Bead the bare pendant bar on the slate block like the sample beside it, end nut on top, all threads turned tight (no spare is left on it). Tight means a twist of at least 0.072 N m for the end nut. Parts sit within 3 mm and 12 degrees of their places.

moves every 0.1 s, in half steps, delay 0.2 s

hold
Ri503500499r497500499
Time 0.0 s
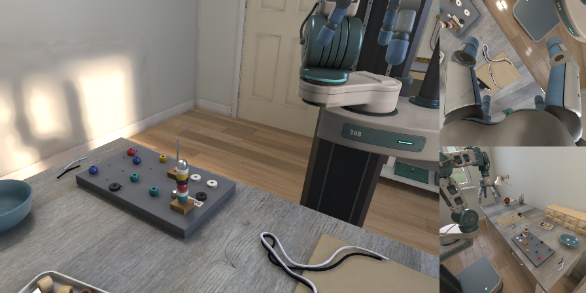C528 R565516371500600500593500463160t500407658i593500658m500593658r407500658e565460441

Ri511500495r489500495
Ri518500490r482500490
Ri521500487r479500487
hold
Ri513500491r487500491
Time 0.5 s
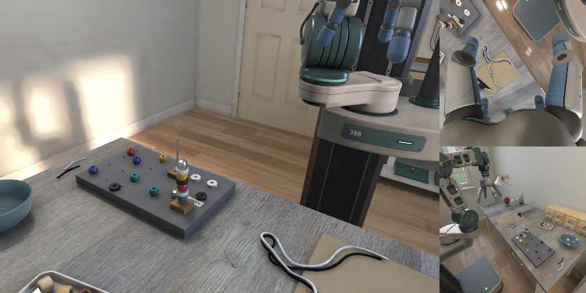C528 R565516371500600500593500463160t500407658i605500652m500593658r395500652e565460441

Ri508500494r492500494
Ri507500494r493500494
Rt500501500i504500496m500499500r496500496
R492502503500502500500t500512500m500488500
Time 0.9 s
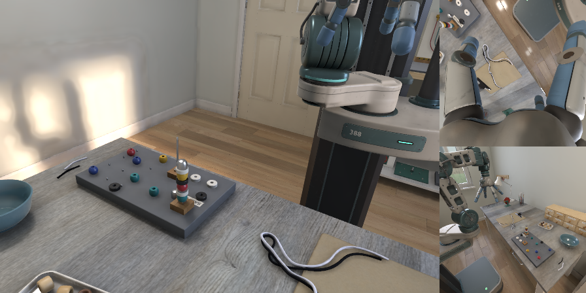C528 R565516371500600500593500463160t500407658i621500641m500593658r379500641e565460441

R479506505500506500500e511502508
R458510511498512500500t500511500m500489500e524506513
R440514514496518499500t500510499m500490499e526506516
R425516520496522499500t500511500m500489500e518502515
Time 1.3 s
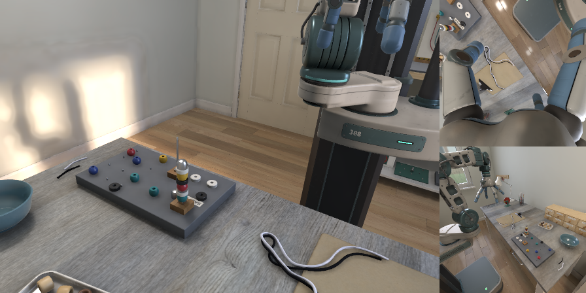C528 R562517371500600500592500460146t500418658i624500638m500583658r376500638e566460442

R418516523496522499500t500511500m500489500
R416516521494524499500t500512500m500489500
R414518521494524501500t500511500m500489500
R414520523494524501500t500511500m500489500
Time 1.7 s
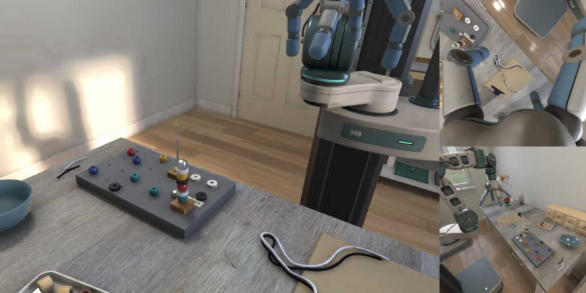C528 R546522375501600497585497447122t500430658i624500638m500571658r376500638e569461445

R416520523496524501500t500512500m500489500
R416520521496524501500t500512500m500489500
R417520519496524501500t500512500m500489500
R416520521494524501500t500512489m500488499
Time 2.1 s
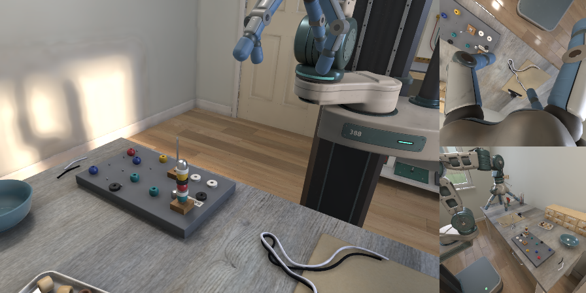C528 R527526380501600493574495433095t500445658i624500638m500559658r376500638e567460444

R416522521494524503500t500513479m500488490
R416522521496524503500t500513472m500488482
R417520519496524503500t500511479m500486471
R416522521496524501500t500510489m500488477
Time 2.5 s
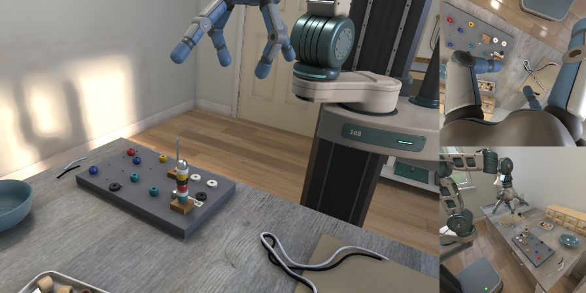C528 R509531384499599489561492421064t500461643i624500638m500544654r376500638e562460442

R416522521494524503500t500510496m500489485
R416522521494524503500t500505499m500490494
R417520519496524503500t500505500m500493498
R419520519496524503500m500495499
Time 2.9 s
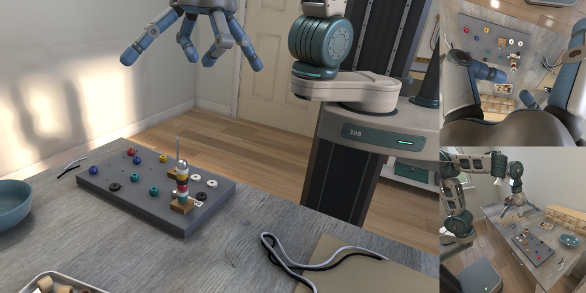C528 R491535388496599486546489412036t500475627i624500638m500530628r376500638e553461439

R423520518496522503500t500501500m500498499
R435516516497518504500t500504497i498500502m500493496r502500502
R454512512497514504500t500502499i500500501m500498499r500500501
R475506505t500504497i497500503m500495496r503500503
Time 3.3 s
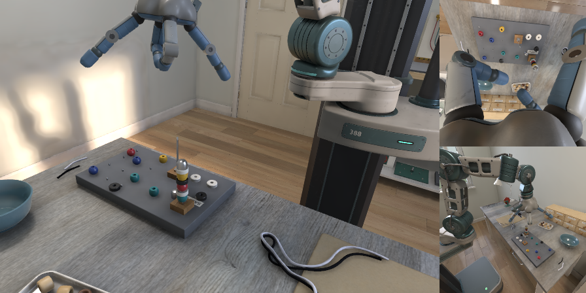C528 R474540392492598484531487406028t500477627i624500638m500524627r376500638e543463437

R492502503500504502500t500498502i501500499m500501503r499500499
Rt500498502
Rm500502503
hold
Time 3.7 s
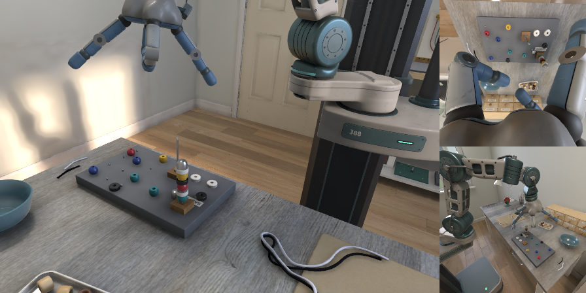C528 R469541394490598484526487404022t500480626i622500639m500520625r378500639e539465436

hold
R497492496502496498500
R493486493505490495500
R487490488509482491500
R482500483513476490500
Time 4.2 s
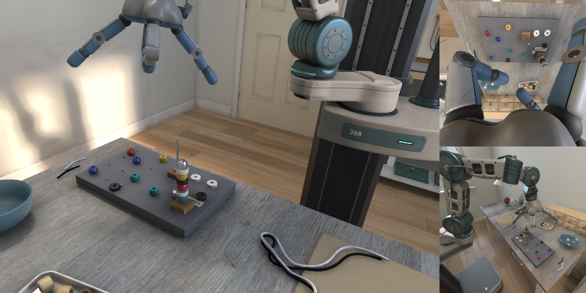C528 R469540393490598484527487405025t500478628i624500638m500522627r376500638e538465436

R479516479516472488500
R479536479516472488500
R480564481515474490500
R482584481515476492500
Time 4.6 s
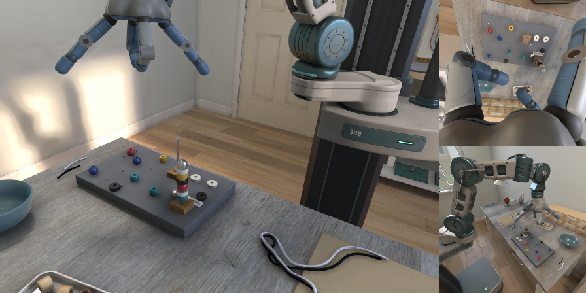C528 R466540390500600492541493409025t500478628i624500638m500522627r376500638e529470429

R488598486513482496500
R493604491508490499500
R498606498504496501500
R500604500
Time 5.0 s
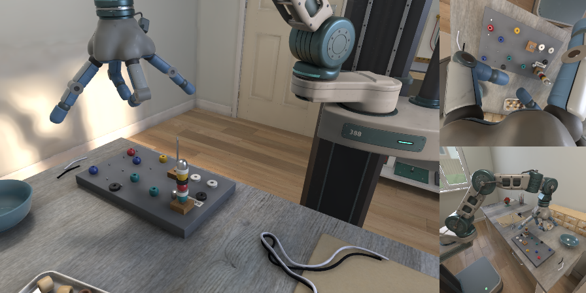C528 R462557387507600503556499417025t500478628i624500638m500522627r376500638e520480420

R500600500e480532497
R500590500
R500570502
R500546500
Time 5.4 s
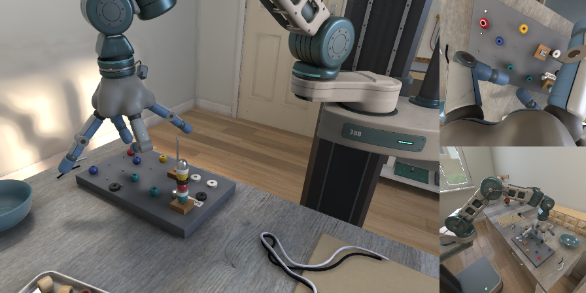C528 R462579386507600505558500419025t500478628i624500638m500522627r376500638e515488417

R502522500
hold
hold
hold
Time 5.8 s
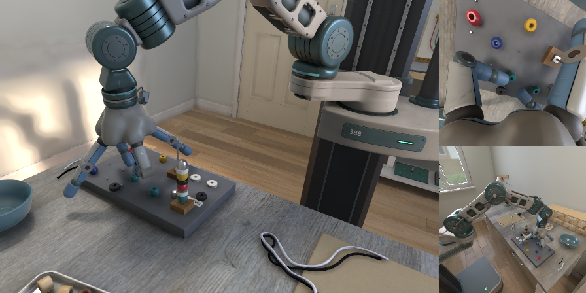C528 R462590387507600505558500418025t500478628i624500638m500522627r376500638e513492416

R498508500
R498516500
R498522500
R498524500
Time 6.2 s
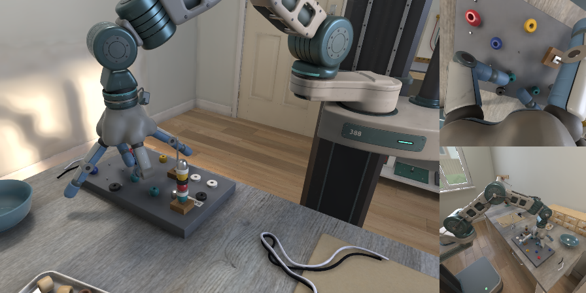C528 R462591387507600505558500418025t500478628i624500638m500522627r376500638e513492416

R500522502
R500518500t500505500m500495500
R500512500
R500506500t500505500m500495500
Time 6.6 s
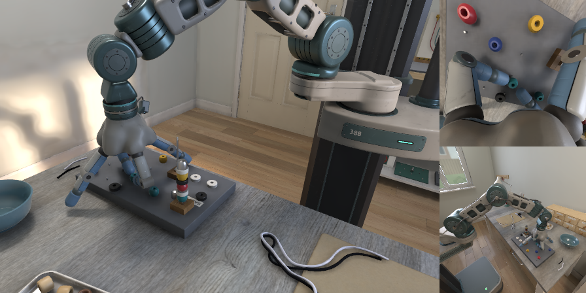C528 R462596387507600505558500418025t500478628i624500638m500522627r376500638e511495415

Rt500505500m500495500
Rt500500499i499500501m500500499r501500501
Rt500499499i497500503m500500499r503500503
Ri496500504r504500504
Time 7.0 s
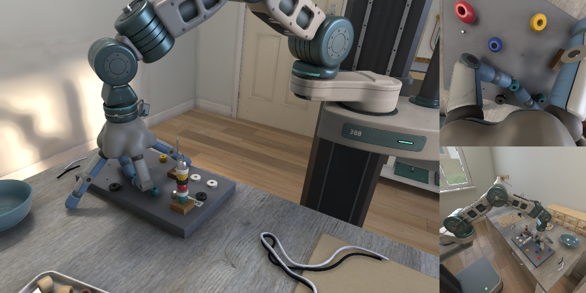C528 R462597387507600505558500418014t500484627i624500638m500517627r376500638e511495415

Ri495500504r505500504
Rt500500501i494500505m500500501r505500504
Ri496500504r503500502
R500498500i494500505r504500503
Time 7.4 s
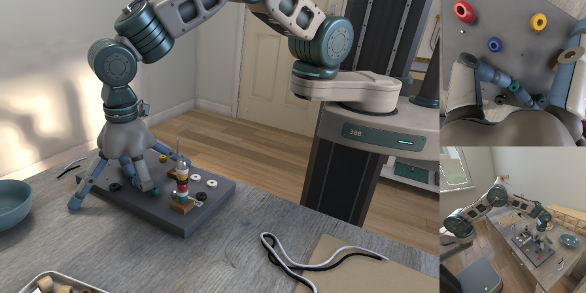C528 R462597387507600505558500418016t500482626i623500639m500518626r380500642e511496415

R500492500
R500480500i496500503
R502462500i496500503m500499499
R502436500500504500500
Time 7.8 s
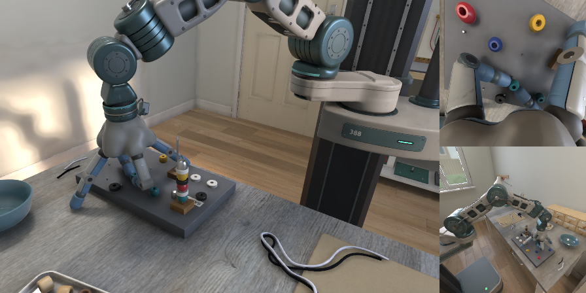C528 R462596387507600505558500418017t500482627i619500643m500518627r383500644e511495415

R504414503500510500500
R510404503500532500500
R520406505500558500500
R527426508500580500500t500501499
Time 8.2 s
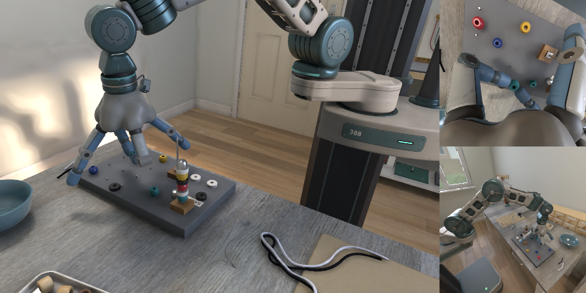C528 R462581387507600504553500415017t500482627i616500645m500518627r384500644e514489417

R531448508500596498500
R533474508500602498500
R533492508500604498500
R535500511498604498500
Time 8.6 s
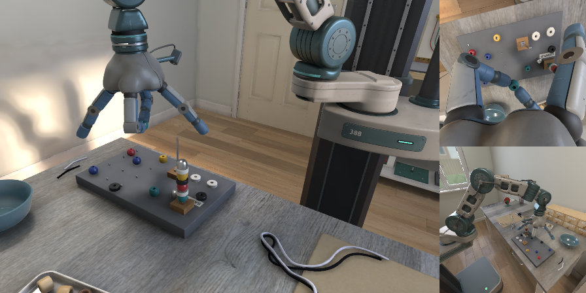C528 R468567388508600500493500400016t500483627i616500645m500518627r384500644e522478421

R533500510498604500500e532474518
R533500508500602500500
R533500510500602498500
R533504508500600498500
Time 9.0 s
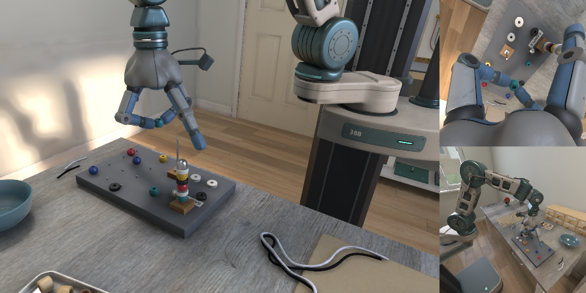C528 R475566390505600494426499433016t500483627i616500645m500518627r384500644e529471424

R531510506500592500500
R524518505500570500500
R516522504500546500500
R508516503500524500500
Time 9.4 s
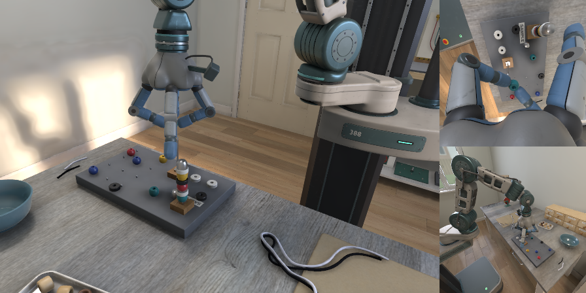C528 R482568392500600492400500496016t500483627i616500645m500518627r384500644e537467425

hold
R500500500
hold
hold
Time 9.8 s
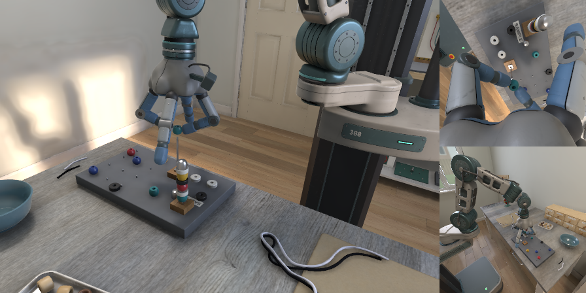C528 R483571393499600492401500512016t500483627i616500645m500518627r384500644e538466424

R500504502
R497508504
R497512504
R500512502
R502514502
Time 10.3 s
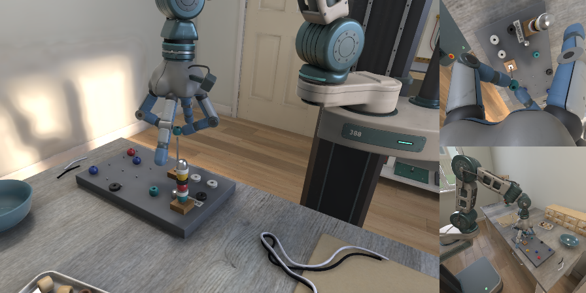C528 R483572393499600492401500512016t500483627i616500645m500518627r384500644e538466424

R500518500
R500534500
R500552500
R500564500
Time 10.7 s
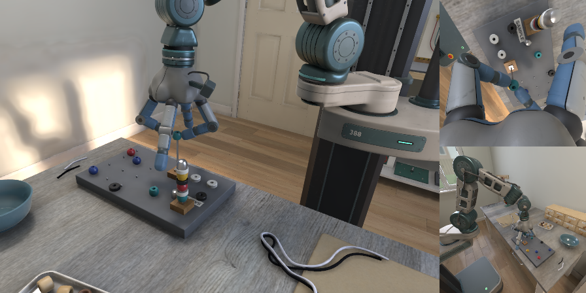C528 R483575393499600492401500512016t500483627i616500645m500518627r384500644e536467424

R500564500
R502552500
R502536500
R500518500
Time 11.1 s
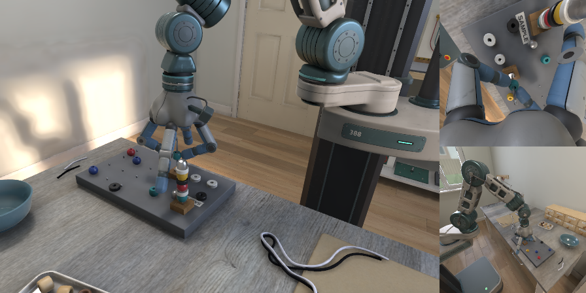C528 R483587393499600492401500512016t500483627i616500645m500518627r384500645e530471420

Rt500499500m500501500
Rt500496500m500504500
hold
Ri501500500r499500500
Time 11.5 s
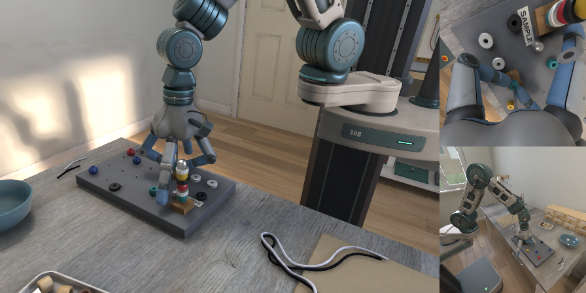C528 R483592393499600492401500512016t500482627i616500645m500518627r384500645e527474419

Ri504500497r496500497
Ri506500495r494500495
Ri506500495r495500495
Rt500499501r496500496
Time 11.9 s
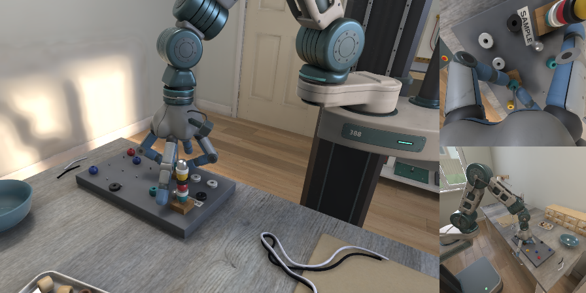C528 R483592393499600492401500512024t500479627i617500644m500522627r382500644e527473419

hold
Ri502500498r498500498
hold
hold
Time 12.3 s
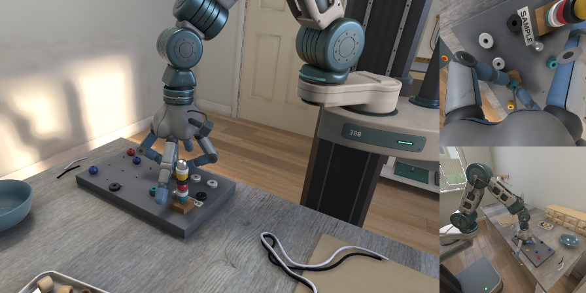C528 R483592393499600492401500512025t500478627i623500639m500522627r377500639e527473419

R500484500
R500464500
R500438500
R502422500
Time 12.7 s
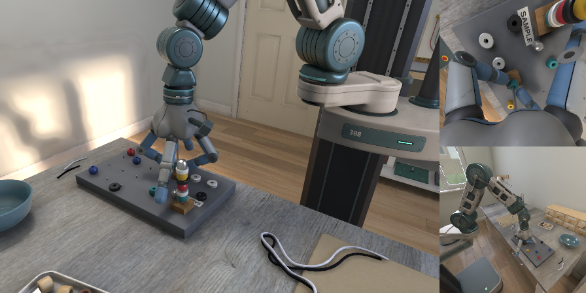C528 R483591393499600492401500512025t500478628i624500638m500522627r376500638e528473420

R504424499500498498500
R511436495502496498500
R528462488504488499500
R549486478506480499500
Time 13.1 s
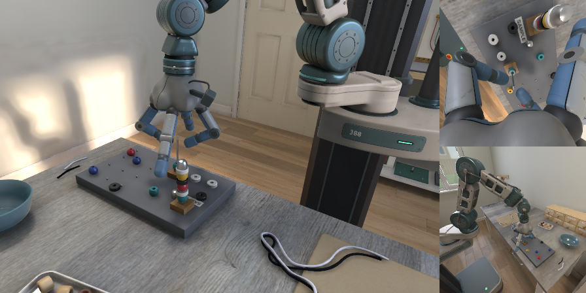C528 R483576393499600492401500511025t500478628i624500638m500522627r376500638e536467423

R566514471508474499500
R571538469510472499500
R558560475508478501500
R539570483504484501500
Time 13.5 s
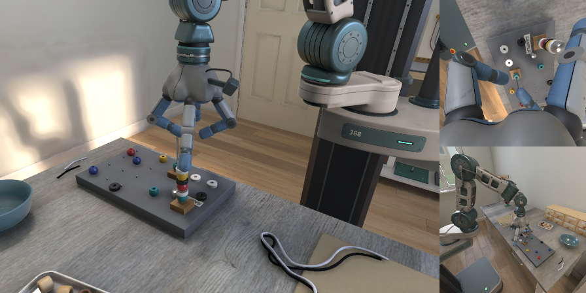C528 R493572389500600496400500498025t500478628i624500638m500522627r376500638e543465421

R521562491502492500500
R506546499
R502524500
hold
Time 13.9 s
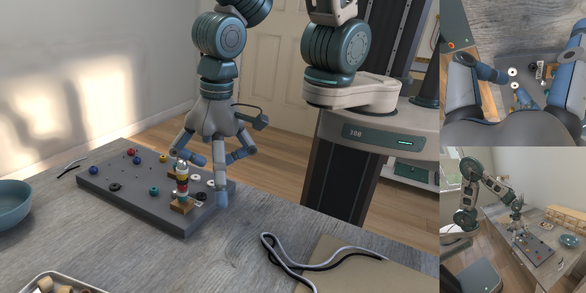C528 R502586385500600500401500485025t500478628i624500638m500522627r376500638e542467414

hold
hold
R498508502
R498516502
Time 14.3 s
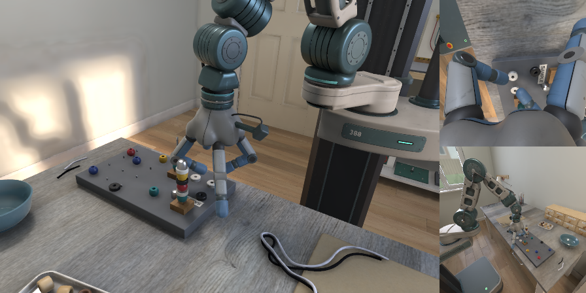C528 R502589385500600500401500486025t500478628i624500638m500522627r376500638e540468412

R498522502
R498524500
R498520500
R500516500t500505500m500495501
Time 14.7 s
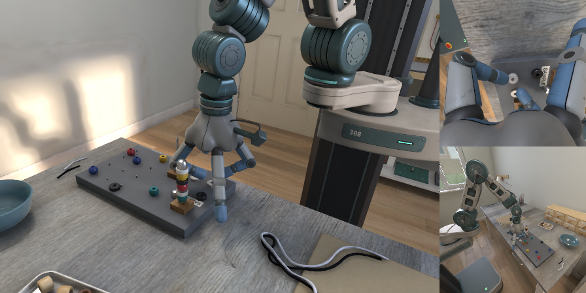C528 R502592386500600500401500486025t500478628i624500638m500522627r376500638e538469411

R500510500
R502506500t500505499m500495500
R500502500t500505500m500495500
Rt500505500m500495500
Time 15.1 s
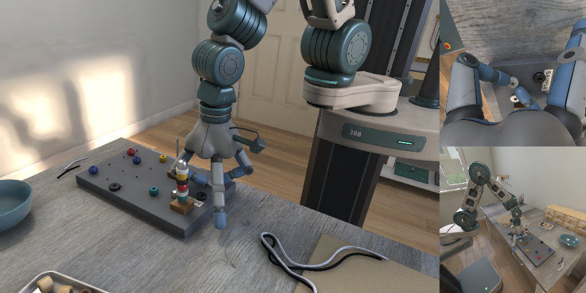C528 R502596386500600500401500486017t500482628i624500638m500518628r376500638e536471410

Rt500500499m500499500
Rt500500498i498500502m500499498r502500501
Ri496500503r503500503
Rt500502499i495500504m500498498r505500504
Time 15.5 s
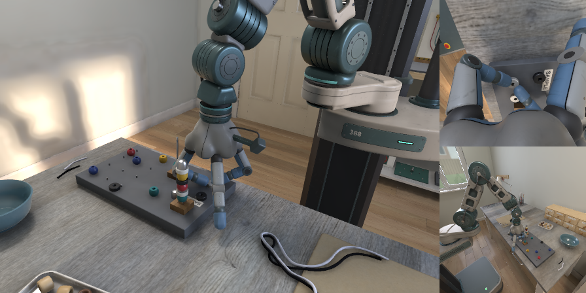C528 R502595386500600500401500486013t500484628i624500638m500516628r376500638e536471410

Rt500502500i496500504r507500505
R500496500i494500505r506500505
R500490500i494500505r506500504
R500480500i497500502
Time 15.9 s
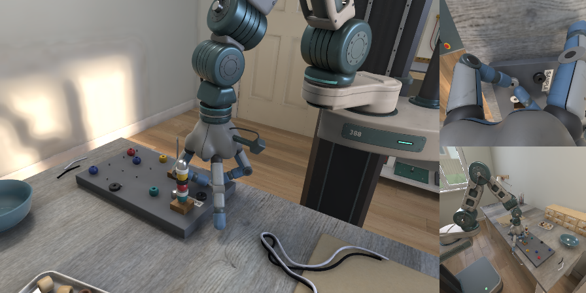C528 R502595386500600500401500486013t500484627i619500642m500516627r382500643e536471410

R500468500e513486520
R500448500i499500501r501500501
R496428503
R481414508500506500500
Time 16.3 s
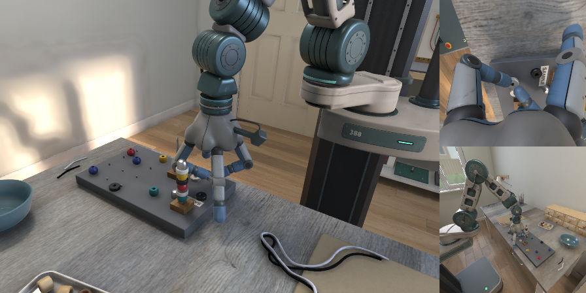C528 R502590386500600500401500486012t500484628i615500645m500516627r387500646e538469412

R462410515500512498500i501500499
R444416525500518498500i503500497
R436430526500522498500
R438466524502522500500i499500501
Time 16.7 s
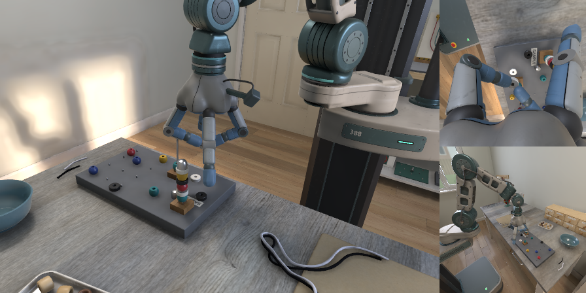C528 R496572388500600499400500491012t500484628i615500646m500516628r387500647e545464419

R447502521502518500500i496500503
R466522514500510500500
R485524508500504500500i499500501
R496514503i499500500
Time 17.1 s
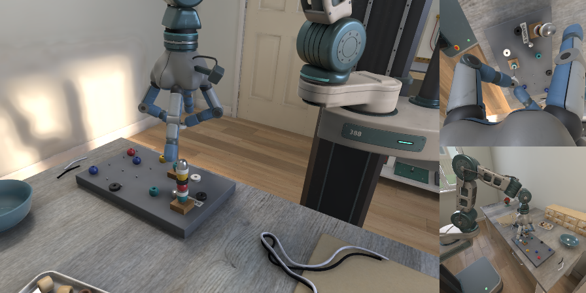C528 R484567393500600500400500505012t500484628i614500646m500516628r387500647e541465422

hold
Ri501500499m500498499
Ri501500500
R500502500
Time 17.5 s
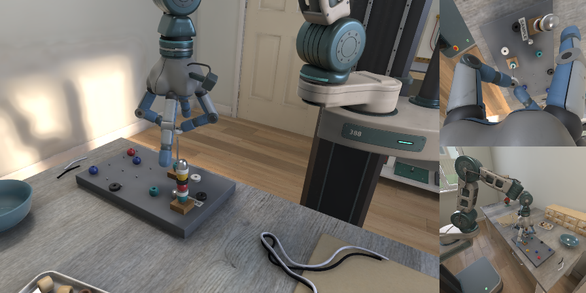C528 R483569393500600500400500506012t500484628i612500647m500516628r387500647e538467421

R500504500
R498508500i502500499
R498512500i504500497
R500514500
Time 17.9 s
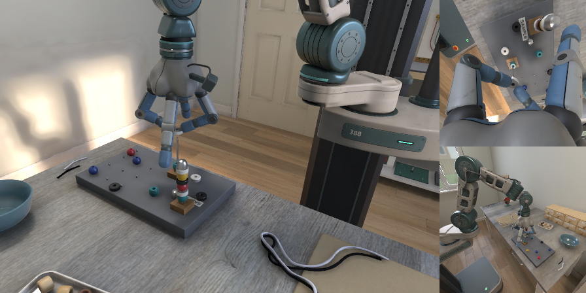C528 R483570393500600500400500506012t500484628i614500647m500516628r387500647e538467421

R500512500
R500516500
R500530500
R500544500
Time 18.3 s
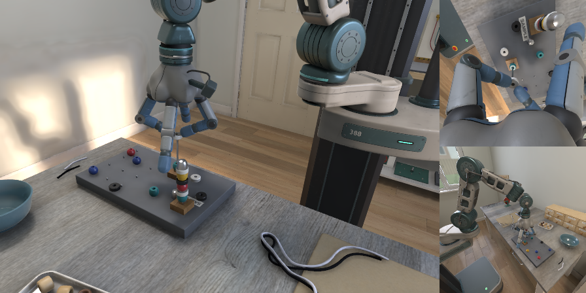C528 R483573393500600500400500506012t500484628i617500644m500516628r387500647e537468420

R500552500
R502552500
R502542500
R500528500t500501499
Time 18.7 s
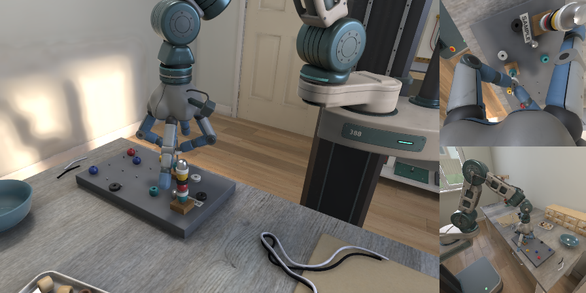C528 R483582393500600500400500506012t500485628i618500644m500516628r387500647e533470418

R500514500m500499500
Rt500499500m500501500
Rt500496500m500504500
Rt500494500m500506500
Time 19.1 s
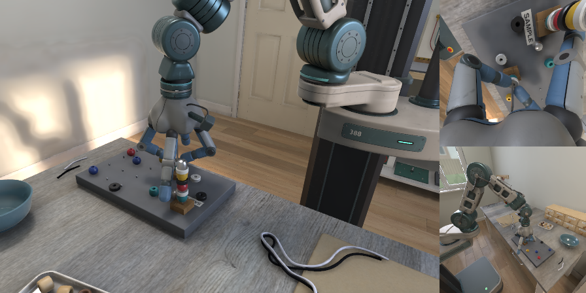C528 R483587393500600500400500506012t500484627i618500644m500516628r387500647e529473417

Rt500494500i503500497m500506500r495500496
Ri505500496m500503500r492500494
Rt500499500i505500495r491500493
hold
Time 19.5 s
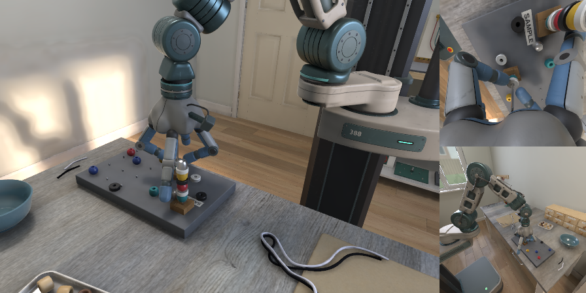C528 R483588393500600500400500506024t500478627i619500643m500521628r385500645e530473417

Rr496500497
Ri502500498
Rr498500498
hold
R500498500
R500490500
R500480500
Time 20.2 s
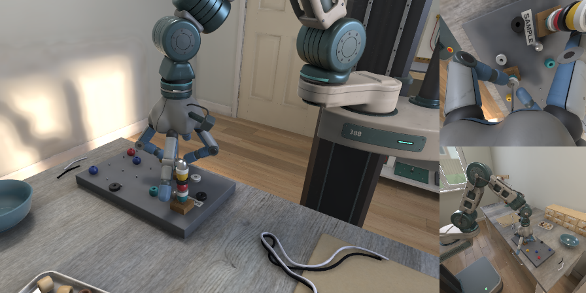C528 R483588393500600500400500506025t500478627i624500638m500522628r376500638e530473417

R500462500
R498448502
R491440505498498500500
R482440512498494500500
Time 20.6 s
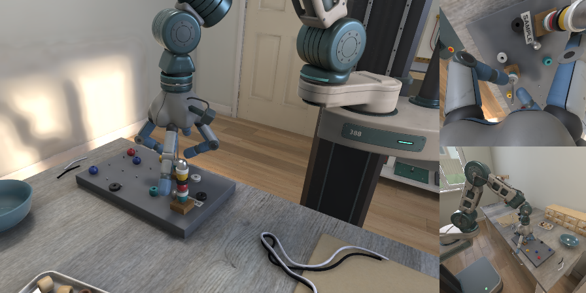C528 R483583393500600500400500506025t500478627i624500638m500522628r376500638e532471418

R467452524498490500500
R453470534496486499500
R440502540496482499500
R433532546496480499500
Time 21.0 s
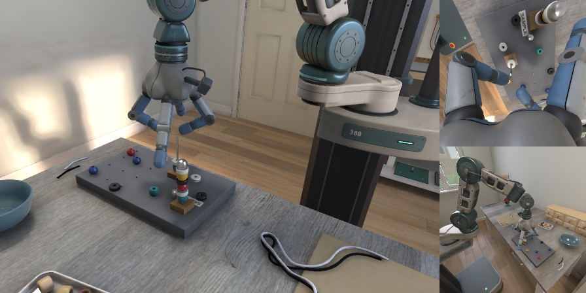C528 R479571396500600499400500502025t500478627i624500638m500522628r376500638e535468422

R431554545494480499500
R433564546494482499500
R440566542494482501500
R447560535496484501500
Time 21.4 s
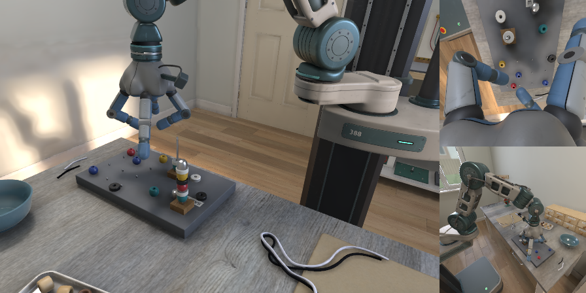C528 R466576405501600495401501488025t500478627i624500638m500522628r376500638e524474427

R460546525498490502500
R476530515498494500500
R489514507
hold
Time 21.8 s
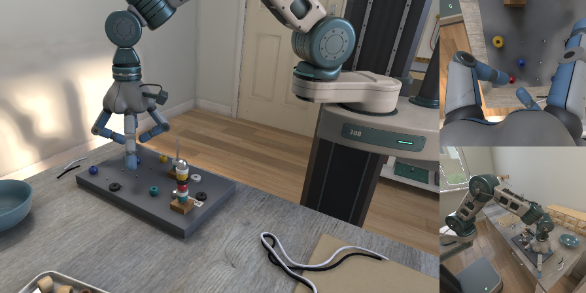C528 R454588412503600493403501477025t500478627i624500638m500522628r376500638e512484432

R500500500500500502500
hold
hold
R502506500
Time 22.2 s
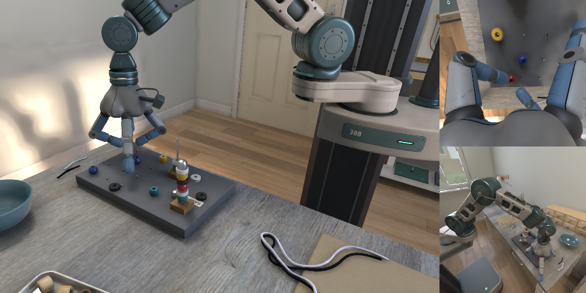C528 R453590413502600492403500475025t500478627i624500638m500522628r376500638e510486432

R502514502
R500522502
R500526500
R500522500
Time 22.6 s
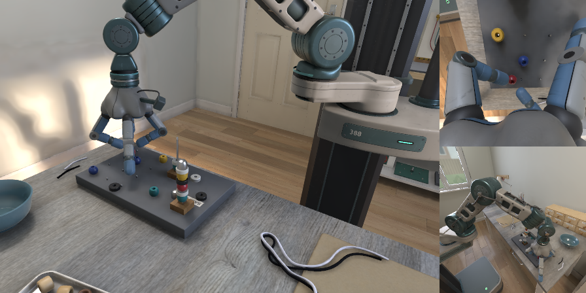C528 R453592413502600492403500475025t500478627i624500638m500522628r376500638e510486432

R500516500t500505500m500495500
R500510500
R500506500t500505500m500495500
Rt500501500m500499500
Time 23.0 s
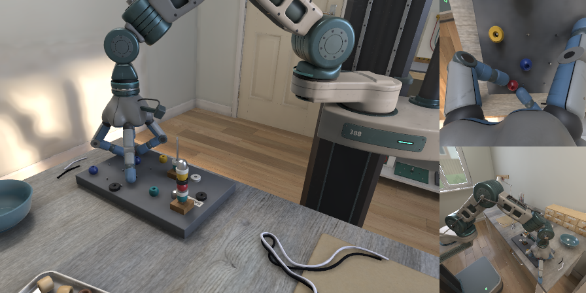C528 R453596413502600492403500475023t500479627i624500638m500521628r376500638e508489432

Rt500500499i499500501m500499499r501500501
Ri497500502r503500502
Ri497500503r503500503
Ri496500503r504500503
Ri494500505r505500504
hold
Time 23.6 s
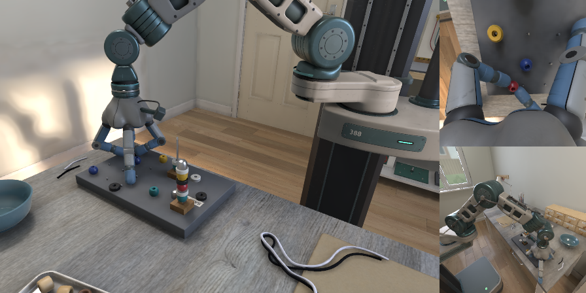C528 R453597413502600492403500475017t500482627i623500639m500518627r378500640e508489432

R502498500
R500492500
R500484500i495500505r503500502
R500474500
R506456497500498500500
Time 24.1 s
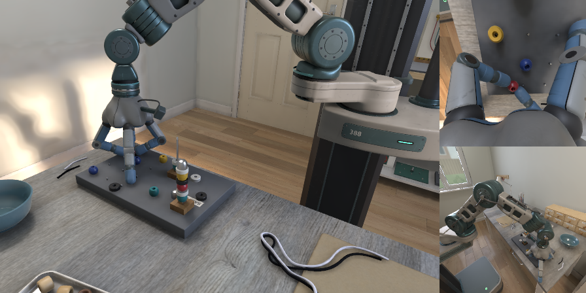C528 R453596413502600492403500475017t500482627i620500642m500518627r382500643e508489432

R513438492i501500499
R527426481500494500500i503500498
R544422470500490500500e549450496
R558426457500488498500e558450492
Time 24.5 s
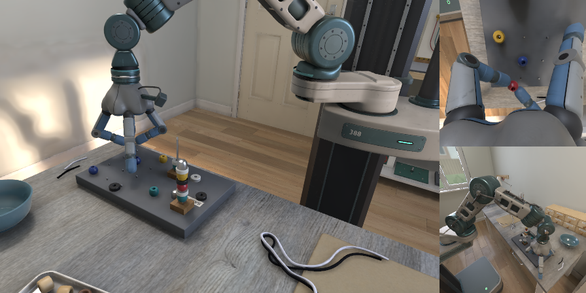C528 R454587413502600492403500475017t500482627i617500645m500518627r385500645e512484432

R567436454500488498500e560454488
R571458451500486498500e557462483
R571476451500484498500e551470483
R567490454500486498500e543480483
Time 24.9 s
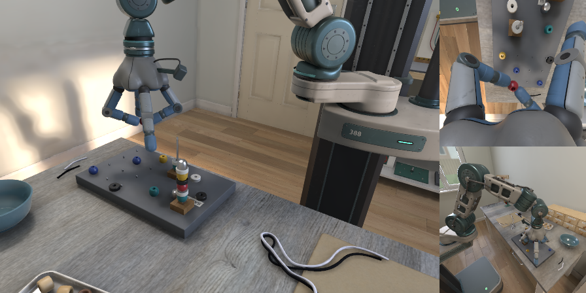C528 R465572405503600492406500467017t500482627i619500643m500518627r385500645e524473431

R558500459500488500500e534486484
R544508470500492500500e520492487
R527512479500494498500
R513510492500498498500
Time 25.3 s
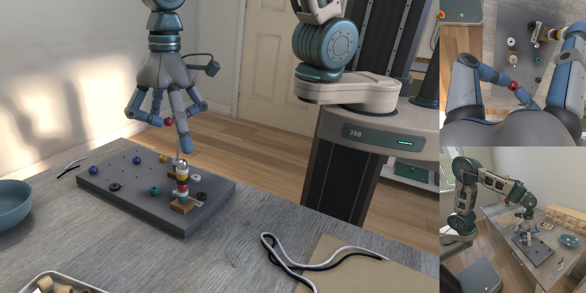C528 R480569395503600492409500458017t500482627i619500643m500518627r385500645e534468427

hold
hold
hold
R498504500
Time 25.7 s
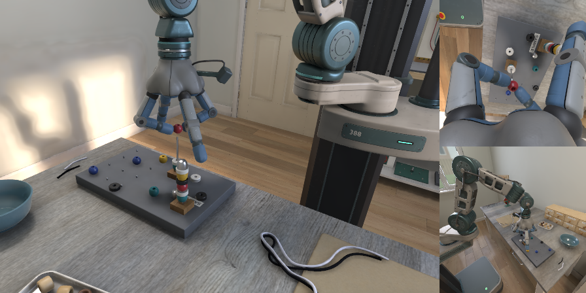C528 R484571393504600493410500456017t500482627i619500643m500518627r385500645e535467426

R498508500
R498512500
R498512500
R500514500
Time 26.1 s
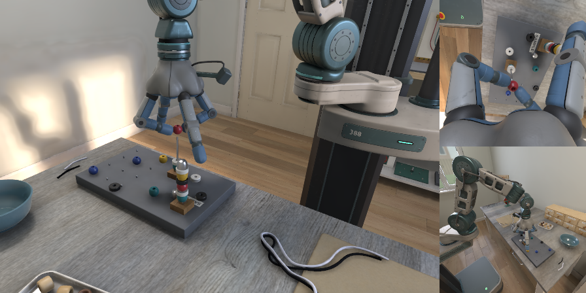C528 R483571393504600493410500456017t500482627i619500643m500518627r385500645e535468426

R500516500
R500526500
R500538500
R500544500
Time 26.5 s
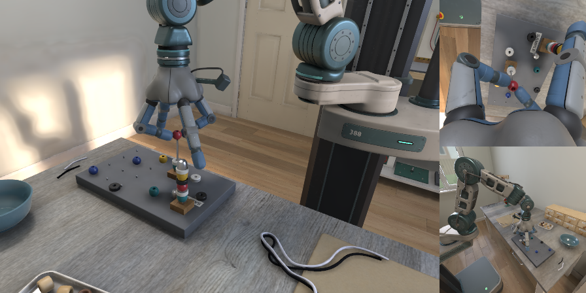C528 R483574393504600493410500456017t500482627i619500643m500518627r385500645e533469425

R502544502
R500536502
R500526500
hold
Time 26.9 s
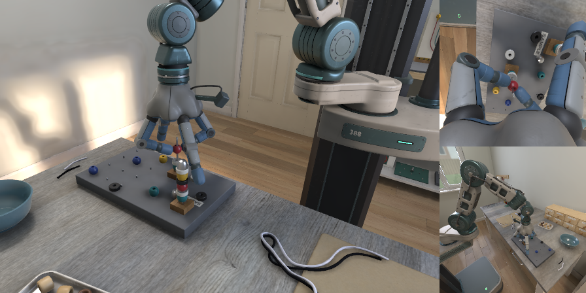C528 R483583393504600493410501456017t500482627i619500643m500518627r385500645e529471423

Rt500499500m500501500
R500500500t500497500m500503500
Rt500497500m500503500
R500500500
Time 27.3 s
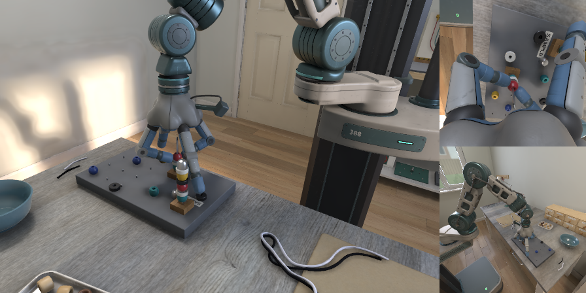C528 R483587393504600493410500456017t500482627i619500643m500518627r385500645e527473422

Ri502500498m500502500r496500497
Ri504500497r494500495
Ri504500496r494500495
Rr495500496
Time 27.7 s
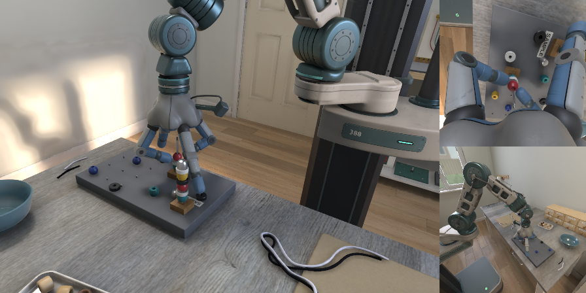C528 R483587393504600493410500456023t500479627i620500642m500521627r383500644e527473422

Ri502500498
R500498500
R500490500i501500499r498500499
R500478500
R500460500
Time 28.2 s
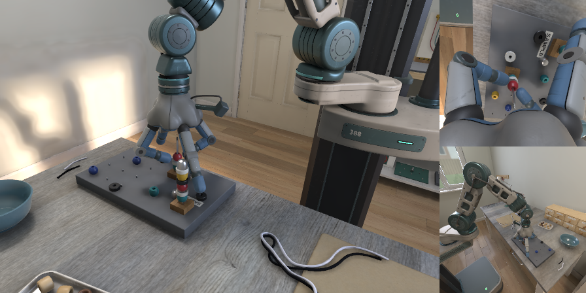C528 R483587393504600493410500456024t500479627i623500639m500522627r377500639e527473422

R500448500
R498442500
R494444497
R481458491502504500500
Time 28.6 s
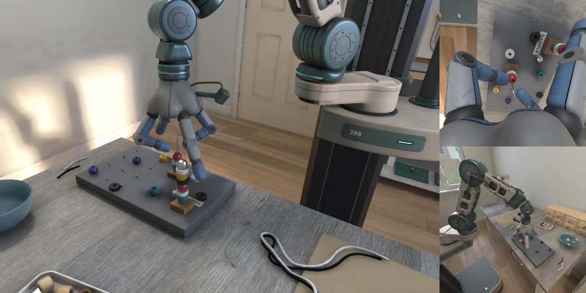C528 R483579393504600492410500456024t500479627i624500638m500522627r376500638e531470424

R466476483506508503500
R449502475508510503500
R436524467508512503500
R428546464510516503500
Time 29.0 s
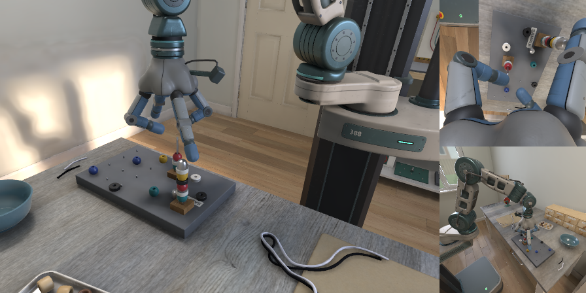C528 R479570391503600494409500458024t500479627i624500638m500522627r376500638e533469424

R426558464510516503500
R430564464507514505500
R437562469507512505500
R455548478505508505500
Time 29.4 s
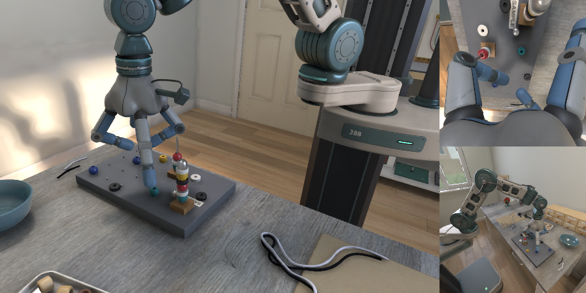C528 R465578384501600501405501468024t500479627i624500638m500522627r376500638e521481413

R472532486503506504500
R485514494
hold
hold
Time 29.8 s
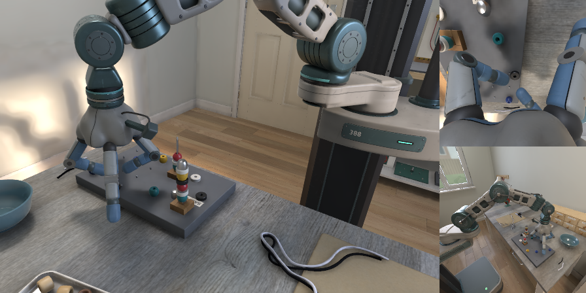C528 R454588379500600505403501475024t500479627i624500638m500522627r376500638e514494406

R500500500500500500500
hold
hold
R500508502
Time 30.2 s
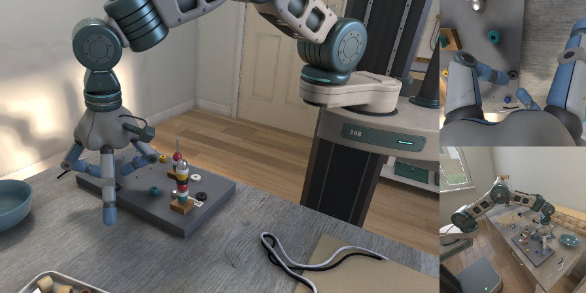C528 R454589379499600505403500475024t500479627i624500638m500522627r376500638e513495406

R500516502
R498522502
R498524500
R500522500
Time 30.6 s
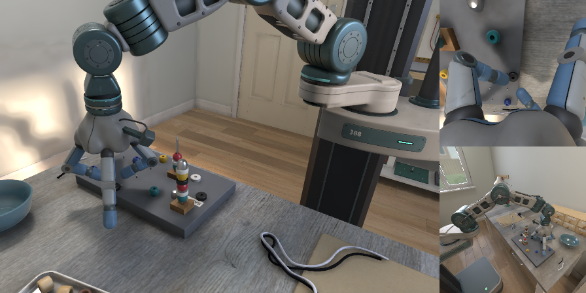C528 R454591379499600505403500475024t500479627i624500638m500522627r376500638e513496406

R500518500t500504500m500495500
R500510500
R500506500t500504500
Rt500504500m500495500
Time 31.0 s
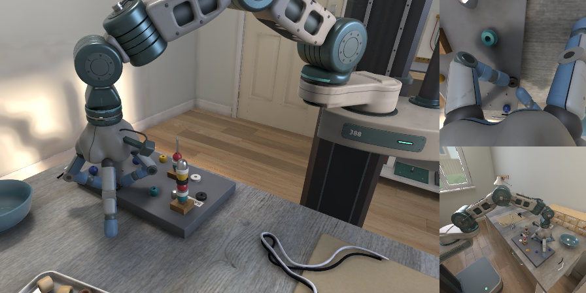C528 R453595379499600505403500475021t500480627i624500638m500520627r376500638e512498405

Rt500504501m500495500
Rt500500501m500500501
Rt500500499i499500501m500499498r502500502
Ri497500503r504500503
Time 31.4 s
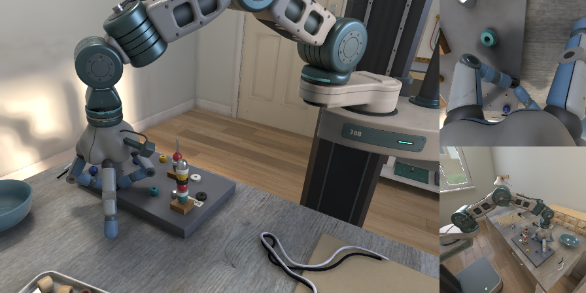C528 R453595379499600505403500475013t500484628i624500638m500516628r376500638e512499405

Ri496500504r505500504
Rt500501500i496500504r505500504
R500496500i497500503m500499500r507500505
R500490498r506500505
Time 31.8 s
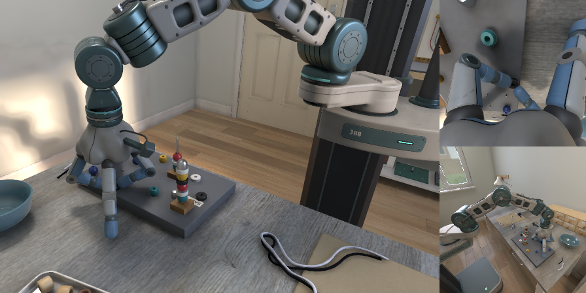C528 R453596379499600505403500475013t500484627i621500641m500516626r378500640e512499405

R500480498
R502468500t500501499i499500501r503500503
R509446505500504500500r504500503
R521428511500508500500
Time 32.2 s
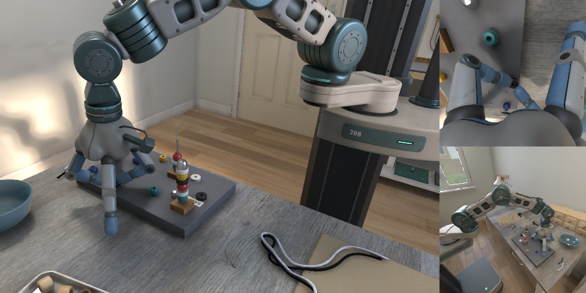C528 R453593379499600505403500475013t500484627i619500643m500516627r383500644e512498405

R542418520500516500500
R561420528500524500500
R576434534500530498500e561422538
R584454537500534498500
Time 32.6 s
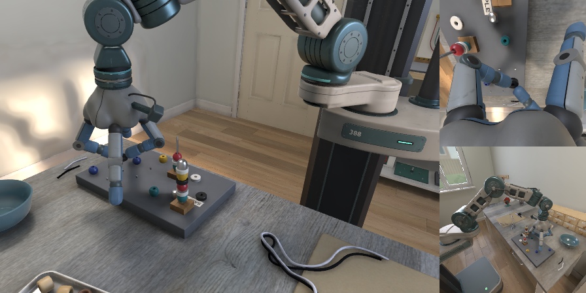C528 R460578382499600505401499484013t500484627i618500644m500516627r387500647e518486408

R582478539500534498500
R574492534500530498500
R555500526502522498500
R536500517502514498500
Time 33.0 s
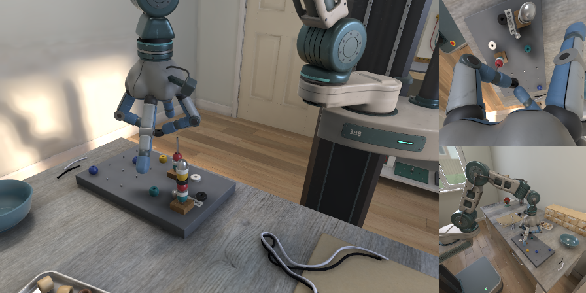C528 R477569390500600505400499507013t500484627i618500644m500516627r387500647e532471416

R517502508500508498500
R506500503
R500500500500500498500
R500500500
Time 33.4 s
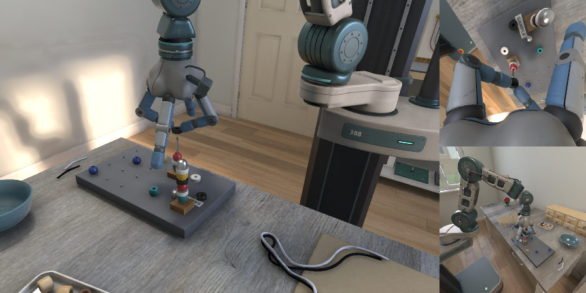C528 R483569393500600505401500517013t500484627i618500644m500516627r387500647e538467419

hold
R500504500
R498508500
R500512500
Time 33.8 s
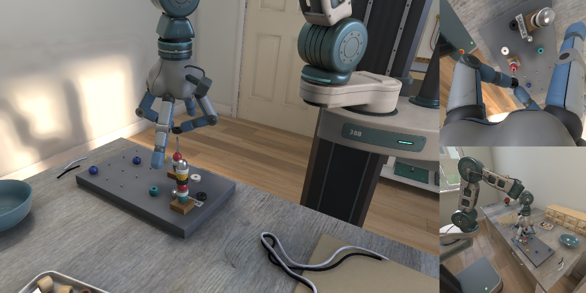C528 R483569393501600505401500517013t500484627i618500644m500516627r387500647e538467419

R500512500
R500514500
R500516500
R500528500
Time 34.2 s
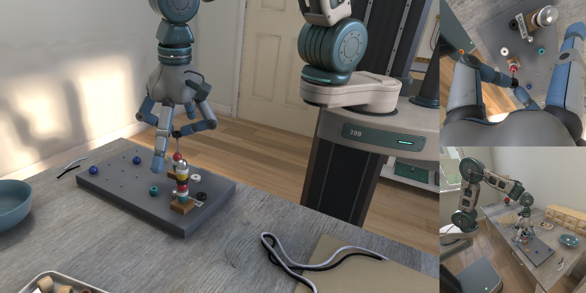C528 R483572393501600505401500517013t500484627i618500644m500516627r387500647e537468418

R500540500
R500540500
R500530500
R500514500
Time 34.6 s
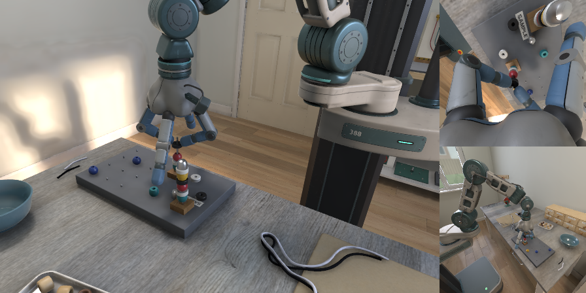C528 R483579393501600505401500517013t500484627i618500644m500516627r387500647e534470417

Rt500499500m500501500
Rt500496500m500504500
Rt500494500m500506500
Ri502500498r495500497
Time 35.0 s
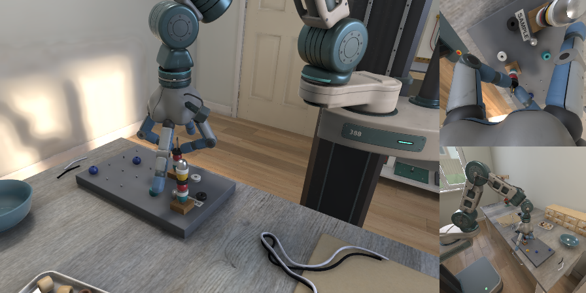C528 R483581393501600505401500517013t500484627i618500644m500516627r387500647e532471416

Ri504500496r492500494
Rt500499501i505500496r492500493
Ri504500496r494500495
Rr496500496
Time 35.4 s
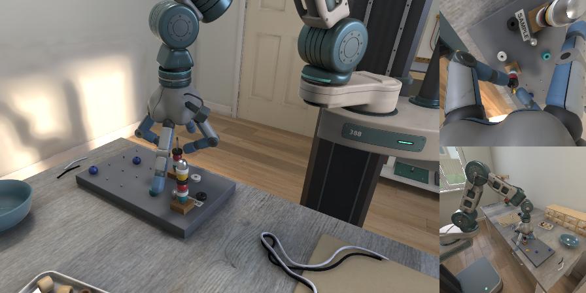C528 R483581393501600505401500517024t500478627i620500642m500522627r382500643e532471416

Ri502500498
Rr498500498
hold
R500498500
R500486500
R500470502
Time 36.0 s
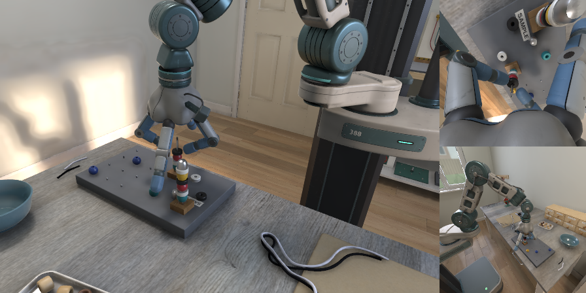C528 R483581393501600505401500517025t500478628i624500638m500522627r376500638e532471416

R492460515496500501500
R480464530492500501500
R465492550488500500500
R458526559486500502500
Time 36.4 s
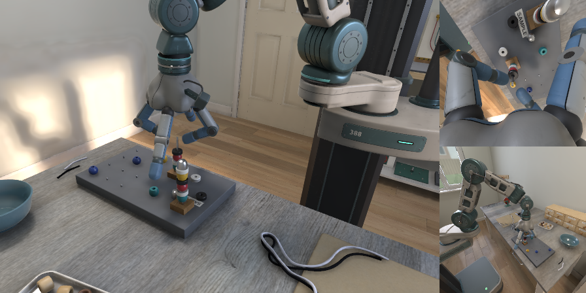C528 R482575395500600503401500517025t500478628i624500638m500522627r376500638e535469418

R463556554486500502500
R473568539490500503500
R487562520494500501500
R497546508
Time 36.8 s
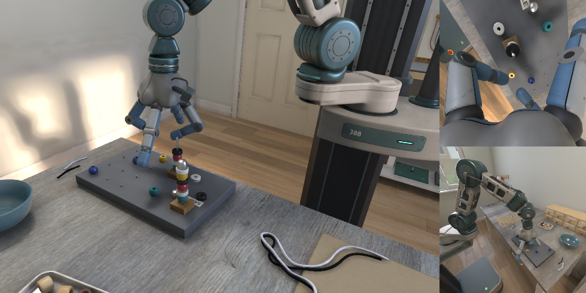C528 R474582406500600494401501517025t500478628i624500638m500522627r376500638e529470427

R500524502
hold
hold
hold
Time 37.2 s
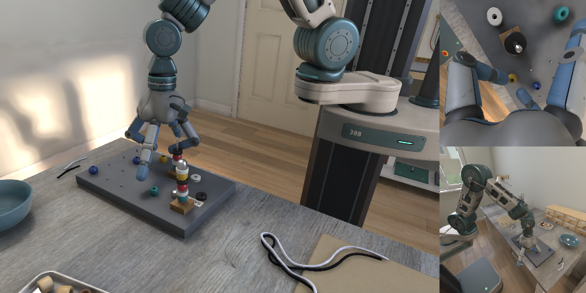C528 R473590408499600492401501516025t500478628i624500638m500522627r376500638e522475428

R500508500
R500516500
R500522500
R500524500
R500522500
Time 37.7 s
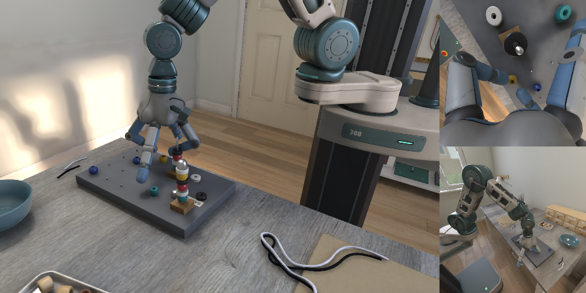C528 R473592407499600492401501516025t500478628i624500638m500522627r376500638e522475428

R500518500t500505500m500495500
R500512500
R500506500t500505500m500495500
Rt500505501m500496501
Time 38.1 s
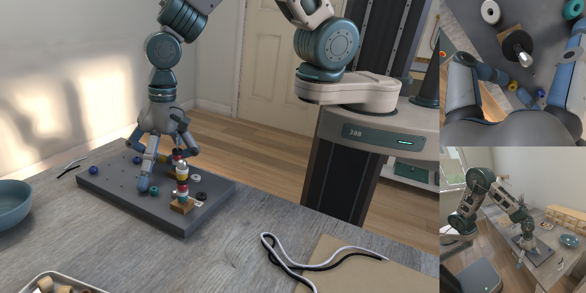C528 R473596407499600492401501516023t500479628i624500638m500521627r376500638e519478427

Rt500500499i499500501m500499500r501500501
Rt500499499i498500502m500500499r502500502
Rt500499499i497500503r503500503
hold
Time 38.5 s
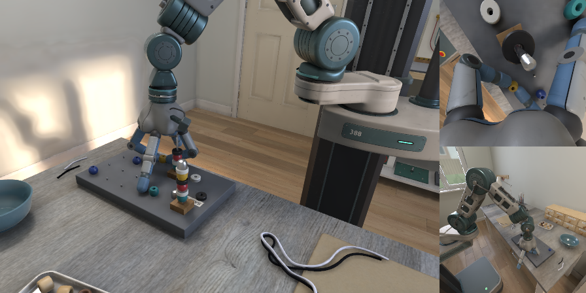C528 R473597407499600492401500516014t500484628i624500638m500518627r376500638e519478427

hold
R502498502t500500501i496500503m500500501r502500501
R502490502
R500478500r502500501
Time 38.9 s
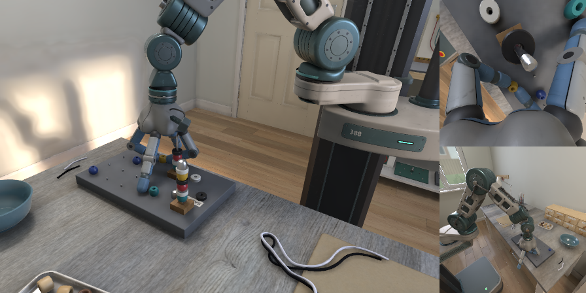C528 R473597407499600491401500516016t500483626i623500639m500518626r379500641e519478427

R500462498i495500504m500499499r504500503
R503436494500496500500r503500502
R507414491500488500500r502500502
R512404483500478500500r501500501
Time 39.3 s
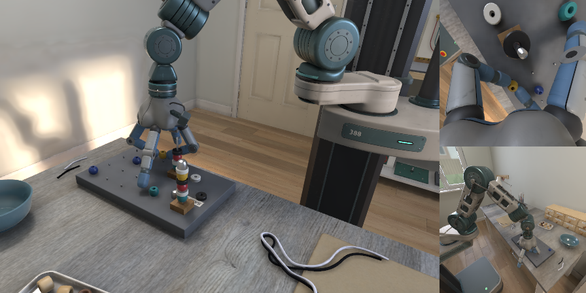C528 R473592407499600492401500516017t500482627i619500642m500518627r381500642e521476428

R518406474500470500500
R520426470500466500500m500499500r501500501
R522448469500462498500t500501499e524488503
R521474466500462498500
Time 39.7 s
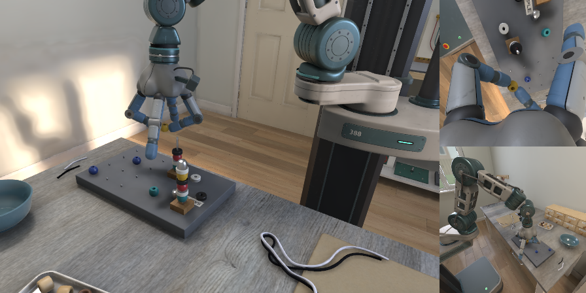C528 R475573404499600491400500502017t500482627i616500645m500518627r384500644e532468429

R520492470500462500500
R522504469500464500500
R520510470500468500500
R513520480500476498500
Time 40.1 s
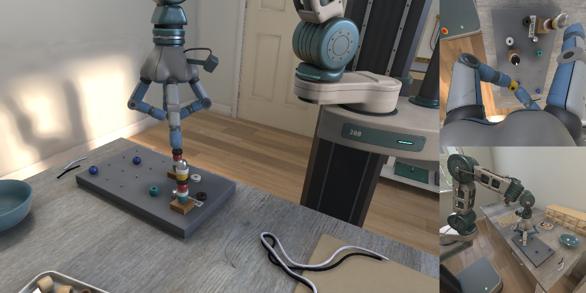C528 R480566398502600492403500475016t500483627i616500645m500518627r384500645e536466429

R510524487500484498500
R505518493500492500500
hold
hold
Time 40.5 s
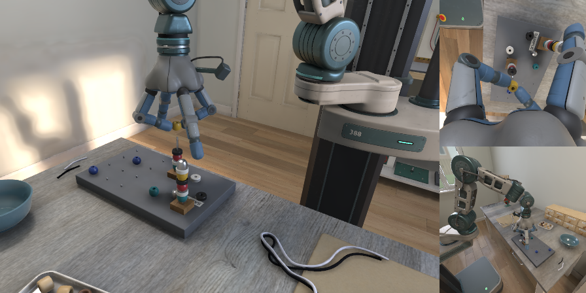C528 R483570393504600493410501457016t500483627i616500645m500518627r384500645e535467426

R500498502500500500500
hold
R500500500
R500504500
R498508502
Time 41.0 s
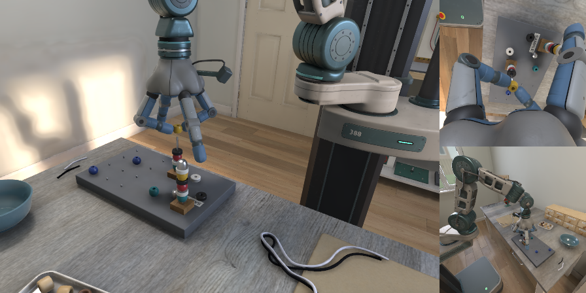C528 R483570393504600493410500456016t500483627i616500645m500518627r384500645e535467426

R500512502
R500514502
R500514500
R500514500
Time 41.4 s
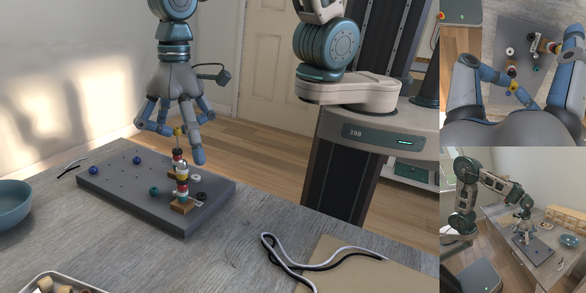C528 R483572393504600493410500456016t500483627i616500645m500518627r384500645e534468425

R500522500
R500532500
R500530500
R500522500m500499499
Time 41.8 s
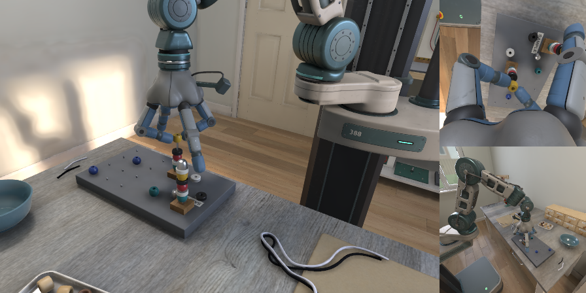C528 R483577393504600493410500456016t500483627i616500645m500518627r384500645e533469425

hold
R500504500t500499500m500501500
Rt500496500m500504500
hold
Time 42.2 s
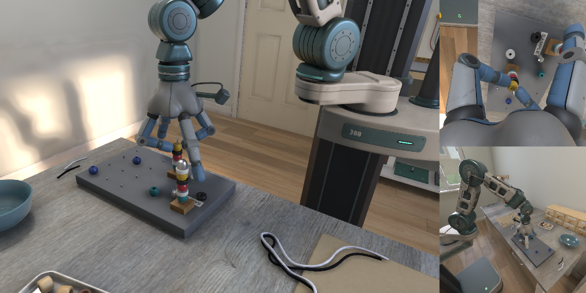C528 R483581393504600493410500456016t500483627i616500645m500518627r384500645e530470423

hold
Ri504500497r496500497
Rt500499500i506500495r494500495
Ri506500495r493500495
Ri505500496r495500496
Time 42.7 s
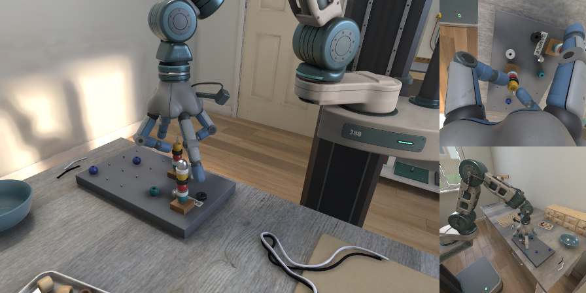C528 R483581393504600493410500456024t500479627i617500644m500522627r384500645e530470423

Rr497500497
R500496500
R500484500i501500499r499500499
R500470500
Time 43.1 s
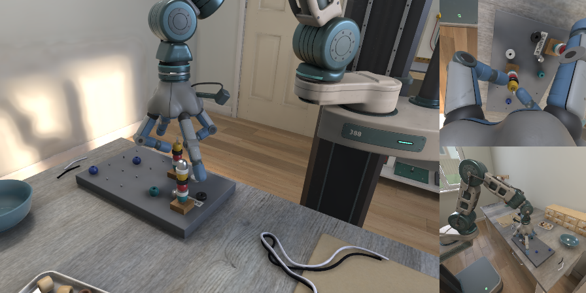C528 R483581393504600493410500456025t500478627i623500639m500522627r377500639e530470423

R504462499500498502500
R508462497501498504500
R521476493505494509500
R532494488506490515500
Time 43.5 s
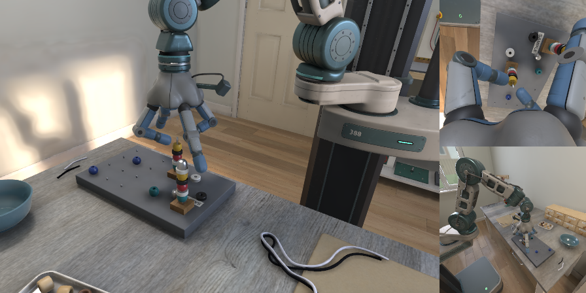C528 R483575393503600492411499455025t500478627i624500638m500522627r376500638e533468425

R540514487508488519500
R538532491508490519500
R525552493504492513500
R513566496503496506500
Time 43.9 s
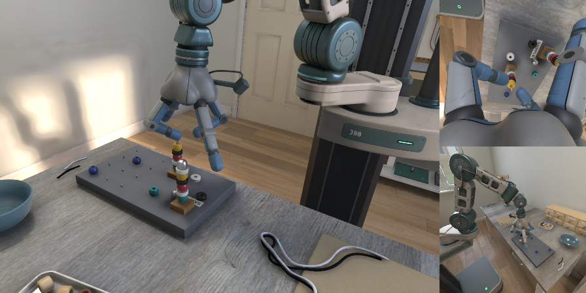C528 R489574391494600496414492450025t500478627i624500638m500522627r376500638e542465424

R504562499
R502546500
R500522502
R500506500
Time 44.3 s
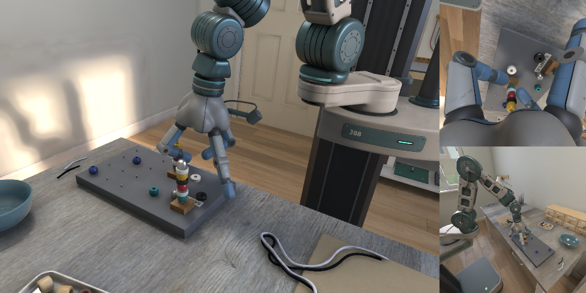C528 R493586390487599498416489446025t500478627i624500638m500522627r376500638e540467418

R500500500
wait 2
R500508500
R500516502
R498522502
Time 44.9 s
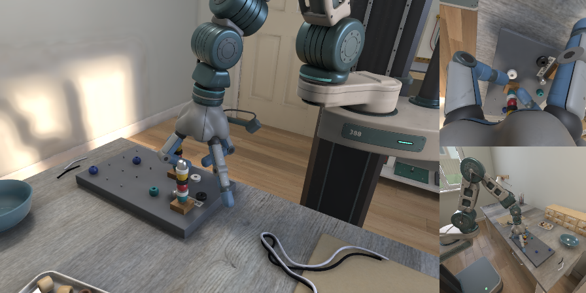C528 R492589390487599498416488447025t500478627i624500638m500522627r376500638e538468417

R500524502
R500522500
R500516498t500505500m500495500
R500510498
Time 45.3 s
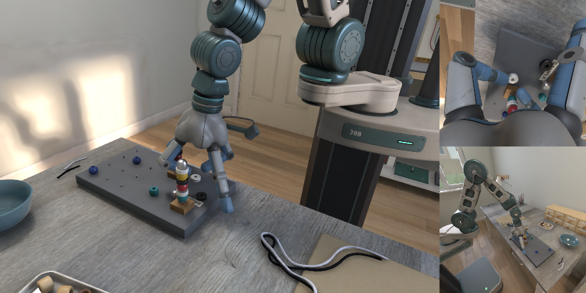C528 R492593391487599498416488447025t500478627i624500638m500522627r376500638e536470415

R500506500
Rt500505500m500495500
Rm500495500
Rt500499500m500499500
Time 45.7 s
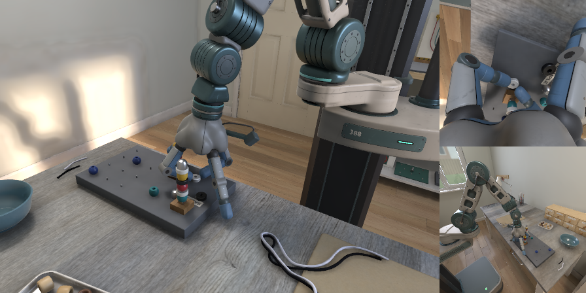C528 R492596390487599498416488447016t500483627i624500638m500518627r376500638e534471414

Rt500499499i498500501m500499498r502500501
Ri496500503r503500503
Rt500502500i495500504m500498499r505500504
Ri495500504r507500505
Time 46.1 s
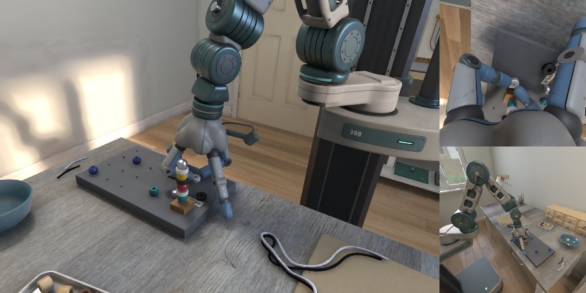C528 R492596390487599498416488447013t500484627i624500638m500516628r376500639e534471414

R500496500r506500505
R500490500i496500503m500497498r506500504
R500482500i496500503
R500470500r503500502
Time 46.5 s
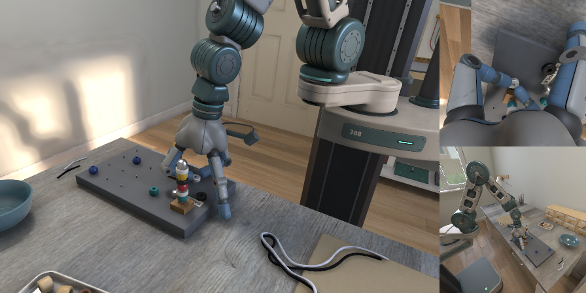C528 R492595391487599498416488447013t500485627i618500643m500516628r383500644e534471414

R500450500
R500432500i497500502
R496422501500498500500
R487422504500496500500
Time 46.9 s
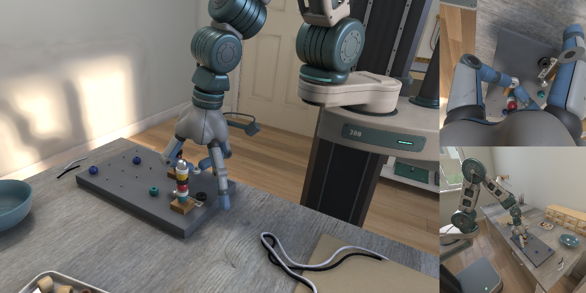C528 R492589391487599498416488447012t500484628i615500645m500516628r387500646e538468417

R471434508500492500500
R460450511500488500500
R460472511500488500500
R469490508500490500500
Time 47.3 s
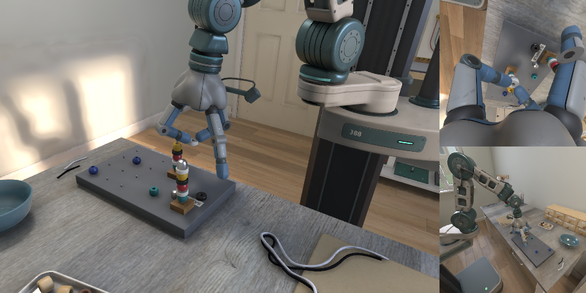C528 R489573391487599497418488444012t500484628i613500647m500516628r387500647e546464423

R483498504
hold
R500500500500500500500
hold
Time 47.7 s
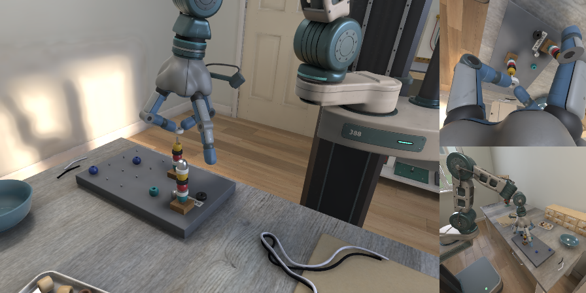C528 R483569393487599496422488438012t500484628i613500647m500516628r387500647e543464425

hold
R500504502
R498508502
R498512502
R500512502
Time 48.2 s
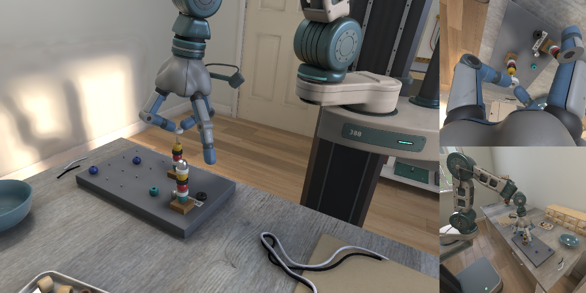C528 R483569393487599496422488438012t500484628i613500647m500516628r387500647e543464425

R500514500
R500514500
R502518500
R502520500t500501499m500498499
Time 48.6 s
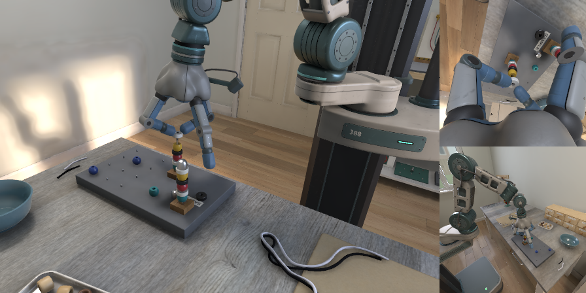C528 R482572393487599496422488438012t500484628i613500647m500516628r387500647e541465424

R500514500m500499500
R500506500t500499500m500501500
Rt500496500m500503500
Rt500494500m500506499
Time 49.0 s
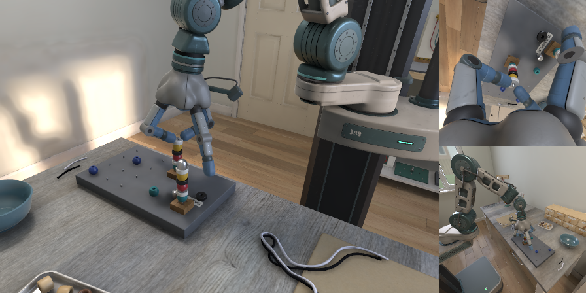C528 R483576393487599497422488438012t500484628i613500647m500516628r387500647e540466423

Rt500494500i505500496r495500496
Rt500497500i507500495r492500494
Ri507500495r492500494
Ri505500496r494500495
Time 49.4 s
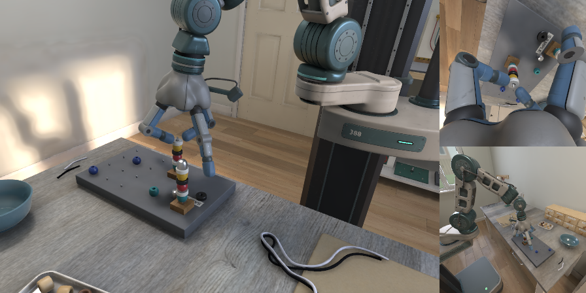C528 R483576393487599496422488438022t500479627i613500646m500521627r386500646e540466423

Ri505500496r496500496
hold
hold
R500484500i502500499e505498511
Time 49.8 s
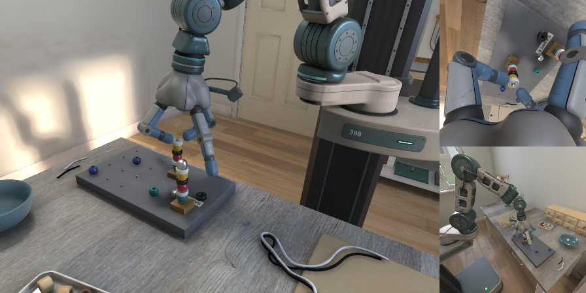C528 R483576393487599496422488438025t500478627i621500641m500522627r378500640e540466423

R498464500r500500501
R490442497502494500500
R479430489506488501500r499500500
R462436481512480502500
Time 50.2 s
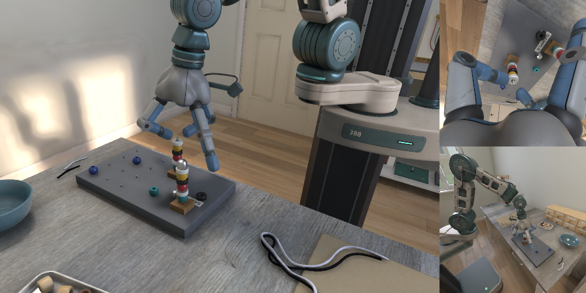C528 R482572394487599496422488438025t500478627i624500638m500522627r376500638e541465425

R447452475516474504500
R439476470515470506500
R436494469517466508500
R435500471517466510500
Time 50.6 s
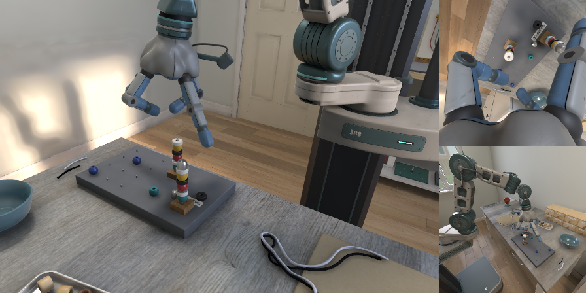C528 R475559390486599502432491428025t500478627i624500638m500522627r376500638e541466423

R437502469515468510500
R445504473513472510500
R454508480511476510500
R469528488507484507500
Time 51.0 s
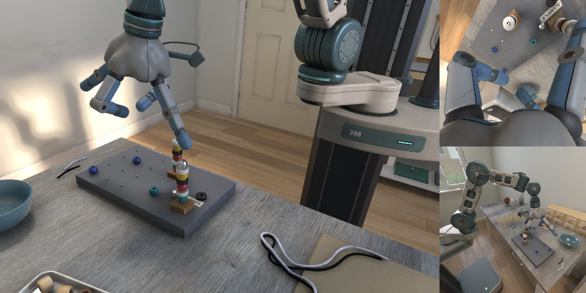C528 R461558384479597508452497412025t500478627i624500638m500522627r376500638e533472413

R487550494503492504500
R496570497
R500578498
R500568500
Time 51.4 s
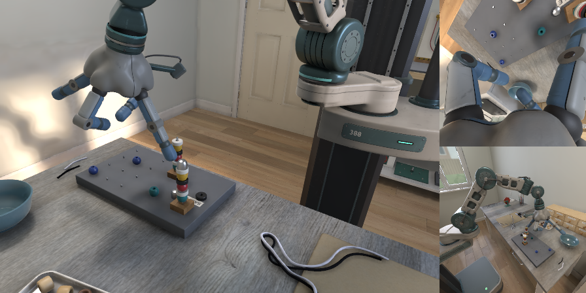C528 R454564381474596511463500407025t500478627i624500638m500522627r376500638e529477408

R500548500
R500522500
R500506500
hold
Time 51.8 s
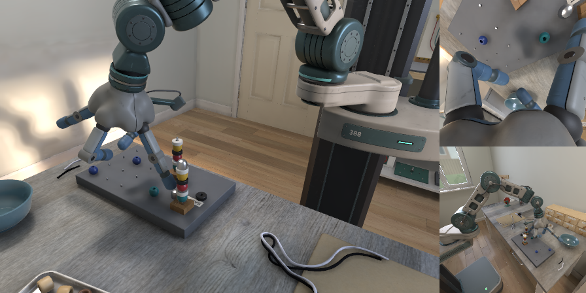C528 R454578381473596511463500407025t500478627i624500638m500522627r376500638e525481406

hold
R500508502
R500518502
R500524502
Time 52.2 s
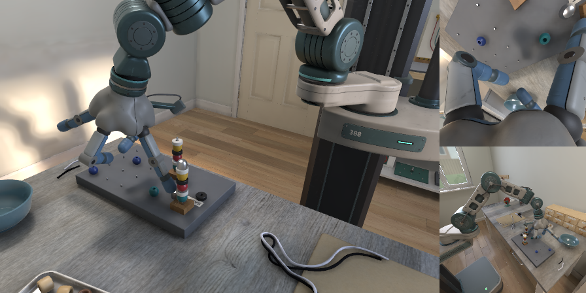C528 R454579381473596511463500407025t500478627i624500638m500522627r376500638e525482406

R500522500
R500514500
R500508500
R503504506
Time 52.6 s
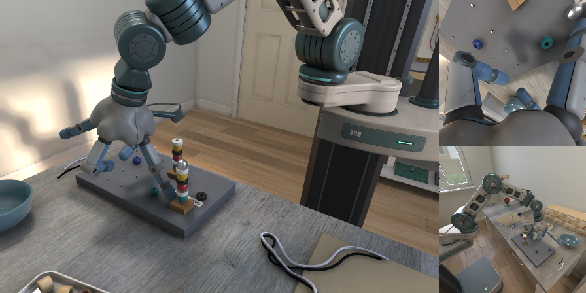C528 R454584381473596511463500407025t500478627i624500638m500522627r376500638e524483405

R507502511
R508500517
R508500519
R507498521
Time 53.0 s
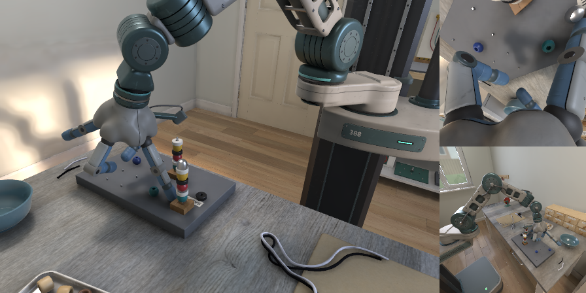C528 R455585383473596511463500407025t500478627i624500638m500522627r376500638e524483406

R507500521
R508500519
R506500515
R507500511
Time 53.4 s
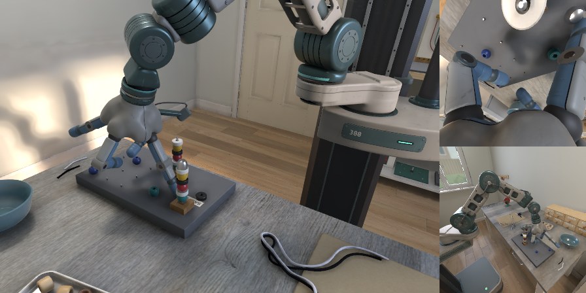C528 R456584387473596511463500407025t500478627i624500638m500522627r376500638e524481409

R505500507
R500496502
R498494498
R498486498
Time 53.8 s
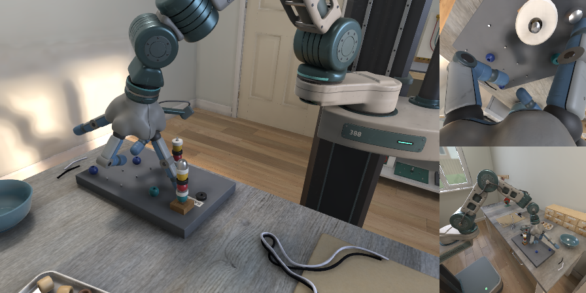C528 R458584389473596511463500407025t500478627i624500638m500522627r376500638e525479410

R500478498
R500482500
hold
hold
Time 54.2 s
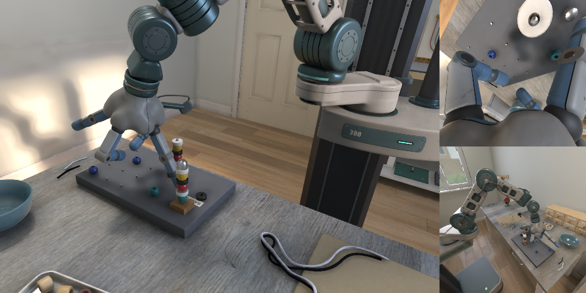C528 R457581389473596510463500407025t500478627i624500638m500522627r376500638e526478411

hold
R517486496501502496500
R537470493499504492500
R564458486498508488500
R585458481498510482500
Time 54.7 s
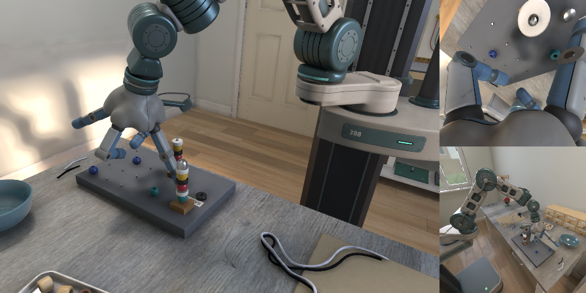C528 R458580389474596511463501407025t500478627i624500638m500522627r376500638e527477411

R596474478499510478500e535474511
R595494480499510478500e527482510
R574518488498508482500e514492500
R552538489498506488500
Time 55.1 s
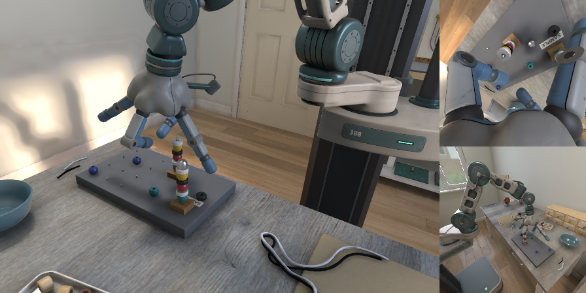C528 R475572385486598511457504410025t500478627i624500638m500522627r376500638e535471413

R527560496499504492500
R508572499
R500566500
R500546500
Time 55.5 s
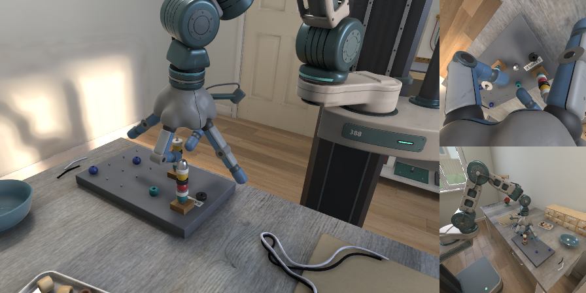C528 R487580383496599510453507412025t500478627i624500638m500522627r376500638e536471411

R500522500
R500508500
hold
hold
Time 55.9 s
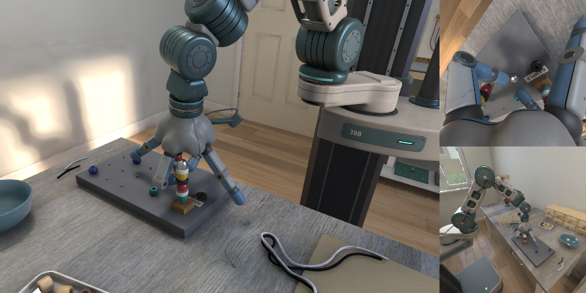C528 R487590383496599510453508412025t500478627i624500638m500522627r376500638e531475408

R500506500
R498514500
R498522500
R500526500
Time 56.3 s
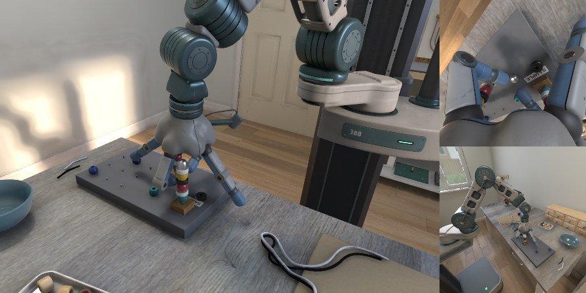C528 R487591383496599510453507412025t500478627i624500638m500522627r376500638e531476408

R500522500
R500516500t500505500m500495500
R500510500
R500506500t500505500
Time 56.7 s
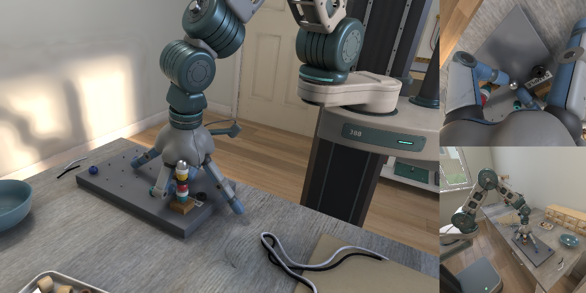C528 R487596383496599510453507412025t500478627i624500638m500522627r376500638e529478406

Rt500505500m500496501
Rt500500499m500500501
Rt500500499i498500502r503500502
Ri496500503r504500504
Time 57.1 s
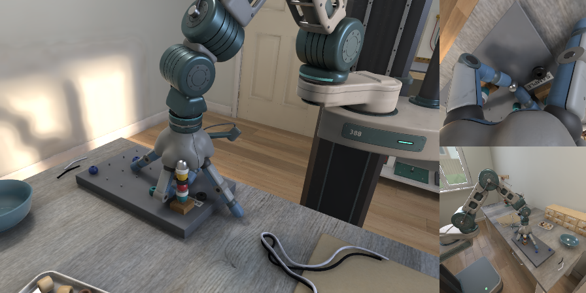C528 R487597383496599510453507412014t500484628i624500638m500517626r376500638e528479405

Rt500501499i496500504m500499500r505500504
Ri496500504r507500506
Ri494500505
R502498500i497500503
R502492500i499500501r507500505
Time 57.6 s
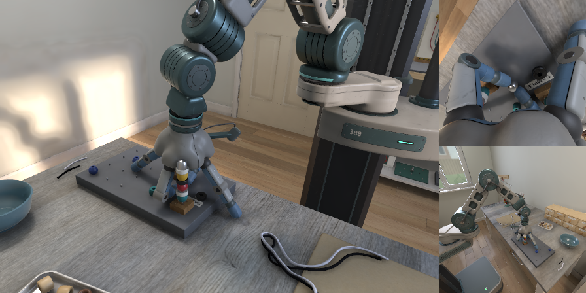C528 R487597383496599510453507412015t500483627i620500641m500517626r378500640e528479405

R502482500i499500501r506500505
R502468500i500500499r506500504
R500446500
R500428502
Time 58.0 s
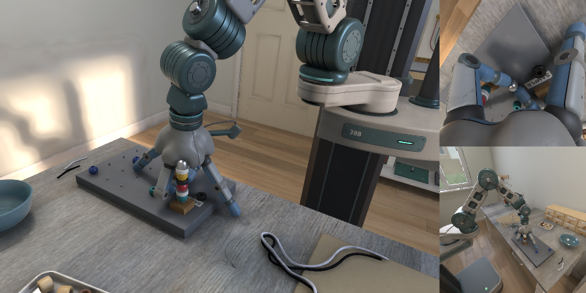C528 R487595383496599510453507412015t500483627i618500644m500517627r383500644e529478406

R497418508
R494420517
R486434532
R482454544
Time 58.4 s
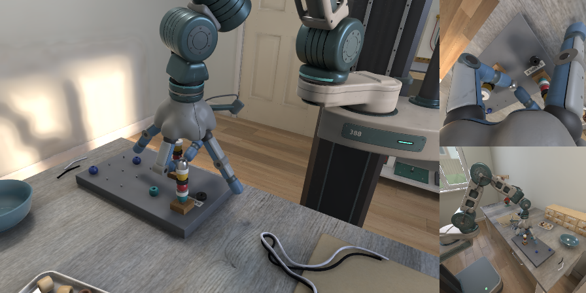C528 R487581384496599510454507412015t500483627i618500644m500517627r387500646e535472411

R484476542
R488492533
R494500517
hold
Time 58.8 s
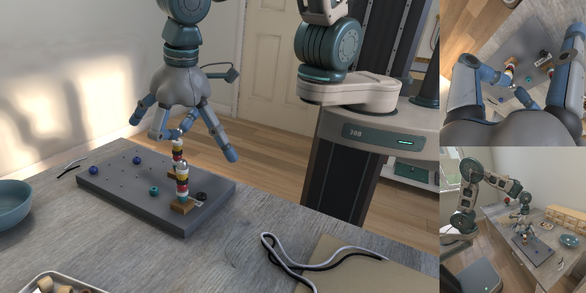C528 R484570391496599510453507412015t500483627i618500644m500517627r387500646e538468418

hold
hold
R500504500
R498508500
R498510502
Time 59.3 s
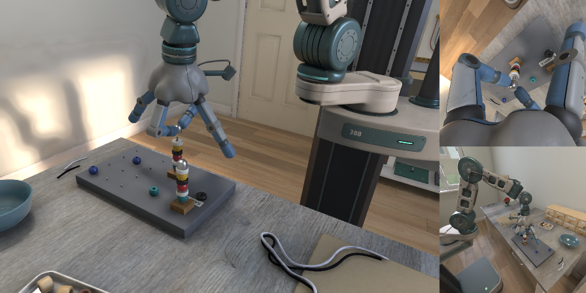C528 R483570394496599510453507412015t500483627i618500644m500517627r387500646e537468420

R500510500
R500512500
R500512500
R500510500
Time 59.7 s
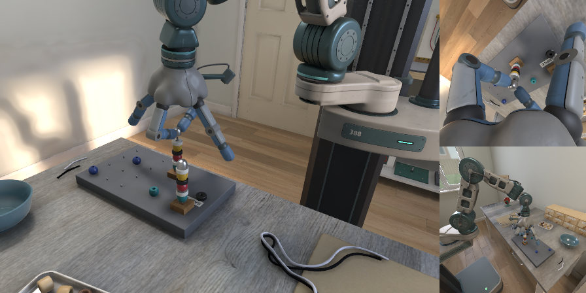C528 R483572394496599510453507412015t500483627i618500644m500517627r387500646e537468419

R500508500t500501500
Rt500501500m500500499
Rt500499500m500501500
Rt500496500m500504501
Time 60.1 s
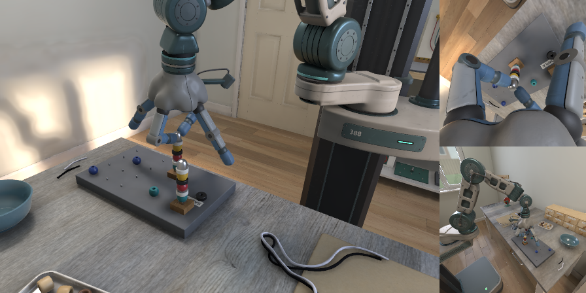C528 R483575394496599510453507412015t500483627i618500644m500517627r387500646e536469418

Rt500495500
Rm500503500
Ri503500497m500502500r495500496
Ri504500496r493500495
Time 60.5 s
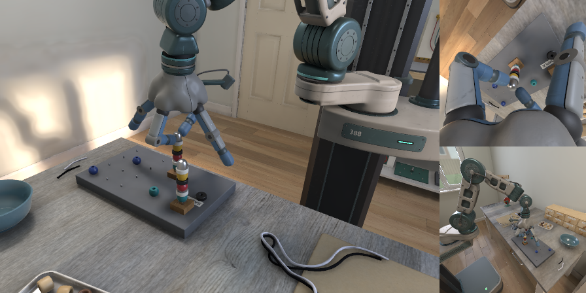C528 R483575394496599510453507412022t500479627i618500644m500520627r387500646e536469418

Ri505500496
Rr495500497
Ri503500498r495500496
hold
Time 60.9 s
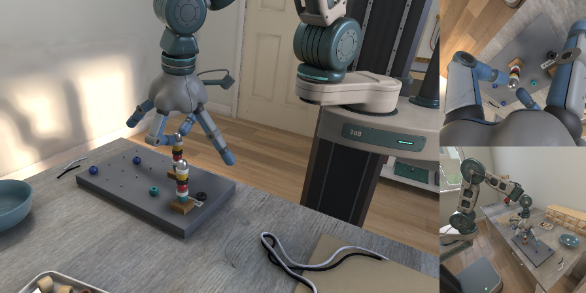C528 R483575394496599510453507412024t500478627i622500640m500522627r380500642e536469418

hold
R502488500i501500499
R500472500498500500500
R500456500492500497500
R500446500485500494500
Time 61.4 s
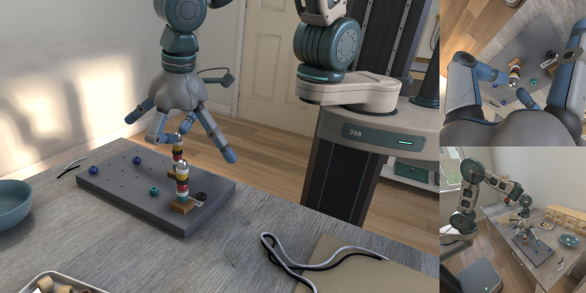C528 R483573394496599510453507412024t500478627i624500639m500522627r376500638e536469419

R500452500485500494500
R500464500491500495500
R500482498
hold
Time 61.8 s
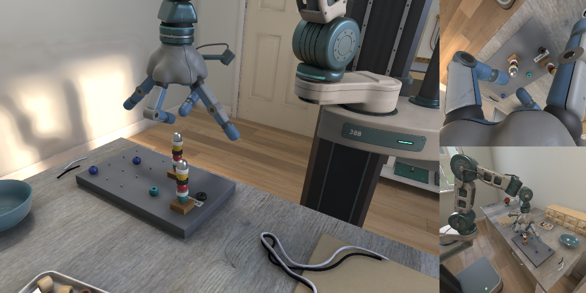C528 R483563393499600501454501411024t500478627i624500638m500522627r376500638e539466425

hold
Rt500500501m500501501
Rt500493511i496500504m500507511r504500504
Rt500474526i486500510m500528527r513500510
Rt500450530i476500516m500555531r524500516
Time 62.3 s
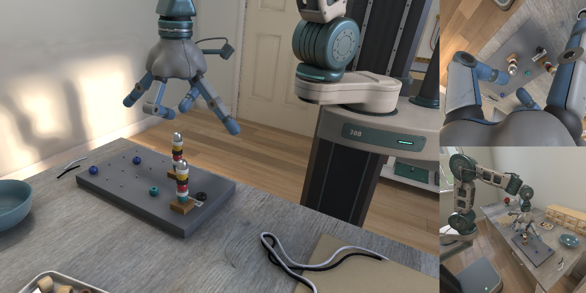C528 R483561393500600500454501411025t500478628i624500638m500522628r376500638e539466425

Rt500442519i474500516m500564520r526500516
Rt500453505i481500511m500548506r520500511
Ri489500505m500526497r511500505
Rt500490498
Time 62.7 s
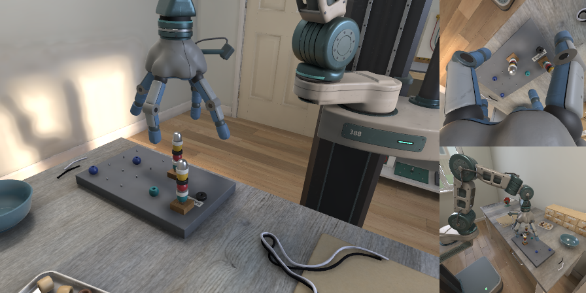C528 R483562393500600500454501411135t500423660i601500654m500577661r399500654e539466425

Rm500504499
R500500500500498500500t500505500i494500500m500495500r506500500
R500500500500488500500t500512500i488500500m500488500r512500500
R500500500500478500500i488500500r512500500
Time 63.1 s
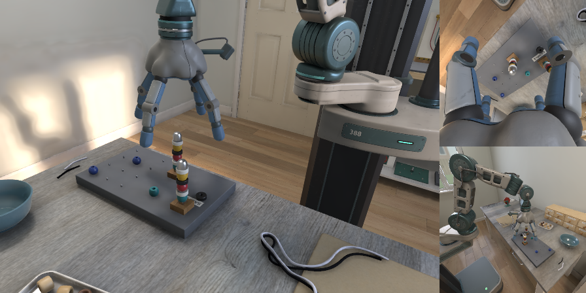C528 R483562393500600500454501411160t500407658i593500657m500593657r407500657e539466425

R500500500500470500500t500510500i488500500m500489500r511500500
R500500500498468500500t500510500i489500500m500489500r511500500
R500500500498466500500t500510500i488500500m500489500r511500500
R500500502500462500500t500510500i489500500m500489500r511500500
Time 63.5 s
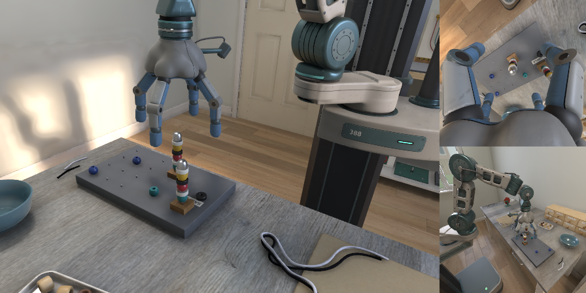C528 R483562393500600500470501405140t500420658i579500658m500579658r420500658e539466426

R500500500500460500500t500510500i489500500m500489500r511500500
R500498498500458500500t500510500i489500500m500489500r511500500
R500498500500456500500t500510500i488500500m500489500r511500500
R500500500500454500500t500510500i488500500m500489500r511500500
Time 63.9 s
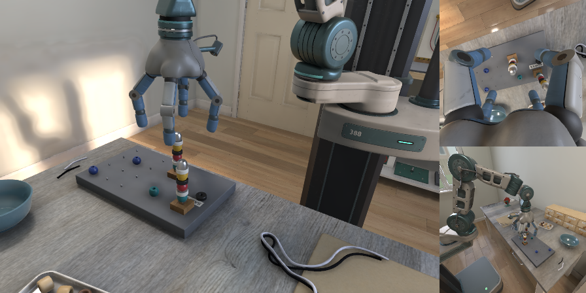C528 R483562393501600500498500400114t500433658i566500658m500567658r433500658e539466427

R500502500500454500500t500511500i488500500m500489500r512500500
R500500500500452502500t500511500i488500500m500488500r512500500e496502512
R500500500500450502500t500512500i488500500m500488500r512500500
R500502500500450500500t500513500i488500500m500488500r512500500
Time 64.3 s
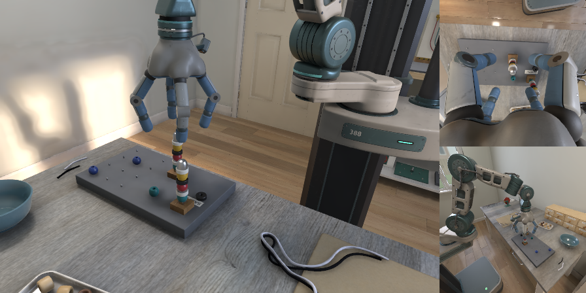C528 R483562393500600500532500405089t500446658i553500658m500554658r446500658e538466428

R500504498500450500500t500513500i487500500m500487500r513500500
R500506500500450500500t500514499i487500499m500487499r513500499
R502508502500448500500t500514500i487500500m500487500r513500500
R500508500500448500500t500513500i487500500m500487500r513500500
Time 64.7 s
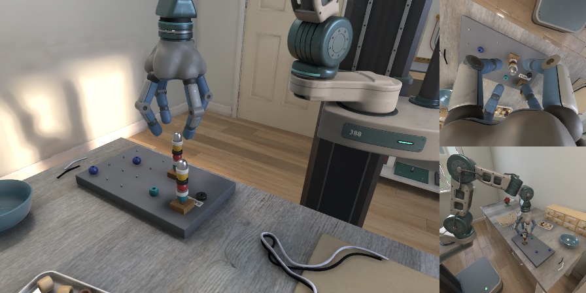C528 R483562393500600500564500424059t500462658i539500658m500540658r460500658e537466429

R500510500500450500500t500506500i490500500m500489500r511500500
R500510500500452500500t500505500i494500500m500494500r506500500
R500510500500452500500t500503499i498500499m500498499r502500499
R500510500500454500500t500505498i496500498m500497498r503500498
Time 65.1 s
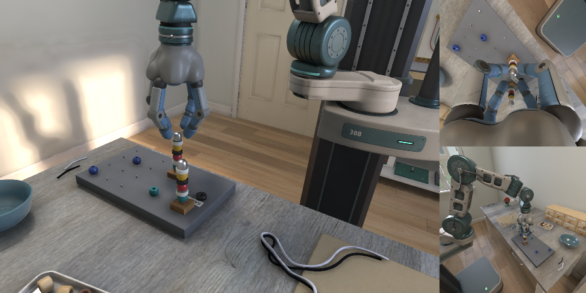C528 R483564393500600500588500453032t500475658i525500658m500526658r474500658e536467430

R500510500500456500500t500501500i499500500m500498500r502500500
R500510500500458500500
R500508500500460500500
R500508500500462500500t500499500
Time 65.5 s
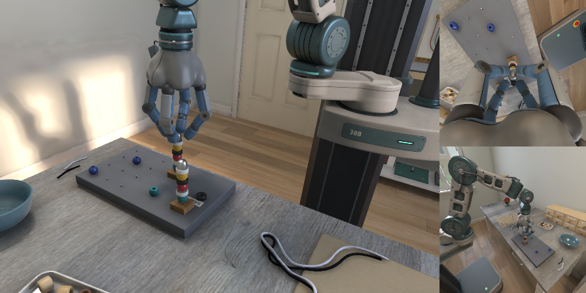C528 R483566393500600500599500485026t500478657i522500657m500523657r477500657e535468430

R500506500500464500500
R500506500500466500500
R500504500500468500500
R500502500500472500500
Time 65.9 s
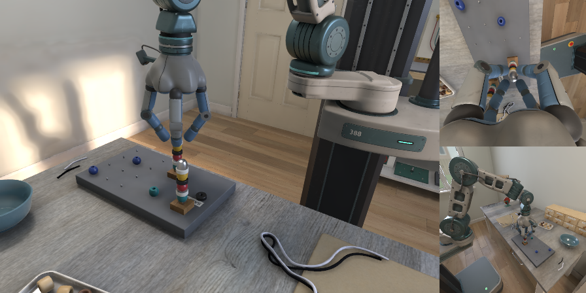C528 R483568393500600501599500513027t500477658i523500657m500523658r477500658e534469430

R500500500498484500500
hold
R500500500500500500500
hold
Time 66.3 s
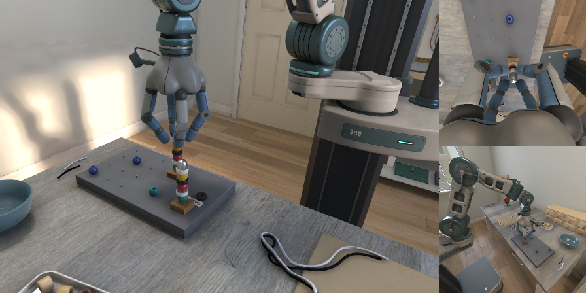C528 R483568393500600500596500529027t500477658i523500657m500523658r477500658e534469431

hold
Rt500505500i495500500m500495500r505500500
hold
Rt500505500i495500500m500495500r505500500
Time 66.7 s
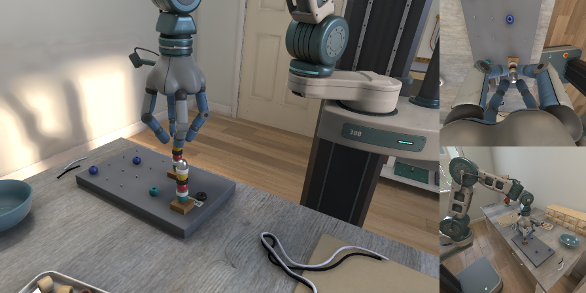C528 R483569393500600500596500529027t500477658i523500657m500523658r477500658e534469431

Rt500505500i495500500m500495500r505500500
Rt500505500i495500500m500495500r505500500
Rt500505500i495500500m500494500r505500500
Rt500503499i496500498m500495498r504500498
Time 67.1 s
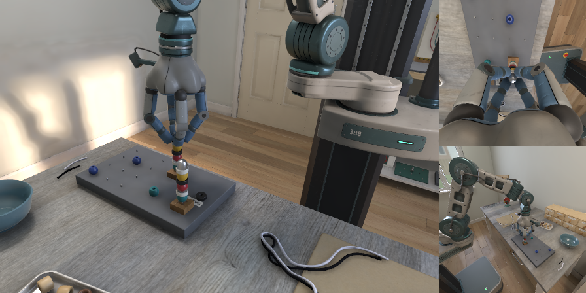C528 R483568393500600500596500529015t500483658i517500658m500517658r483500658e534469431

Rt500507495i489500493m500488493r511500493
Rt500512492i482500489m500481488r518500489
Rt500513492i480500488m500480487r520500488
R500500500500508500500m500480489r519500490
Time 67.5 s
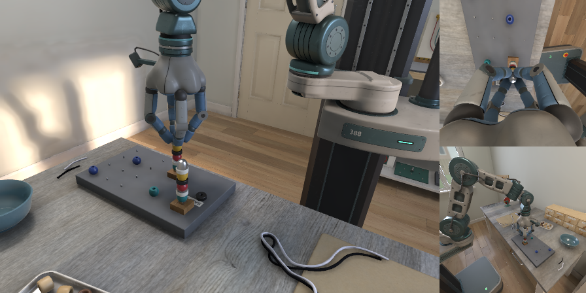C528 R483569393500600500596500529012t500485657i516500657m500516658r485500657e534469431

R500500500500544500500t500512494i481500490m500481489
R500498500500584500500
R500498500500606500500
R500500500500610500500
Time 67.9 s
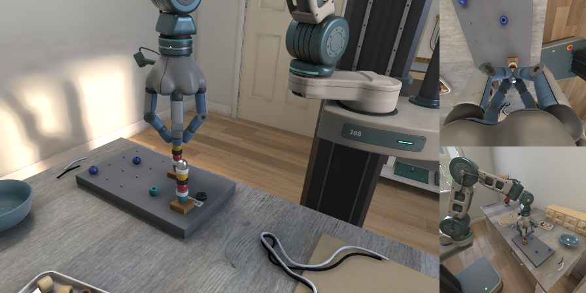C528 R483569393500600500600500508011t500485657i515500657m500515657r485500657e534469430

R500500500500610500500
R502500500502610500500e503498494
R500500500502610500500
R500500500500610500500
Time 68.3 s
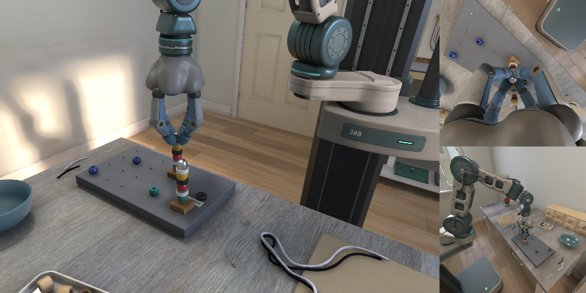C528 R483569393500600500574500433011t500485657i515500657m500515657r485500657e535468428

R500500500500610500500
R500500500500610500500
R500500500500610500500
R500500500500610500500
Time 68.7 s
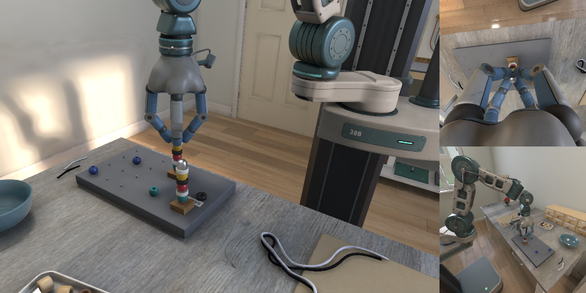C528 R483569393500600500503500400011t500485657i515500657m500515657r485500657e536467427

R500500500500610500500
R500500500500610500500
R500500500500610500500
R500500500500608500500
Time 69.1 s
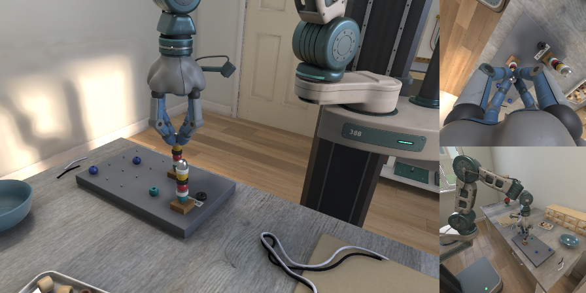C528 R483569393500600500429500429011t500485657i515500657m500515657r485500657e537467424

R500500500500608500500
R500498500500610500500
R500500500500610500500
R500500500500610500500
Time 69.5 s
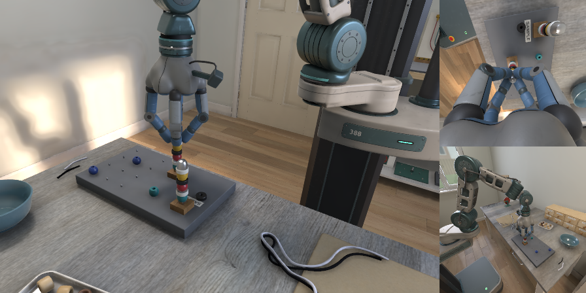C528 R483569393500600500400500502011t500485657i515500657m500515657r485500657e538467421

R500500500500610500500e505500493
R500500500500610500500
R500500500500610500500
R500500500500610500500
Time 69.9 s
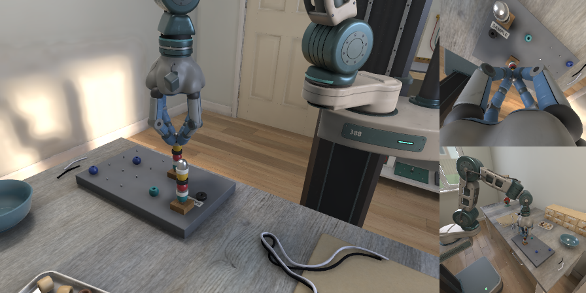C528 R483569393500600500432500574011t500485657i515500657m500515657r485500657e540467419

R500498500500610500500
R500498500500610500500
R500500500502608500500
R500500500502602500500t500508496i486500492m500485492r514500492
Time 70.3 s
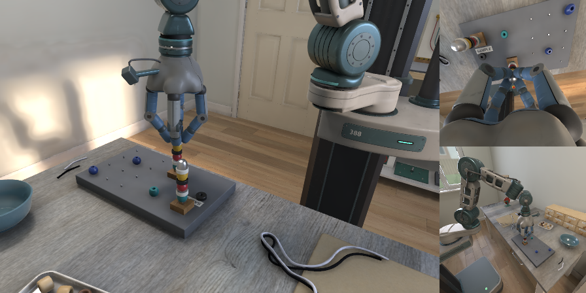C528 R483569393500600500507500600011t500485657i515500657m500515657r485500657e541467416

R500500500500574502500t500503499i495500498m500495498r505500498
R500500500500542502500t500499500i501500500m500501500r499500500
R502500500500518500500t500497500i503500500m500503500r497500500
R500500500t500495500i505500500m500505500r495500500
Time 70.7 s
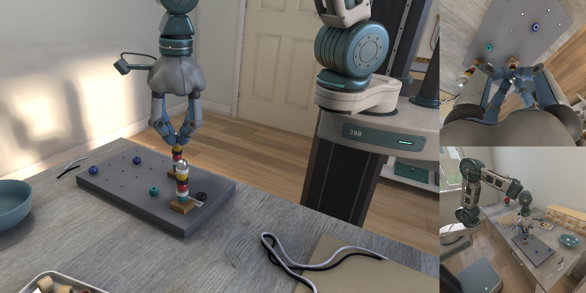C528 R483569393500600500564500576012t500485657i516500657m500516658r485500657e542467413

Rt500493500i507500500m500506500r493500500
Rt500495500i505500500m500505500
R500500500500496500500r497500500
R500500500500462500500
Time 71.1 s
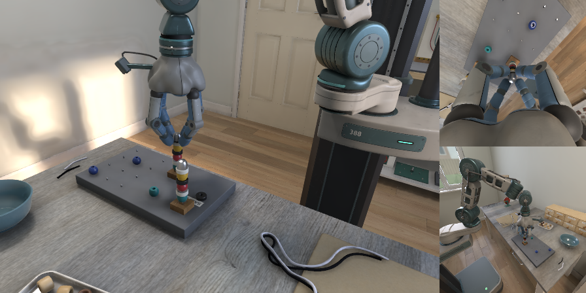C528 R483569393500600500568500573024t500478657i521500658m500521658r479500658e542467413

R500500500500418500500
R500500500500394500500e492496517
R500500500500388500500
R500500500500388500500
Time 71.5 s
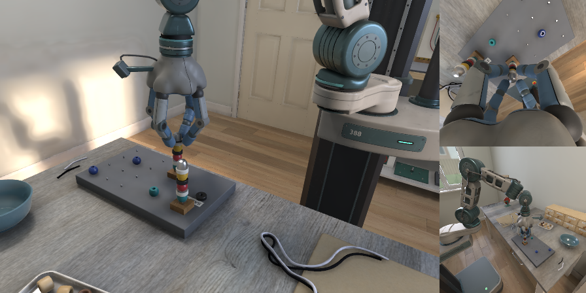C528 R483569393500600500535500594027t500477657i523500657m500523658r477500658e542467414

R502498498500388500500
R500498500500388500500
R500500502500388500500
R500502500500388498500
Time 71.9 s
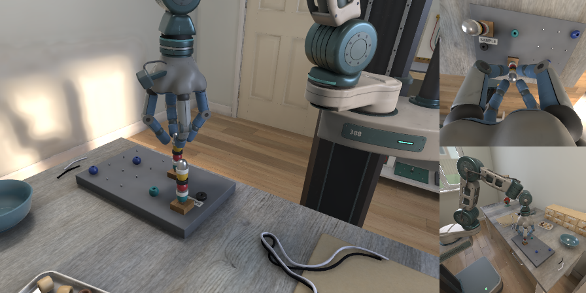C528 R483569393500600500455500589027t500477657i523500657m500523658r477500658e541467417

R500500498500388498500
R500500500500388500500
R500500502500388500500
R500500500500386500500
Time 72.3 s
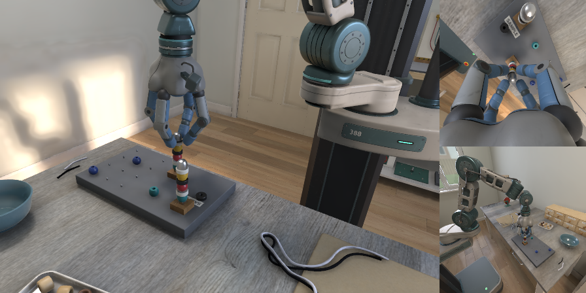C528 R483569393500600500404500527027t500477657i523500657m500523658r477500658e539467419

R500500500500386500500
R500500500500388500500e491502519
R500500500500388498500
R500500500500388498500
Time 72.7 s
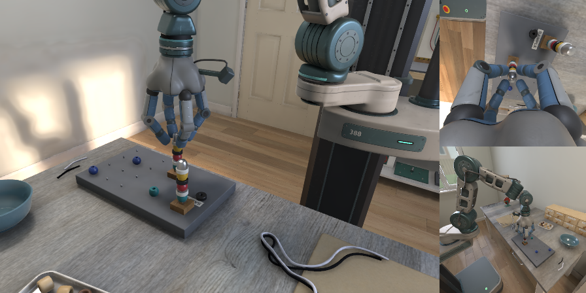C528 R483569393500600500416500447027t500477657i523500657m500523658r477500658e538467422

R500500498500388500500
R500498500500388500500
R500498502500388500500
R500500500500388500500
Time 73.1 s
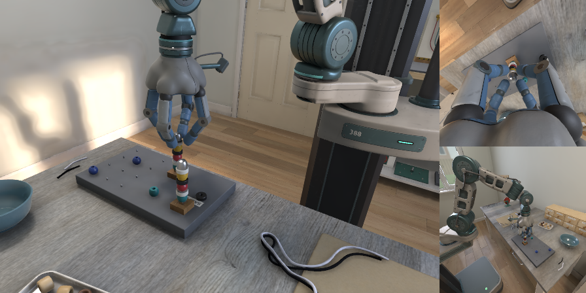C528 R483569393500600500482500402027t500477657i523500657m500523658r477500658e536467425

R500500500500388500500
R500500500500388500500
R500500500500388500500
R500500500500388500500
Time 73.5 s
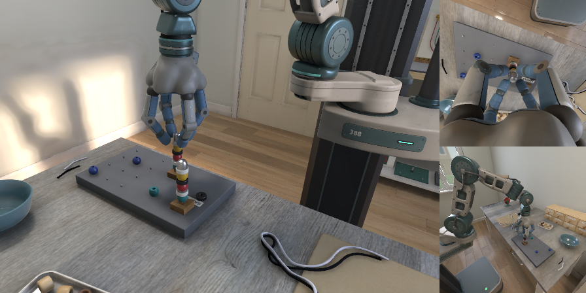C528 R483569393500600500560500420027t500477657i523500657m500523658r477500658e535468428

R500500500500386500500
R502500500500386500500
R502500500500390500500t500503500i496500500m500496500r504500500
R500500500500418500500t500504500i495500500m500495500r505500500
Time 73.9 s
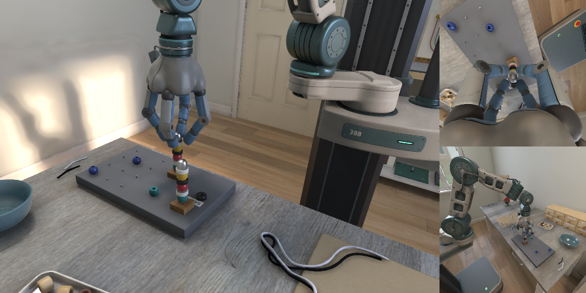C528 R483569393500600500600500491027t500477657i523500657m500523658r477500658e534468429

R498500500500452500500i495500500m500495500r505500500
R500500500500480500500t500504500i495500500m500495500r505500500
R500500500500494500500t500504500i495500500m500495500r505500500
Rt500504501i495500500m500494500r505500500
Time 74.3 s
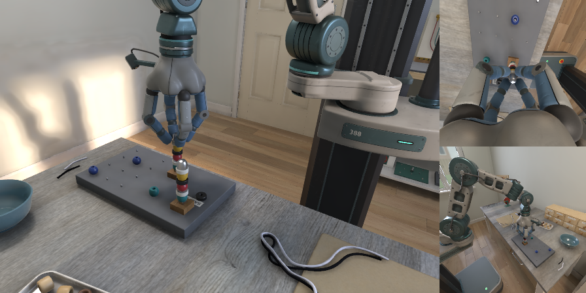C528 R483569393500600500591500542019t500481657i519500658m500519658r482500658e534469431

Rt500501500i498500499m500497499r503500499
R500500500500504500500t500505497i490500495m500490495r510500495
R500500500500538500500t500510494i483500490m500483490r517500490
R500500500500582500500t500512493i479500488m500479488r521500488
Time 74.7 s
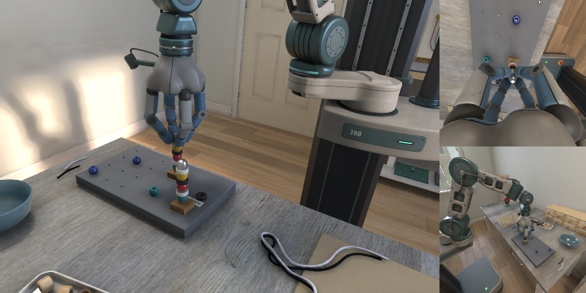C528 R483569393500600500590500543015t500483658i517500658m500517659r483500659e534469431

R500500500500606500500e500500498
R500500500500612500500i481500489m500481489r519500489
R500500500500612500500
R500500498500612500500
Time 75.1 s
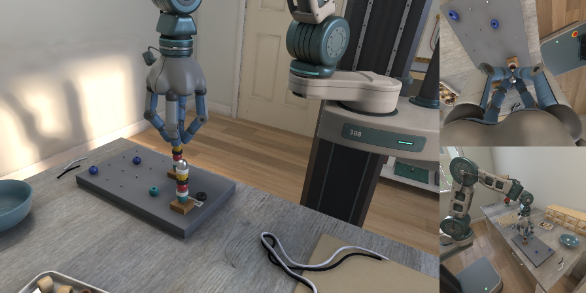C528 R483569393500600500599500485011t500485656i515500657m500515657r485500657e534469430

R500500500500614500500
R500498502500614500500
R500498500500612500500
R500500500500612500500
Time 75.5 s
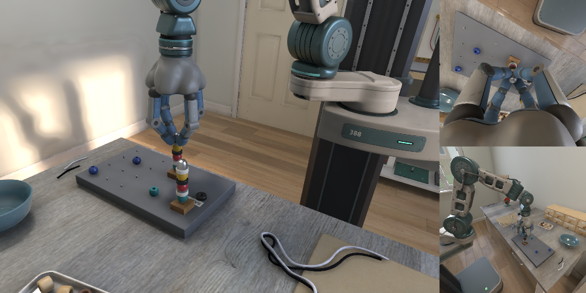C528 R483569393500600500555500417011t500485656i515500657m500515657r485500657e535468428

R500500500500612500500
R500500500500612500500
R500500500502612500500
R500500500502614500500
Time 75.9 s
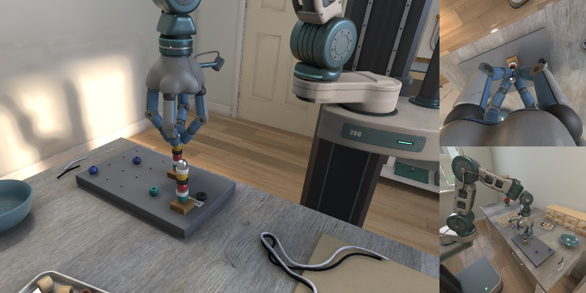C528 R483569393500600500476500403011t500485656i515500657m500515657r485500657e536467426

R500500500500614500500
R500500500500612500500e503498494
R500500500500612500500
R500500500500612500500
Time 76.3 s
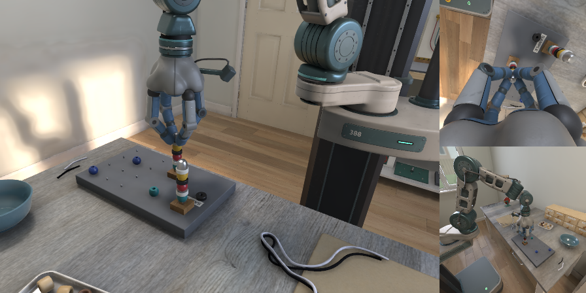C528 R483569393500600500412500453011t500485656i515500657m500515657r485500657e538467423

R500500498500612500500
R500500500500614500500
R500500500500614500500
R502500500500612500500
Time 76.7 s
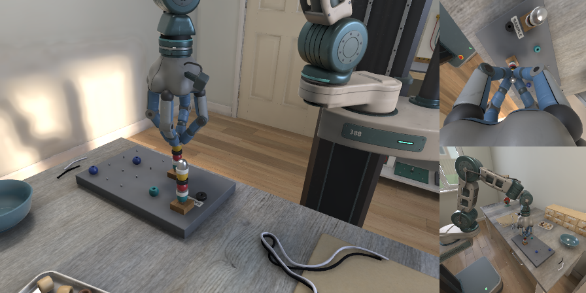C528 R483569393500600500405500533011t500485656i515500657m500515657r485500657e538467420

R500500500500612500500
R500500500500612500500
R500500500500612500500
R500500500500612500500
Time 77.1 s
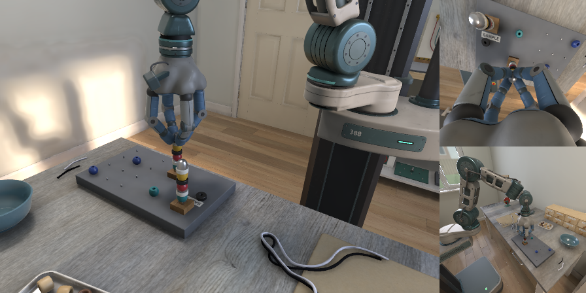C528 R483569393500600500461500592011t500485656i515500657m500515657r485500657e540467417

R500500500502612500500
R500500500502610500500t500508496i484500491m500484491r516500491
R500500498500584502500t500503499i493500497m500493497r507500497
R500498500500548502500t500499500i501500500m500501500r499500500
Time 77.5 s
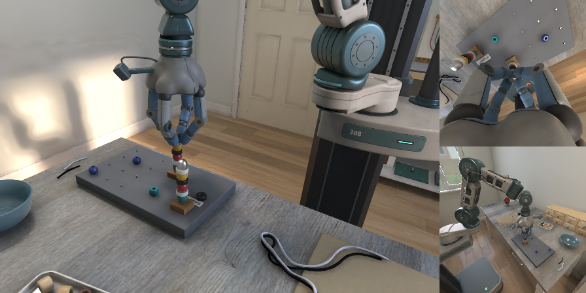C528 R483569393501600500541500591011t500485656i515500657m500515657r485500657e541467414

R500500500500520500500t500497500i503500500m500503500r497500500
R500500500t500496500i504500500m500505500r495500500
R500500500500502500500t500494500i506500499m500507499r494500499
Rt500496501i505500500m500505500
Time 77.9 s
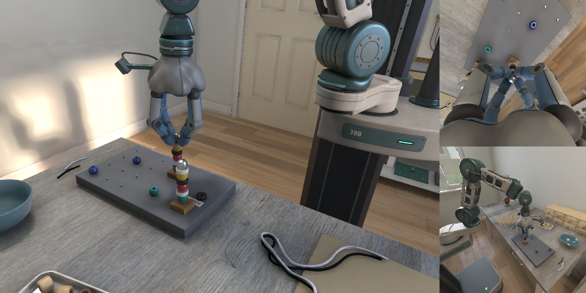C528 R483569393500600500568500574016t500482657i518500657m500517658r482500658e542467413

Rr497500500
R500500500500496500500
R500500500500462500500
R500500500500418500500e492496515
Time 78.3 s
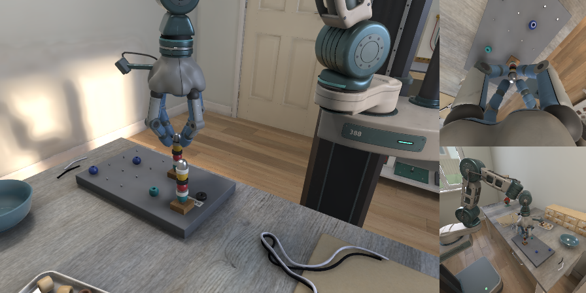C528 R483569393500600500568500573026t500477657i523500657m500523657r477500657e542467413

R500500500500394500500
R500500502500388500500
R502500500500388500500
R500500500500388500500
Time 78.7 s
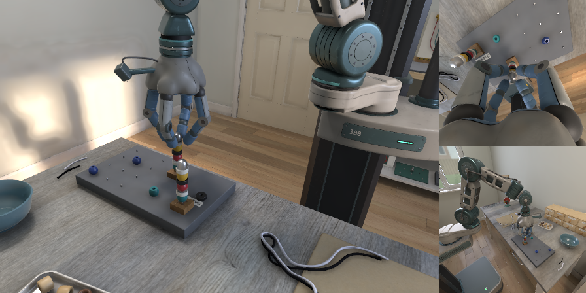C528 R483569393500600500515500599026t500477658i523500657m500523657r477500657e541467415

R498500500500388500500
R500500500500388500500
R502498500500386500500
R500498500500386498500
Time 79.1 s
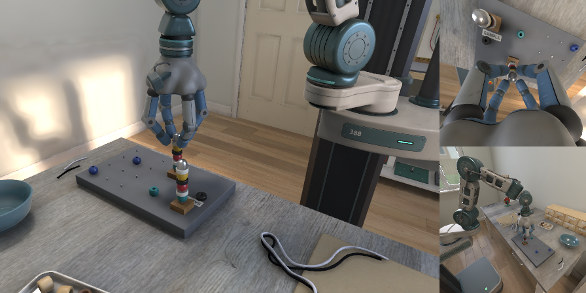C528 R483569393500600500437500578026t500477658i523500657m500523657r477500657e540467418

R500500500500388498500
R500502500500388500500
R500500500500388500500e491502521
R500500500500388500500
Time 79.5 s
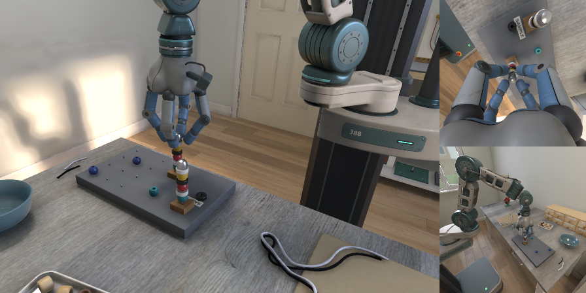C528 R483569393500600500400500506026t500477658i523500657m500523657r477500657e539467420

R500500502500388500500
R500500500500388500500
R500500498500388500500
R500500500500388498500
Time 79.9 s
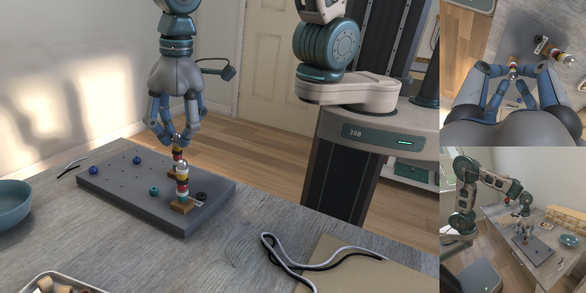C528 R483569393500600500428500430026t500477658i523500657m500523657r477500657e537467424

R500498500500388500500
R500498500500388500500
R500500500500388500500
R500502500500388500500
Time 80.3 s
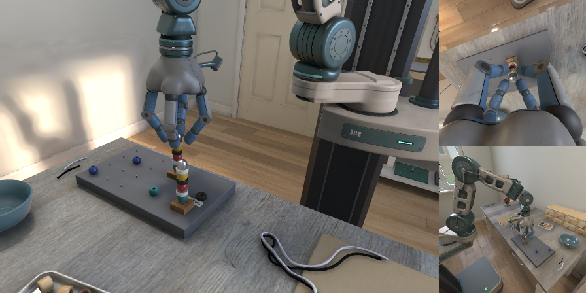C528 R483569393500600500503500400026t500477658i523500657m500523657r477500657e536467426

R500500500500386500500
R500498500500386500500
R500500500500388500500
R500500500500388500500
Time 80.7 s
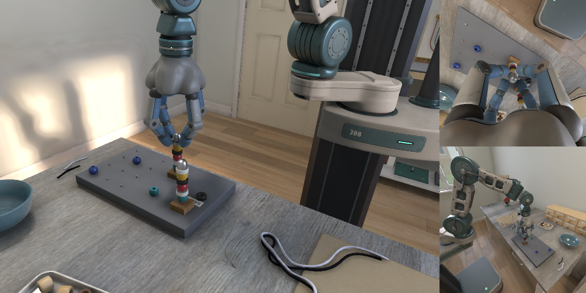C528 R483569393500600500576500435026t500477658i523500657m500523657r477500657e535468428

R500500500500388500500
R500500500500390500500t500504500i497500500m500496500r503500500
R500500500500416500500t500505500i496500500m500495500r505500500
R500500500500452500500t500505500i496500500m500495500
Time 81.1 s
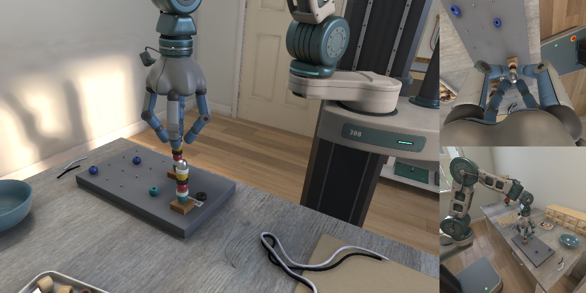C528 R483569393500600501599500511026t500478658i523500657m500523657r477500657e534469430

R500500500498480500500t500505500i496500500m500495500r505500500
R500500500t500505500i496500500m500495500r505500500
R500500500500500500500t500501500i496500500m500499500r505500500
R500500500i495500500m500500499r500500499
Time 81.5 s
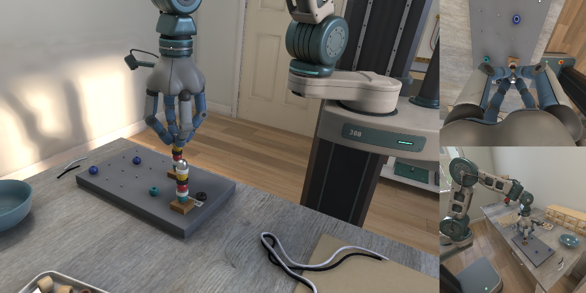C528 R483569393500600500590500543016t500483658i518500657m500518658r482500658e534469431

R500500500500504500500t500506497i495500497m500492496r506500496
R500500500500538500500t500511495i488500493m500484492r514500493
R500500500500580500500t500513493i485500490m500480490r519500490
R500500500500606500500t500513493i483500490m500480489r519500490
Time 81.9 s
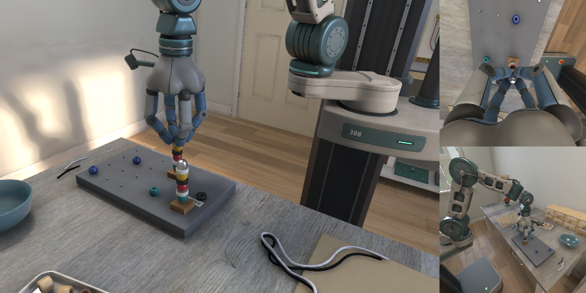C528 R483569393500600500592500539014t500484658i516500658m500517658r483500657e534469431

R500500500500612500500t500513493i483500490m500480489r519500489e503498496
R500500500500614500500
R500500500502614500500
R502500500502612500500
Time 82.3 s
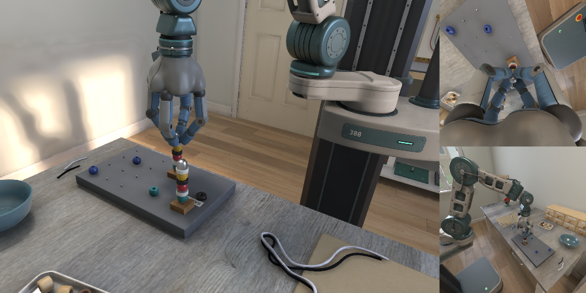C528 R483569393500600500594500465011t500486657i515500656m500516657r485500657e534469430

R500500500500612500500
R500500500500612500500
R500500500500612500500
R500498500500612500500
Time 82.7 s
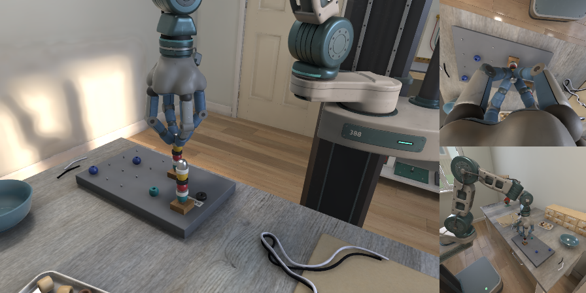C528 R483569393500600500537500407011t500486657i515500656m500516657r485500657e535468428

R500498500500614500500
R500500500500614500500
R500500498500612500500e501498494
R500500500500612500500
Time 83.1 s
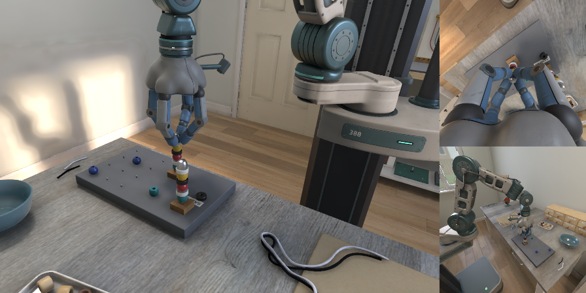C528 R483569393500600500456500410011t500486657i515500656m500516657r485500657e537467425

R500500502500612500500
R502500498500612500500
R500500498500612500500
R500500500500614500500
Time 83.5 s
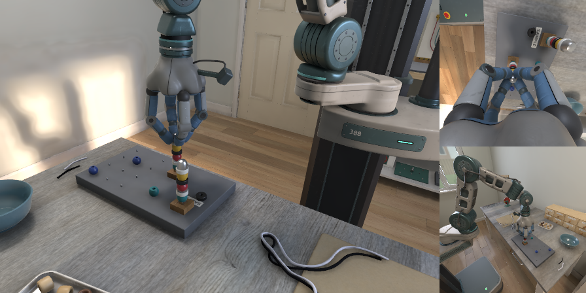C528 R483569393500600500404500471011t500486657i515500656m500516657r485500657e537467423

R500498500500614500500
R500498500500612500500
R500500500500612502500
R500500500500612502500
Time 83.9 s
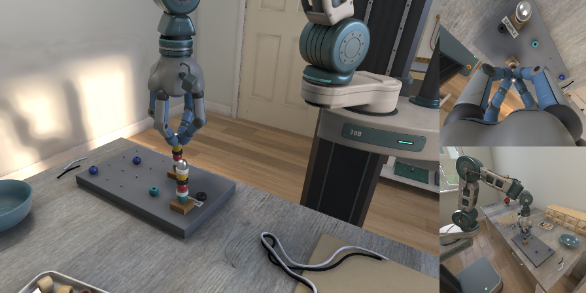C528 R483569393500600500414500552011t500486657i515500656m500516657r485500657e539467420

R500498500500612500500
R498498502500612500500
R500500500500614500500
R500500500500614502500
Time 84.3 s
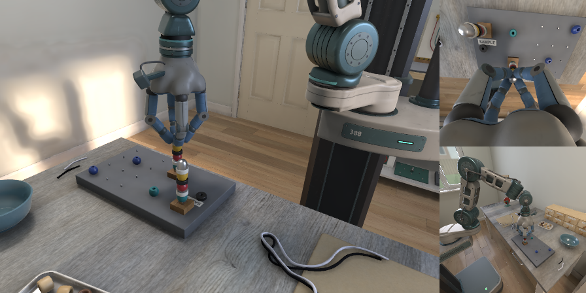C528 R483569393500600500480500598011t500486657i515500656m500516657r485500657e540467417

R500498500500610502500t500511495i485500492m499483491r516500492
R500498500500582500500t500504498i494500497m500493497r507500497
R500500500500548500500t500499500i501500500m500501500r499500500
R500500500502522500500t500497500i503500500m500503500r497500500
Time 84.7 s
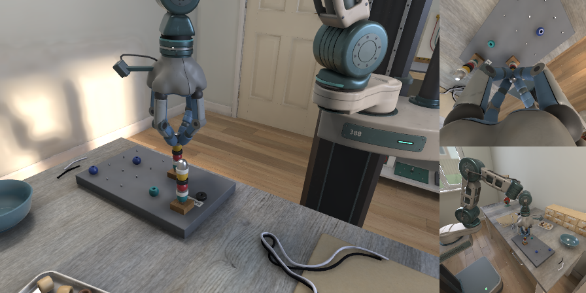C528 R483569393500600500557501582011t500486657i515500656m500516657r485500657e542467414

Rt500496500i504500500m500505500r495500500
R500500500500500500500t500493500i507500500m500506500r494500500
Ri505500501
Rm500502500r497500500
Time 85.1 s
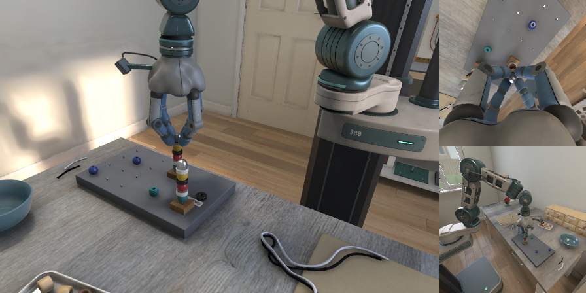C528 R483569393500600500568500573019t500482657i519500657m500520658r481500657e542468413

R500500500500496500500t500499500r499500500
R500500500500462500500e494498511
R500500500500418500500
R500500502500394500500
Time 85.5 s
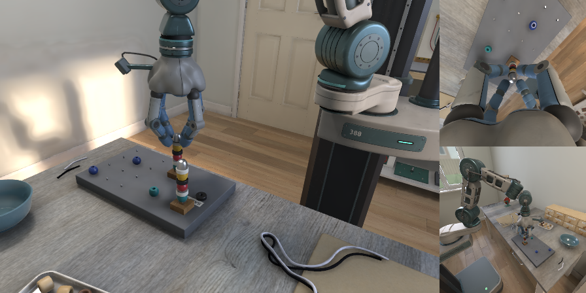C528 R483569393500600500565500576027t500477657i523500658m500523658r477500657e542467413

R502500500500388500500
R500500498500388500500
R500500500500388500500
R500500500500388500500
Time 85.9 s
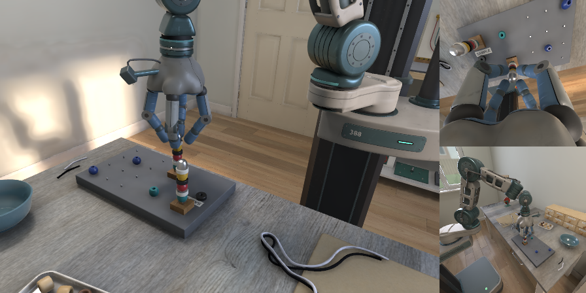C528 R483569393500600500494500600027t500477657i523500658m500523658r477500657e541467416

R500500500500388500500
R500500500500388498500
R500500500500388498500
R500500500500388500500
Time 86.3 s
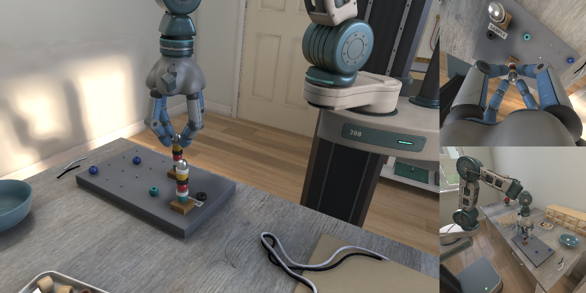C528 R483569393500600500423500563027t500477657i523500658m500523658r477500657e540467418

R500500500500388500500
R500500500500386500500
R500500500500386500500e489502521
R500498500500388500500
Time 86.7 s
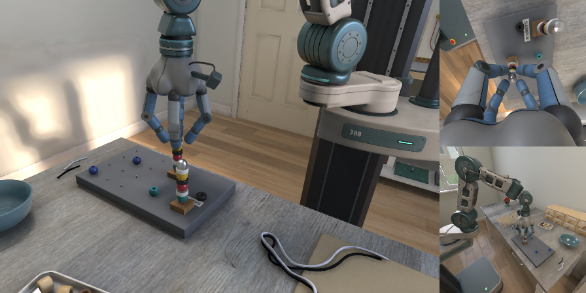C528 R483569393500600500401500486027t500477657i523500658m500523658r477500657e538467421

R500498502500388498500
R500500498500388498500
R500500500500388500500
R500500502500388500500
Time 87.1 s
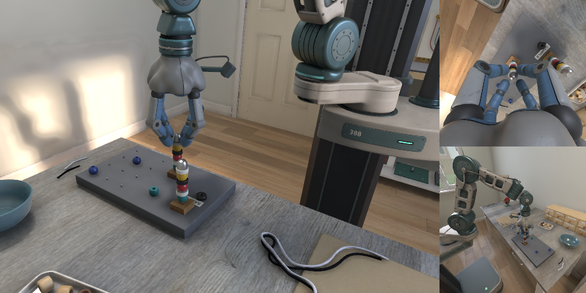C528 R483569393500600500444501417027t500477657i523500658m500523658r477500657e537467424

R500500500500388500500
R500500498500388500500
R500500500500388500500
R500500500500388500500
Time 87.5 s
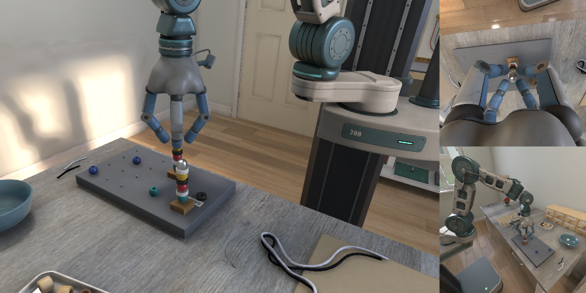C528 R483569393500600500523500403027t500477657i523500658m500523658r477500657e535468427

R500500500498388500500
R500500500498386500500
R500500500500386500500
R502500500500388500500
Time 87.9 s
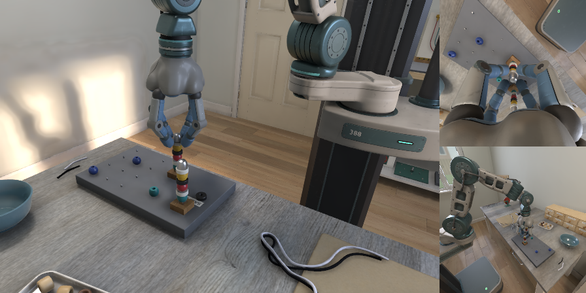C528 R483569393500600500587500451027t500477657i523500658m500523658r477500657e535468429

R502500500500390500500t500504500i496500500m500496500r503500500
R500498500500418500500t500505500i495500500m500495500r505500500
R498500500500452500500t500505500i495500500m500495500
R500500500500480500500t500505500i495500500m500494500r505500500
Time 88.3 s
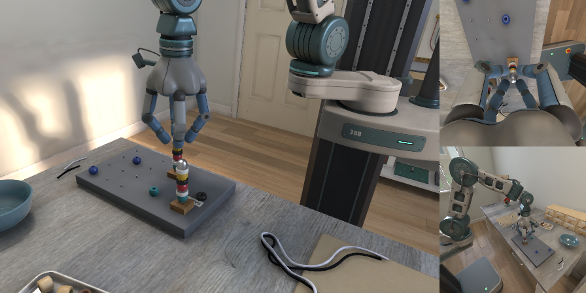C528 R483569393500600500596500529024t500479658i522500658m500522658r478500657e534469431

Rt500505500i495500500m500494500r505500500
Rt500501500i494500500m500499500r505500500
R500500500500500500500t500502499i497500498m500496498r502500499
Rt500507496i490500494m500488494r510500495
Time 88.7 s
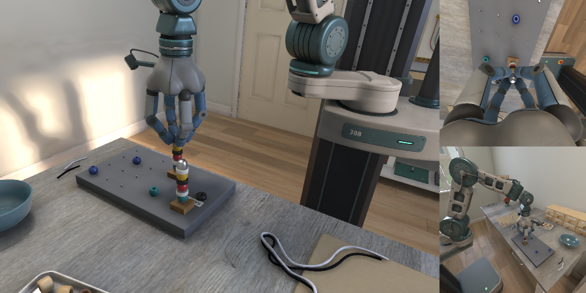C528 R483569393500600500591500542015t500483658i517500658m500517659r483500658e534469431

R500502500500502500500t500512493i483500489m500481489r517500490
R500500500500538500500t500513493i480500489m500479488r519500489
R500500498500582502500
R500500498500606502500i482500490
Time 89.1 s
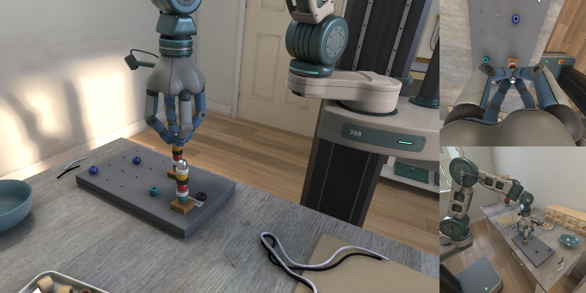C528 R483569393500600500592500539011t500485657i515500657m500516657r484500657e534469431

R500500500500612500500e501500496
R500500500500612500500
R500500500500612500500
R500498500500614500500
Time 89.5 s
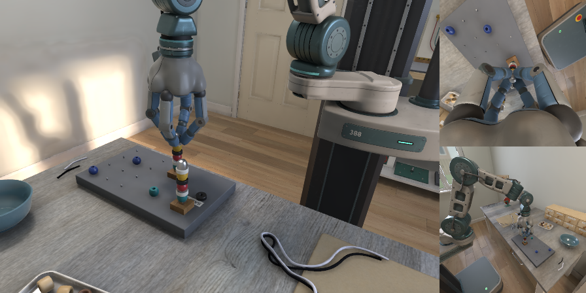C528 R483569393500600500594500465011t500485657i515500657m500515657r485500657e534469430

R500498500500614500500
R500500500500612500500
R500500500500612500500
R500500500500612500500
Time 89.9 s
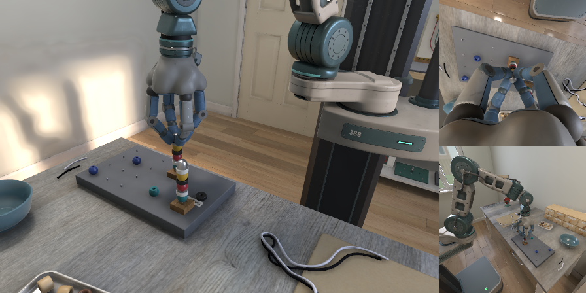C528 R483569393500600500537500407011t500485657i515500657m500515657r485500657e535468428

R500500500500612500500
R500500500500612500500
R500500500500614500500
R500500500500614500500
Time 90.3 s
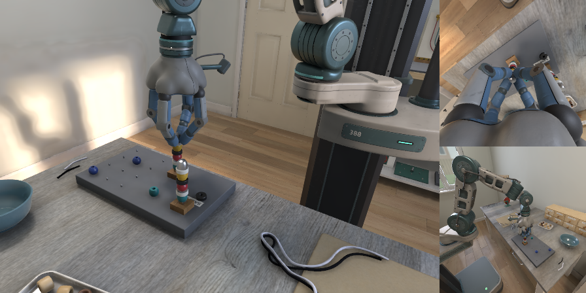C528 R483569393500600500457500410011t500485657i515500657m500515657r485500657e537467425

R500500500500612500500e501500492
R500500500500612500500
R500498502500612500500
R500498500500612500500
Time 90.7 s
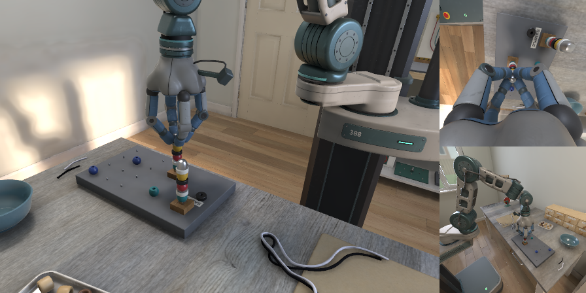C528 R483569393500600500404500471011t500485657i515500657m500515657r485500657e538467423

R500500500500614500500
R500500500500614500500
R500500500500612500500
R500500500500612500500
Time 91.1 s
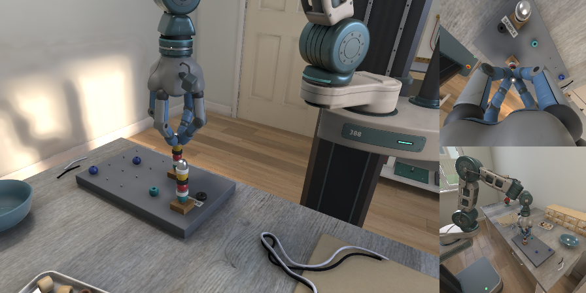C528 R483569393500600500415500552011t500485657i515500657m500515657r485500657e539467420

R500500500500612500500
R500500500500612500500
R500500500500612500500
R500500500500612500500
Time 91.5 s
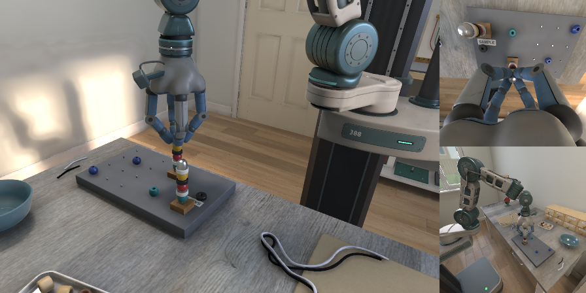C528 R483569393500600500480500598011t500485657i515500657m500515657r485500657e540467417

R500500498502610500500t500509496i485500492m500483491r516500491
R500498498502584500500t500504498i493500497m500493497r507500497
R500498500500548502500t500499500i501500500m500501500r499500500
R500500502500522502500t500497500i503500500m500503500r497500500e499498506
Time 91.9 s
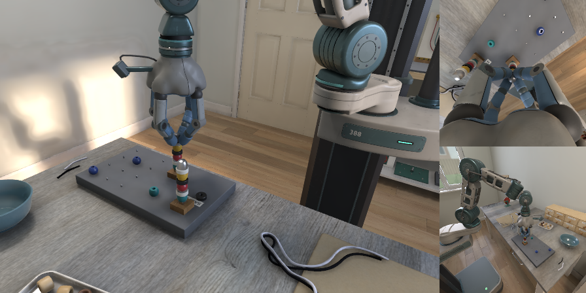C528 R483569393500600500556500583011t500485657i515500657m500515657r485500657e542468414

R500500500t500496500i505500500m500505500r495500500
Rt500494500i506500500m500506500r494500500
Rm500505500r494500500
R502500500500496500500r497500500
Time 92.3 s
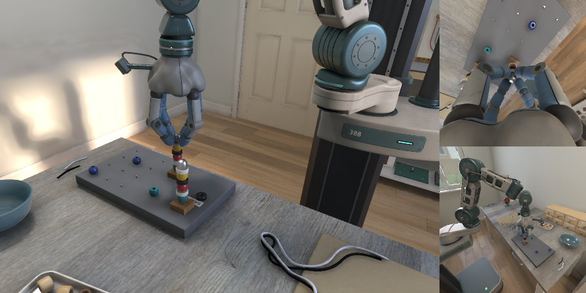C528 R483569393500600500568500573019t500481657i519500657m500519658r481500657e542467414

R500500500500462500500
R500500500500418500500
R500500500500394500500
R500500502500388500500
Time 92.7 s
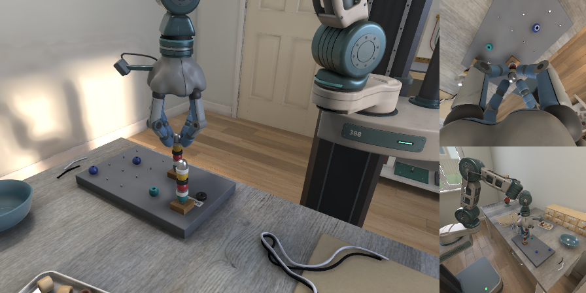C528 R483569393499600500553500585027t500477657i523500657m500523658r477500657e542467414

R500500500500388498500
R500500500500388498500
R500500500500388500500
R500500500500388500500
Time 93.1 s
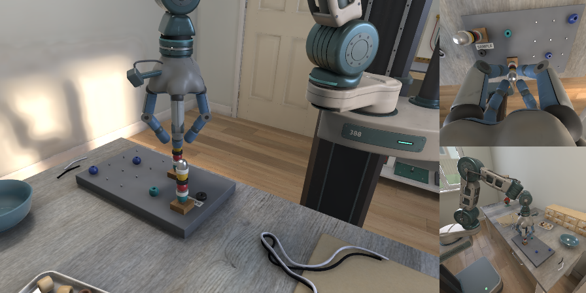C528 R483569393500600500474500597027t500477657i523500657m500523658r477500657e541467416

R500500500500386500500
R500500500500386500500
R500500500500388500500
R500500500500388498500
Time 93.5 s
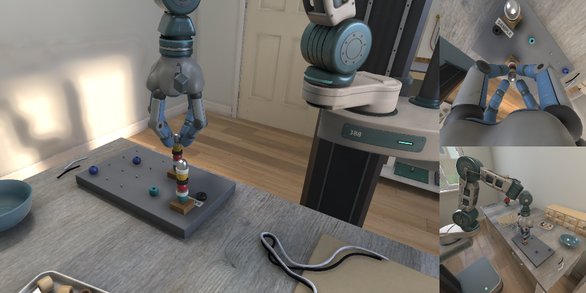C528 R483569393500600500411500546027t500477657i523500657m500523658r477500657e539467419

R500500500500388498500e489502521
R500500500500388500500
R500498502500388500500
R500500498500388500500
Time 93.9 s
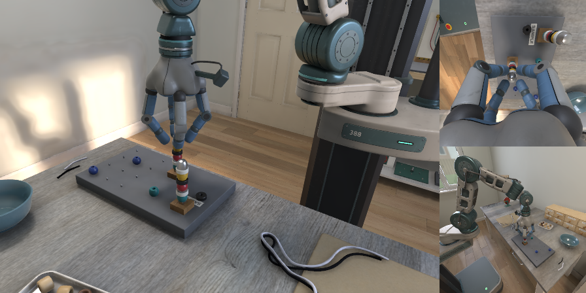C528 R483569393500600500406500465027t500477657i523500657m500523658r477500657e538467422

R500500498500388500500
R500500500500388500500
R500500502500388500500
R500500500500388500500
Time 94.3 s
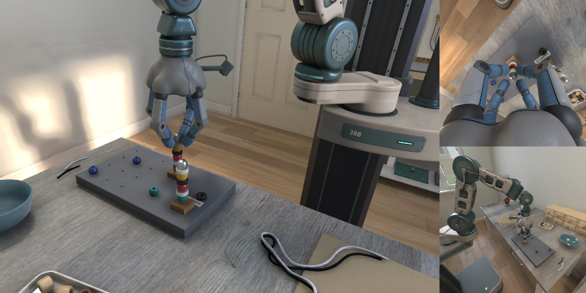C528 R483569393500600500462500407027t500477657i523500657m500523658r477500657e537467425

R500498500500388500500
R500498500500386500500
R500500500500386500500
R502502500500388500500
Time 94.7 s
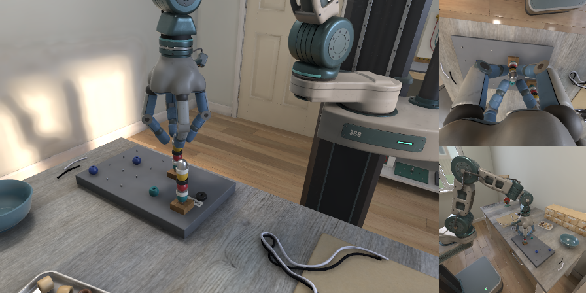C528 R483569393500600500543500410027t500477657i523500657m500523658r477500657e536468427

R502500500500388500500
R500498500500388500500
R500500500500388500500
R500500500500390500500t500503500i497500500m500496500r503500500
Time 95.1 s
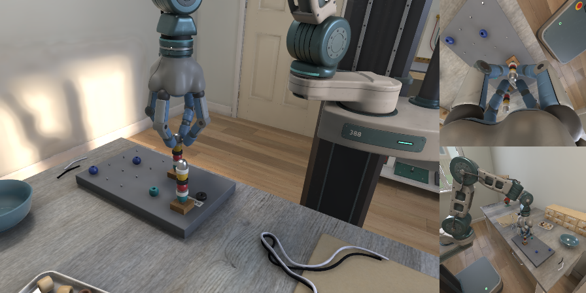C528 R483569393500600500596500471027t500477657i523500657m500523658r477500657e535468429

R500500500500416500500t500504500i495500500m500495500r504500500
R500500500500452500500m500495500r504500500
R500500500500480500500t500504500i495500500m500495500r504500500
Rt500504500i495500500m500495500r504500500
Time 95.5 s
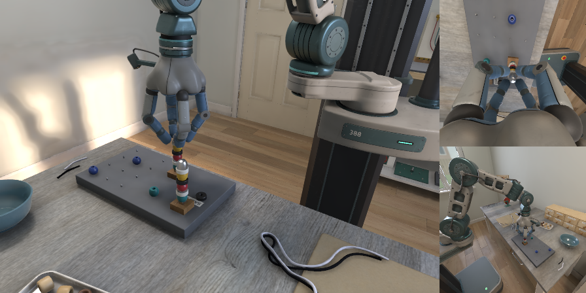C528 R483569393500600500593500538021t500480657i520500657m500520658r479500657e534469431

R500500500t500504500i495500500m500495500r504500500
Rt500500501i499500499m500498499r501500500
R500500500500502500500t500504498i493500496m500492496r507500497
R500502500500536500500t500509495i485500492m500485491r514500492
R500500500500582500500t500513493i480500489m500479488r519500489
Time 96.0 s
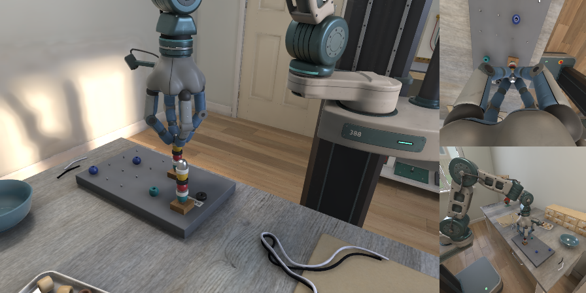C528 R483569393500600500591500542015t500483658i517500658m500517659r482500658e534469431

R500500498500608500500t500512493e500498498
R500500500500612500500m500481489
R500500500500612500500
R500498500500614500500
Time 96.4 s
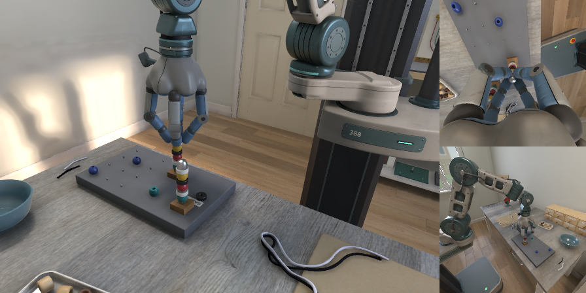C528 R483569393500600500600500495012t500484657i515500657m500515657r484500657e534469430

R500498500500614500500
R500500500500612500500
R500500498502612500500
R500500500502612500500
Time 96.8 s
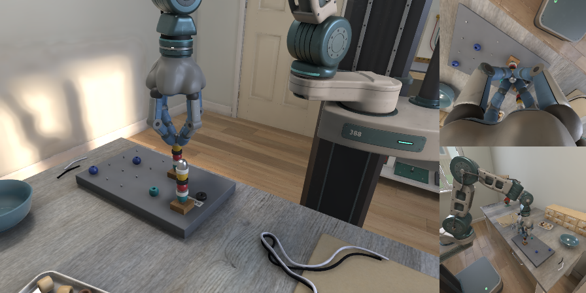C528 R483569393500600500563500423011t500485656i515500657m500515657r484500656e535468429

R500500500500612500500
R500500500500612500500
R500500500500614500500
R500498500500614500500
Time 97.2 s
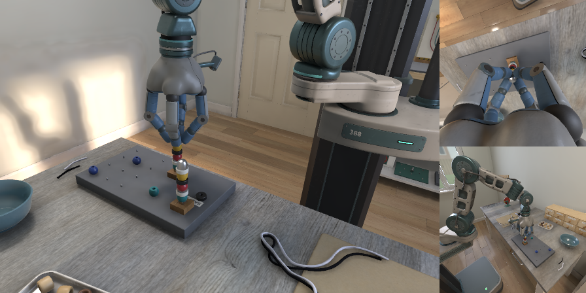C528 R483569393500600500486500401011t500485656i515500657m500515657r484500656e536467426

R500498502500612500500
R500500500500612500500
R500500500500612500500e503500492
R500500500500612500500
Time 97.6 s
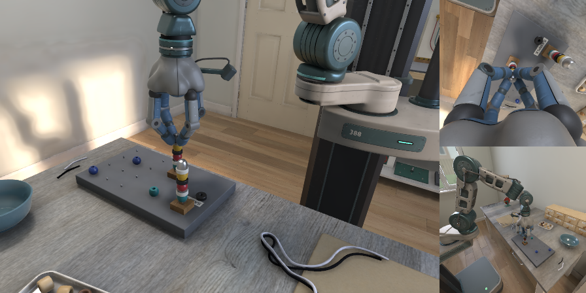C528 R483569393500600500417500443011t500484656i515500657m500515657r484500656e537467423

R500500500500614500500
R500500500500614500500
R500498500500612500500
R500498500500612500500
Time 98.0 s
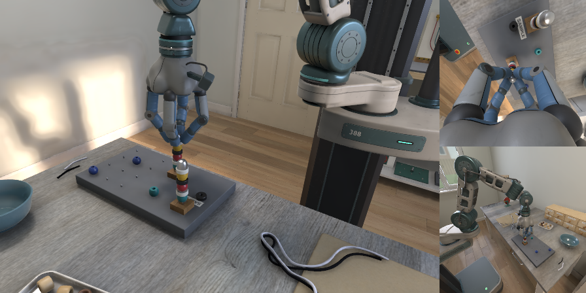C528 R483569393500600500403500523011t500484656i515500657m500515657r484500656e538467421

R500500500500612500500
R500500500500612500500
R500500500500614500500
R500500500500614500500
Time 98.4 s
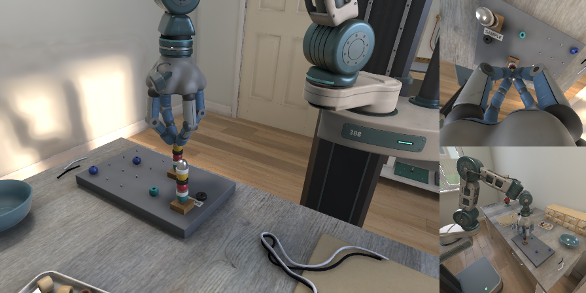C528 R483569393500600500451500587011t500484656i515500657m500515657r484500656e540467418

R500498500500612500500
R500498500500610500500t500509495i484500491m500484491r515500492
R500500498502584500500t500504498i493500497m500493497r506500497
R500500498502548500500t500499500i501500500m500501500r499500500e500500500
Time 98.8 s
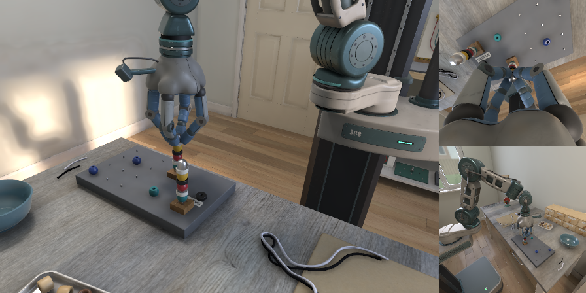C528 R483569393500600500531500595011t500484656i515500657m500515657r484500656e541467415

R500500500500520500500t500497500i503500500m500503500r497500500
Rt500496500i505500500m500504500r496500500
hold
Ri504500500m500504500
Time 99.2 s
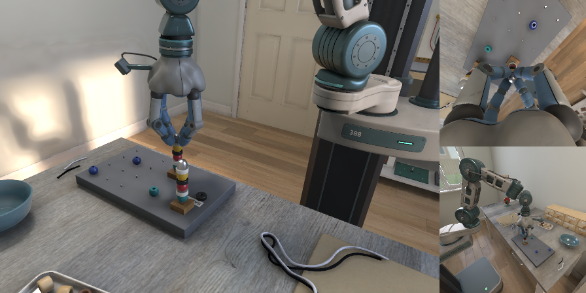C528 R483569393500600500568500574016t500482657i517500657m500517657r482500657e542467414

R500500500500498500500t500498500i503500500r498500500
R500500500500464500500m500503500
R500500500500418500500t500498501i502500500r498500501
R500500500500394500500
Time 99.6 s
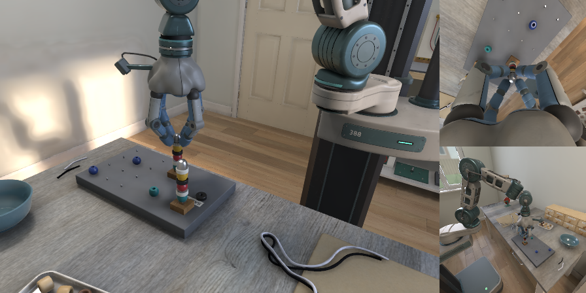C528 R483569393500600500567500574023t500479656i521500657m500521657r479500657e542467414

R500498500500388500500
R500498500500388500500
R500500500500388500500
R500502500498388500500
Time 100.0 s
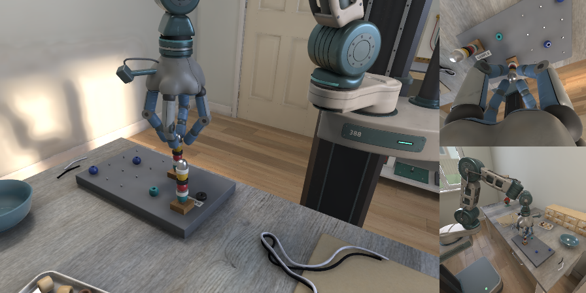C528 R483569393500600500505500600026t500477657i523500657m500523657r477500658e541467416

R500500500498386500500
R500500502500388500500
R500500500500388500500
R500500500500388500500
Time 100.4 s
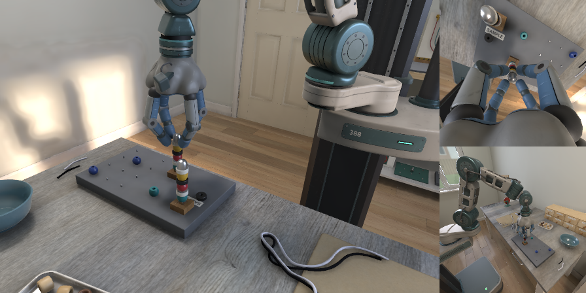C528 R483569393500600500429500571026t500477657i523500657m500523657r477500658e540467419

R500500500500388500500
R502500500500388500500
R500500500500386500500e489502519
R500500500500386500500
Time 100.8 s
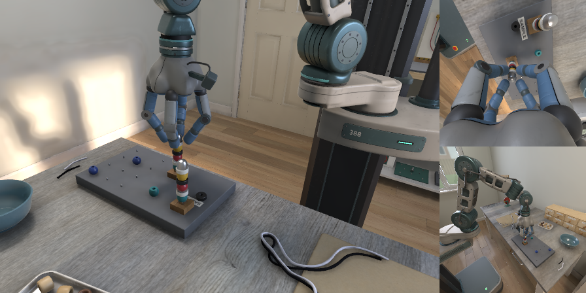C528 R483569393500600500400500496026t500477657i523500657m500523657r477500658e538467421

R500500502500388500500
R500500500500388500500
R500498500502388500500
R500500500500388500500
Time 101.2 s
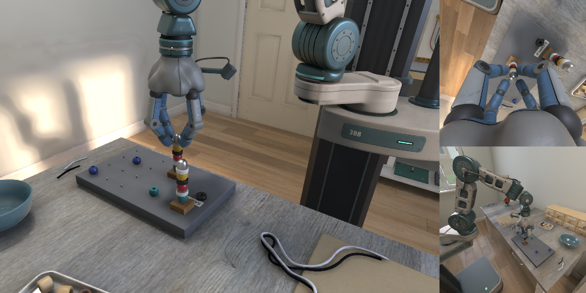C528 R483569393500600500436500423026t500477657i523500657m500523657r477500658e537467425

R500500498500388500500
R500500500500388500500
R500500500500388500500
R500500500500388500500
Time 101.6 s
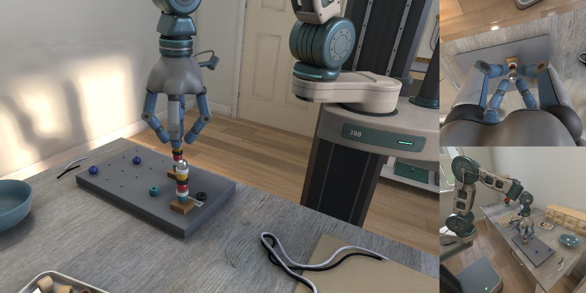C528 R483569393500600500513500401026t500477657i523500657m500523657r477500658e536468427

R500500500500388500500
R500498500500388500500
R500498500500388500500
R500500500500388500500
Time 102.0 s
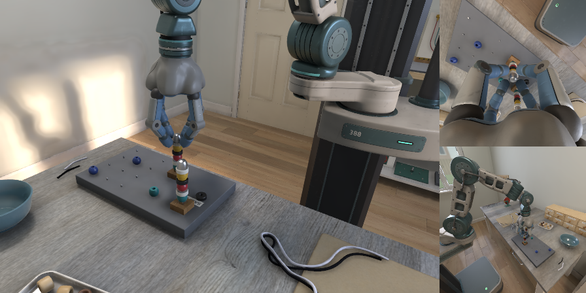C528 R483569393500600500582500443026t500477657i523500657m500523657r477500658e535468429

R500500500500390500500t500504500i497500500m500497500r504500500
R500500500500416500500t500505500i496500500m500495500r506500500
R500500500498452500500t500505500i496500500
R500500500498480500500t500505500i495500500m500495500r506500500
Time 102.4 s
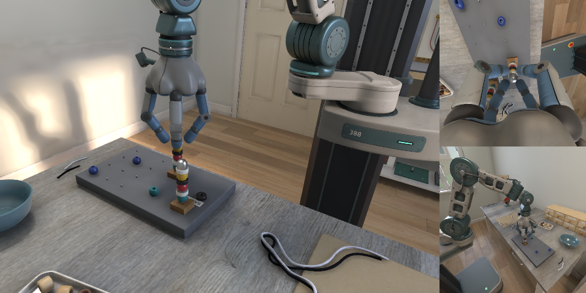C528 R483569393500600501598500521025t500478657i523500657m500522657r477500658e534469430

R500500500500494500500t500505500i495500500m500495500r506500500
Rt500505500m500495500r506500500
Rt500502499i498500499m500497499r503500498
Rt500506496i491500495m500490494r511500494
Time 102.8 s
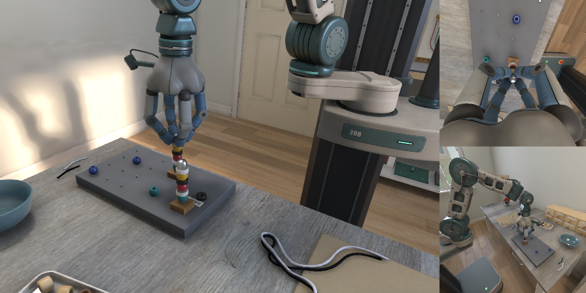C528 R483569393500600500590500543015t500484658i518500658m500518658r483500658e534469431

R500502502500530500500t500512493i482500490m500481489r519500489
R500500500500574500500t500517490i475500485m500475484r526500484
R500500500500602500500e502498498
R500498500500612500500
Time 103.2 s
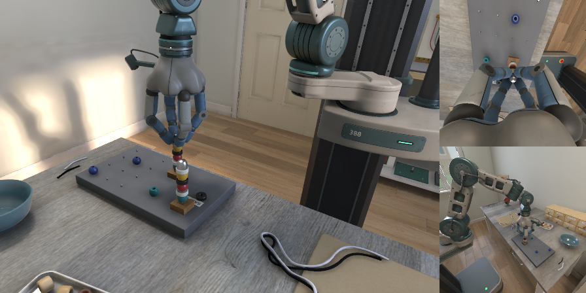C528 R483569393500600500594500535012t500485657i516500657m500516657r485500658e534469431

R500498500500614500500r524500485
R500498500502612500500
R502498500502612500500
R500498500500614500500
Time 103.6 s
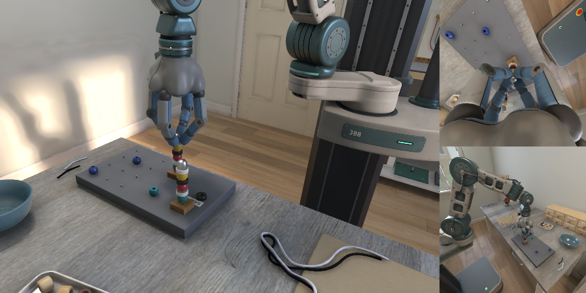C528 R483569393500600499591500459010t500486657i516500657m500515657r486500657e534469430

R500498500500614500500
R500498500500612500500
R500498500500612500500
R500498500500612500500
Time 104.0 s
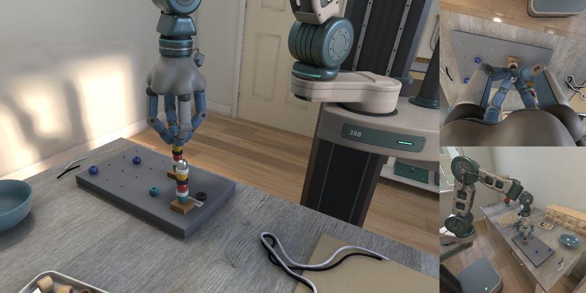C528 R483569393500600500531500405010t500486657i516500657m500515657r486500657e536468427

R500498500500612500500e501498494
R500498500500614500500
R500498500500614500500
R500500498500614500500
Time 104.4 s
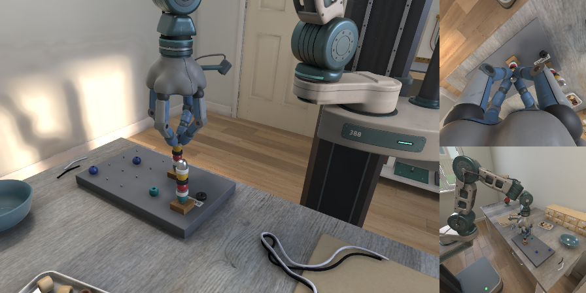C528 R483569393500600500451500413010t500486657i516500657m500515657r486500657e537467425

R500500500500612500500
R500500500500612500500
R498500498500472500500t500514492i474500484r522500486
Rt500513493i473500484m501474484
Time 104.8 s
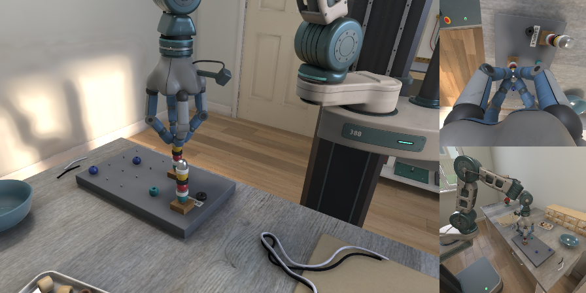C528 R483569394500600500403500477011t500487656i518500658m500516657r487500657e538467422

R500500502
Ri473501484m501474485r520501488
Ri473501484m501474485r520501488
Ri473501483m502474484r520501487
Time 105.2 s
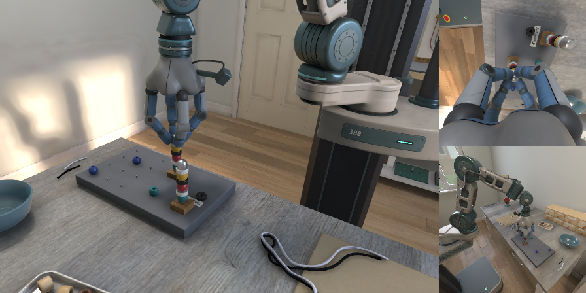C528 R483569393500600500406500465010t500488656i518500658m500517657r488500656e537467422

R500500500500508500500t500512494i473501484m502474484r520501488
R500500500500516500500i473501483m502474484r520501488
R500500500500522500500i473501483m502474484r519501488
R500500500500524500500i473502483m502474484r519502488
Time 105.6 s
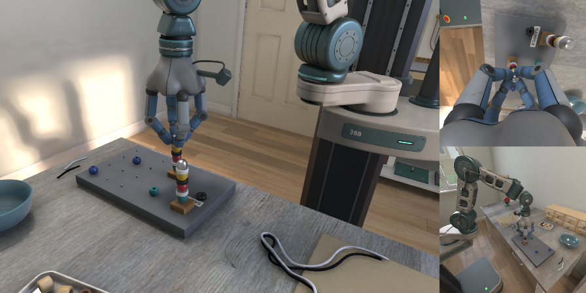C528 R483569393500600500406500467010t500488656i518500658m500517657r488500656e538467422

R500500500500524500500i473502483m503474484r519502488
R500500500500524500500t501512493i473502483m503474484r520502488
R500500500500524500500t501512493i473502483m503474484r520502488
R500498500502524500500t501512493i473502483m503474483r520502488
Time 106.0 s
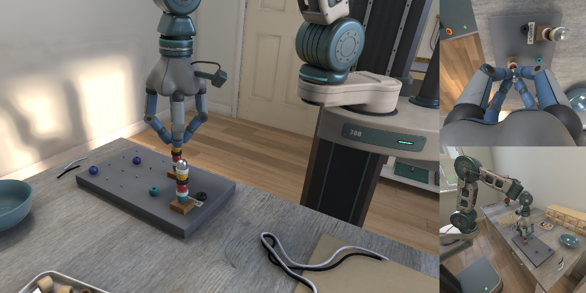C528 R483569393500600500401500483011t500487656i518500657m500517657r488500656e538467422

R500498500502520500500t501512493i473502483m503473483r520502488
R498500500500512500500t501512493i472502482m503473483r520502488
R500498500500508500500t501512493i473502483m503473483r520502488
R500498500500508500500t501512493i473502483m503474483r520502488
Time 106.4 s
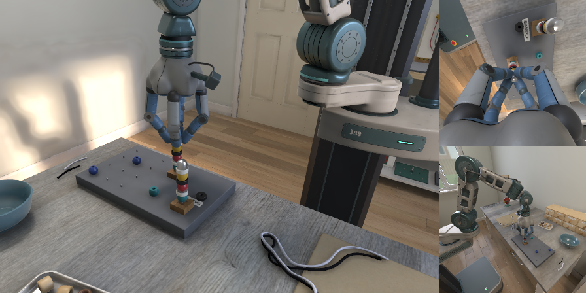C528 R483569393500600501400500500011t500487656i517500657m500516657r488500657e538467421

R500498500500510500500t501513494i473502483m504474484r520502488
R500498500500508500500t501512494i473502483m504474484r520502488
R498498500500508502500t501512494i473502483m504474484r520502488
R500500500500498500500t501513493i473502483m504473483r520502488
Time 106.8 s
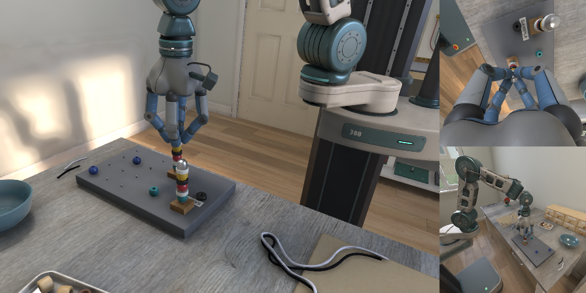C528 R483569393500600500400500506010t500486656i517500657m500516657r487500657e538467421

Rt501513493i473502483m504474483r520502488
Rt501512493i474502483m504474483r520502488
Rt501512493i474502483m504474483r520502488
Rt501512493i474502483m504474483r520502488
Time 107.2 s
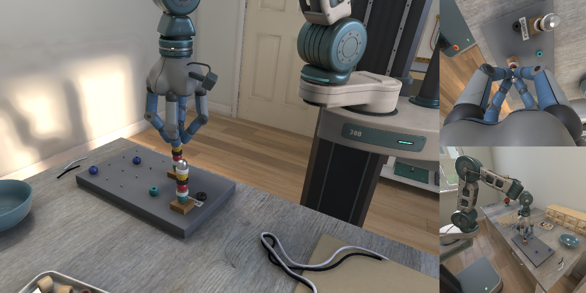C528 R483569393501600501400501505010t500486656i517500657m500516657r487500657e538467421

Rt501508496i482502490m503483490r513502493
Rt500502499i496500498m501496498r503500498
R500500500498502502500t500499500i502500500m500502500r499500500
Rt500496500i504500500m500503500r497500500
Rt500493500i506500500m500506500r492500500
Rt500491501i507500500m500507500r490500500
Rt500494501i504500500m500505500r492500500
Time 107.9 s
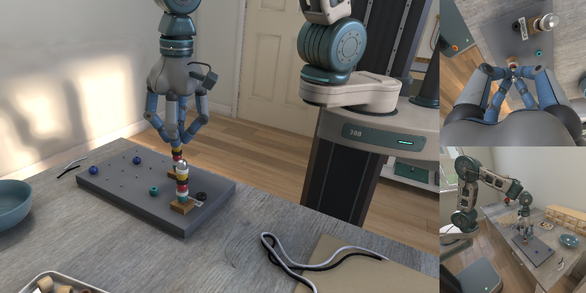C528 R483569393500600500400500506015t500484657i519500657m500518657r485500657e538467421

Ri501500500m500502500r496500500
hold
R500496500t500491500i508500500m500509500r491500500
R500490500t500484500i515500500m500515500r485500500
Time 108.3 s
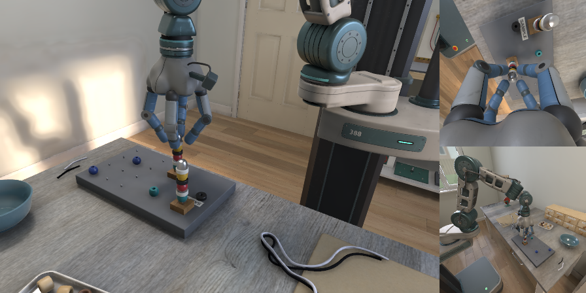C528 R483569393500600500400500506029t500476657i524500657m500524657r476500657e538467421

R502478500
R508462503r491500500
R513446508m500504500
R522434513
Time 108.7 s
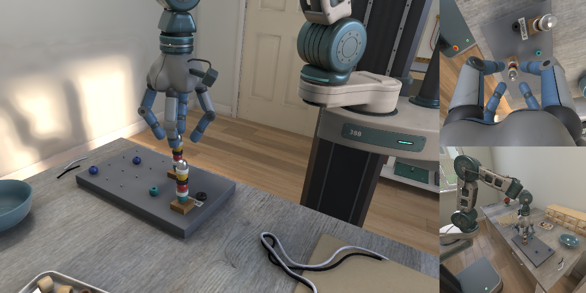C528 R483567393500600500400500506053t500463657i535500657m500535657r465500657e539466422

R534428519
R547426526
R556426532
R558434534
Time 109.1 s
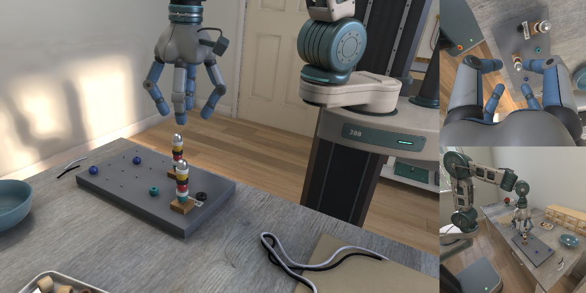C528 R488554396499600499400499506060t500460657i539500657m500539657r461500657e549462426

R554446531
R541462524
R528478514
R513490506
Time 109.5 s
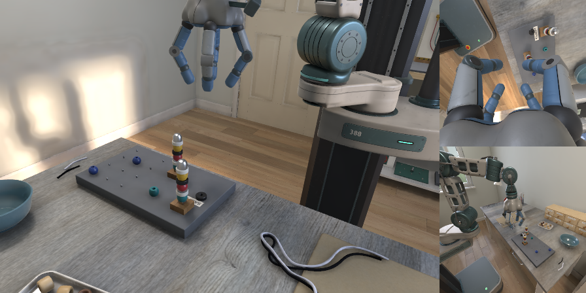C528 R499540403499600499400499506060t500460657i539500657m500539657r461500657e564460434

hold
hold
hold
hold
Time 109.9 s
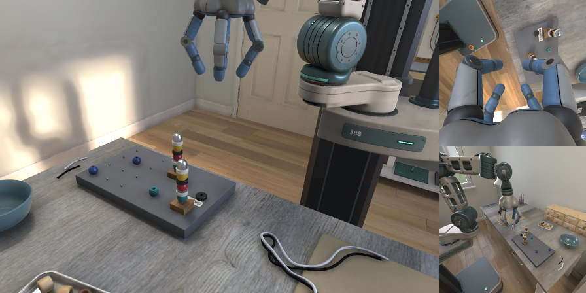C528 R503536405500600499400500506060t500460657i539500657m500539657r461500657e568460436

hold
hold
hold
hold
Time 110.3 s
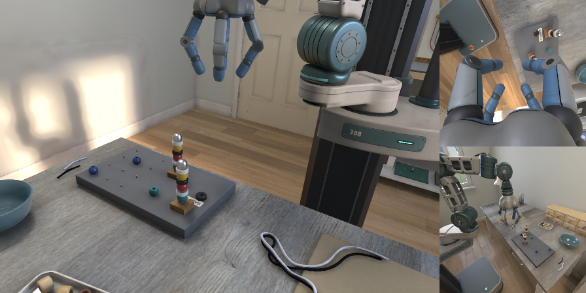C528 R503536405500600500400500506060t500460657i539500657m500539657r461500657e568460436

hold
hold
hold
hold
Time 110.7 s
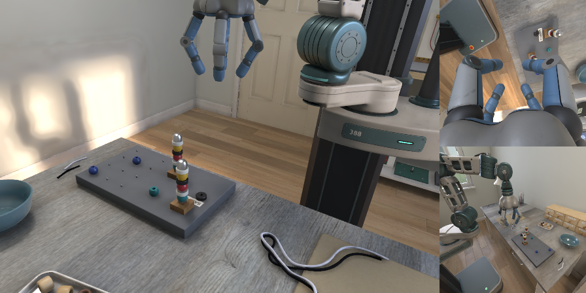C528 R503536405500600500400500506060t500460657i539500657m500539657r461500657e568460436

done
